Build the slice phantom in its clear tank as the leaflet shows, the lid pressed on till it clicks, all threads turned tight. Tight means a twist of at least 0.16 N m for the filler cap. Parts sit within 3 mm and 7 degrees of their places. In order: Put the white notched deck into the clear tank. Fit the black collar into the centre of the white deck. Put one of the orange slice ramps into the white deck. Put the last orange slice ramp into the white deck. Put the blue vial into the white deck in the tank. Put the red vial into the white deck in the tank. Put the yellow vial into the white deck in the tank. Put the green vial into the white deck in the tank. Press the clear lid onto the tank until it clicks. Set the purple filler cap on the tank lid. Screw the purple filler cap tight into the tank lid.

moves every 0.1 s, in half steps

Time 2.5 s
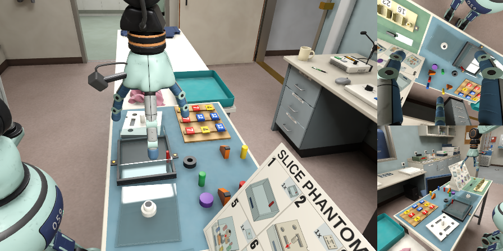C534 R486570351501600500485500599142t500418647i571541647m429541647e404479352

hold
B501497500
B504490500
B508482500
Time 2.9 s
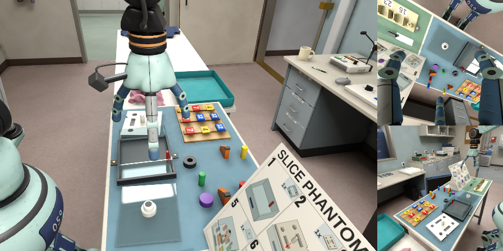C534 R487570349501600500485500599142t500418647i571541647m429541647e405479350

B512476500
B513473500
B511476500
B508483500
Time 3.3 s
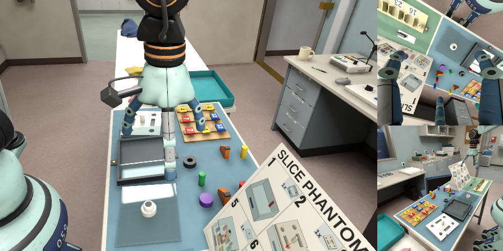C534 R495570339500600501485499599142t500418647i571541647m429541647e411479340

B503492500
hold
hold
hold
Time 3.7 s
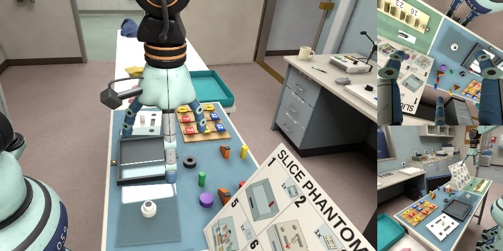C534 R494570338501600500485500599142t500418647i571541647m429541647e412479338

hold
hold
hold
hold
R496506515t500509500i492495500m508495500
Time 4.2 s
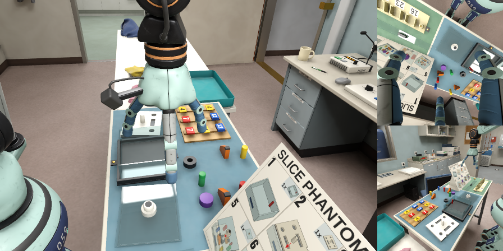C534 R495570338501600500485500599142t500418647i571541647m429541647e412479339

R492514535500502500500t500512500i490494500m510494500
R485522558500504500500t500511500i491495500m509495500
R480528575500506500500t500508499i491495499m509495499
R476534590500510500500t500506500i491495500m509495500
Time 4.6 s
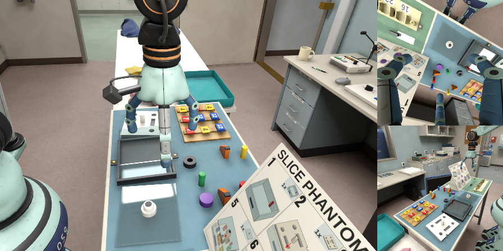C534 R491575350501600500487500599119t500432647i559534647m441534647e412479338

R473538600502512499500t500505500i491495500m509495500
R472540603502514499500t500506500i490494500m510494500
R472540603501516502500t500507500i490494500m510494500
R472540603501518502500t500508500i490494500m510494500
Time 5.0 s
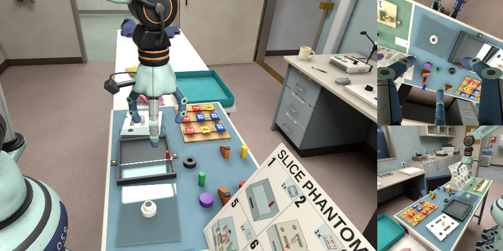C534 R485583371500600499498501600096t500440647i547527647m453527647e416479339

R473540605502518499500t500508500i490494500m510494500
R473540605502518499500t500508500i490494500m510494500
R472540603503518501500t500508500i489494500m511494500
R473540605503520501500t500508500i489494500m511494500
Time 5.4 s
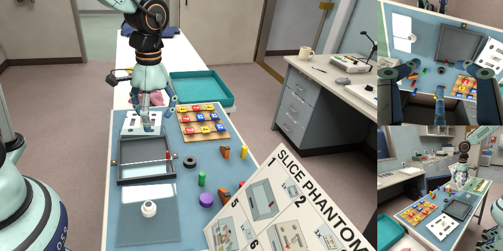C534 R479591393501600499511501599071t500450647i535520647m465520647e424481346

R472540603503520501500t500511500i489494500m511494500
R473540605503520501500t500512500i490494500m510494500
R472538603502520499500t500512500i495497500m505497500
R473540605502518499500t500512500i496498500m504498500
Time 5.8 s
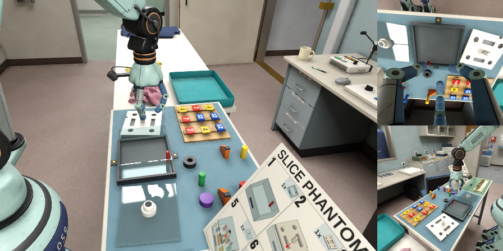C534 R473600415500600499526501597044t500464647i523513647m477513647e431486359

R473540605503518501500t500504500i497499499m503499499
R473540605503518501500t500508497i488493495m512493495
R472542603502516499500t500505500i500499500m500500499
R473546600502514499500t500508498i492495497m508495497
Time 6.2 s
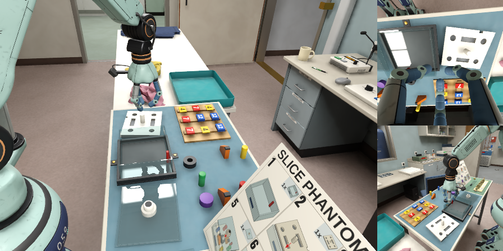C534 R466608438500600499538501593027t500474645i516509645m484510644e435493376

R476548597503514501500t500501501i505503502m495503502
R480554582503512501500t500500501
R484558565502508499500
R491552542i503502501
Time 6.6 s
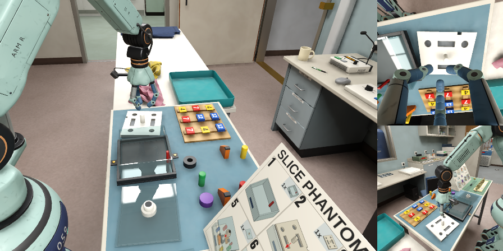C534 R461620455500600499546501589032t500475647i520512646m480512646e437504391

R496538520503502501500
R500520504
hold
hold
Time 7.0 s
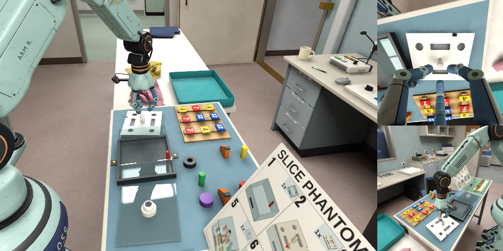C534 R461625458500600500546500589033t500475647i521512647m479512646e438507395

hold
R496512500
R492524502
R492530502
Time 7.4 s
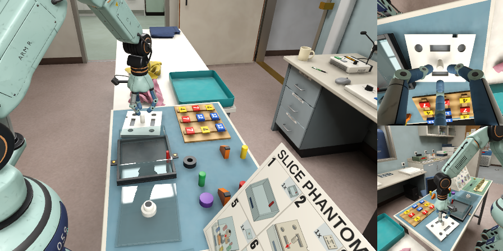C534 R460627458500600500546500589033t500475647i521512647m479512646e438508396

R496532500
R497530499
R500526500
R500516500
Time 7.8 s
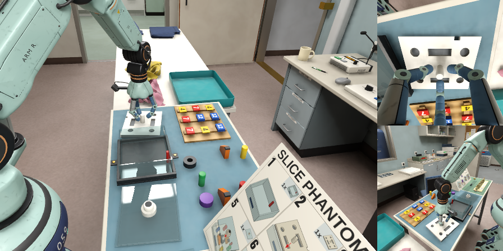C534 R459634458500600500546500589033t500475647i521512647m479512646e439511398

hold
R500500500
hold
Rt500505500i496497500m504498500
hold
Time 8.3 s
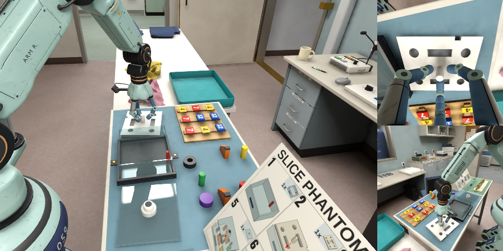C534 R459634458500600500546500589029t500478647i520511647m481511646e439512399

Rt500505500i495497500m504498500
Rt500505500i495498500m504498500
Rt500505500i495498500m504498500
Rt500505500i495497500m504497500
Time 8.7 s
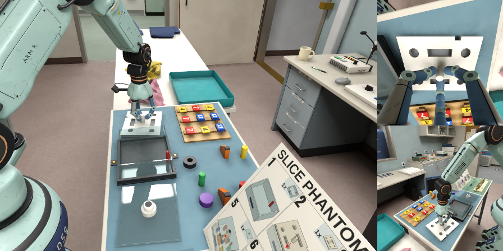C534 R459634458500600500546500589017t500484647i514508647m485509646e439512399

Rt500505500i495497500m504497500
Rt500500499i495497500m499500500
Rt500506497i493496496m507496496
Rt500518490i479488485m522487486
Rt500524487i473484479m528484480
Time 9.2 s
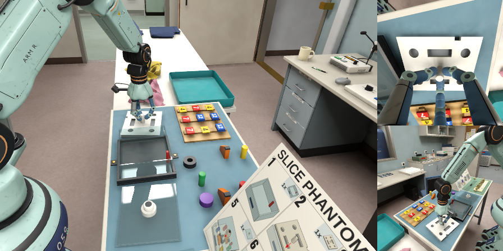C534 R459635458500600500546500589012t500486646i511506647m486508646e439512399

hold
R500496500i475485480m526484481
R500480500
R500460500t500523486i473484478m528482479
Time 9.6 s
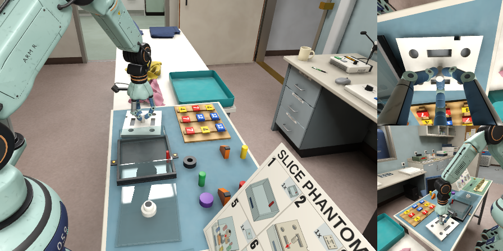C534 R459633458500600500547500589011t500487646i510506646m487509646e439511398

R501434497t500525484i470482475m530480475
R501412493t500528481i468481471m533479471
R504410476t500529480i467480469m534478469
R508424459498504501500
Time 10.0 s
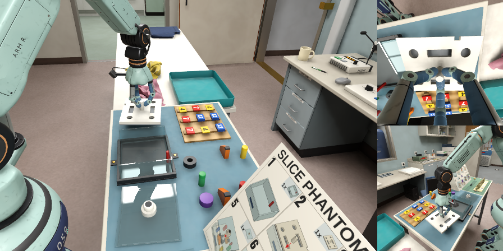C534 R460617456500600501546499589008t500487646i506504644m489511646e436502390

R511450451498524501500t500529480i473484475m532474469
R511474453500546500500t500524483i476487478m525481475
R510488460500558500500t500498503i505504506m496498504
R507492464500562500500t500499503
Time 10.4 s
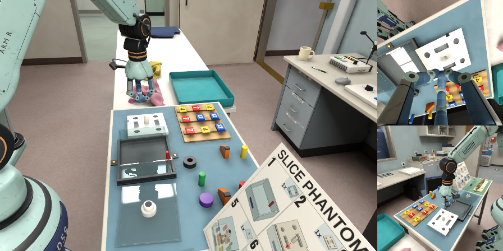C534 R462609446500600501570500572000t500491645i502500641m495508644e435496381

R506494466500564500500t500501502i504503505m498497503
R507496468500564500500t500505500i500500503m503496500
R507498472500560500500t500506500i498499501m504497500
R504500485500538500500m505497499
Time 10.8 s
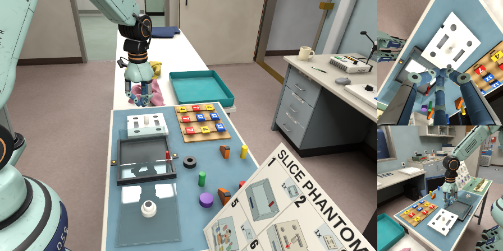C534 R464608439500600501595500533000t500492648i506504647m492504647e434493376

Rt500506497i494497497m506497497
Rt500506496i493496496m507496496
Rt500506497
R501504511500496500500t500502499i498498498m503498498
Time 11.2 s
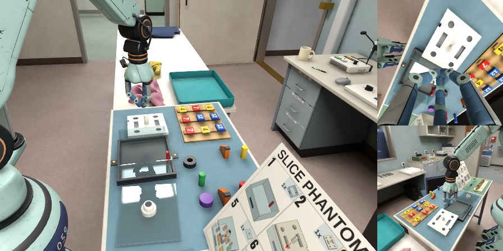C534 R464608439500600501596500527000t500493647i505504647m493504647e434493376

R500510524500490500500t500492499i507503499m494504499
R501514537496464500500t500484499i515508499m487508499
R502518543491436500500t500484499i515508500m486508500
R502520543489422501500t500490500
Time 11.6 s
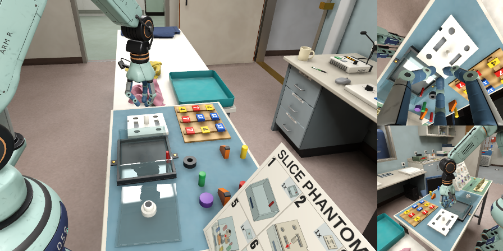C534 R464611446500600498586501551023t500479646i517510646m483510646e436497383

R501524537489416501500
R500532529490416502500
R501540522489420505500
R500540515491444504500
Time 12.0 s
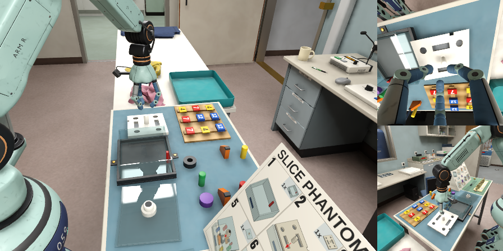C534 R464618452502600490540508591033t500475647i522512647m478512647e438505392

R500534509496474502500
R499520503
R500506500
hold
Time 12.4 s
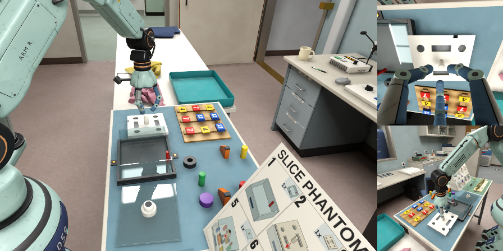C534 R464622453502599489530510595034t500475647i522512647m478512647e438508395

R500500500500500500500
R500502500
R500510500
R499522498
R499528498
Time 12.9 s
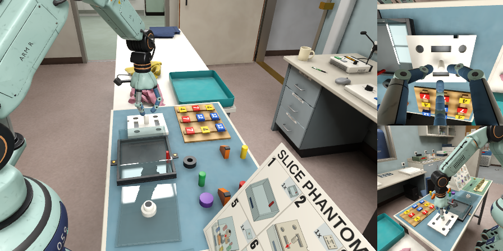C534 R464625453502599489529510595034t500475647i522512647m478512647e439509396

R500530500
R500530500
R500530500
R500518500
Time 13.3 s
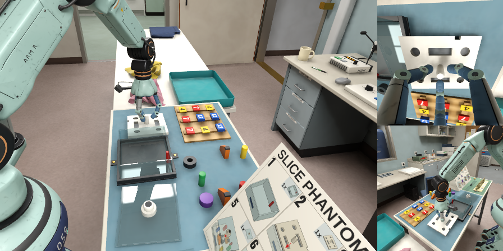C534 R464631453502599489530510595034t500475647i522512647m478512647e440512399

hold
hold
Rt500504500i497498500m504498500
Rt500505500i495498500m505497500
Rt500505500i495498500m505497500
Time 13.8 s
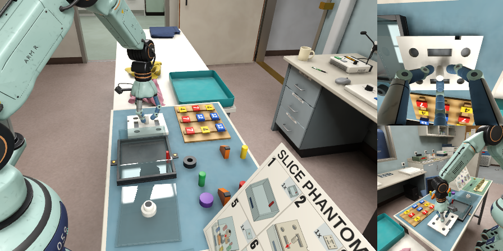C534 R464632453502599489530510595028t500478647i519511647m481511647e440512399

Rt500505500i495498500m505497500
Rt500505500i496497500m505497500
Rt500505500i496497500m505497500
Rt500505500i495497500m505497500
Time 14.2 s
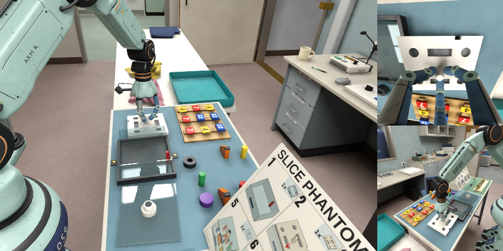C534 R464632453502599489530510595016t500484647i514508647m486508647e440512399

Rt500499500i495497500m501499500
Rt500504498i495497497m507496496
Rt500517491i480489487m521488486
R500502500t500524486i473485479m529483478
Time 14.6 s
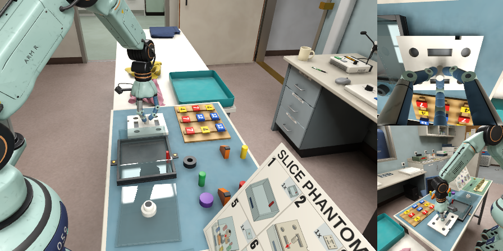C534 R464632453502599489530510595012t500486646i512507647m488507647e440512399

Rm528484479
hold
R498488505
R496472511
R496452515507500501500t500524486i472483477m530482476
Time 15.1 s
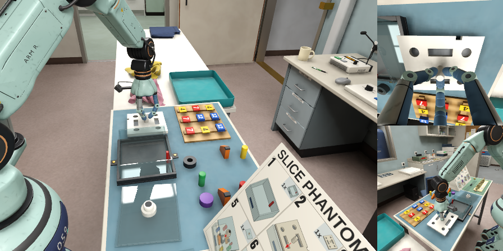C534 R464630454502599489529510595011t500486646i511507646m488507647e439512399

R496436515512500503500t500527483i469481473m533480472
R499426512515500504500t500529480i466480468m535478467
R500426504512500503500i466480469
R502438486508500503500
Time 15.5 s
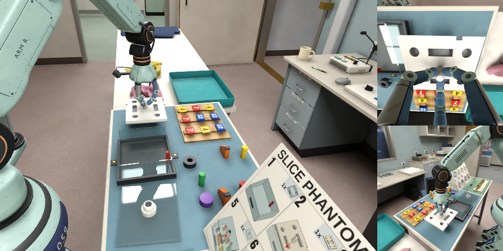C534 R463616457500600498529501596011t500487646i511507646m488507646e437504391

R504454465
R505474454502522499500
R507488453502548499500
R507494457500560500500
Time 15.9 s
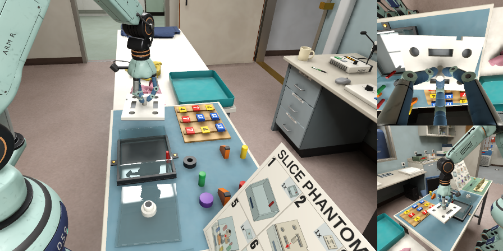C534 R464609448500600501545499589011t500487646i511507646m488507646e436497382

R506496464500562500500
R505498467500564500500
R504498470501564502500
R503498472501564502500
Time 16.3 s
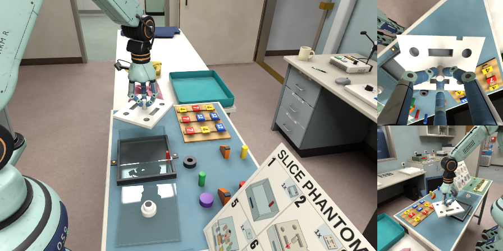C534 R465609441500600501581499559011t500487646i511507646m488507646e435494378

R504498474500564500500
R504498474500564500500
R504498474501562502500
R504498474501562502500
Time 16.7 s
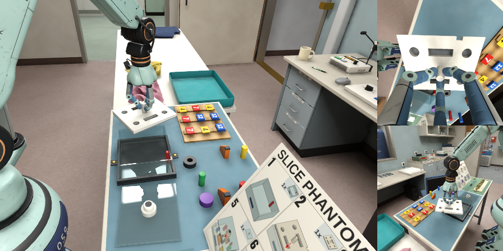C534 R466609436499600502599500515011t500487646i511507646m488507646e435492374

R504498474501564502500
R502498475501564502500i467479470
R503496477501564502500
R503498477501562502500
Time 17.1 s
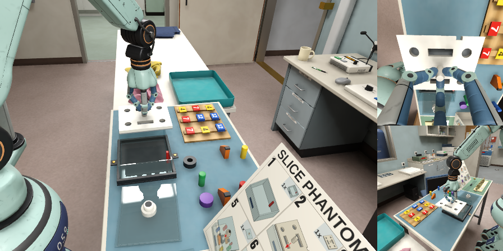C534 R467609430499600503595502467011t500487646i511507646m488507646e435491370

R504498476501564502500
R504498474499564503500
R504496474499564503500
R504498474501564502500
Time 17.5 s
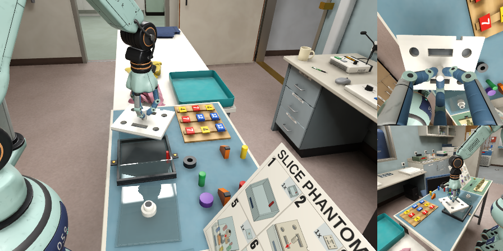C534 R468609425498600504569504427011t500487646i511507646m488507646e434489367

R504498474501562502500
R504498474499562503500
R503498472499564503500
R504498470501564502500
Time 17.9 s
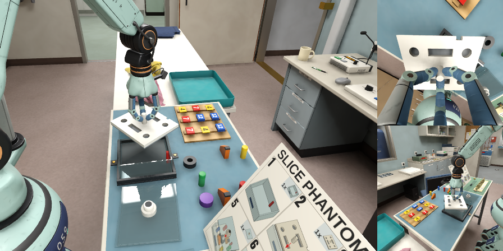C534 R469609419499600505527505404011t500487646i511507646m488507646e434488363

R503498468501562502500
R504500465500562504500
R505504463500562504500
R506510464499546503500
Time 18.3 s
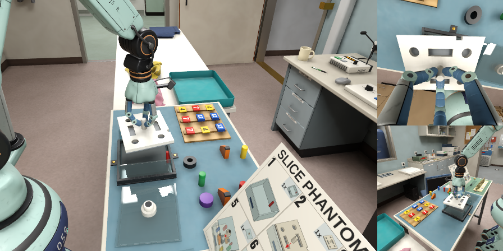C534 R470610412498600506480506402011t500487646i511507646m488507646e433486359

R503514472498524501500
R501510484500508500500
R502502495500502500500
hold
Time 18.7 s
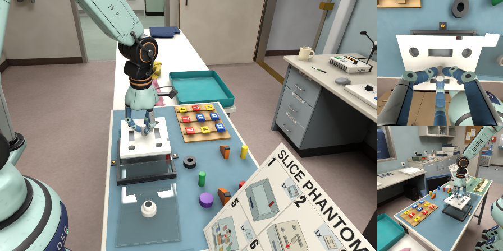C534 R470612408498600506469505405011t500487646i511507646m488507646e433486358

hold
R497506499500496509500
R498514496499494516500
R501516497499496512500
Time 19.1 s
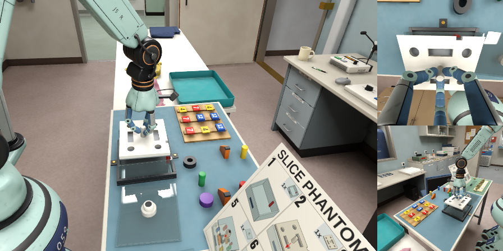C534 R470614407492600505471503404011t500487646i511507646m488507646e436488360

R500512500
R504506498
R505504496
R505506496i467478469m534477467
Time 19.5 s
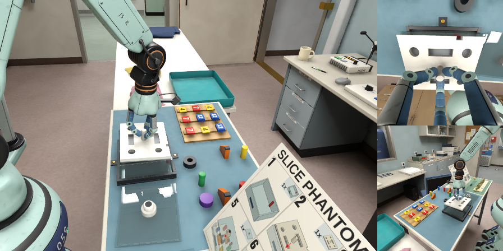C534 R470616407491599505472502404011t500487646i511507646m488507646e438489361

R502510499
R500512500
R500516500
R497522503498500496500
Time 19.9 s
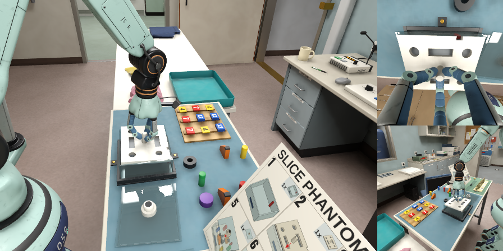C534 R471619407491599505472502404011t500486646i511507646m488507646e440490363

R495530504496500491500
R494534505493500490500
R495534503494500492500
R498534501
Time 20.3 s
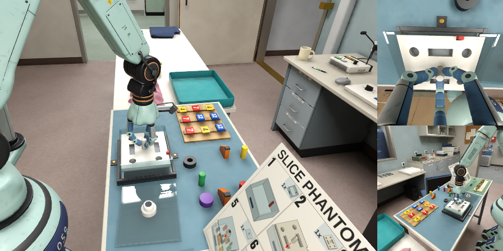C534 R470627408497600501472500404011t500486646i511507646m488507646e442493368

R500528500499500498500
R500520500
R500512500
hold
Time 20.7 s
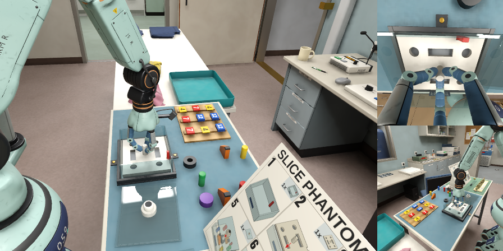C534 R470632408498600500472500404011t500487646i511507646m488507646e444495371

R499500498
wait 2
R500502500t499522487i474482479m528482478
Rt500508496i490493494m511493494
Rt500499500i501500500m499500500
Rt500497500i502502500m497501500
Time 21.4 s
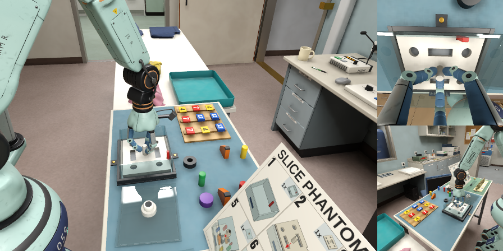C534 R470632407498600501472500404014t500484646i513507646m487507647e444495371

Rt500496500i504502500m496502500
Rt500483500i515509500m485509500
Rt500479500i520511500m481511500
Rt500485500i515509500m486509500
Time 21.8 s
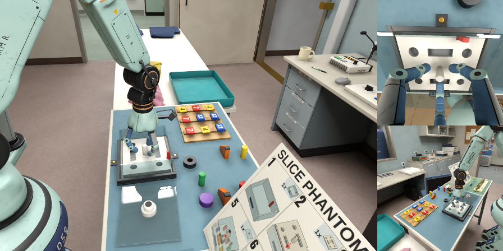C534 R470632407497600500472500404049t500466646i528516646m472516647e444495371

Ri508504500
Ri502501500
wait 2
R500496500
R502480499500498500500
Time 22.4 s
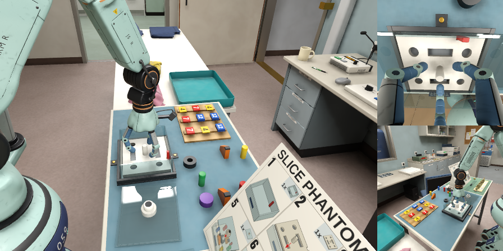C534 R470632407497600500472500404058t500463646i532518646m468519647e444495371

R506462499500490500500
R525444497500474500500
R550436495500458500500
R580450492501438497500
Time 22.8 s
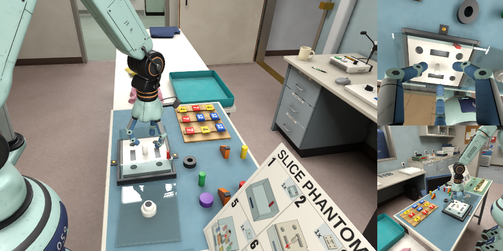C534 R475621407498600500490500400058t500463646i532518646m468519647e441491365

R601472491501422497500
R611496488500416500500
R609518488500420500500
R588544490501432497500
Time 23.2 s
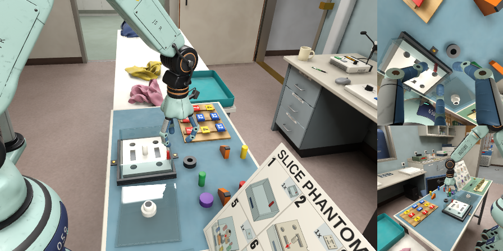C534 R498619405498600500547501412058t500463646i532518646m468519647e450496365

R561560494501448497500
R531560497501468497500
R511546499501484497500
R502524499
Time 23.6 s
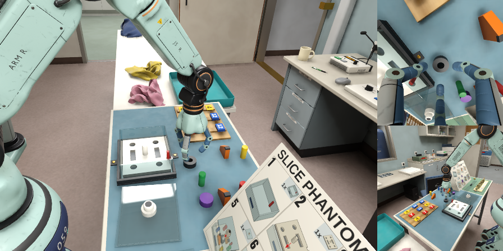C534 R507631404499600500569501427058t500463646i532518646m468519647e459504369

hold
hold
hold
R501512502
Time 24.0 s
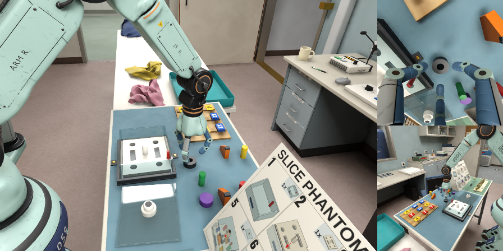C534 R507632404500600500569500428058t500463646i532518646m468519647e460505369

R501524502
R503532501
R502532499
R500530500
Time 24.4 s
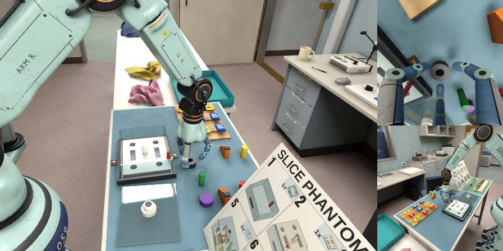C534 R507638404500600500569500427058t500463646i532518646m468519647e463508371

R500526500
R500516500
hold
hold
Rt500505500i496498500m505497500
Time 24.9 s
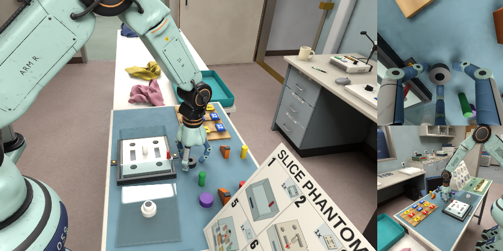C534 R507641404500600500569500427057t500463646i532518646m468519647e464510372

hold
Rt500505500i496498500m505497500
Rt500505500i496498500m505497500
Rt500505500i496498500m505497500
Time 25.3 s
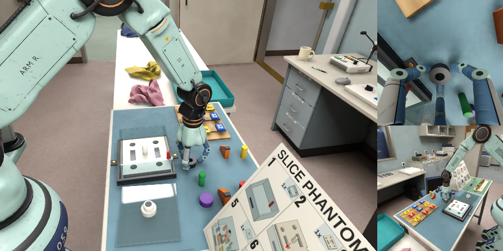C534 R507641404500600500569500427044t500471646i527516646m474515647e464510372

Rt500505500i496498500m505497500
Rt500505500i496498500m505497499
Rt500499500i499499500m501499499
Rt500504498i494496498m507496497
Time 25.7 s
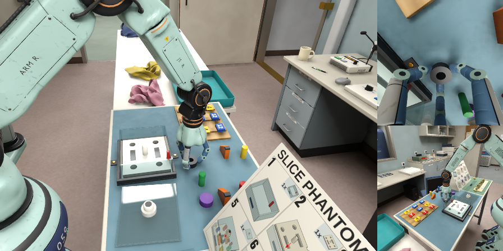C534 R507641404500600500569500427039t500473647i525515647m477514647e464510372

Rt500509496i488493495m513492494
R500498500t500514495i483491493m517490493
R498484501500502500500i484491493m516491493
R498466501500506500500
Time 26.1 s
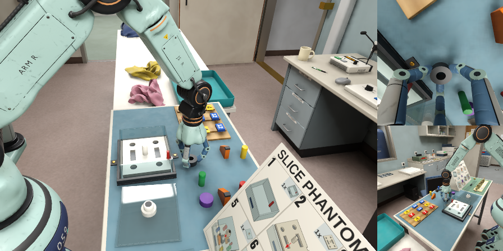C534 R507639404500600500568500427036t500475646i524514646m478512646e463509371

R494444501500518500500
R487428500498534501500
R472422502498548501500
R456428505500558500500
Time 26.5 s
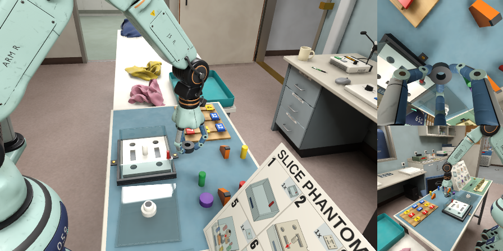C534 R503624405500600500545500411036t500475646i524514646m478512646e456501367

R437446507500562500500
R422468507500564500500
R412492510500566500500
R404510511500566500500
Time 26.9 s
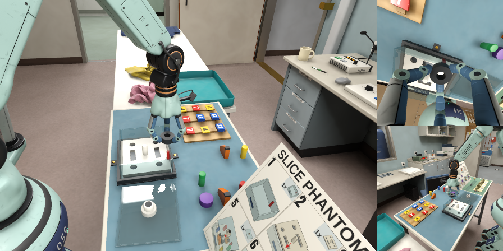C534 R485618406501600500498501400036t500475646i524514646m478512646e444492364

R410520510500556500500
R425522508500542500500
R450522505501524502500
R470522503501510502500
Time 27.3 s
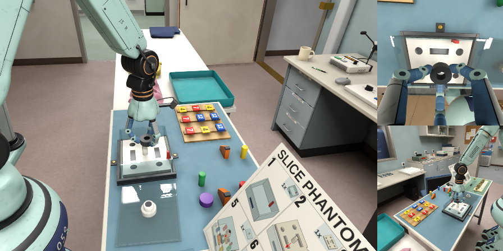C534 R471623407501600500472501404036t500475646i524514646m478512646e439491366

R487514501
hold
R500500500
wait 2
R496500502
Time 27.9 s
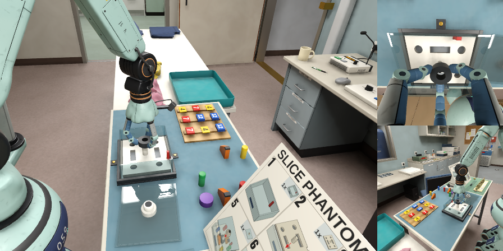C534 R470624408500600501472501404036t500475646i524514646m478512646e439491367

R495500503499500498500
R496504502i484490492m516493493
R499508503
R501512502
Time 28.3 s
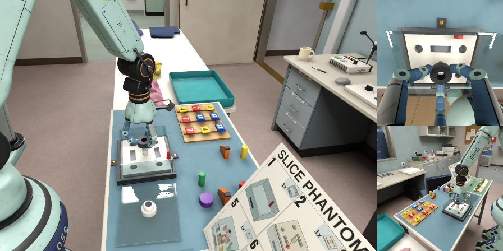C534 R469625408501600500472500404036t500475646i524514646m479513646e439491367

R500514500
R500522500t500508497i488494495m510495496
R500528500
R500530500
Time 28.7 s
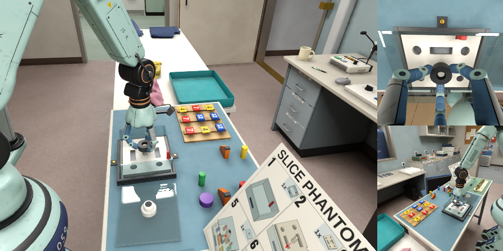C534 R469630408501600500472500404036t500475646i524514646m479513646e442494370

R500528500
R500522500
R500516500
hold
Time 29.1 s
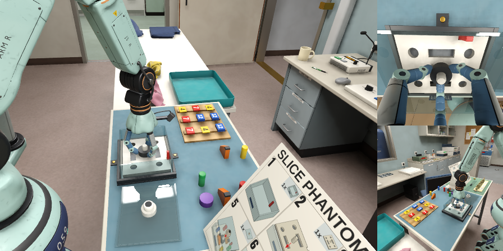C534 R469635408501600500472500404036t500475646i524514646m478513646e444496373

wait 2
Rt500504499i494496498m505497498
Rt500499500i499500500m501500500
Rt500498500i502501500m498501500
Rt500496500i503502500m497502500
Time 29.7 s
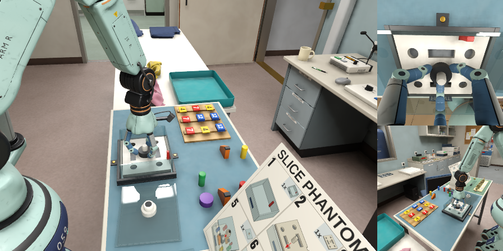C534 R469635408501600500472500404039t500473646i526515646m477514647e444496373

Rt500494500i505503500m494504500
Rm494503500
Ri502501500m496502500
hold
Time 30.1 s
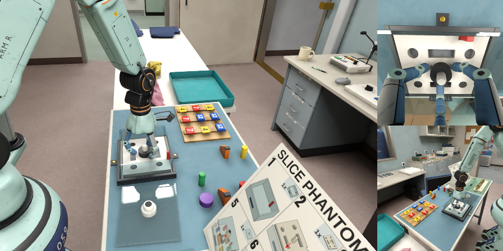C534 R469635408501600500472500404051t500467646i530517647m471517646e444496373

R502492499t500499500
R504476498
R512456492497504499500
R527440481497508499500
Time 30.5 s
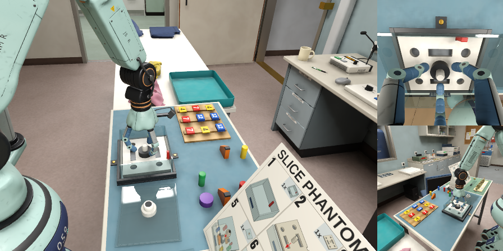C534 R470630407501600500470500404052t500466646i530517646m471517647e442494370

R547442468497514499500
R569454453496518500500
R585468446496520500500
R591482440495524498500
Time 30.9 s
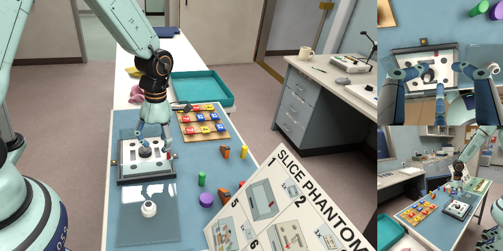C534 R484619398501600497459498409052t500466646i530517646m471517647e442491361

R591492440492526497500
R593496440492526497500
R592496438494526496500
R592496438494526496500
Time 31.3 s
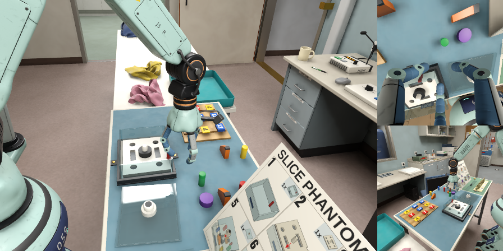C534 R504618385502600493442495419052t500466646i530517646m471517647e450494358

R591498440494524496500
R591502440494522496500
R584512444494518496500
R574524451496514495500
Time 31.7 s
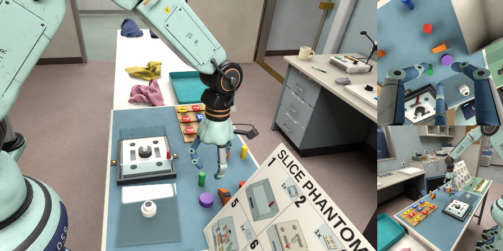C534 R524619373502599489429493430052t500466646i530517646m471517647e461500355

R554532464497510497500
R529534482
R511526495
R502512499
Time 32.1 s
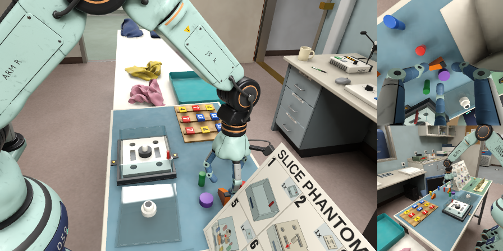C534 R532625368502599487426493433052t500466646i530517646m471517646e468506355

hold
hold
hold
R501506497t500504500i491495500m504497500
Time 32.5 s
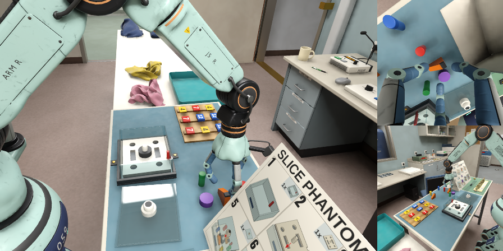C534 R532625368503599487426493433051t500466646i530517646m471517646e468506355

R500514496
R500516496t500504500i496498500m504497500
R500516496500498500500t500504500i497498500m504498500
R502516495t500504500m504498500
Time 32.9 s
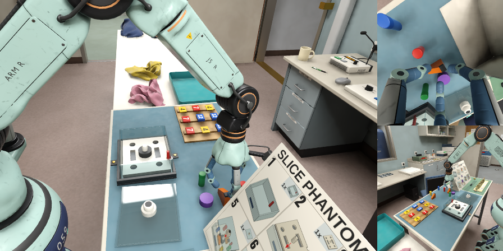C534 R532629366503599487427493432038t500472646i522513647m476514647e469508355

R501514493t500504500
R501514493t500503499i495497498m505497498
R500516496t500502500i499500500m501499500
R500516496t500504499i495497498m505497498
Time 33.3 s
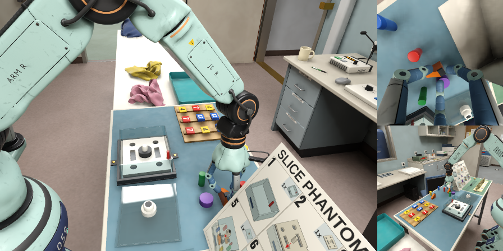C534 R532632365503599487427493432031t500476646i519511646m480512646e470509355

R500514496t500499501i501501501m499501501
R501508497t500499501i502501501
hold
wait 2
Rt500505500i496497500m504498500
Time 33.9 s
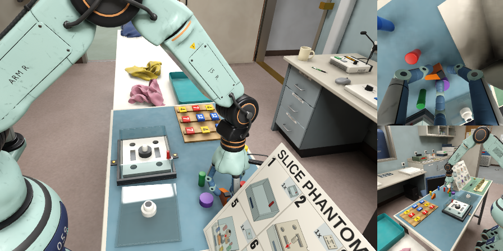C534 R532634365503599487427493432032t500475647i521512647m479512646e471510355

hold
Rt500506500i495497500m504497500
Rt500506500i495498500m504497500
Rt500505500i495498500m504497500
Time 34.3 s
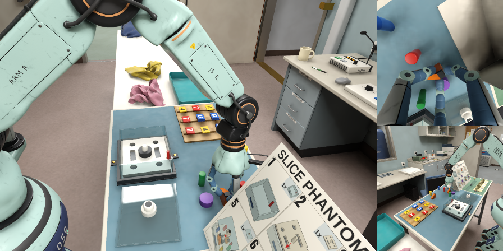C534 R532634365503599487427493432020t500482647i516509647m483509647e471510355

Rt500506500i495497500m504498500
Rt500500499i495497500m500500499
Rt500504498i496497498m505497498
Rt500509495i490494493m511493494
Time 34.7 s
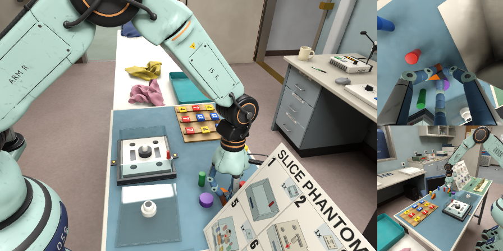C534 R532633365503599487427493432016t500484647i512507647m484509647e471510355

Rt500514493i486492490m517490490
R500490500500498500500t500514493m517490490
R500470500501494502500t500513494
R495446503502480504500m515489491
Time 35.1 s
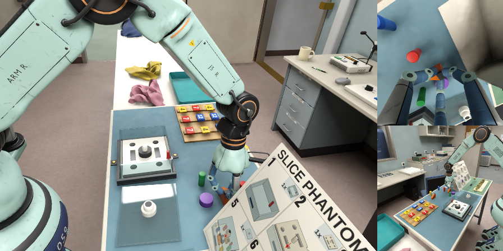C534 R532631365502599487428493431012t500486646i510506645m486509646e470509354

R490422507502458508500
R478418514501444513500
R463432524502438514500
R447458533504430514500
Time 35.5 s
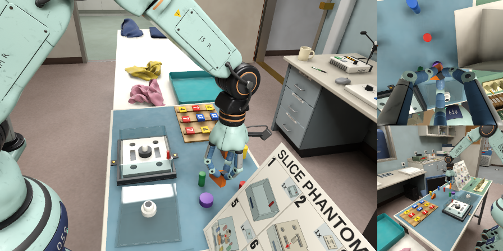C534 R527615368500599489460490409012t500486646i510506645m486509646e461500353

R433480542507422515500
R425492548508416516500
R426496549508410516500m515488491
R428498549509410516500
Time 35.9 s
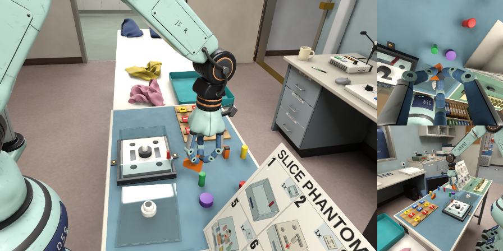C534 R512612377495600492522493403012t500486646i510506645m486508646e453495355

R430498545511412515500
R430498545513410514500
R431498547513410514500
R431498547515410513500
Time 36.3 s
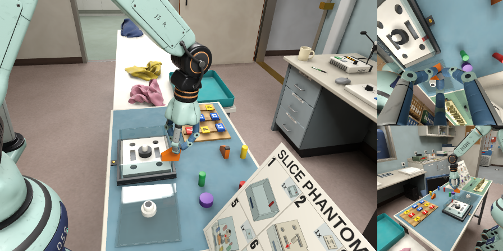C534 R496612387490599495578504437012t500486646i510506645m486508646e447492357

R431498547515412513500i488494493m515487490
R430498548517410512500
R425500552518410511500
R419506555520412511500
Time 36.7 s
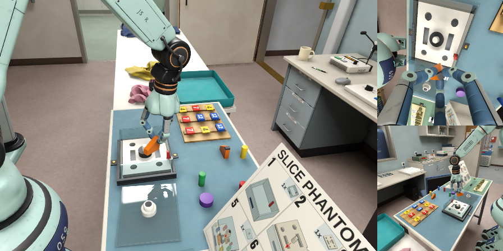C534 R480611398485599498599515500012t500486646i510506645m486508646e441490359

R416514556522412510500
R423530553519420509500
R437552544517432508500
R460560527513452505500
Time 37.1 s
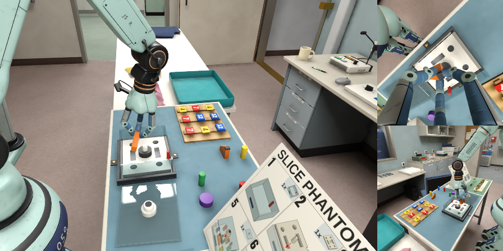C534 R464618409480598500580517557012t500486646i510506645m486508646e440491365

R482552513508474503500
R494534505504490500500
R498516501t499513493i489493494
hold
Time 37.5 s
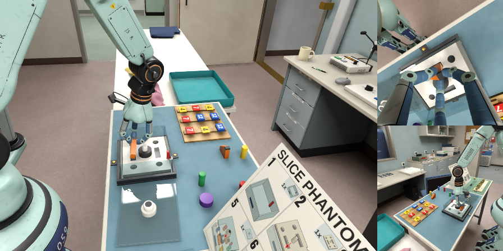C534 R461626410479598501573515567012t500486646i510506645m486508646e443494369

hold
hold
R499504503493498499500
R498510505487496495500
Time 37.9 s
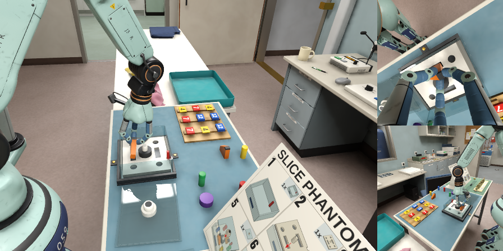C534 R461626410479598500572516567012t500486646i510506645m486508646e443494370

R497510503489498496500
R498508501t499514493i490494494m515487490
R500504500503500501500
R501500502507500501500
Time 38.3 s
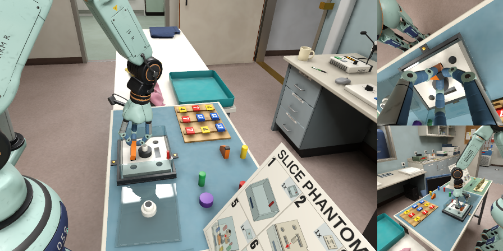C534 R461628411481598496572517567012t500486646i510506645m486508646e444496373

R502500499509500500500t499513493
R505500497510500502500
hold
R502502499
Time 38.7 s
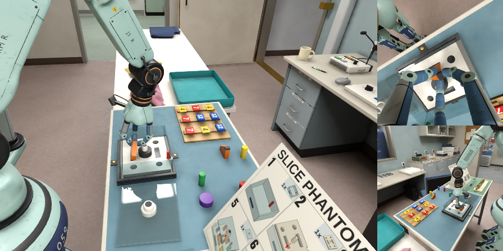C534 R461628411479598501572514568012t500486646i510506645m486508646e444495371

R497506497501500493500
R492508497503500483500t499513493i491494495
R488510497504500476500
R488508497504502476500
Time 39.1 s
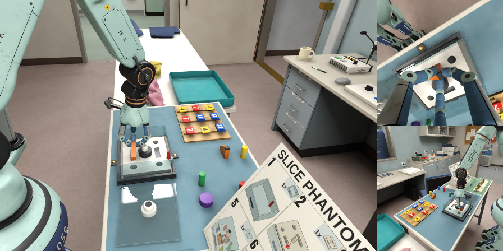C534 R460629410490599503573505568012t500486646i510506646m486508646e441493370

R491504500504500485500
hold
R500500500
hold
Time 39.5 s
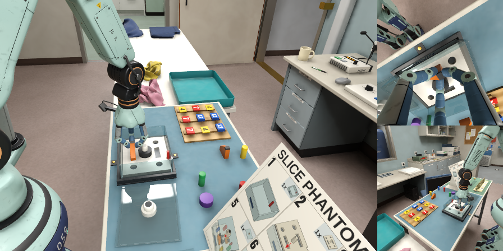C534 R459630410496600505573499569012t500486646i510506646m486508646e439492370

Rt499510496i493496497m512490493
Rt500503499i498499499m504496498
Rt500499500i501500500m499500500
Rt500497500i503502500m497502500
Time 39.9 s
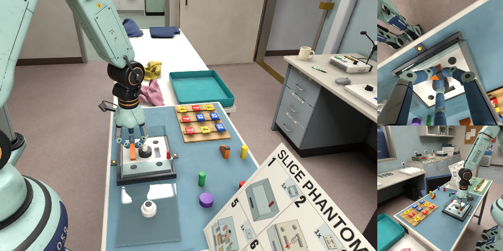C534 R459630410496600505573499569014t500484647i511506646m485508647e439492369

Rt500497499m497502499
Ri503502500
Rm498501500
hold
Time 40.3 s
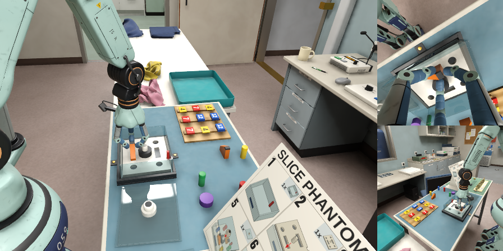C534 R459629410496600505573499569020t500481646i514508646m483510646e439492369

R502498499
R502482499
R504466500m498501501
R522460501500496500500t500499500i502501500m501500500
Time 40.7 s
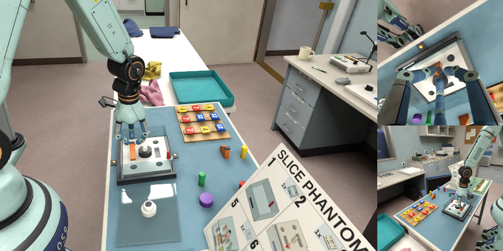C534 R460625410496600505573499569022t500481646i515509646m481510646e437490367

R547462502499490498500m501500500
R578470502499478498500i503501500
R600480502498468496500t500499501i502501501
R612490504499460494500
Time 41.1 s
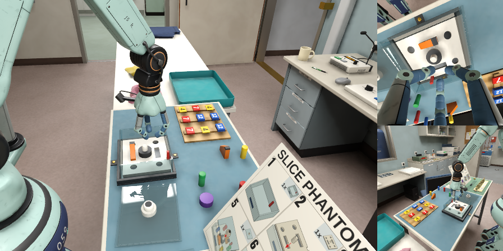C534 R478619411497600504558498581024t500480646i517510646m482510646e440491365

R616494504499454494500
R615496502497452495500
R614496503497450493500
R616496504498448492500
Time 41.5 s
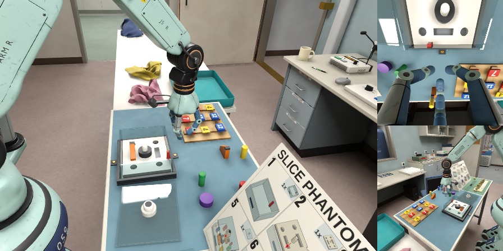C534 R503618412500600503525497597025t500479647i518510647m482510646e451498368

R616496504498448492500
R616500504497452493500
R614504505497456495500
R604516505497464495500
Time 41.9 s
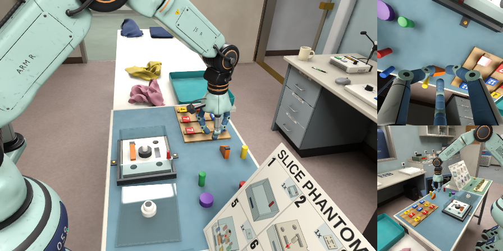C534 R528618413503600502491499600025t500479647i518510647m482510646e463508370

R587528502498472496500
R554536502498484496500
R525534502
R508520503501498497500
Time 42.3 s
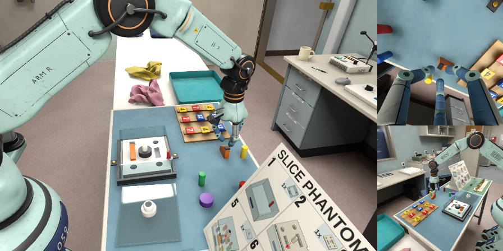C534 R538625413504600501480500598025t500479647i518510647m482510646e471519373

hold
hold
hold
R498510501t500496500i504502500m496502501
R497522499500498500500
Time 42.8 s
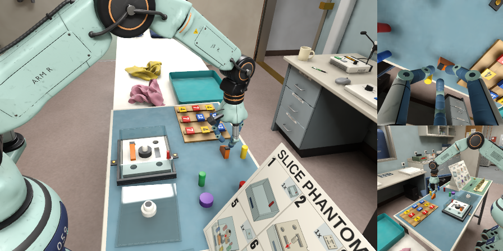C534 R538626414505600501480500598026t500479647i518511647m482511646e472519373

R497526499i503502500
R498526501500498500500m499501500
R498526501
R500524500
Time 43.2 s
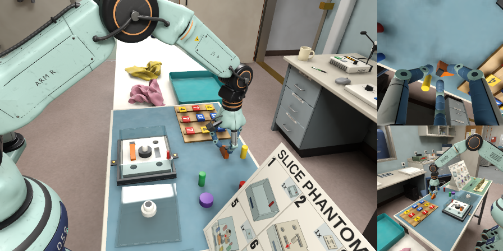C534 R538632414505600501479500598033t500476647i521512647m479512647e473522374

R502514499
hold
hold
Rt500506500i495497500m505497500
hold
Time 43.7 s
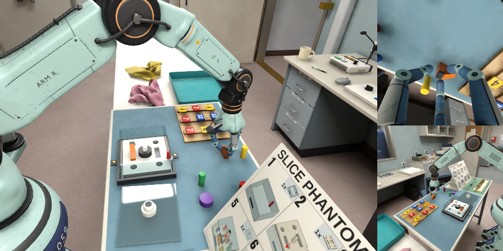C534 R538634413505600501479500598031t500477647i520512647m480512647e474523374

Rt500506500i495497500
Rt500506500i495497500m505497500
Rt500505500i495497500m505497500
Rt500506500i495497500m505497500
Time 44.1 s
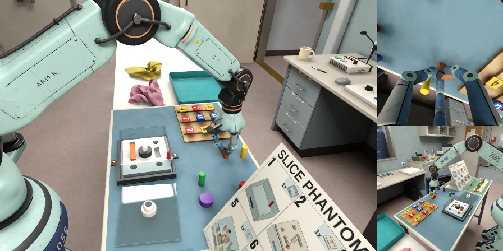C534 R538634413505600501479500598017t500485647i515508647m485509647e474523374

Rt500506500i499500499m500500499
Rt500503498i495497497m505497497
Rt500507496i488493494m512493494
Rt500510494i482490490m518490490
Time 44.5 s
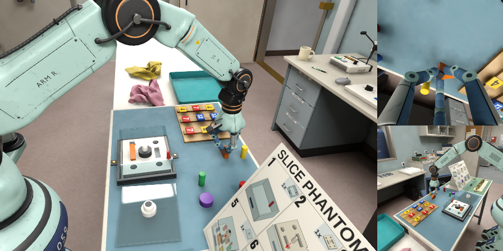C534 R538634413505600501479500598013t500488646i514507647m486507647e474523374

R498498501t500511493i481491489m519491489
R496484500t500511494m518492490
R488468499
R472452495501500497500
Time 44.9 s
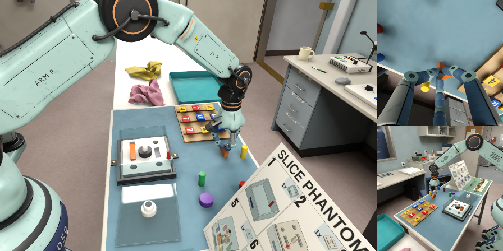C534 R537630413505600501479500598011t500489645i513506647m487506646e472520374

R450442492502500495500
R427440490504500494500
R410448486504502494500
R403456485504502494500
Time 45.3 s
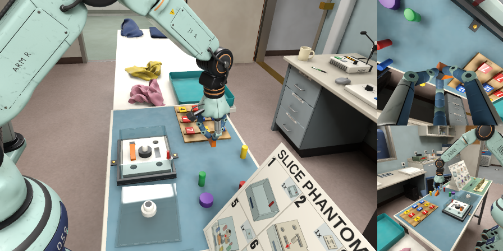C534 R522618411510599504479498598011t500489645i513506647m487506646e459504368

R400460484506500493500
R398462485505500491500i481493490m519493490
R398464483505502491500
R398474485506502493500
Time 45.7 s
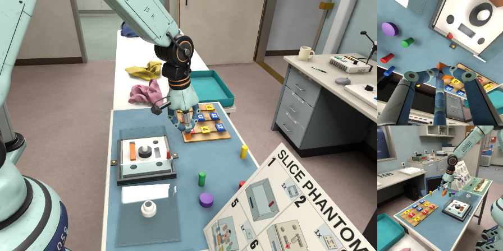C534 R501610407517598508480496598011t500489645i513506647m487507646e441490360

R403490485506502493500
R417516487504500494500
R437540492503500497500
R460560494503500497500
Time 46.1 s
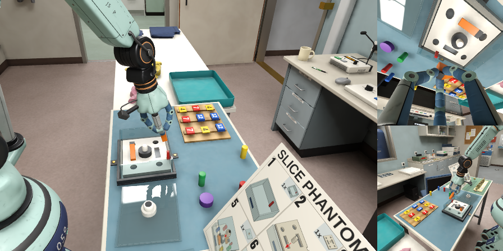C534 R482612405522597511480493598011t500489645i513507647m487507646e432485356

R476570496503500497500
R487560500t500509495i480493489m519493490
R494542501
R497522499
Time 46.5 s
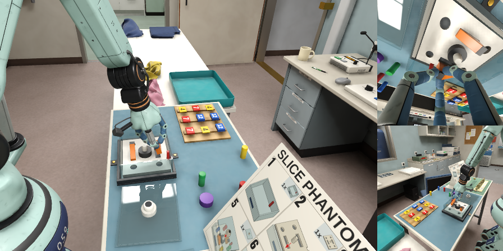C534 R479625404523596513480492598011t500489645i513507647m487507646e437489362

hold
hold
hold
R497500499503496503500
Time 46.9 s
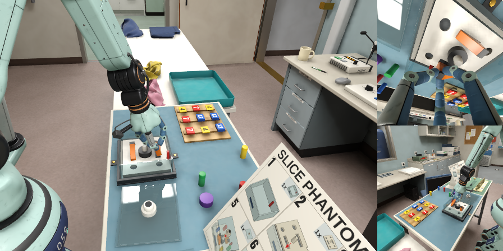C534 R478626404523597513479492597011t500489645i513507647m487507646e438489363

R495502498509492505500
R497506499
R500510500
R501510502
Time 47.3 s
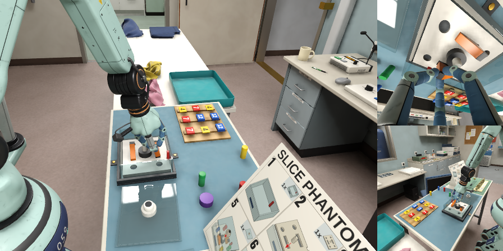C534 R478627404521596517477488596011t500489645i513507647m487507646e439489362

R500506500
R502502499497500499500t500508496i480494489m520494490
R499502498495500498500
R496500502492502497500
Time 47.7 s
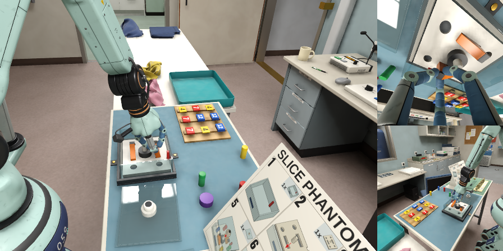C534 R478628404521597515477491597011t500489645i513507647m487507647e440490363

R497500503490502498500
R497500503
R498502501
R503504497496500506500
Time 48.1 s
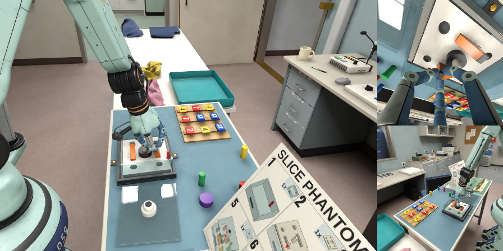C534 R477628404522597511477494597011t500489645i513507647m487507647e439490365

R506506499496500515500
R508508503498500519500
R506508504499500516500
R502504504499500512500
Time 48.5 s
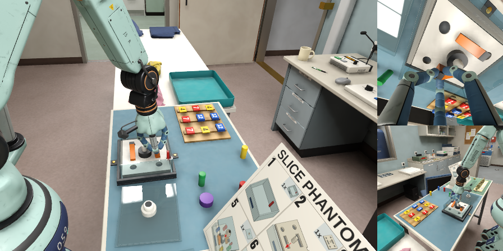C534 R479629404511599508478494597011t500489645i513507647m487507647e443492366

hold
hold
R500500500
Rt500505497i485495492m515495492
Rt500502499i494498498m506498498
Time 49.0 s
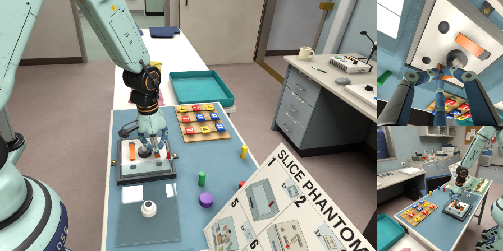C534 R479629405510599508478494597011t500489645i513507647m487507647e443493366

Rt500499500i501501500m499501500
Rt500497500i503502500m497502500
Rt500495500i504503500m496503500
Rt500493500i505503499m496503499
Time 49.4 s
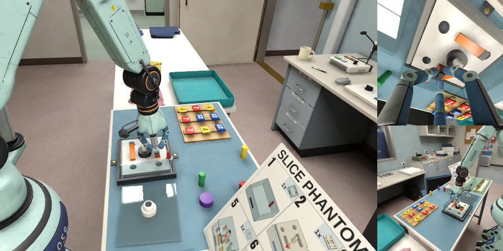C534 R479629405510599508478494597017t500486645i514508646m483509647e443493366

Rt500494501i505504500
Ri506504501m500501500
R500498500i506504502m501500500
R502482499500502500500i506504502
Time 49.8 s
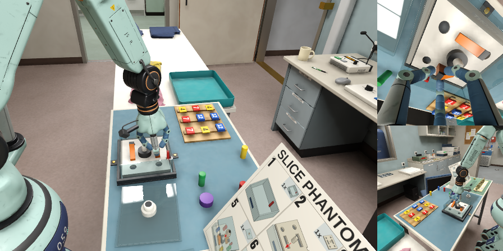C534 R479629404509599508478494597024t500480646i516509645m481511647e443493366

R508462498500506500500i506504502
R529448491501516502500i501501501
R553444482502526504500i498499500
R581458476501538506500
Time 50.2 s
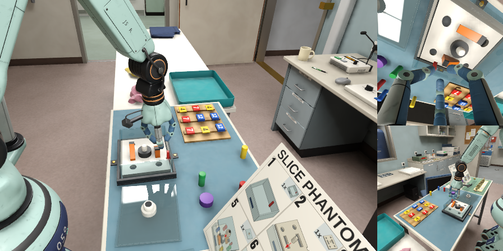C534 R485619403509599508489493599027t500480646i520512647m482511646e440489360

R603478470501548506500i498498499
R615496467501556506500
R616506464499562507500i499499500
R616510464499566507500
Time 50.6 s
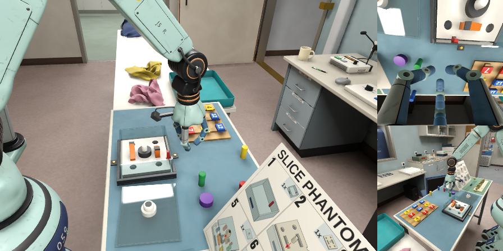C534 R509617396505600505530493595025t500480646i518510646m482511646e451495360

R615510467498566505500
R614510465498564505500
R614510465498562505500
R614510465497560503500
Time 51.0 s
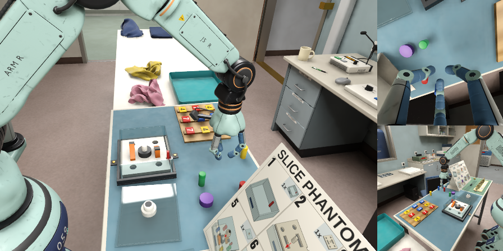C534 R534619389501600502571497570025t500480646i518510647m482511646e467507360

R612512466496554502500
R605514469498544501500
R591518474498532501500
R566522481499520498500
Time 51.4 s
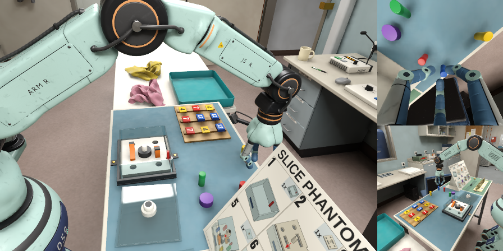C534 R556622382499600500591501543025t500480646i518510647m482511646e481524358

R541522488499510498500
R518512496
R506504499
hold
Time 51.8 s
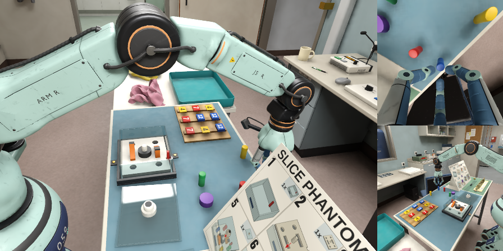C534 R562625381499600500592501538025t500480646i518510647m482511646e485531358

hold
R499510503t500495500i503502500m497502500
R499518503
R499524503i503502500
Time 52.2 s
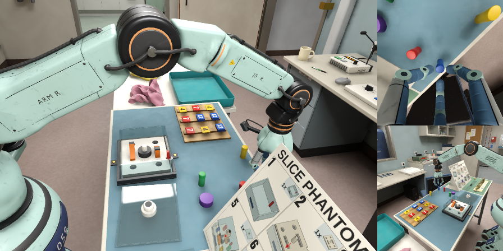C534 R562628381499600500592501538031t500476646i520512647m480512646e485531358

R499524503t500499500
R500522500
R500520500
R500512500
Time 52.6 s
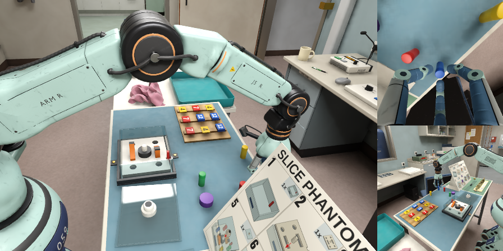C534 R561633381499600500592501539033t500475646i521512647m479512647e486533359

hold
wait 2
Rt500505500i495497500m504497500
hold
Rt500505500i495497500m504497500
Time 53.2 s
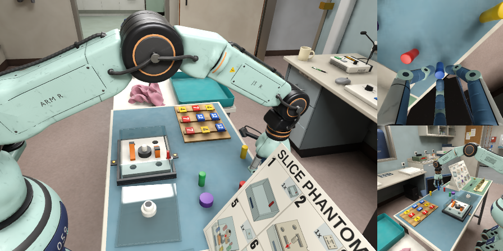C534 R561633381500600500592500539025t500480646i517510647m482510647e486534359

Rt500505500i495497500m504498500
Rt500505500i495497500m504498500
Rt500505500i495497500m505498500
Rt500501500i499499500m501499500
Rt500504498i494496497m506496497
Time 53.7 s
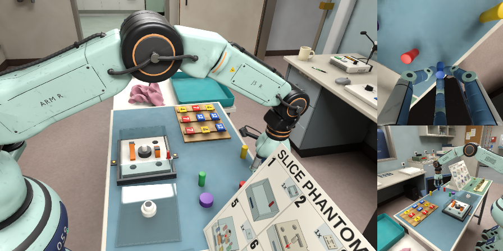C534 R561632381500600500592500539017t500484647i514508648m485509648e486534359

Rt500508495i489493493m511493493
Rt500511494i485492491m514492491
R498490501
R498472501500502500500m513493493
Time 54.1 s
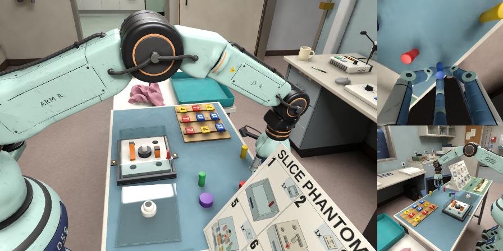C534 R561632381499600500592500539015t500484646i513507646m486508646e486533359

R491450504500506500500i487493492
R476430509500514500500
R451424518501520502500
R427432527503526503500
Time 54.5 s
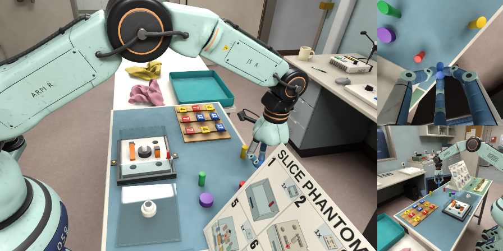C534 R556619383499600500595500530015t500484646i513507646m486508646e480523359

R408454534502530504500
R396474537502534504500
R390488539503536505500
R389494542503540507500
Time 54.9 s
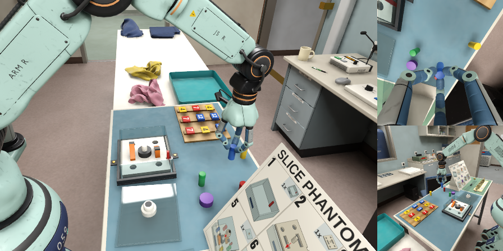C534 R534612391498600503600502505015t500484646i513507646m486508646e466506360

R391498541502540508500
R393498540501540506500m512492494
R391498541501542506500
R389496540502544508500
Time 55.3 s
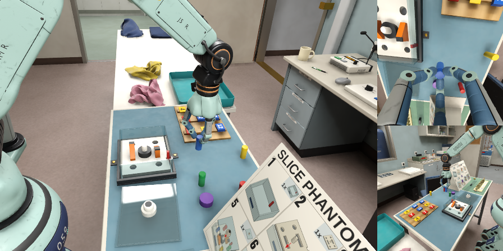C534 R510611399495600505597506475015t500484646i513507646m485508646e454497361

R389496540502542508500
R389496542502540508500
R391498541501540506500
R391498541501538506500
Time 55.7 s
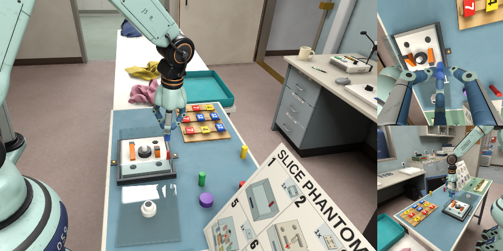C534 R486611408492599508584511447015t500484646i513507646m485508646e442490361

R390504539502534508500
R395514539500532509500
R406532534499528507500
R431552527500522504500
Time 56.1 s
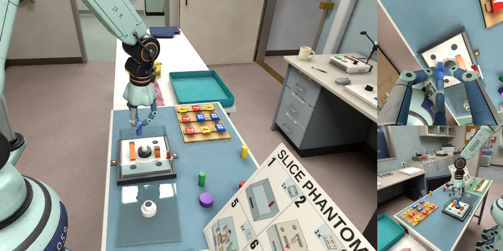C534 R463614416490599509568514428015t500484646i513507646m485508646e435488363

R456558518502514504500
R479550507502506504500
R495532503501502502500
R500514500
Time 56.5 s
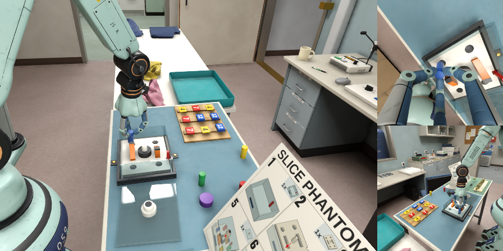C534 R457624418488599510563515424015t500484646i513507646m485508646e438491369

R500504500i487493493m513492492
hold
R500500500
R502500499501500502500
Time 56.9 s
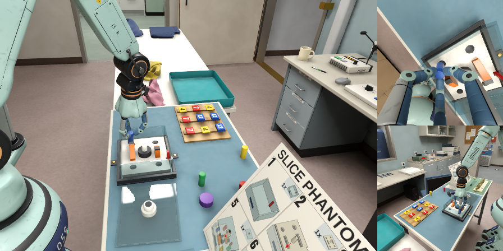C534 R457625418488599510563515424015t500484646i513507646m486508646e438492369

R505500497502500504500
R505502497502500504500
R504506498
R500510500
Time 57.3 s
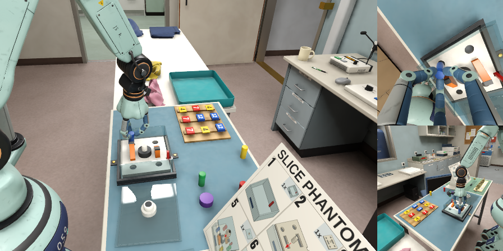C534 R458625418486598511563517424015t500484646i513507646m486508646e439492369

R500508500
R500506500
R502504499
R502504499499500498500
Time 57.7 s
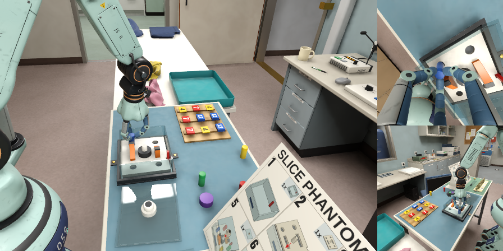C534 R458627418486598511563517424015t500484646i513507646m486508646e440493370

R500504500498500496500
R496504500495500494500
R494506501493500490500
R495506503492500488500
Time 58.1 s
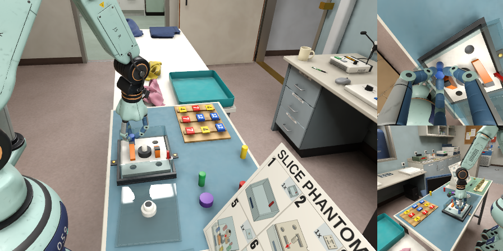C534 R458628418491599508563512424015t500484646i513507646m486508646e439493371

R495506504495500489500
R496504502497500493500
hold
hold
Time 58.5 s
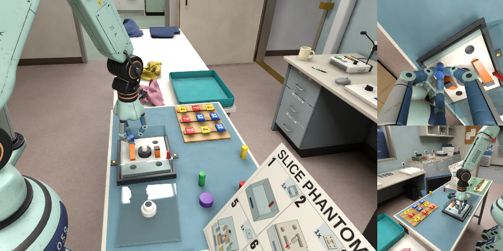C534 R457629418496600506564507424015t500484646i513507646m486508646e438493373

Rt500508496i490495495m509494495
Rt500503499i497498499m503498499
Rt500499500i501500500m499500500
Rt500497500i503502500m498501500
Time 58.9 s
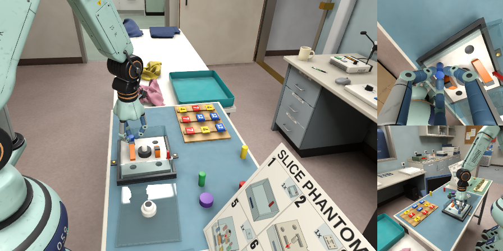C534 R457628418496600506564507423018t500483646i514508647m484509646e438493373

Rt500497500m497502500
hold
Ri503502500m499501500
Rt500499500
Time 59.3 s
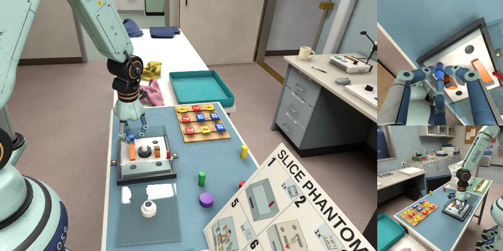C534 R457629418496600506564507423024t500480646i517510646m482510646e438493373

R500498500t500498500
R504482498
R509462496m499500500
R526446486500496500500
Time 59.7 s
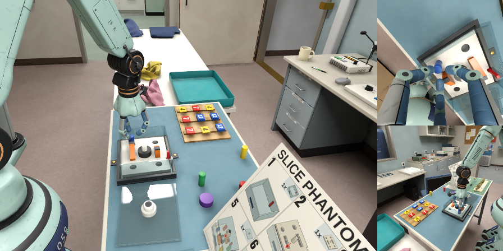C534 R459623417496600506564507424026t500479646i518510646m482510646e436491370

R548442476499494498500
R575458461497492499500
R596478451497490499500
R606496447497488499500
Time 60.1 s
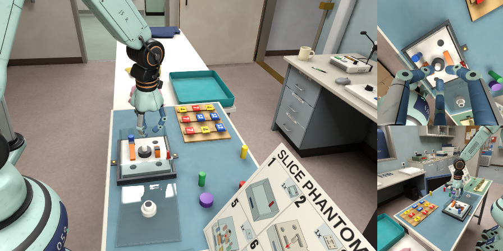C534 R476615409497600505569506428026t500479646i518510646m481510646e437489362

R607506446497486499500
R607510444497486497500
R607510444498486496500
R605510445498486496500
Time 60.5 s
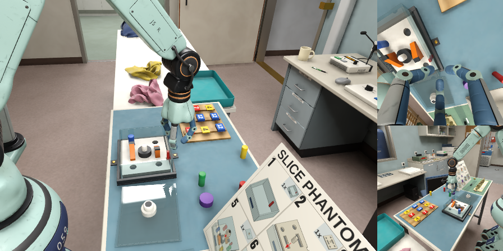C534 R499617397497600504576504436026t500479646i518510646m481510646e448493360

R607510446497486497500
R607510446497486497500
R607510446497486497500
R607512444498488496500
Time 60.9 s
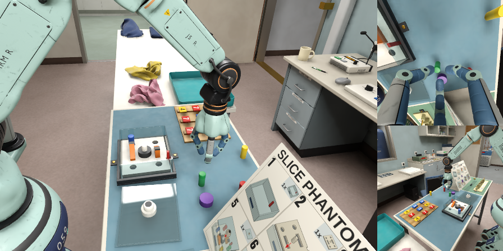C534 R522619386498600501583502444026t500479646i518510646m481510646e460501358

R605512445498488496500
R595514452497490497500
R585518459497494497500
R559522471499496498500
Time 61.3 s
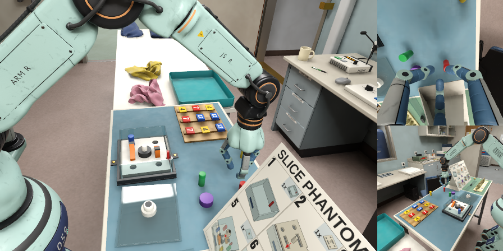C534 R542623376499600500586501449026t500479646i518510646m481510646e472511355

R536522481
R516514492
hold
R500500500
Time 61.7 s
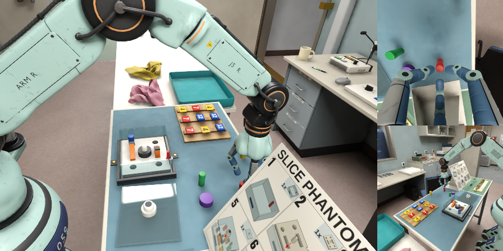C534 R545625374499600500586501450026t500479646i518510646m481510646e476515355

hold
Rt500497500i503502500m498502500
R500510500
R499518498
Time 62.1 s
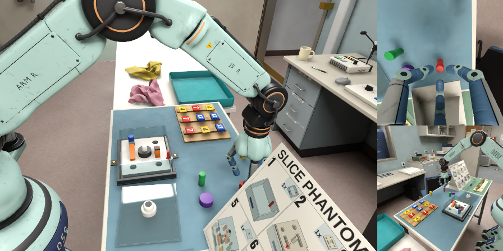C534 R545627374500600500586500450031t500476646i520512646m480512646e476515355

R499524498
R499526498
R499524498
R500520500
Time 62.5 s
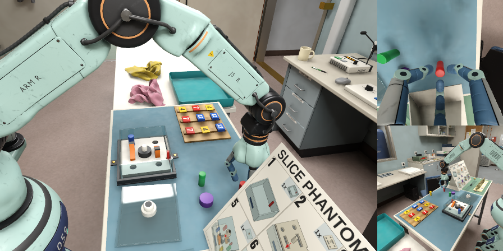C534 R545632374500600500586500450032t500476646i521512646m479512646e477518355

R500512500
hold
hold
Rt500504500i496498500m504498500
hold
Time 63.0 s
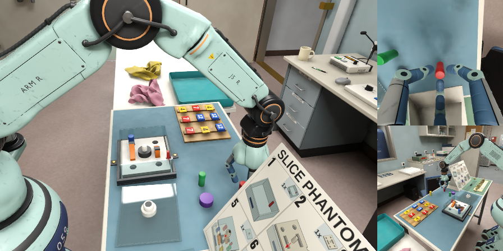C534 R545633374500600500586500450029t500478646i520511647m481511646e478518355

Rt500504500i496498500m504498500
Rt500504500i496497500m504498500
Rt500504500i496497500m504498500
Rt500504500i496497500m504497500
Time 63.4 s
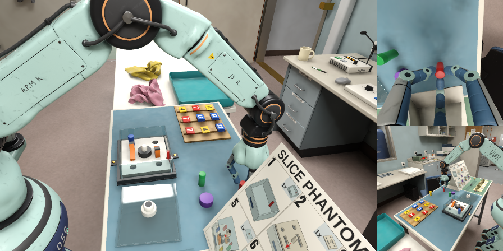C534 R545633374500600500586500450019t500482646i515508647m485509647e478518355

Rt500504500i496498500m504497500
Rt500502499i497498498m503498498
R500502500t500506497i492496495m508495495
Rt500509495i487493492m513493492
R501498502t500510495i487493493m513492493
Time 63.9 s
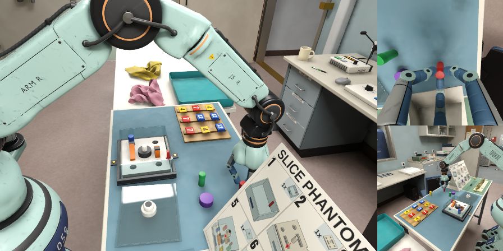C534 R545633374500600500586500450015t500484646i513508646m486508646e478518355

R495482504m513493493
R488464508500498500500
R468448521502496499500
R445442538504494498500
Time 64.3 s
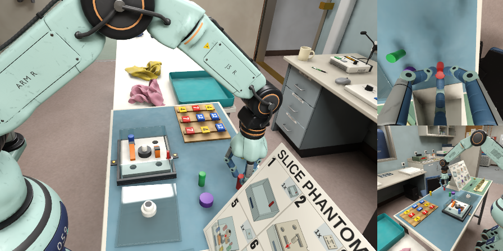C534 R542626376500600501587500451015t500484646i513508646m487508646e474513355

R426448554504490498500
R414456562504488498500
R407464565504488498500
R407468565504488498500
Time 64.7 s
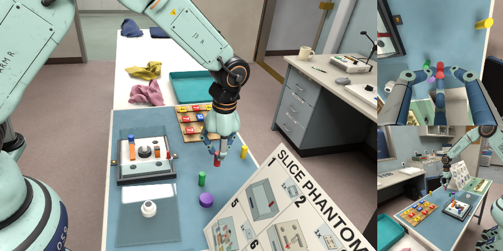C534 R524616389502600503591500458015t500484646i513508646m487508646e460500358

R407470565506486499500
R406470568506484499500
R406470568505484497500
R406472568505486497500
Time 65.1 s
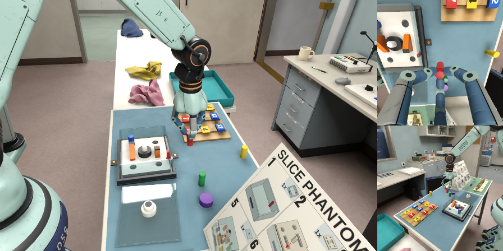C534 R503609403504600507595499468015t500484646i513508646m487508646e446492359

R405476566506486499500
R408486564506486499500
R418510557505488497500
R430538550504490498500
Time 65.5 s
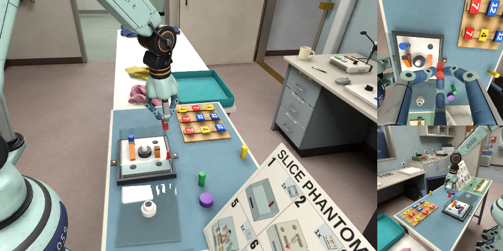C534 R483607416505599511597497478015t500484646i513508646m487508646e436488361

R452564535504492498500
R473578523504494500500
R485570511503496501500
R495548503
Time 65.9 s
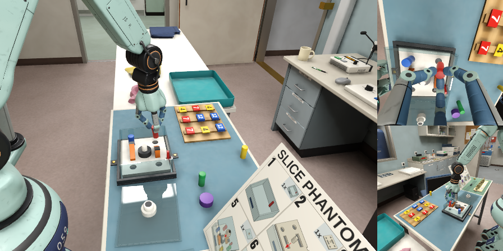C534 R476622422505599513598497482015t500484646i513508646m487508646e440492369

R498524501
hold
hold
hold
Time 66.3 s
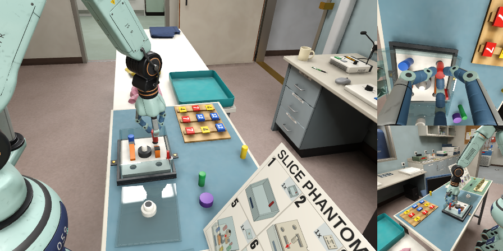C534 R476625422505599514598497483015t500484646i513508646m487508646e442494371

R500502500501500502500
R498506501
R500508500499500503500
R500506500
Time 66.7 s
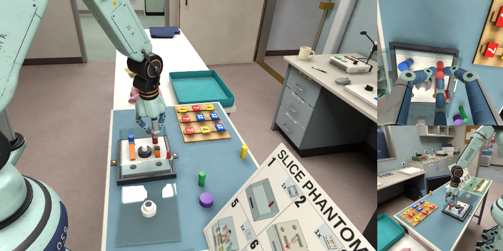C534 R476626422504599513598499483015t500484646i513508646m487508646e442494371

R499504498
R498504496i488492493m512492493
R499504498498500501500
R501504502496500500500
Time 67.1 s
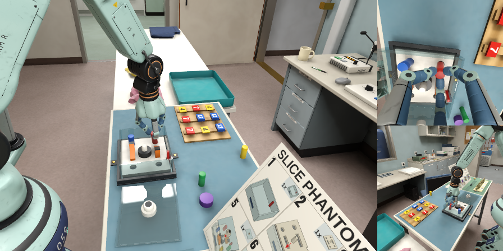C534 R475627422503599512598499482015t500484646i513507646m487508646e443495372

R501504506491500500500
R499506507487500501500
R501506506489500501500
R502506504491500500500
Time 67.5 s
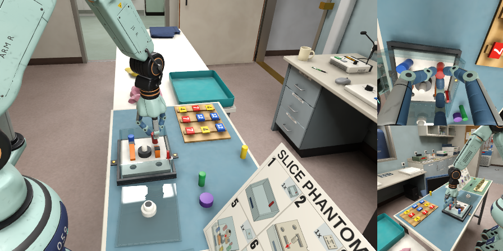C534 R475628423503600505598498483015t500484646i513507646m487508646e444497375

hold
R501502502497500499500
hold
R500500500
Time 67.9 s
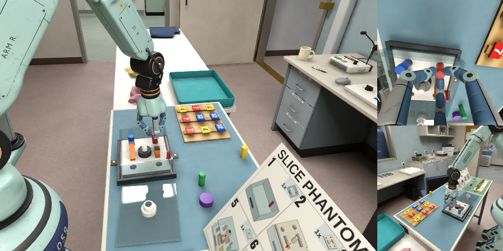C534 R476628423503600503598497483015t500484646i513507646m487508646e444498376

Rt500507496i491495495m509494495
Rt500503499i497498499m503498499
Rt500499500i501501500m499501500
Rt500497500i503502500m497502500
Rt500497500
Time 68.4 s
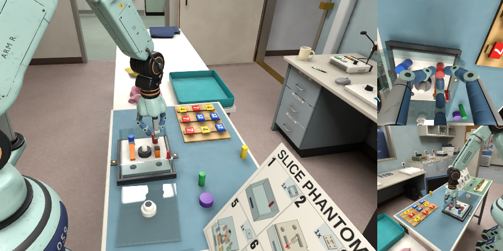C534 R476628423503600503598497483019t500482646i515509646m485509646e444498376

hold
R500498500i502501500m498501500
R506482499t500499500
R517466499500498500500
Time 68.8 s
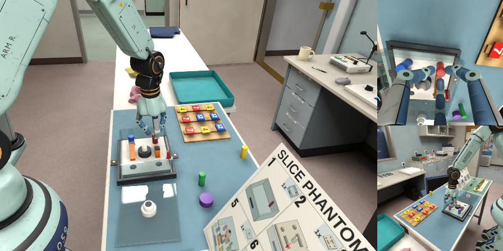C534 R476627423503600503598497483024t500480646i517510646m483510646e443497375

R546460494500492500500t500499500m499500500
R577462491499486503500
R604476487499482503500
R615492487498478501500
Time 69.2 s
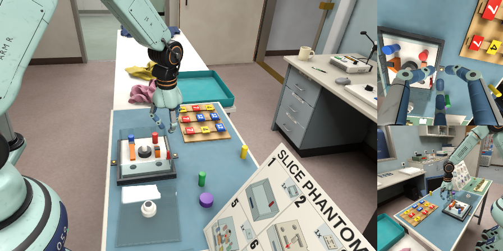C534 R491620421502600503600498492025t500479646i518510646m482510646e448498372

R619500485497474499500i501501500
R619504485498472501500
R619504485498472501500
R619506485497472499500
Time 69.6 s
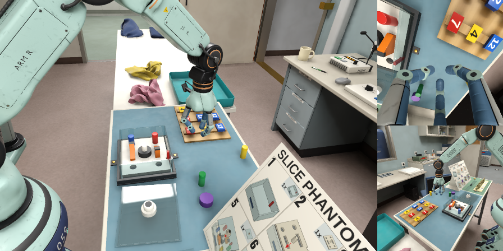C534 R517620419500600502599499512026t500479646i519511646m482510646e461508373

R619506487497474499500
R619508487498476501500
R609510488500480500500
R595514487499484498500
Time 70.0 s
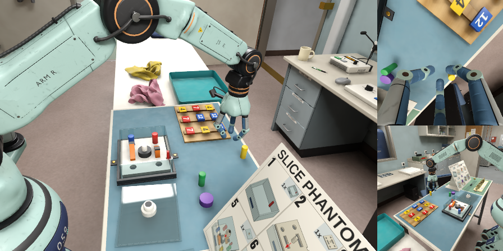C534 R542622416499600500595501530026t500479646i519511646m482510646e474524374

R568518491
R542520496499496498500
R520512500
hold
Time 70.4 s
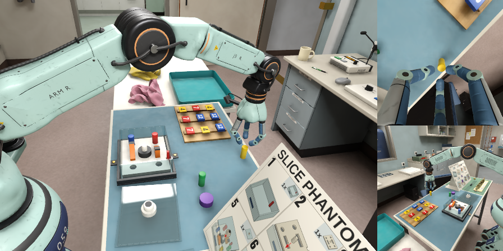C534 R553625415499600500594501535026t500479646i519511646m482510646e481536375

hold
R500500500
Rt500497500i502501500m497502500
R501510502
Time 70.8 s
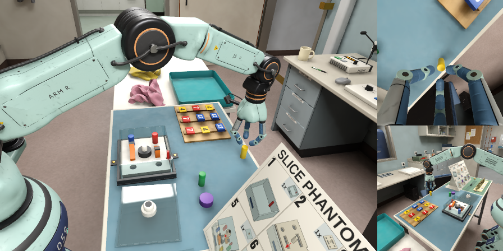C534 R553625415500600500594500535027t500478646i519511646m481511646e481535375

R502518504
R502524504
R503524501
R503524501
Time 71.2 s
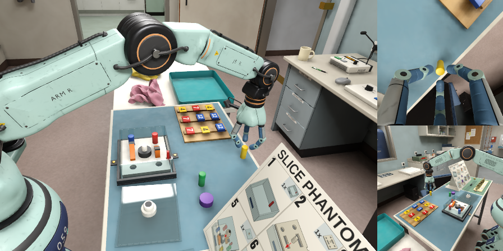C534 R553630415500600500594500534032t500476646i521512646m479512646e482538376

R500520500
R498514501
R500504500
hold
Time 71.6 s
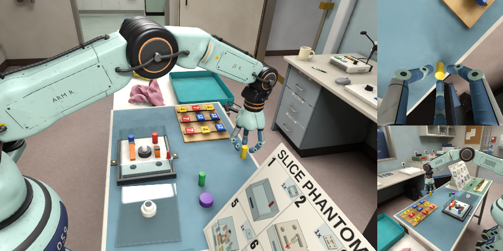C534 R553633415500600500594500534032t500476646i521512646m479512646e482540376

hold
Rt500504500i497498500m504498500
hold
Rt500504500i497498500
Rt500504500i497498500m504498500
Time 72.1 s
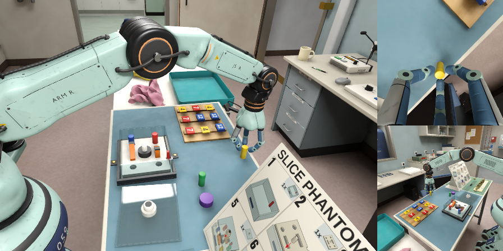C534 R553633415500600500594500534025t500480646i518510646m482510646e482540376

Rt500504500i497498500m504498500
Rt500504500i497498500m504498500
Rt500504500i496498500m504497500
Rt500499500m499500500
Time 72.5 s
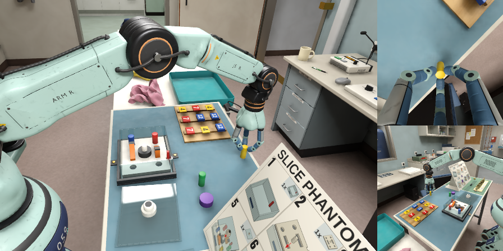C534 R553633415500600500594500534018t500484647i515509647m485509647e482540376

Rt500502499i497498499m504497498
Rt500507497i492496496m509494495
R500498500t500509496i492495495m511494494
R498482501m509495495
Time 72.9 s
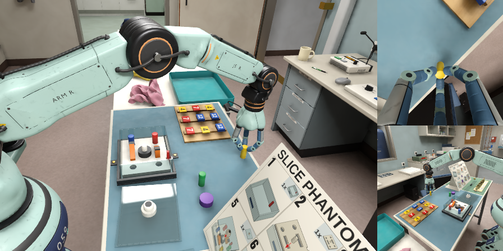C534 R553633415500600500594500534016t500484646i514508646m486508646e482540376

R496462500500498500500t500507497
R483442497500496500500
R468428493498492501500
R443428486496488502500
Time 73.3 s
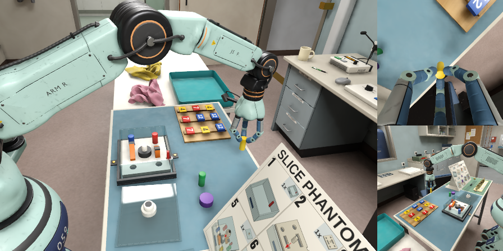C534 R550621414500600499593500537016t500484646i514508646m486508646e478530375

R421440481496486502500
R402462479495484504500
R394480476495482504500t500509496i490495495m510493495
R392492475495480504500i489494494m512493494
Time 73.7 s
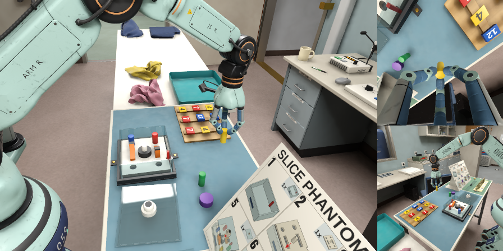C534 R530612410499600496588503548015t500484646i514508646m486508646e465510370

R390496476495480504500t500510495i488493493m512492493
R390498476494480505500
R389496474494478505500
R390496476494478507500i489493494
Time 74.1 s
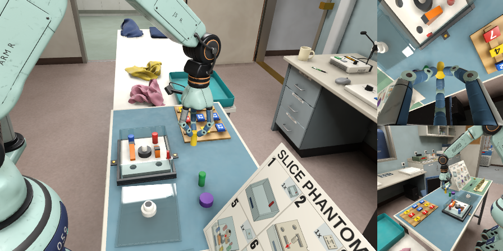C534 R506611404498600492579506561015t500485646i514508646m486508646e452498366

R390496476494480507500
R392498475496480506500
R392502475496482506500
R394512476496484506500
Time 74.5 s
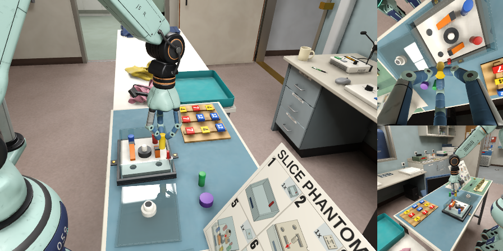C534 R482611398496599489569511572015t500485646i514508646m486508646e440489361

R400526478495484504500
R422544483497488503500
R444556488498492505500t500508496i491495495m510493494
R472552495t500509496i489494495m512493494
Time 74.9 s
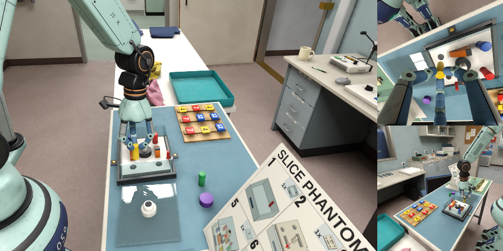C534 R465620394495599486561514578015t500485646i514508646m486508646e436488361

R490540498501498502500t500508496i491494495m510494494
R497524499500498500500t500507497i492495496m509494496
Ri493496496m508494496
hold
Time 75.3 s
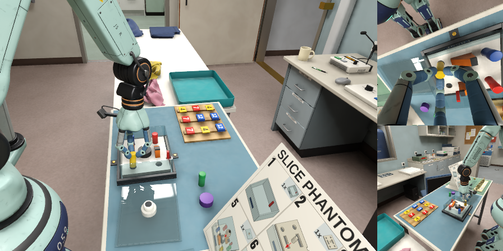C534 R463625393494599486560515578016t500484646i514508646m486508646e439490365

hold
R500496500497500499500
R500496500495500498500
R500500500
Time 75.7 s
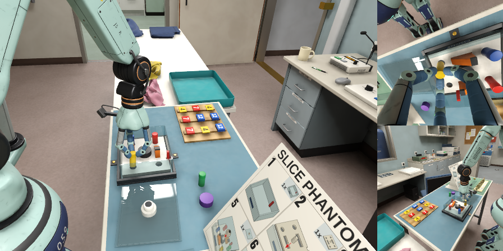C534 R463625393495599484560516578016t500484646i514508646m486508646e438490365

R498506501
R500508500
R500508500
R501506502
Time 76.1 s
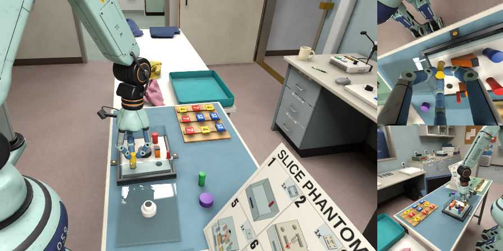C534 R463626393495599484560516578016t500484646i514508646m486508646e439491366

R501504502
R501502502504500498500
R499504498507500497500
R497506493511500495500
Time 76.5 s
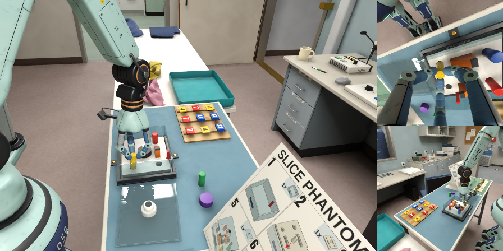C534 R463627394496599486561513578016t500484646i514508646m486508646e439491366

R498506490514500496500
R498506492514500496500
R497506495511500495500
R499504498505500497500
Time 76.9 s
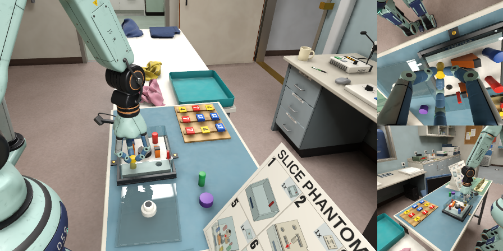C534 R463628392500600495561504579016t500484646i514508646m486508646e438489363

R500500500
hold
hold
Rt500505498i495496498m507496497
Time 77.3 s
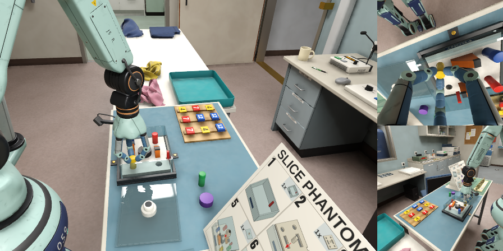C534 R463628392500600496561503579016t500484646i514508646m486508646e438489362

Rt500502499i498499499m502499499
Rt500499500i501501500m499500500
Rt500497500i503502500m497501500
Rt500497500m497501500
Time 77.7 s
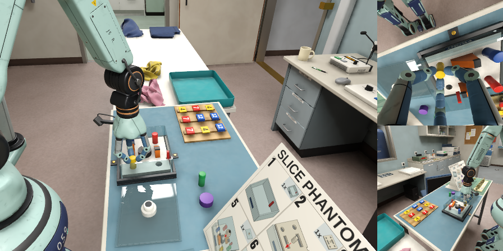C534 R463628392500600496561503579019t500483646i516509646m485509647e438489362

hold
Rt500498500m498501500
Rt500498500
R500498500i501501500
R504484498500498500500
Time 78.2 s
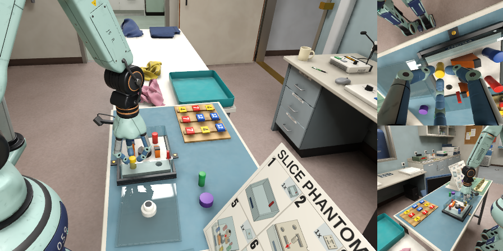C534 R463628392500600496561503579025t500479646i518510646m482510647e438489362

R514468496500496500500
R536460492501488502500
R563458489501478502500
R587468482503468501500
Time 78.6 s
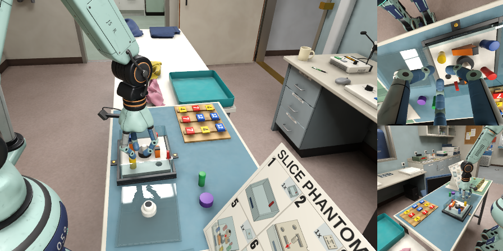C534 R470620391499600496553503584026t500479646i518511646m482510647e436487357

R603480479503460501500
R609488479503456501500
R609494479503454501500
R609500479502454499500
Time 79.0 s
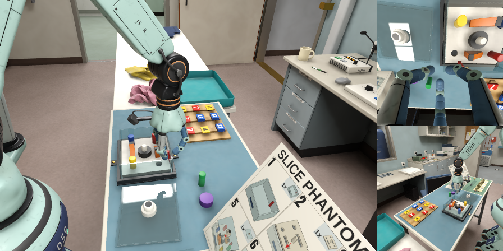C534 R493617386499600499525501597026t500479646i518511646m482510647e444490356

R606506478502458499500
R593518482502466499500
R575530485501474497500
R547534492501484497500
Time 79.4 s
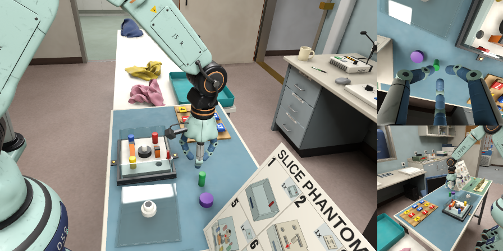C534 R514621383499600500499500600026t500479646i518511646m482510647e457498357

R522532496
R507520497
R502506499499500498500
R498500501
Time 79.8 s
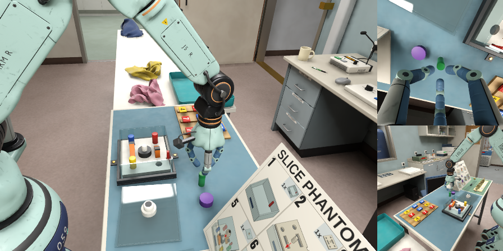C534 R517625382500600500496500600026t500479646i518511646m482510647e461501357

hold
hold
hold
R497510499t500497500i503502500m497502500
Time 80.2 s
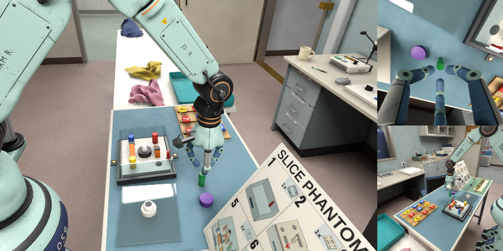C534 R517625382500600500496500600026t500479646i518511646m482510647e460501357

R496520500
R496524500
R497522499t500499500
R500522500
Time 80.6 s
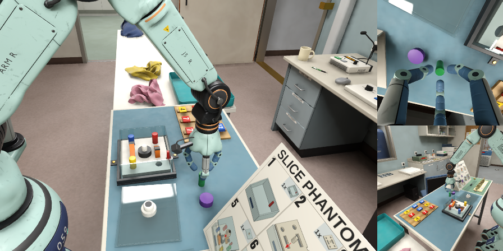C534 R516630382500600500496500600032t500476646i521512646m479512647e462503358

R500522500
R500514500
hold
hold
Rt500505500i497498500m504497500
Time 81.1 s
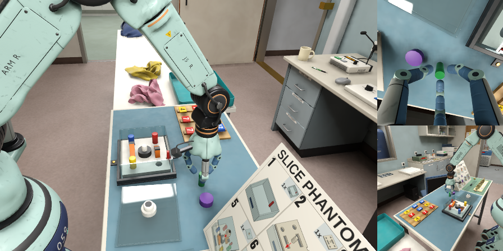C534 R516633382500600500496500600032t500476646i521512646m479512647e464504359

hold
Rt500505500m504497500
Rt500505500i497498500m505498500
Rt500505500i497498500m505498500
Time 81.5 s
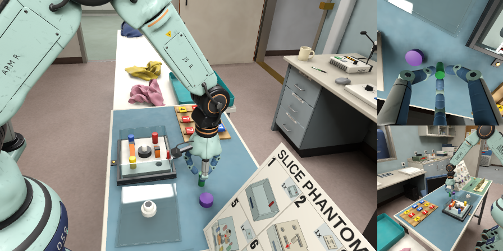C534 R516633382500600500496500600021t500483647i518510646m484509647e464504359

Rt500505500i497498501m505498500
Rt500505500i497498501m505497500
Rt500502499i497499499m503498498
Rt500505497i492495495m508495495
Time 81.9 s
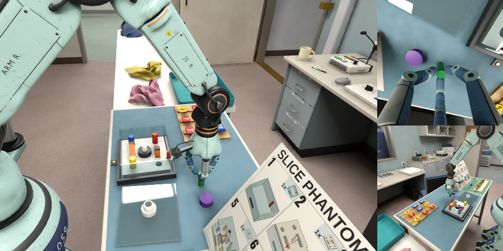C534 R516632382500600500496500600017t500485647i516509647m486508647e464504359

Rt500509494i487493492m513492491
R500498500t500510495i487493493m514492492
R496482502500498500500t500510495
R491462504500496500500m513493493
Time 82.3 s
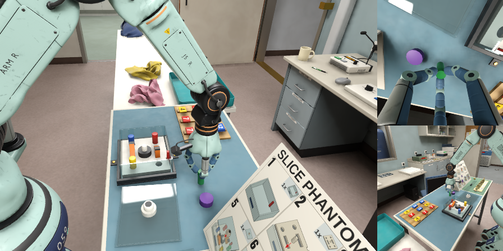C534 R515630382500600500495500600015t500486646i515509646m487507646e463503358

R473444513497486499500
R453432522496476495500
R433428531493466494500t500508496i490494494m511494494
R418434538491460495500t500506497i492496496m509495496
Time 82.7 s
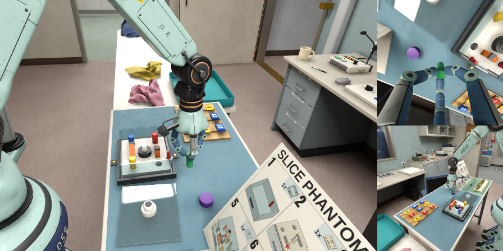C534 R504616387504600497475504597015t500486646i516509646m487507646e450494357

R411446541491456495500t500508497i490495495m510494495
R413462540491458495500t500509496i489494494m511493494
R424492535492464497500t500510495i488493493m513493492
R439522530493470499500
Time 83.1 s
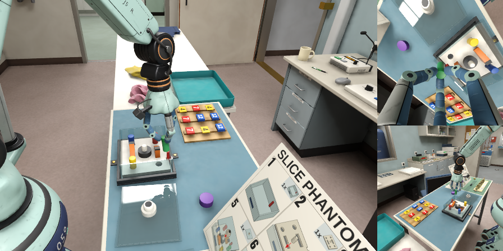C534 R486610395510599492448512585015t500486646i515509646m487508646e436487357

R459552521494476501500t500508496i490494495m511494494
R475568512494480501500t500506497i492495496m508495496
R487564506496486500500
R495544503t500508496i490495495m510494495
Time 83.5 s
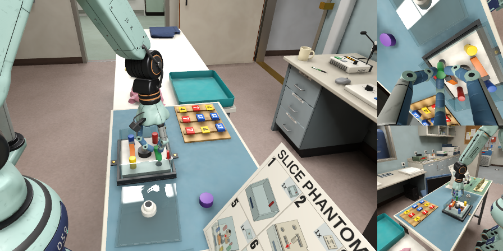C534 R481623397511599489438515577015t500485646i516509646m487508646e440491364

R498524501500498500500t500507497i491496496m509495496
hold
hold
Ri492495496m509495495
hold
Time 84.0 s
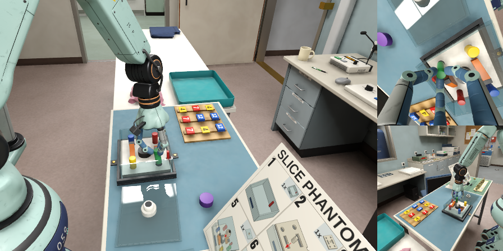C534 R481625397511599490437515577015t500486646i515509646m487508647e442492366

R502502499503500501500
R504506498
R504508498501500502500
R500506500
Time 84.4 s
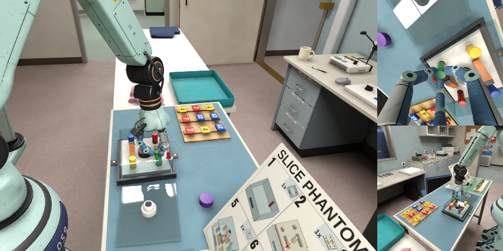C534 R482626397510599491437514577015t500486646i516509646m487508646e443492366

R498504501
R496504502
R498504501501500502500
R502504499503500505500
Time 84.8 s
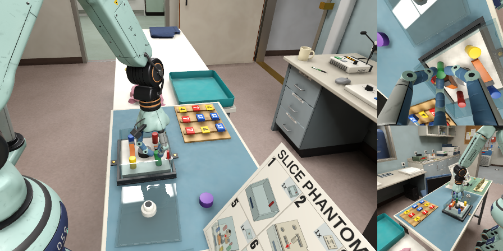C534 R481627397510599491437513577015t500486646i516509646m487508646e443493366

R505504497506500508500
R507506497508500512500
R507506497506500513500
R504506498504500509500
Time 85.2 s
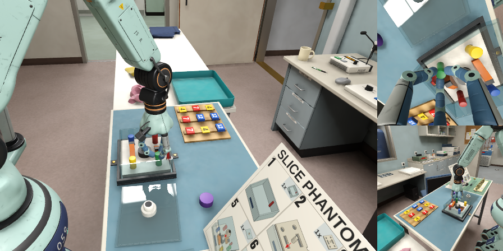C534 R482628397502600495437505577015t500486646i516509646m487508646e446494365

R502504499
hold
hold
Rt500505498i494497498m506496497
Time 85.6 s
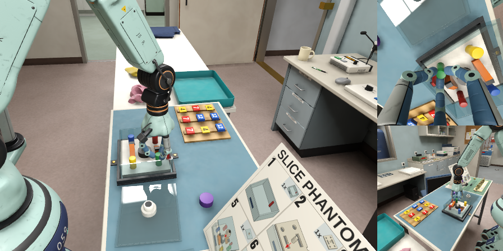C534 R482629397500600496437503577015t500486646i516509646m487508646e447494365

Rt500502499i498499499m502499499
Rt500499500i501500500m499501500
Rt500497500i503501500m497502500
Rt500496500i503502500m497502500
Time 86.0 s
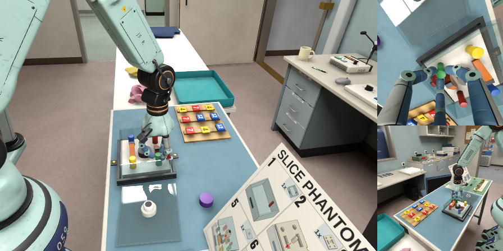C534 R482629397500600496437503577020t500483646i518510646m485509646e447494365

hold
Rt500497500i500501500m497501500
Rt500498500i499500500m498501500
R500498500t500498500
R500484496
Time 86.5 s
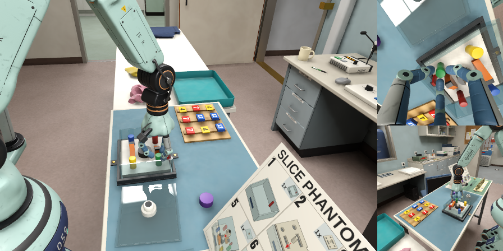C534 R482628397500600496437503577026t500479646i518511646m482511647e447494365

R499468487501498502500
R496460462501496502500
R494460434503492501500
R493470413503490501500
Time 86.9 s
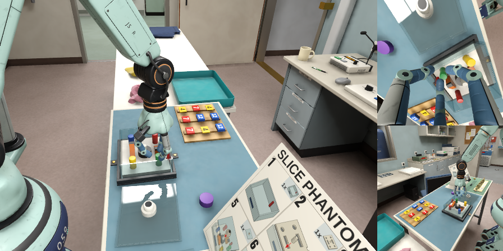C534 R482620386500600498433502574026t500479646i518511646m482511647e441489357

R491484399503488501500
R490498392503486501500
R493508393502486499500i500500501
R493522404500488500500
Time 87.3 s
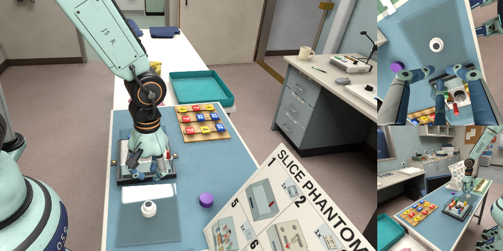C534 R480620364500600500426500568026t500479646i518511647m482511647e436485347

R494532424500490500500
R496538453
R499534478
R498520492
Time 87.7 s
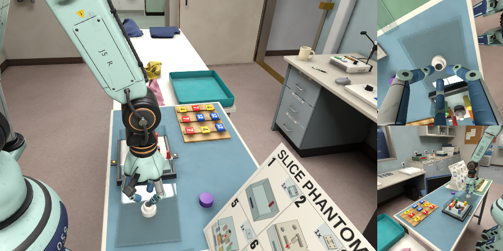C534 R479627355500600500424500565026t500479646i518511647m482511647e441487345

R499506498
hold
hold
R502506499t500494500i505503500m495503500
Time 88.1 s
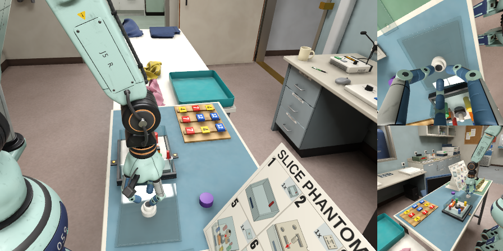C534 R479627355500600500424500565027t500478646i518511647m482511647e441487345

R504514498t500485500i513507500m487507500
R503516497t500487500m488507500
R503516497
R501518497
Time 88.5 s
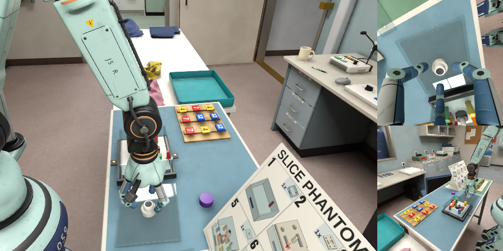C534 R480631354500600500424500565054t500465646i531517647m470518647e445489345

R500518500
R501516502
R500516500
R500516500
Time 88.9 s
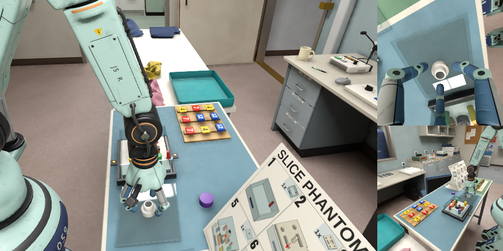C534 R480635354500600500424500565055t500464646i531518647m469518647e449491346

R500516500
R500516500
R500516500
R500510500
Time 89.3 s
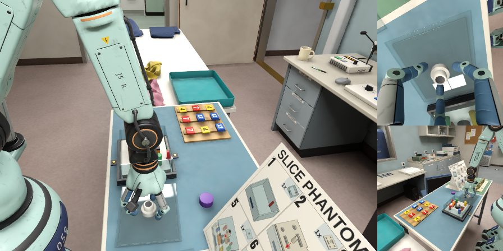C534 R480638354500600500424500565055t500464646i531518647m469518647e452493347

hold
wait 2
Rt500505500i495497500m504497500
hold
Rt500505500i495497500m504498500
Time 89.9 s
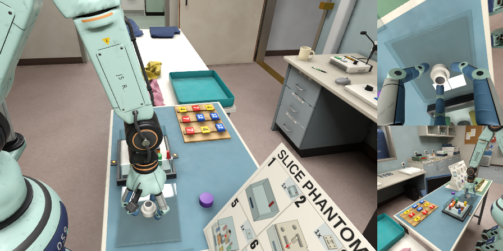C534 R480638354500600500424500565048t500468646i528516647m472516647e452493347

Rt500505500i495497499m504498500
Rt500504500i495497499m504498500
Rt500504500i495497500m504498500
Rt500504500i496498500m504498500
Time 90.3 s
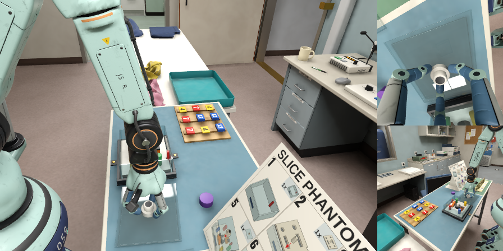C534 R480638354500600500424500565038t500473647i523513647m476514647e452493347

Rt500499500i500501500m504498500
Rt500505498i492496497m507496497
Rt500518492i477487487m522487488
Rt500523489i471483482m527484483
Ri472484483
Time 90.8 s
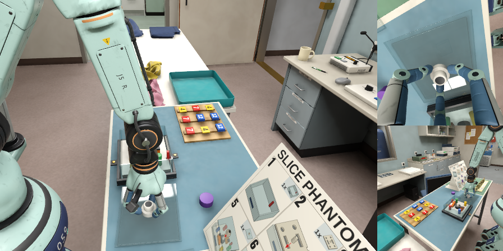C534 R480638354500600500424500565033t500475646i521512646m478512646e453493347

R500490500i473484484
R500472500m526485485
R500448500
R498424501t500523489i472483482m528484483
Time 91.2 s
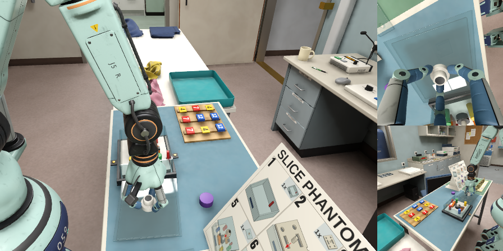C534 R480630354500600500424500565033t500475646i521512646m478512646e447490346

R496414515501498502500t500526487i469481479m531482480
R494416534t500528485i466479475m534481476
R490432560502496504500t500529484i465478473m535480474
R484450584502496504500
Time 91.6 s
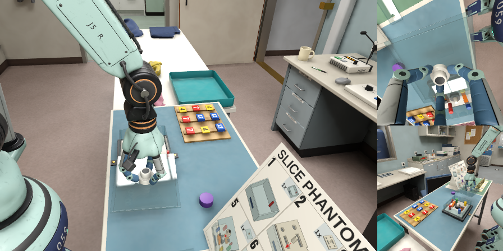C534 R478614364499600501423499564033t500476646i521512646m479513646e431483344

R481472601502494504500
R478488611504494505500
R479498613504494505500
R479502613504494505500
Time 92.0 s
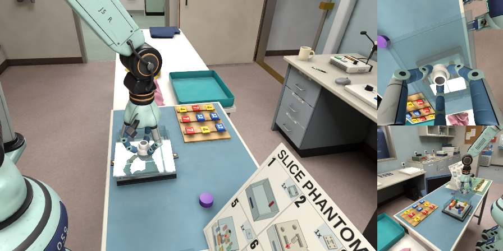C534 R473612387496600502420496560032t500476646i521512646m479513645e430483349

R479506607
R480510595503496503500
R484514576
R490520551
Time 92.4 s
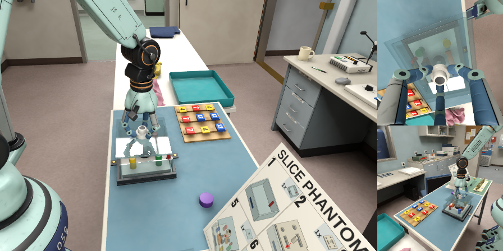C534 R469614405495600502419494558032t500476646i521512646m479513645e434487359

R495518527503500501500
R499508512
hold
hold
R500506500
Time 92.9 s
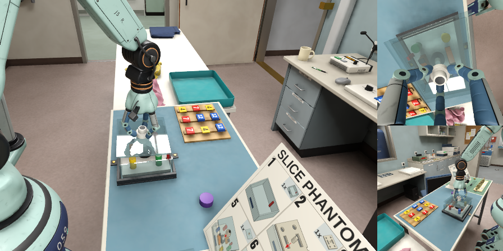C534 R469616408494600503419493558032t500476646i521512646m479513645e436488361

R502512499498500501500
R502512499
R502510499
R503506497
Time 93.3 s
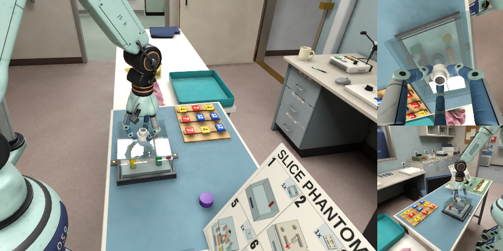C534 R469619408494600503419493558032t500476646i521512646m479513645e438489363

R506504495499500498500
R505504496497500497500
R500504500496500495500
R498506501497500493500
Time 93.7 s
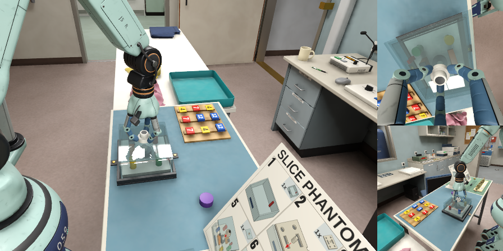C534 R470620407496600501419496558032t500476646i521512646m479513645e438490364

R498506501497500493500
R496504502m534479475
R496504502497500499500
R498504501
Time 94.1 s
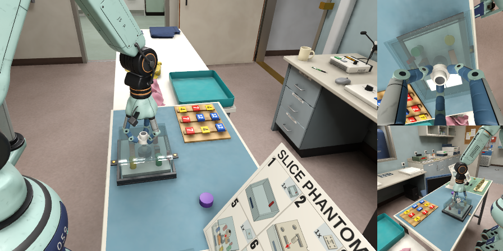C534 R469621407499600499418500558032t500475646i521512646m479512645e438490365

R498504501499500498500
hold
R500498500
hold
hold
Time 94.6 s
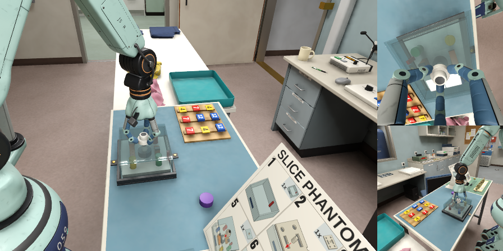C534 R469622407500600498418501558032t500475646i521512646m479512645e438490366

R500506500
R500514500
R500518500
R500524500i464480474
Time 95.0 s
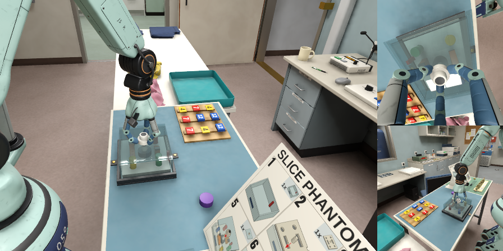C534 R469622408500600499418501558032t500476645i521512645m479512645e439491366

R500528500
R500532500
hold
hold
R500522500
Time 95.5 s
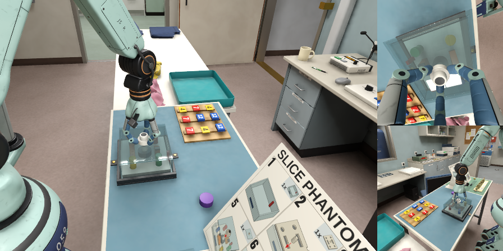C534 R469623408500600499418501558032t500475645i521512645m479512645e439491367

R500512500
R500504500
R500498500
R500498500
hold
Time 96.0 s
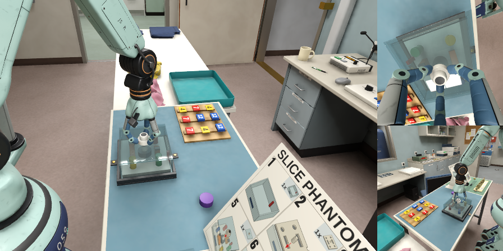C534 R469623408500600498418501558032t500475645i521512645m479512645e438491366

hold
R498500501t500516494i480488490m519489491
Rt500499500i499500500m501500500
Rt500498500i502501500m498501500
Rt500497500i503502500m497502500
Rt500494500i507504500m494504500
Rt500492500i507505500m493505500
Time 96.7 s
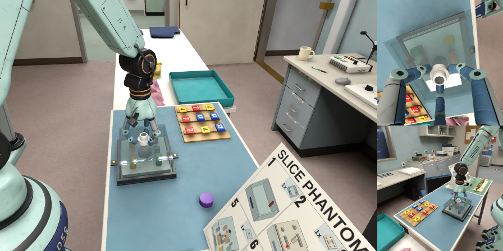C534 R469622408500600498418501558041t500470646i525514646m476514645e438491366

Rt500495500m492505501
Ri503502500m493504501
R503492497t500500501m494503502
R506478495
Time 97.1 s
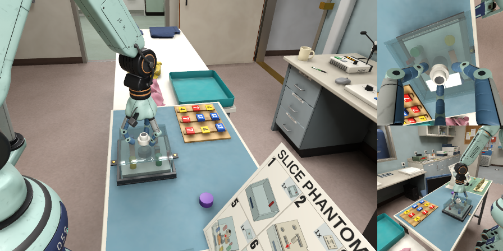C534 R469622407500600498418501558055t500465646i530518646m468519646e438490366

R519468485500498500500i500500501m500500501
R538468467m503498500
R558478449501496502500
R572494436501492502500
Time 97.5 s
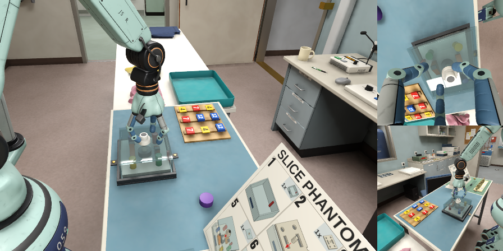C534 R477616401499600499417500556055t500465647i530518647m469518647e438488360

R580506430500490500500
R584512429499490498500
R581516428499492498500
R581518428500490500500
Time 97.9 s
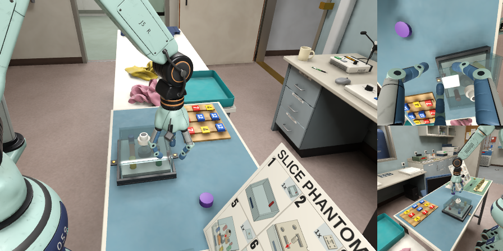C534 R495618386499600500414500551054t500465647i530518647m469518647e445491356

R580522430500490500500
R580526430499492498500
R574534435499492498500
R562542447501494497500
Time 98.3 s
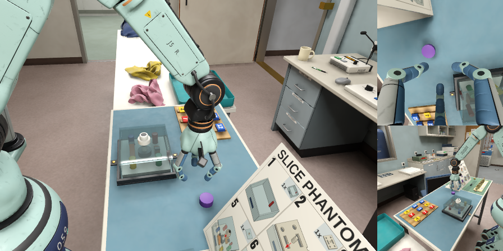C534 R512623371499600500410499544054t500465647i530518647m469518647e457497352

R543542465
R524538480499498498500
R509528491
hold
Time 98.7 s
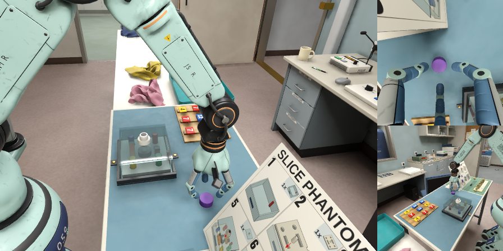C534 R518631366499600500410499543054t500465647i530518647m469518647e464502351

hold
hold
R501512502
R503526501
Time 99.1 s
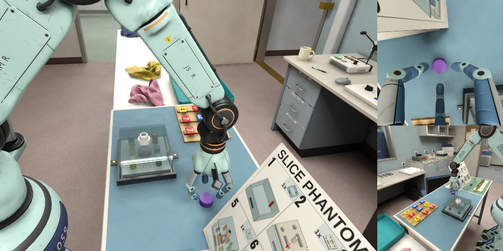C534 R518632366500600500410500543054t500465647i530518647m469518647e465503351

R502532499
R502532499
R500532500
R500526500
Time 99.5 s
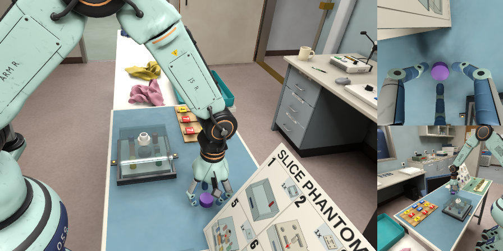C534 R519639366500600500410500543054t500465647i530518647m469518647e469507352

R500516500
hold
hold
hold
Rt500506500i495497500m505497500
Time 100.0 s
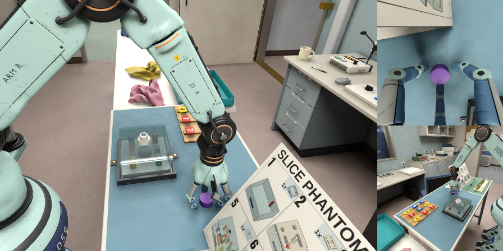C534 R519641366500600500410500543054t500465647i530518647m469518647e470508352

hold
Rt500506500i495497500m505497500
Rt500506500i495497500m505497500
Rt500506500i495497500m505497500
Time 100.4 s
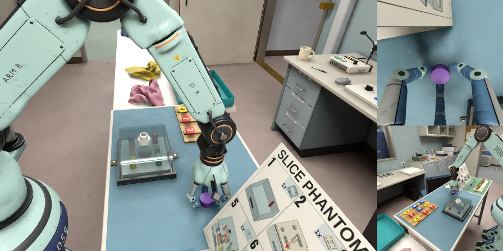C534 R519641366500600500410500543040t500473647i524514647m475514647e470508352

Rt500506500i495497500m505497500
Rt500503499i497498499m504498499
Rt500507496i490494495m510494495
Rt500512495i484491492m516491492
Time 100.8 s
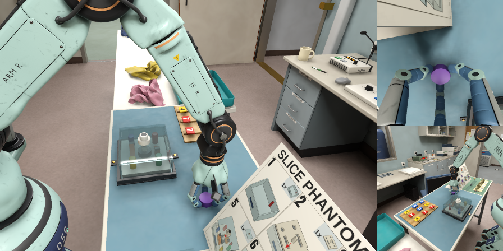C534 R519641366500600500410500543035t500475647i523513647m478513647e470508352

Rt500514494i482490491m517490491
R500496500i483491492
R498480501500498500500t500513495m516490492
R494462505500494500500
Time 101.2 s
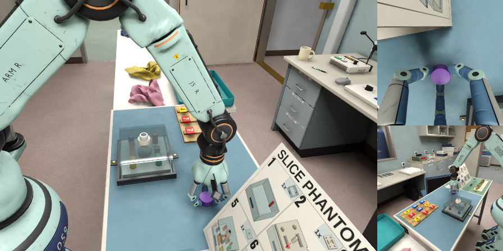C534 R519640366500600500409500542033t500476646i522512646m478513646e469507352

R479440516500482500500
R463426530500470500500
R445424547500458500500
R431436560501448502500
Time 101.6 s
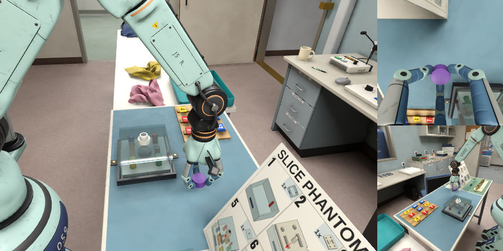C534 R511625372501600500403501523033t500476646i522512646m478513646e457497353

R422448569499440503500
R417456573499436503500
R415460574501434502500
R413462575501436502500
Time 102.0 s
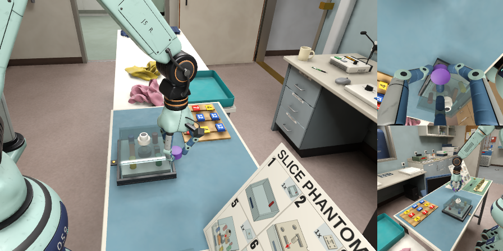C534 R493615387500600500403500476033t500476646i522512646m478513646e443489355

R415466574501440502500
R415470574501446502500
R423484566501456502500
R437500555501468502500
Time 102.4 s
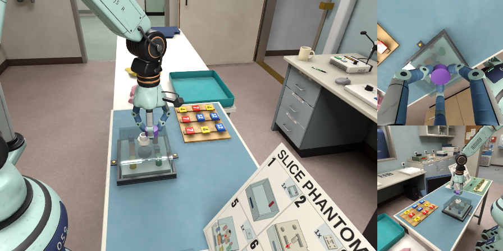C534 R475609402501600499420500440033t500476646i522512646m478513646e433486357

R458518539501482502500
R479528521501492502500
R493520508
R498508501503500501500
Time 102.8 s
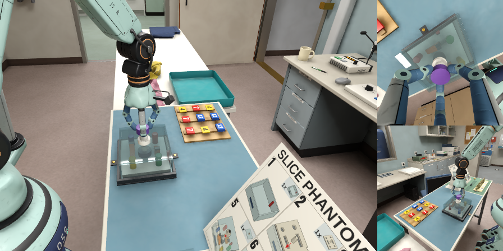C534 R469613408500600499426499433033t500476646i522512646m478513646e433487361

hold
hold
R503504501
R504510500499500498500
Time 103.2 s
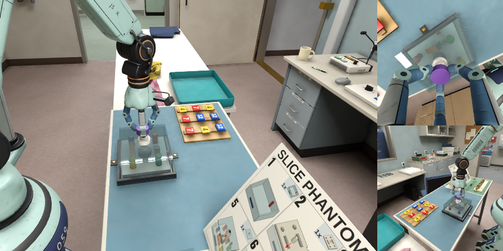C534 R469613408500600500425500433033t500476646i522512646m478513646e434487361

R503512501
R500512500
R500508500m515490493
R500506500500508500500
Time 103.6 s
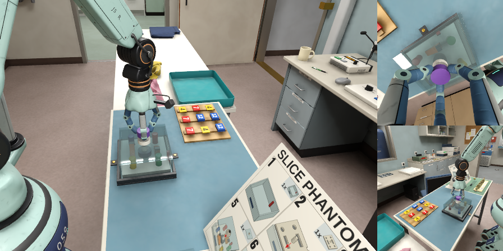C534 R470616408501600500426500433033t500476646i522512646m478513646e435488362

R500504500499546498500
R502502499499588498500
R502500499500608500500
R502500499500614500500
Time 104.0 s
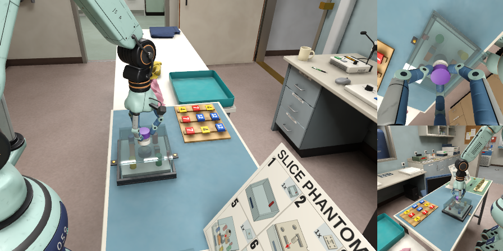C534 R470616408501600499402500482033t500476646i522513646m478512646e435488362

R500500500499612498500
R500500500499612498500
R500500500500610500500
R501500497500614500500
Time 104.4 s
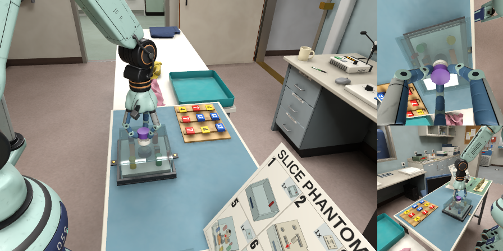C534 R470616407500600499421501561033t500476646i522513646m478513646e436488363

R501500497499612498500
R500500500499612498500
R500502500500612500500
R499502498500612500500
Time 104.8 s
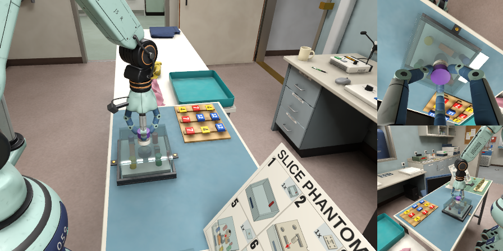C534 R470616407499600499492501600033t500476646i522513646m478513646e436488363

R499500498499614498500
R499500498499612498500
R500500500500614500500
R500500500500614500500
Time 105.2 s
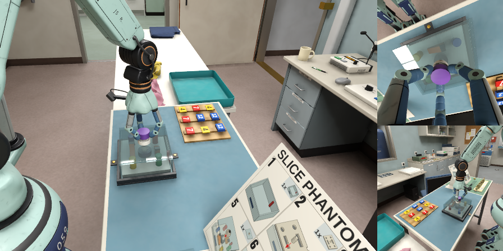C534 R470617407498600500569501572033t500476646i522512646m479513646e436488362

R499500498499612498500
R499500498499612498500i482492492m514489493
R500500500500612500500
R500500500500612500500
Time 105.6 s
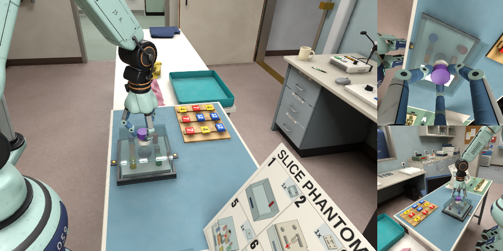C534 R469617407499600501600501497033t500476646i522512646m478513646e436488362

R500500500499614498500
R500500500499612498500
R500500500499614498500
R500500500500614500500
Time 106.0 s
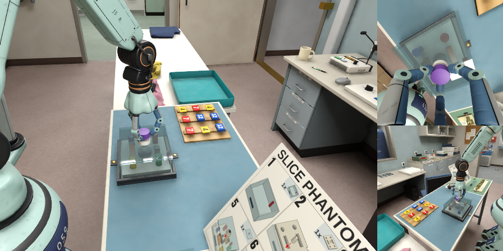C534 R470617408500600501564501423033t500476646i522512646m478512646e435488362

R500500500500612500500
R500500500499614498500
R500500500499612498500
R500500500499604498500
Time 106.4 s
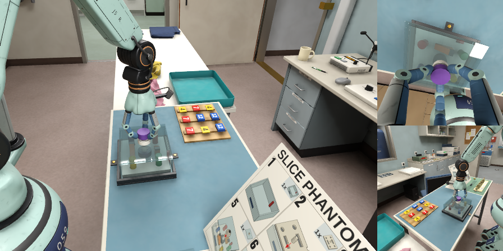C534 R470617408501600501486501401033t500476646i522513646m478512646e435488362

R500500500500566500500
R500500500500524500500
hold
hold
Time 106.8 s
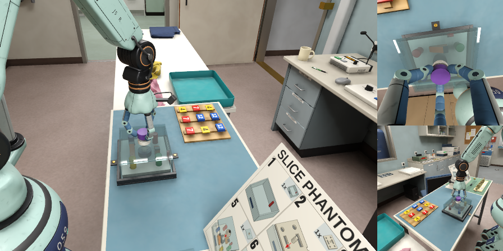C534 R470617408501600500458501409033t500476646i522513646m478512646e435488362

R500500500500500500500t500510496i487494494m511492495
Rt500503499i495498499m504497499
Rt500499500i501500500m499500500
Rt500497500i503502500m497501500
R500500500t500495500i504503500m496502500
Rt500493500i506504500m494503500
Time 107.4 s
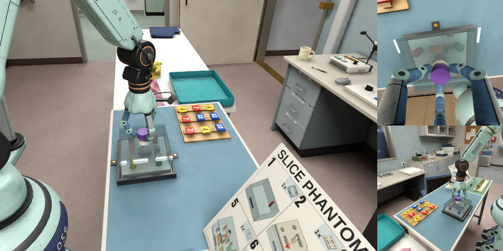C534 R470617408501600500458501409042t500471647i526515647m474514647e435488362

Ri503502500m496503500
hold
R500500500500492500500
R500500500500454500500
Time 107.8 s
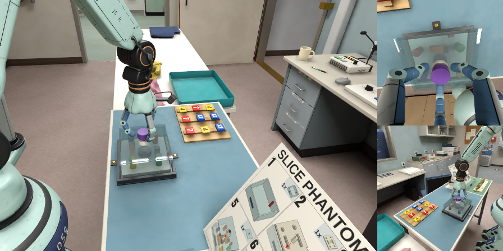C534 R470617408501600500463501407050t500467647i528516647m471517647e435488362

R500500500500412500500
R500500500498392501500t500501500m501500500
R500500500498388501500
R500500500498386501500
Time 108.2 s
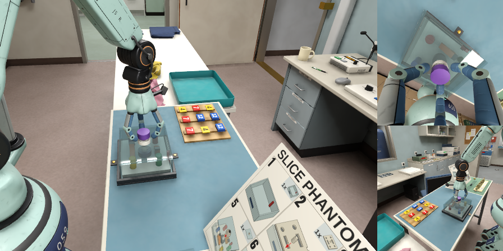C534 R470617408501600500541500409049t500468647i528516647m472517647e435488363

R500500500500386500500
R500500500501390502500
R500500500499388503500
R500500500498388501500
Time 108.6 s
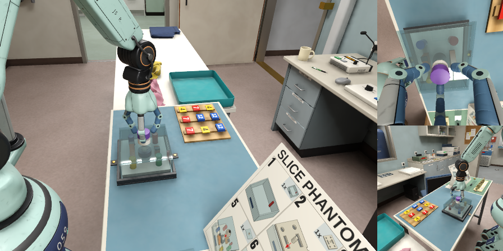C534 R470617408500600500595500469049t500468647i528516647m472517647e435488362

R500500500500388500500
R500500500500386500500
R500500500498388501500
R500500500498388501500
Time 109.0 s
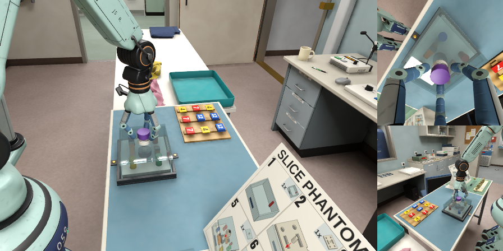C534 R470617408501600500587499550049t500468647i528516647m472517647e435488362

R500500500499386503500
R500500500501388502500
R502500499500388500500
R502500499500388500500
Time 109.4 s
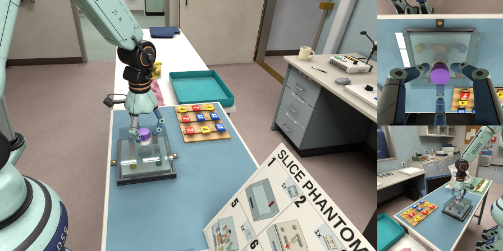C534 R470617407500600500520500598049t500468647i528516647m472517647e435488362

R500500500498388501500
R500500500498388501500
R500500500500388500500
R500500500500388500500
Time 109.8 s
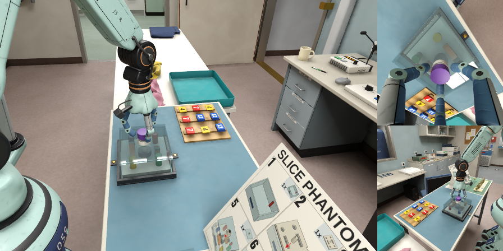C534 R470617407500600500441500581048t500468647i528516647m472517647e435488362

R500498500500388500500
R500498500499388503500
R500500500499386503500
R500502500500388500500
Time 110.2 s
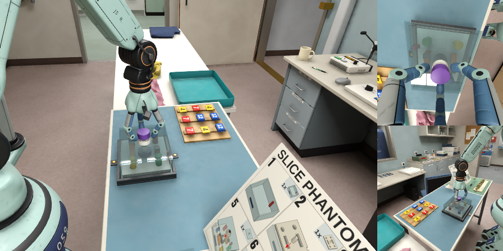C534 R470617408500600500400500510048t500468647i528516647m472517647e436488362

R500500500500390500500
R499498498500388500500
R500500500501394502500
R500500500501434502500
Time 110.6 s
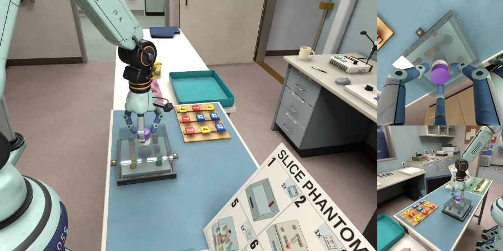C534 R470617407500600500422500437048t500468647i528516647m472517647e435488362

R500500500500476500500
hold
hold
Rt500505500i495497500m505497500
hold
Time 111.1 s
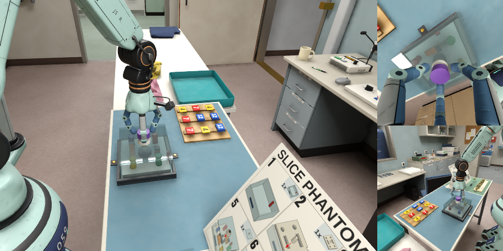C534 R470617407500600500425500434046t500469647i527516647m473516647e435488362

Rt500505500i495497500m505497500
Rt500505500i495497500m505497500
Rt500503500i495497500m502498500
Rt500503499i496498498m504497498
Rt500508496i490494495m510494495
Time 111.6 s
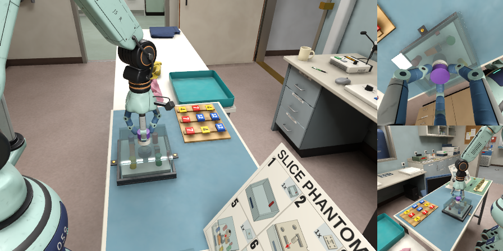C534 R470617407500600500425500434036t500474647i522513647m477513647e435488362

Rt500513494i485491492m516490492
R500500500500508500500t500514495i484490492m517490492
R500500500500546500500t500513495
R500498500500588500500
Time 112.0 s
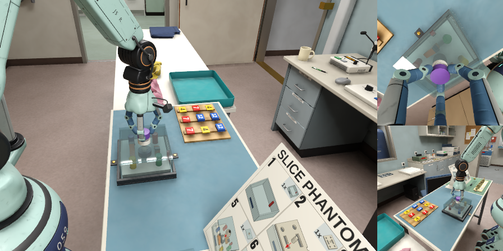C534 R470617407500600500411500454034t500475646i522512646m479514646e436488362

R500498500500606500500i483492492
R502500499500610500500
R502500499499612498500
R500498500499614498500
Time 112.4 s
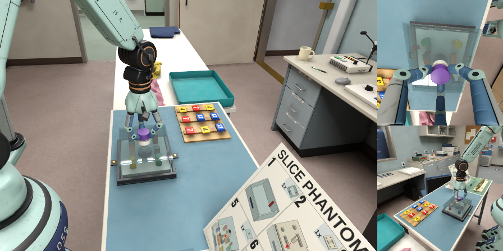C534 R470617407500600500406500534034t500475646i522512646m479514646e436488362

R500498500500614500500
R502500499500612500500
R500500500500612500500m515488492
R500498500500614500500
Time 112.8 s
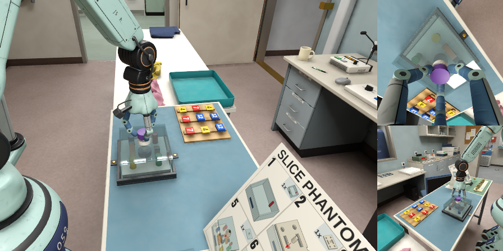C534 R470617407500600500463499593034t500475646i522512646m479513646e436488362

R502500499500612500500
R500500500499612498500
R499498498499612498500
R499500498500612500500
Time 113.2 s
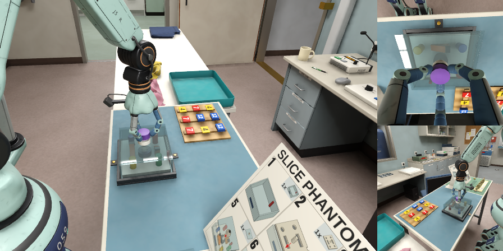C534 R470617407500600500543500590034t500475646i522512646m479513646e436488362

R499500498500612500500
R499498498500614500500
R500498500500612500500
R500500500499612498500
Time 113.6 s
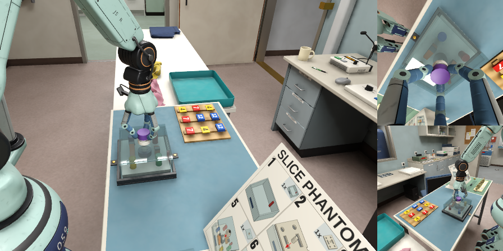C534 R470617407500600500596500528034t500475646i522512646m479513646e436488363

R500500500499614498500
R500498500500612500500
R500498500500612500500
R500500500499612498500
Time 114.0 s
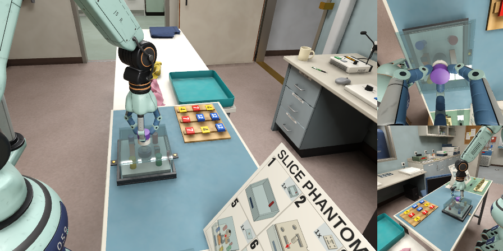C534 R470617407500600500585500447034t500475646i522512646m479513646e436488363

R500500500499614498500
R500498500500612500500i483493493
R500498500500612500500
R500500500499612498500
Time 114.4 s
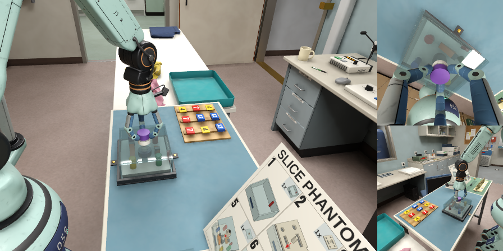C534 R470617407500600500517500402034t500475646i522512646m479513646e436488363

R500500500499614498500
R500498500499606498500
R500498500500566500500
R500500500500524500500
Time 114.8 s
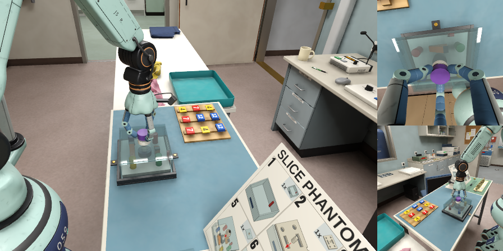C534 R470618407500600500458500409034t500475646i522513646m479513646e436488363

hold
R500498500
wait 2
Rt500506498i491496497m508494497
Rt500499500i499500500m501500500
Rt500498500i502501500m498501500
Rt500496500i503502500m497502500
Rt500495500i505503500m495502500
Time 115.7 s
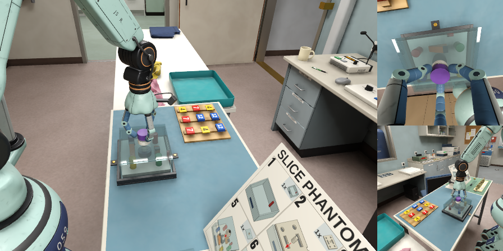C534 R470617407500600500458500409039t500472646i524514647m476515647e436488363

hold
hold
Rt500499500
R500500500500476500500
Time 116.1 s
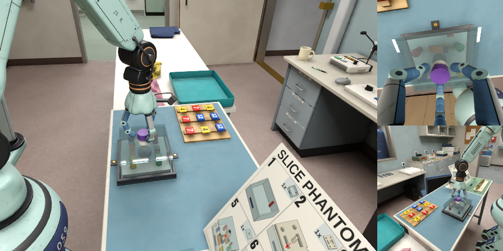C534 R470617407500600500458500409048t500468647i528516647m472516647e436488363

R500500500500432500500
R500500500501400502500
R500500500501390502500
R500500500500386500500
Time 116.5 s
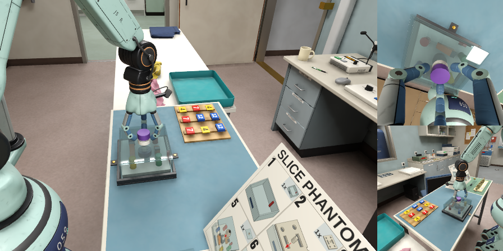C534 R470617407500600500521500402048t500468647i528516647m472516647e436488363

R500500500500386500500
R500500500501388502500
R500500500501388502500
R500500500500388500500
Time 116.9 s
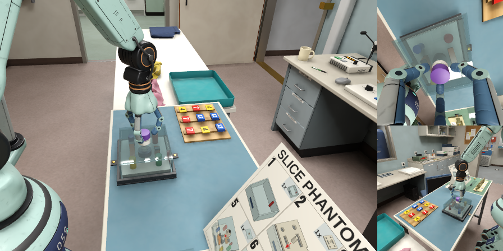C534 R470617407500600500587500451048t500468647i528516647m472516647e436488363

R500500500500388500500
R500500500501388502500
R500500500501388502500
R502500499500388500500
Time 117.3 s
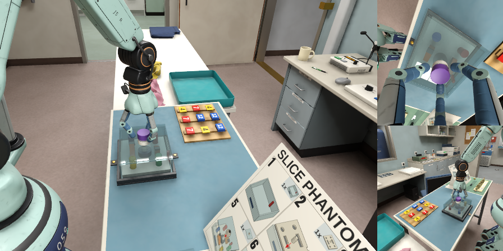C534 R470617407500600500595500531048t500468647i528516647m472516647e436488363

R500500500500386500500
R500500500498388501500
R500500500498388501500
R500500500501386502500
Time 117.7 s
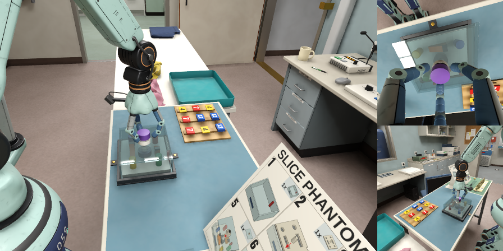C534 R470617407500600500540500592048t500468647i528516647m472516647e436488363

R500500500501388502500
R500500500500388500500
R500502500500388500500
R500500500500388500500
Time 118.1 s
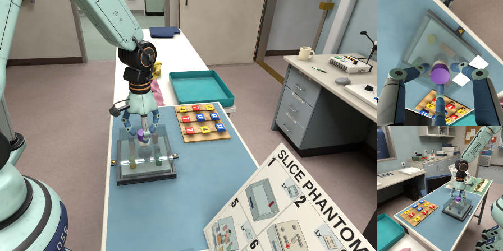C534 R470617407500600500459500591048t500468647i528516647m472516647e436488363

R500500500500388500500
R500500500500388500500
R500500500499388503500
R500500500499388503500
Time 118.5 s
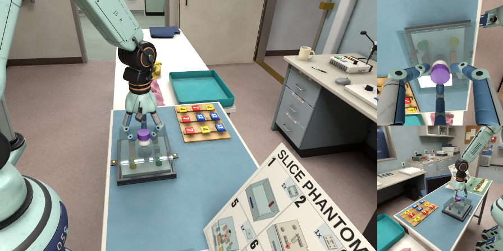C534 R470617407500600500405500530048t500468647i528516647m472516647e436488363

R500500500500388500500
R500500500502388499500
R500500500501388502500
R500500500500414500500
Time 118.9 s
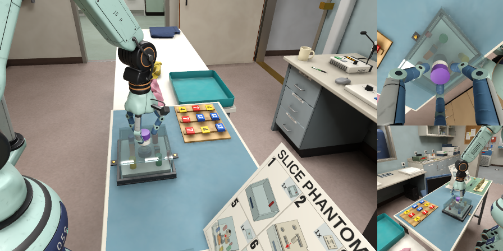C534 R470617407500600500414500449048t500468647i528516647m472516647e436488363

R500500500500458500500
R500500500
hold
hold
Rt500505500i495497500m505497500
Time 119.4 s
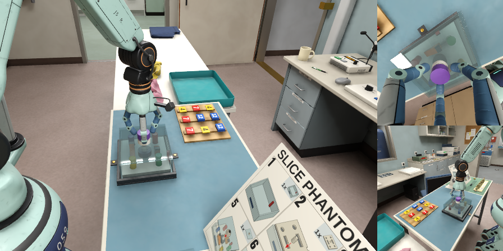C534 R470617407500600500425500434048t500468647i528516647m472516647e436488363

hold
Rt500505500i495497500m505497500
Rt500505500i495497500m505497500
Rt500505500i495497500m501499500
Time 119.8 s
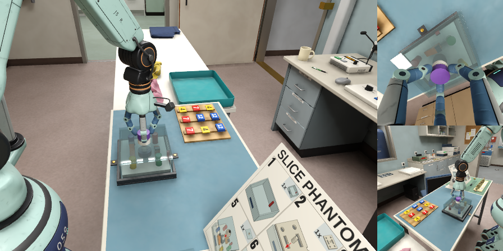C534 R470617407500600500425500434037t500474647i523513648m477514648e436488363

Rt500503499i495497498m505497498
Rt500507497i489494495m512493495
Rt500509496i487493494m514492494
R500500500500524500500i488493494
R500500500500568500500m512493494
R500500500500600500500i488494495
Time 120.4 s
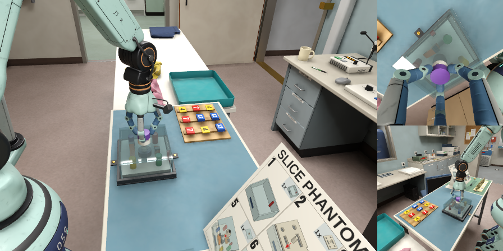C534 R470618407500600500412500453035t500475646i522512647m478513647e436488363

R500500500500610500500t500509496i487494494m513492494
R502500499499612498500t500510496i485493494m514491494
R502500499499614498500t500512495i484492492m516490492
R500498500500612500500i483491492m517489492
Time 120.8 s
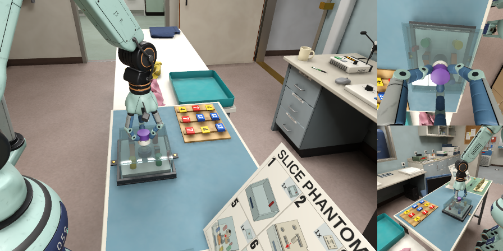C534 R470618407500600500406500534034t500475646i522513647m478513647e436488363

R502498499500612500500
R502500499500612500500i484491492
R502500499499612498500
R502498499499612498500
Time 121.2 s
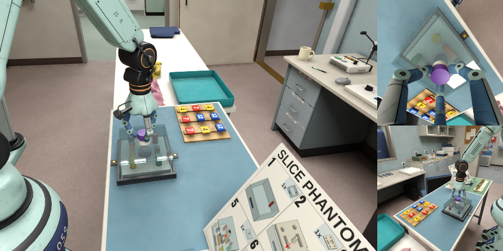C534 R470618407500600500462500592034t500475646i522513646m478513647e436488363

R502498499500614500500
R502500499500612500500
R502500499500614500500
R500498500499612498500
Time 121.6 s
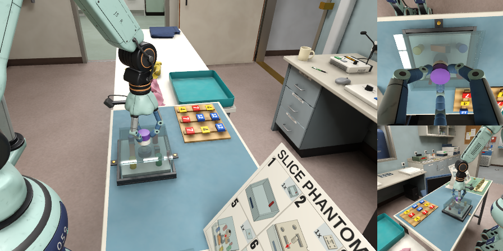C534 R470618407500600500544500590034t500475646i522512646m479513646e436488363

R499498498499612498500
R501500497500612500500
R501500497500612500500
R499498498500612500500
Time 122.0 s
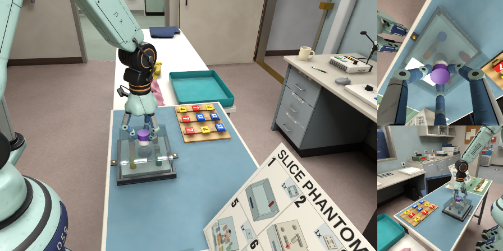C534 R470618407500600500596500528034t500475646i522512646m479513646e436488363

R500498500499614498500i482493492m515490492
R500500500499612498500
R500500500500612500500
R499498498500612500500
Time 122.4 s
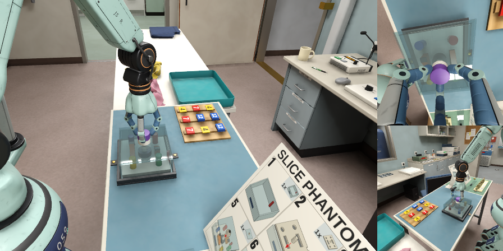C534 R470618407500600500585500447034t500475646i522512646m478512647e436489363

R499498498499612498500
R500500500499612498500
R500498500500612500500
R500498500500612500500
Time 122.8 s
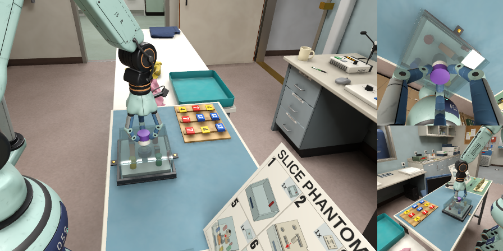C534 R470618407500600500518500402034t500475646i521513646m478512647e436489363

R500500500499612498500
R500498500499586498500
R500498500500542500500i484491492
R500498500500512500500
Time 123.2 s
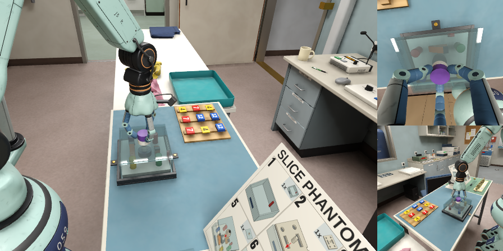C534 R470618407500600500459500409034t500475646i521513646m478512647e436489363

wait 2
Rt500506498i492495497m509495497
Rt500499500i499500500m501500500
Rt500498500i502501500m498501500
Rt500496500i503502500m497502500
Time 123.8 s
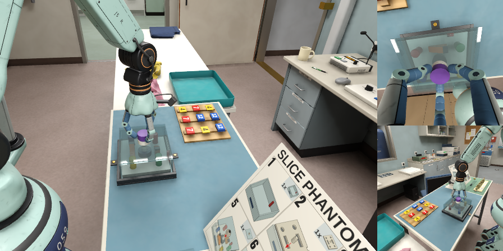C534 R470618407500600500458500409038t500472646i523514647m476513647e436489363

R500500500t500495500i505503500m495503500
hold
hold
Rm499501499
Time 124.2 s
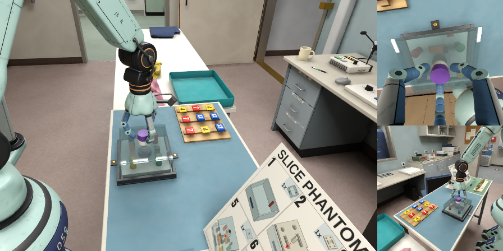C534 R470618407500600500458500409048t500468646i528516647m472516647e436489363

R500500500500474500500
R500500500500428500500
R500500500501394502500
R500500500501384502500
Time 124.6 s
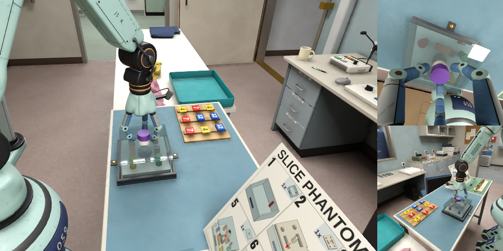C534 R470618407500600500514500401048t500468646i528516647m472516646e436489363

R500500500500382500500
R500500500500382500500
R500500500501382502500
R500500500501384502500
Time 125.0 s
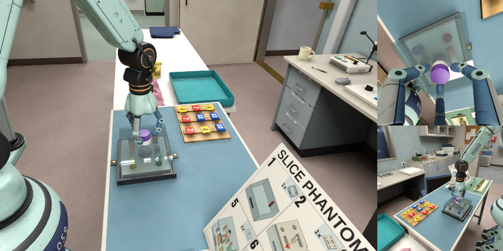C534 R470618407500600500585500447048t500468646i528516647m472516646e436489363

R502500499501382502500
R500500500500382500500
R500502500500410500500
R500500500500456500500
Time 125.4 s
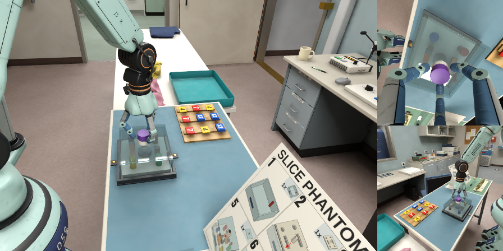C534 R470618407500600500599500517048t500468646i528516647m472516646e436489363

hold
R500500500
hold
Rt500505500i495497499m504498500
hold
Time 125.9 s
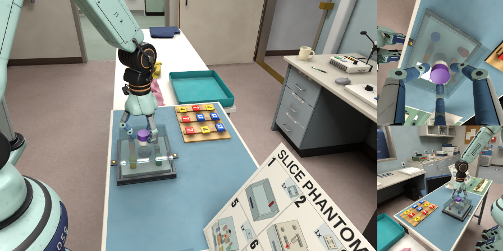C534 R470618407500600500598500518046t500469646i527516647m472516646e436489363

Ri495497500
Rt500504500i496498500m504498500
Rt500504500i496498500
Rt500499500i501500500m504498500
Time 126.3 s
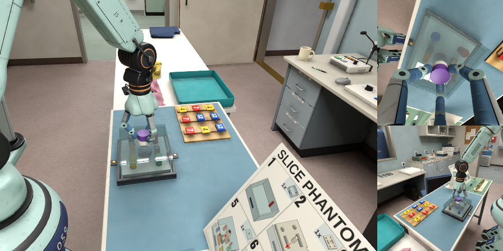C534 R470618407500600500598500518037t500473647i523513647m477513647e436489363

Rt500499500i501500500m501499500
Rt500506498i493496497m505497498
Rt500511497i487493495m510494496
Rt500509497i489494496
R500500500500522500500t500509496i488493495m511494495
R500500500500566500500
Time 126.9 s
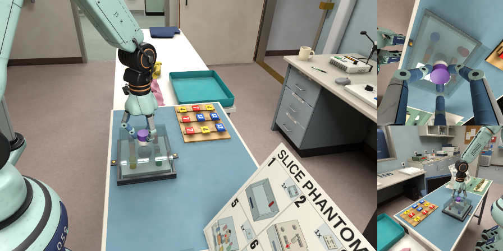C534 R470618407500600500599500512034t500475646i522513646m479513646e436489363

R500500500500596500500t500509497
R500498500499606498500t500510497i487493495m511493495
R500498500499606498500t500511496i486492494m512492494
R500500500500606500500t500513495i484491493m514491493
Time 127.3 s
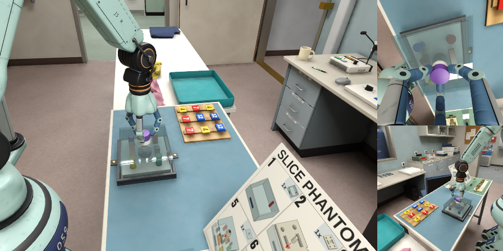C534 R470618407500600500581500441034t500475646i522512646m479513646e436489363

R500500500500608500500i483491492m515491493
R500500500499608498500
R498498501499584498500
R498498501500540500500
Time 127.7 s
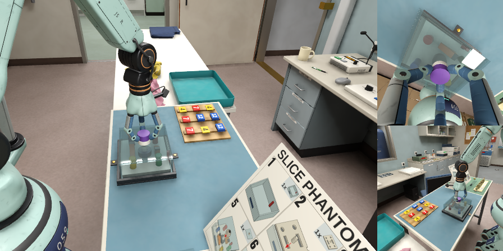C534 R470618407500600500521500402033t500475646i521513646m479513646e436489363

Rt500511496i486492494m512492494
Rt500512495i484491492m514491493
Rt500509497i488493495m510493496
Rm511493495
R499498498500506500500t500511496i485491493m513491494
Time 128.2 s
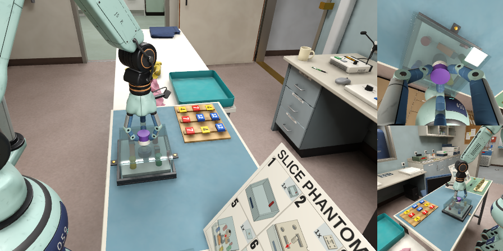C534 R470618407500600500516500401034t500475646i522513646m479513646e436489363

R500500500500540500500t500510496i486492494m512492495
R500500500499570498500t500509497i488494495m510493496
R500500500499552498500
R498500501500520500500
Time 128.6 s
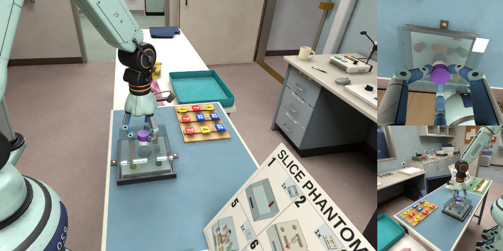C534 R470618407500600500481500402034t500475646i521513646m479513646e436489363

Ri488493495
Rt500510496i487493494m511493495
Rt500508497i489494496m509494496
Rt500503499i496498499m503498499
Rt500499500i501501500m499500500
Rt500497500i503502500m497502500
R500500500t500495500i504502500m496502500
Rt500494500i505503500m494503500
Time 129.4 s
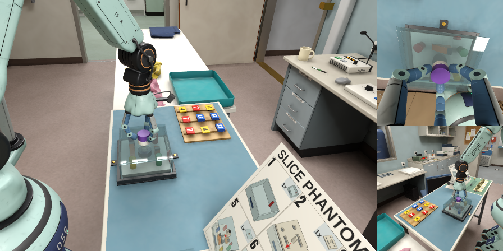C534 R469618408500600500480500402040t500472647i525515647m476514646e436489363

Ri504502500m496502500
hold
R500500500500492500500
R500500500500454500500
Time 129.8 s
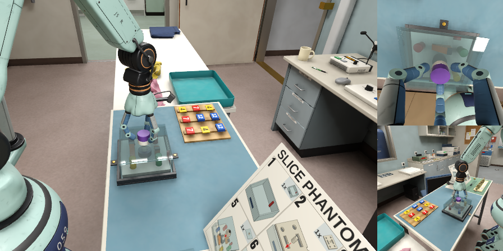C534 R469618407500600500482500402049t500467647i528517647m472516646e436489363

R500500500500412500500
R502500499501392502500
R502500499501386502500
R502500499501388502500
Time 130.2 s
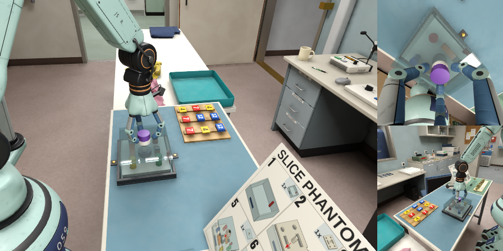C534 R470618407500600500553500415049t500467647i529517647m472516646e436489363

R500500500500396500500
R500500500500434500500
R500500500500474500500
hold
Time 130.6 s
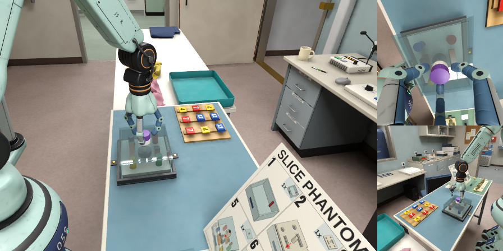C534 R470618407500600500587500451049t500467647i529517647m472516646e436489363

hold
Rt500505500i495497500m504498500
hold
Rt500505500i495497500m504498500
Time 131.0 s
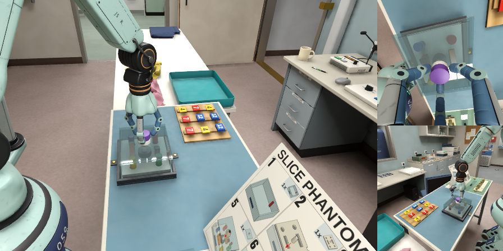C534 R470618407500600500587500451041t500472647i525514647m475515646e436489363

Rt500505500i495497500m504497500
Rt500505500i495497500m504497500
Rt500500499i495497500m504497500
Rt500504498i495497497m504498498
Rt500509496i489493494m510494495
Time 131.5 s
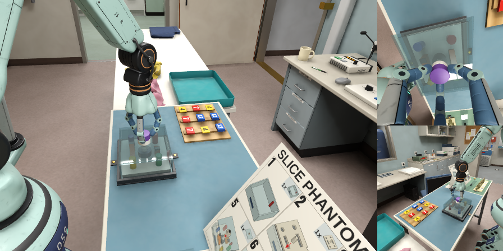C534 R470618407500600500587500451035t500473646i522513647m478513647e436489363

Rt500515494i484490491m515491492
Ri483490492m516491493
R500500500500506500500t500514495
R500500500500540500500i484490492
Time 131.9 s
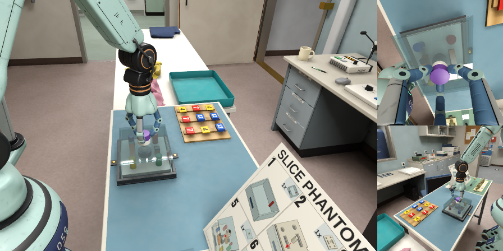C534 R470619407500600500585500447033t500475646i521512646m479513646e436489363

R500500500500568500500t500513495m515491493
R500500500500552500500
R500498500500520500500
hold
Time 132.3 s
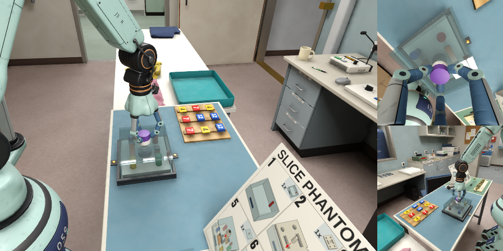C534 R470619407500600500565500424033t500475646i521512646m479513646e436489363

R500500500
R500500500500506500500
R500500500499540498500
R500500500499570498500
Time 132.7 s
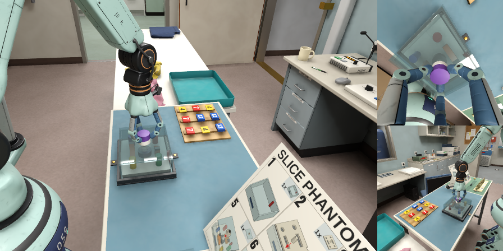C534 R470619407500600500549500413033t500475646i521512646m479513646e436489364

R500500500500554500500
hold
hold
hold
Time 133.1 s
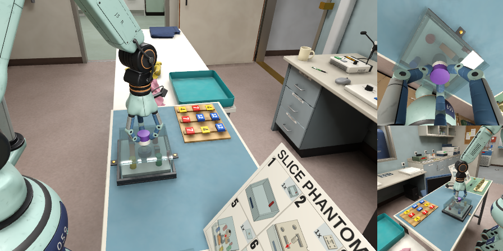C534 R470619407500600500534500406033t500475646i521512646m479513646e437489363

R500500500500540500500i483491492m514489493
R500500500500574500500
R500500500499556498500
hold
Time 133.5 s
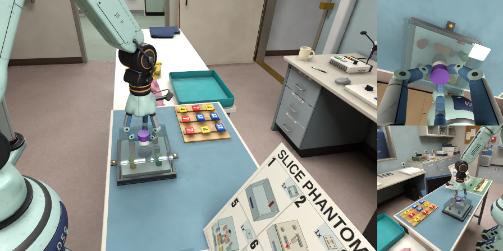C534 R470619407500600500499500400033t500475646i521512646m479513646e437489363

hold
R500500500500500500500
R500500500500508500500
R500500500500540500500
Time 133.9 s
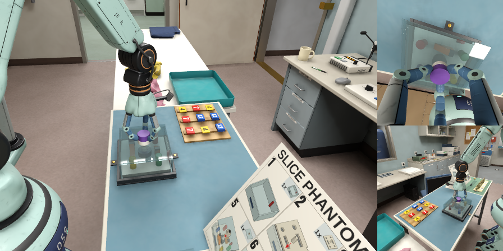C534 R470619407500600500493500400033t500475646i521512646m479513646e436489363

R500500500500570500500
R500500500500554500500
Ri482494492
Ri481495492m511487493
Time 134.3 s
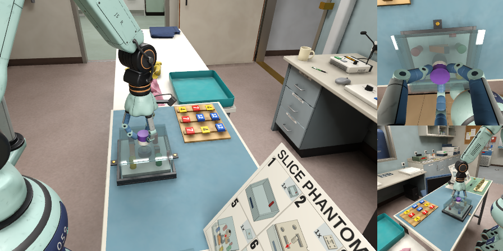C534 R470619407500600500464500407033t500475646i522510646m480514646e437489363

hold
Rt500510496i486495494m509491495
Rt500503499i495499499m503496499
Rt500499500i501500500m499501500
Rt500497500i503501500m497501500
R500500500t500495500i504502500m496502500
Rt500494500i505505500m494502500
Rt500496500i503505500m495501500
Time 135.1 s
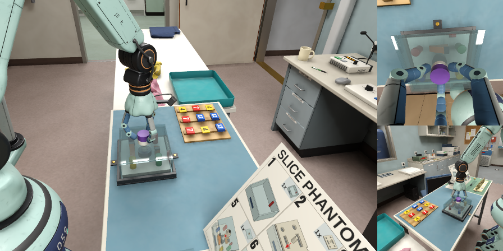C534 R470619407500600500464500407044t500469646i527513647m476517646e436489363

Rm496500500
R500500500500494500500
R500500500500460500500
R500500500500424500500
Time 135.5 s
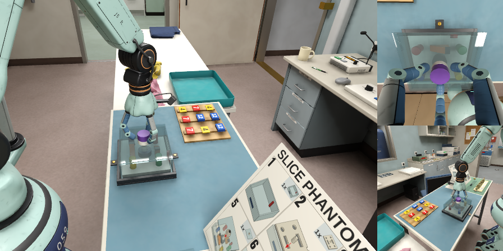C534 R470619407500600500476500403049t500467646i528516647m472517646e436489363

R500500500500408500500
R500500500501406502500
R500500500501404502500
R502500499500404500500
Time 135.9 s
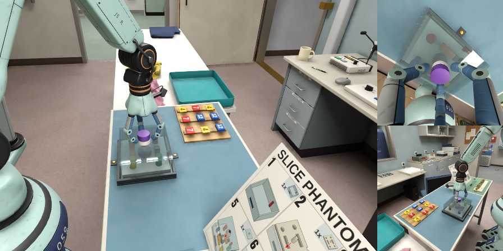C534 R470619407500600500544500410049t500467646i528516647m472517646e436489363

R500500500500404500500
R500500500500412500500
R500500500500444500500
hold
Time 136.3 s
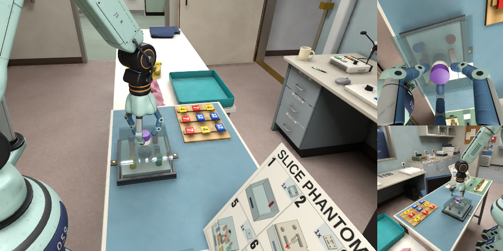C534 R470619407500600500587500450049t500467646i528516647m472517646e436489363

hold
R500500500500500500500
hold
Rt500504500i495498500m503497500
hold
Rt500504500i495497500m503498500
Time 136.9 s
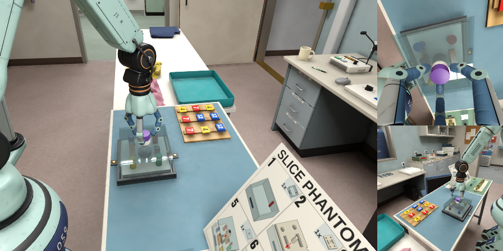C534 R470619407500600500587500451043t500470646i525515647m474515646e436489363

Rt500504500i495497500m504498500
Rt500504500i496497500
Rt500504500i500500499m504498500
Rt500499500i500500499m501500500
Rt500504498i492495497m505497498
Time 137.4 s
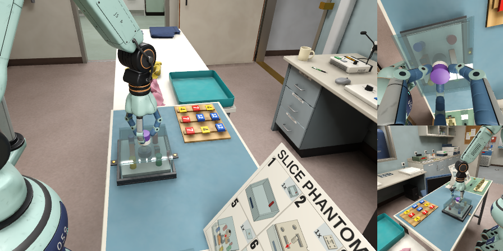C534 R470619407500600500587500451037t500473647i523514647m477513647e436489363

Rt500509497i486492495m510494496
Rt500510497i486492495m511493496
R500500500500506500500t500509497m510494496
R500500500500540500500t500510496i486492494m512493495
R500500500500570500500t500511496i484491493m513492494
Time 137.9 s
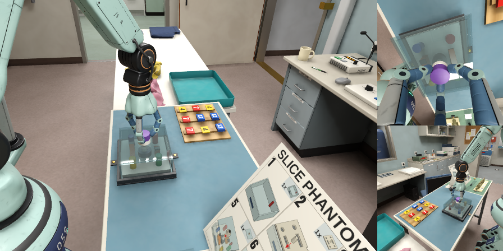C534 R470619407500600500581500441034t500474646i523511647m479514646e436489363

R500500500500554500500t500513495i481493492m513488493
Rt500512495i480496492m512485493
R499500498500504500500i479498492m510483493
Ri479499492
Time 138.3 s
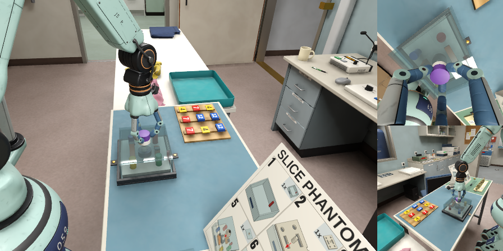C534 R470619407500600500565500424034t500475646i523508646m481516646e436489363

Rt500509497i486496495m510491495
Rt500503499i494500499m503496499
Rt500499500i501500500m500501500
Rt500497500i502502500m497502500
Rt500495500i504503500m496503500
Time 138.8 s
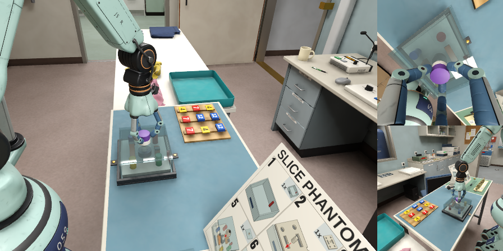C534 R470619407500600500565500424039t500472646i526509647m479518646e436489363

Rt500490500i508508499m490503500
Rt500492500i506508499m491501500
Rt500496500i503506500
R500498500m497499500
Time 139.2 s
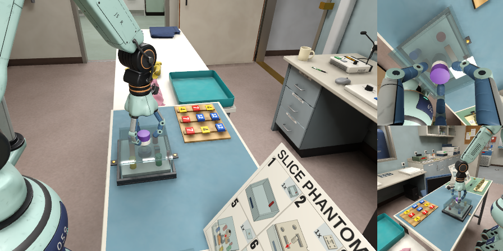C534 R470619407500600500564500424055t500464646i532517646m470519646e436489363

R498486501
R497470499
R492450493
R486436484
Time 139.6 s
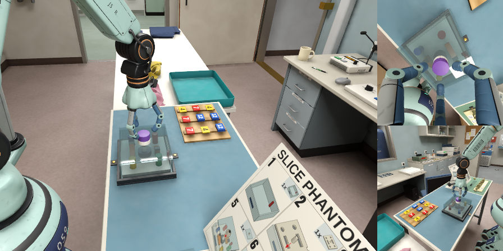C534 R469611406500600500564500424056t500464646i532518647m470518646e433486359

R476426471
R465422463
R462428460
R465438463
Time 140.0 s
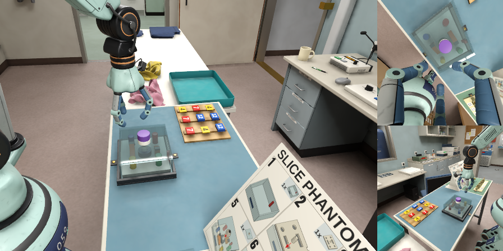C534 R462595398500600501564500424056t500464646i532518647m470518646e420480345

R472452469
R480466476
R490482487
hold
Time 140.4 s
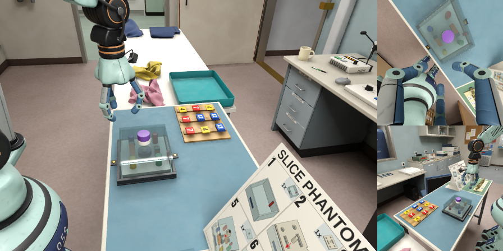C534 R458589394500600500565500424056t500464646i532518647m470518646e413479337

hold
hold
R509510509t500501500i498500500m500499500
R515524519t500504499i494497498m505496499
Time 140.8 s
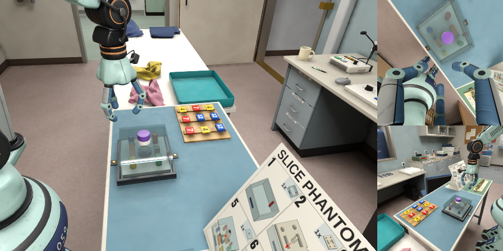C534 R459590395500600500564500424055t500465646i531518647m470518646e414479338

R527542530t500501500i499500500m500499500
R535554539
R540568543
R537580542
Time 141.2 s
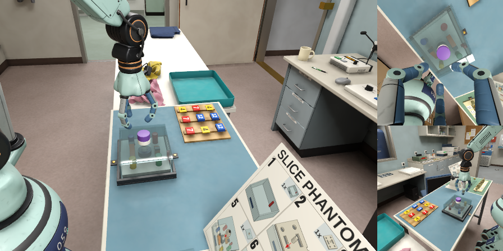C534 R466603404499600499564500423053t500466646i530517647m470517646e425482351

R528580531
R517574518
R509556509
R502538504
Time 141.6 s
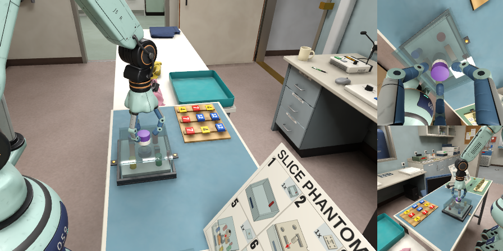C534 R470617408500600500564500424053t500465646i530517647m470517646e435488362

R500520500
hold
hold
hold
Rt500504500i496498500m504498500
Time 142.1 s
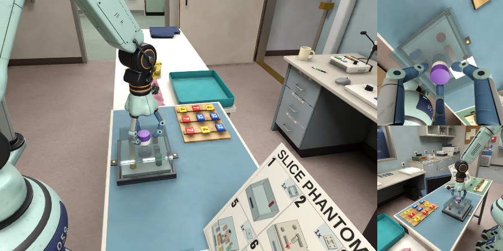C534 R470619407500600500564500424053t500466646i530517647m470517646e437489364

hold
Rt500504500i496498500
Rt500504500i496497500m504498500
Rt500504500i496497500
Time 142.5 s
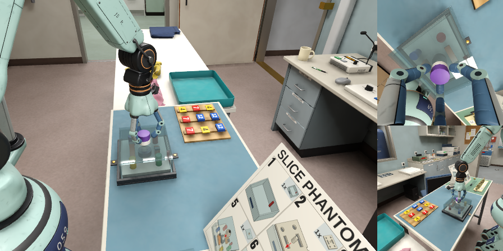C534 R470619407500600500564500424042t500471646i525514647m475515646e436489364

Rt500504500i496498500m503498500
Rt500504500i496498500m503498500
Rt500504500i496498500m503498500
Rt500499500i499500500m501500500
Rt500510496i487493494m512493495
Rt500520491i475485486m524486487
Rt500528486i467481477m532481479
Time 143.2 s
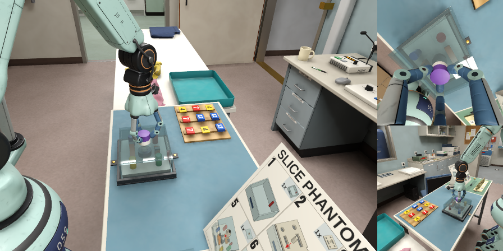C534 R470619408500600500564500424032t500476646i521512646m479512646e437489364

R500500500500514500500m531482479
R500500500500536500500t500526486
R500500500500540500500
R501500502500522500500i466484478m528480480
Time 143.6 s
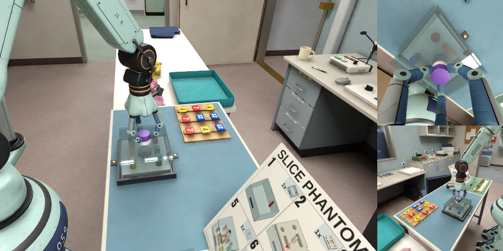C534 R469619407500600500547500412032t500476646i523509646m482515645e437489364

R503500501
Ri465486478m526478481
hold
R503500501500514500500i464486478m526477481
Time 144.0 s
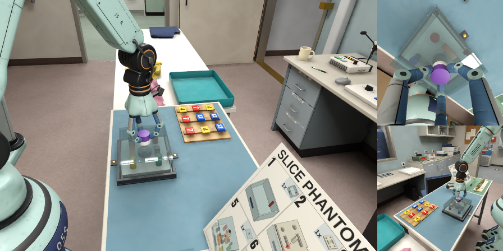C534 R469619407500600500546500411032t500476646i523510646m481514645e437489364

R503500501500538500500
R503500501500542500500
R503500501500524500500i464487477m525476480
Ri463489477m524474480
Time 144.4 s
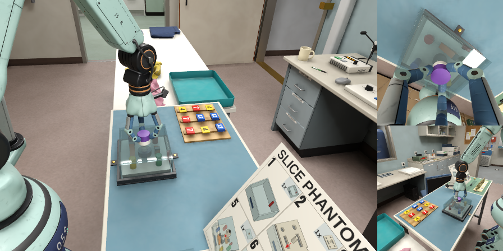C534 R469619407500600500528500404032t500476646i524508646m483516645e437489364

Ri462490477m523473480
hold
Rt500513494i480493491m514487492
Rt500499500i500499500m501500500
Rt500498500i501501500m498501500
Rt500497500i503502500m496502500
Rt500491500i508507500m491503500
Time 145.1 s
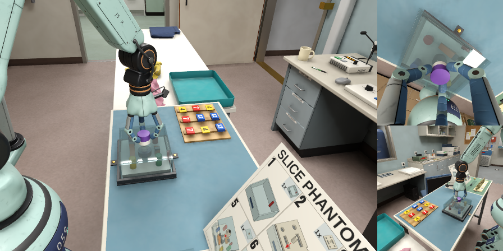C534 R470619408500600500526500404038t500473646i526509646m480518646e437489364

R500500500t500489500i507508500m489502500
Rt500493500i504507500m490500501
Rt500498500m495499501
R499492498i500502500
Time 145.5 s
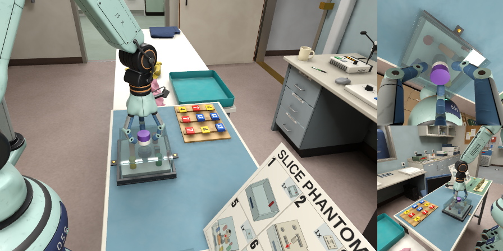C534 R470619408500600500526500403056t500464646i532517646m469519646e437489364

R499478498m500499500
R496460495
R489444490
R479432479
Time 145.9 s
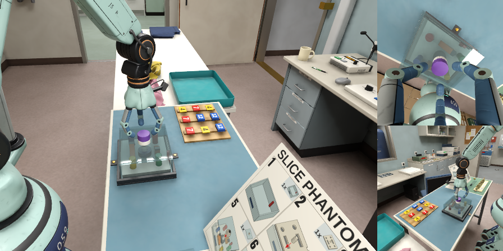C534 R469611406500600500526500403056t500464646i532517646m469518646e432486358

R469422466
R464424459
R464430459
R468444464
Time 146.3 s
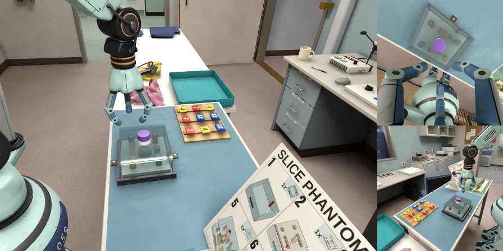C534 R462595398500600501526501403056t500464646i532518646m469518646e419480343

R475458474
R484474483
hold
hold
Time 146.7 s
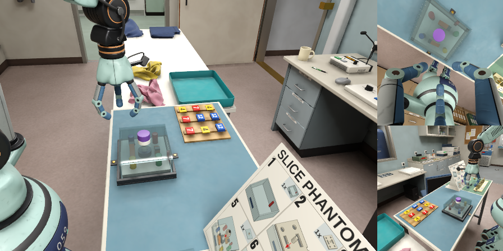C534 R458589394500600500526500403056t500464646i532518646m469518646e413479337

hold
hold
hold
hold
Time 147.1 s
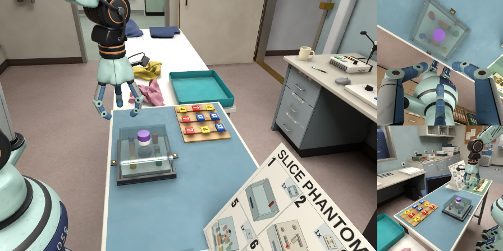C534 R458589394500600500526500403056t500464646i532518646m469518646e413479337

hold
hold
hold
hold
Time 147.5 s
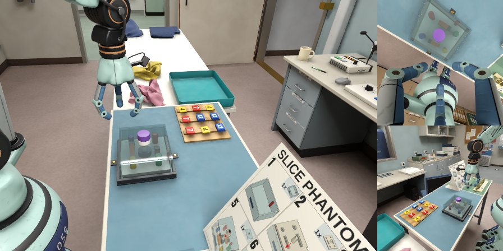C534 R458589394500600500526500403056t500464646i532518646m469518646e413479337

done
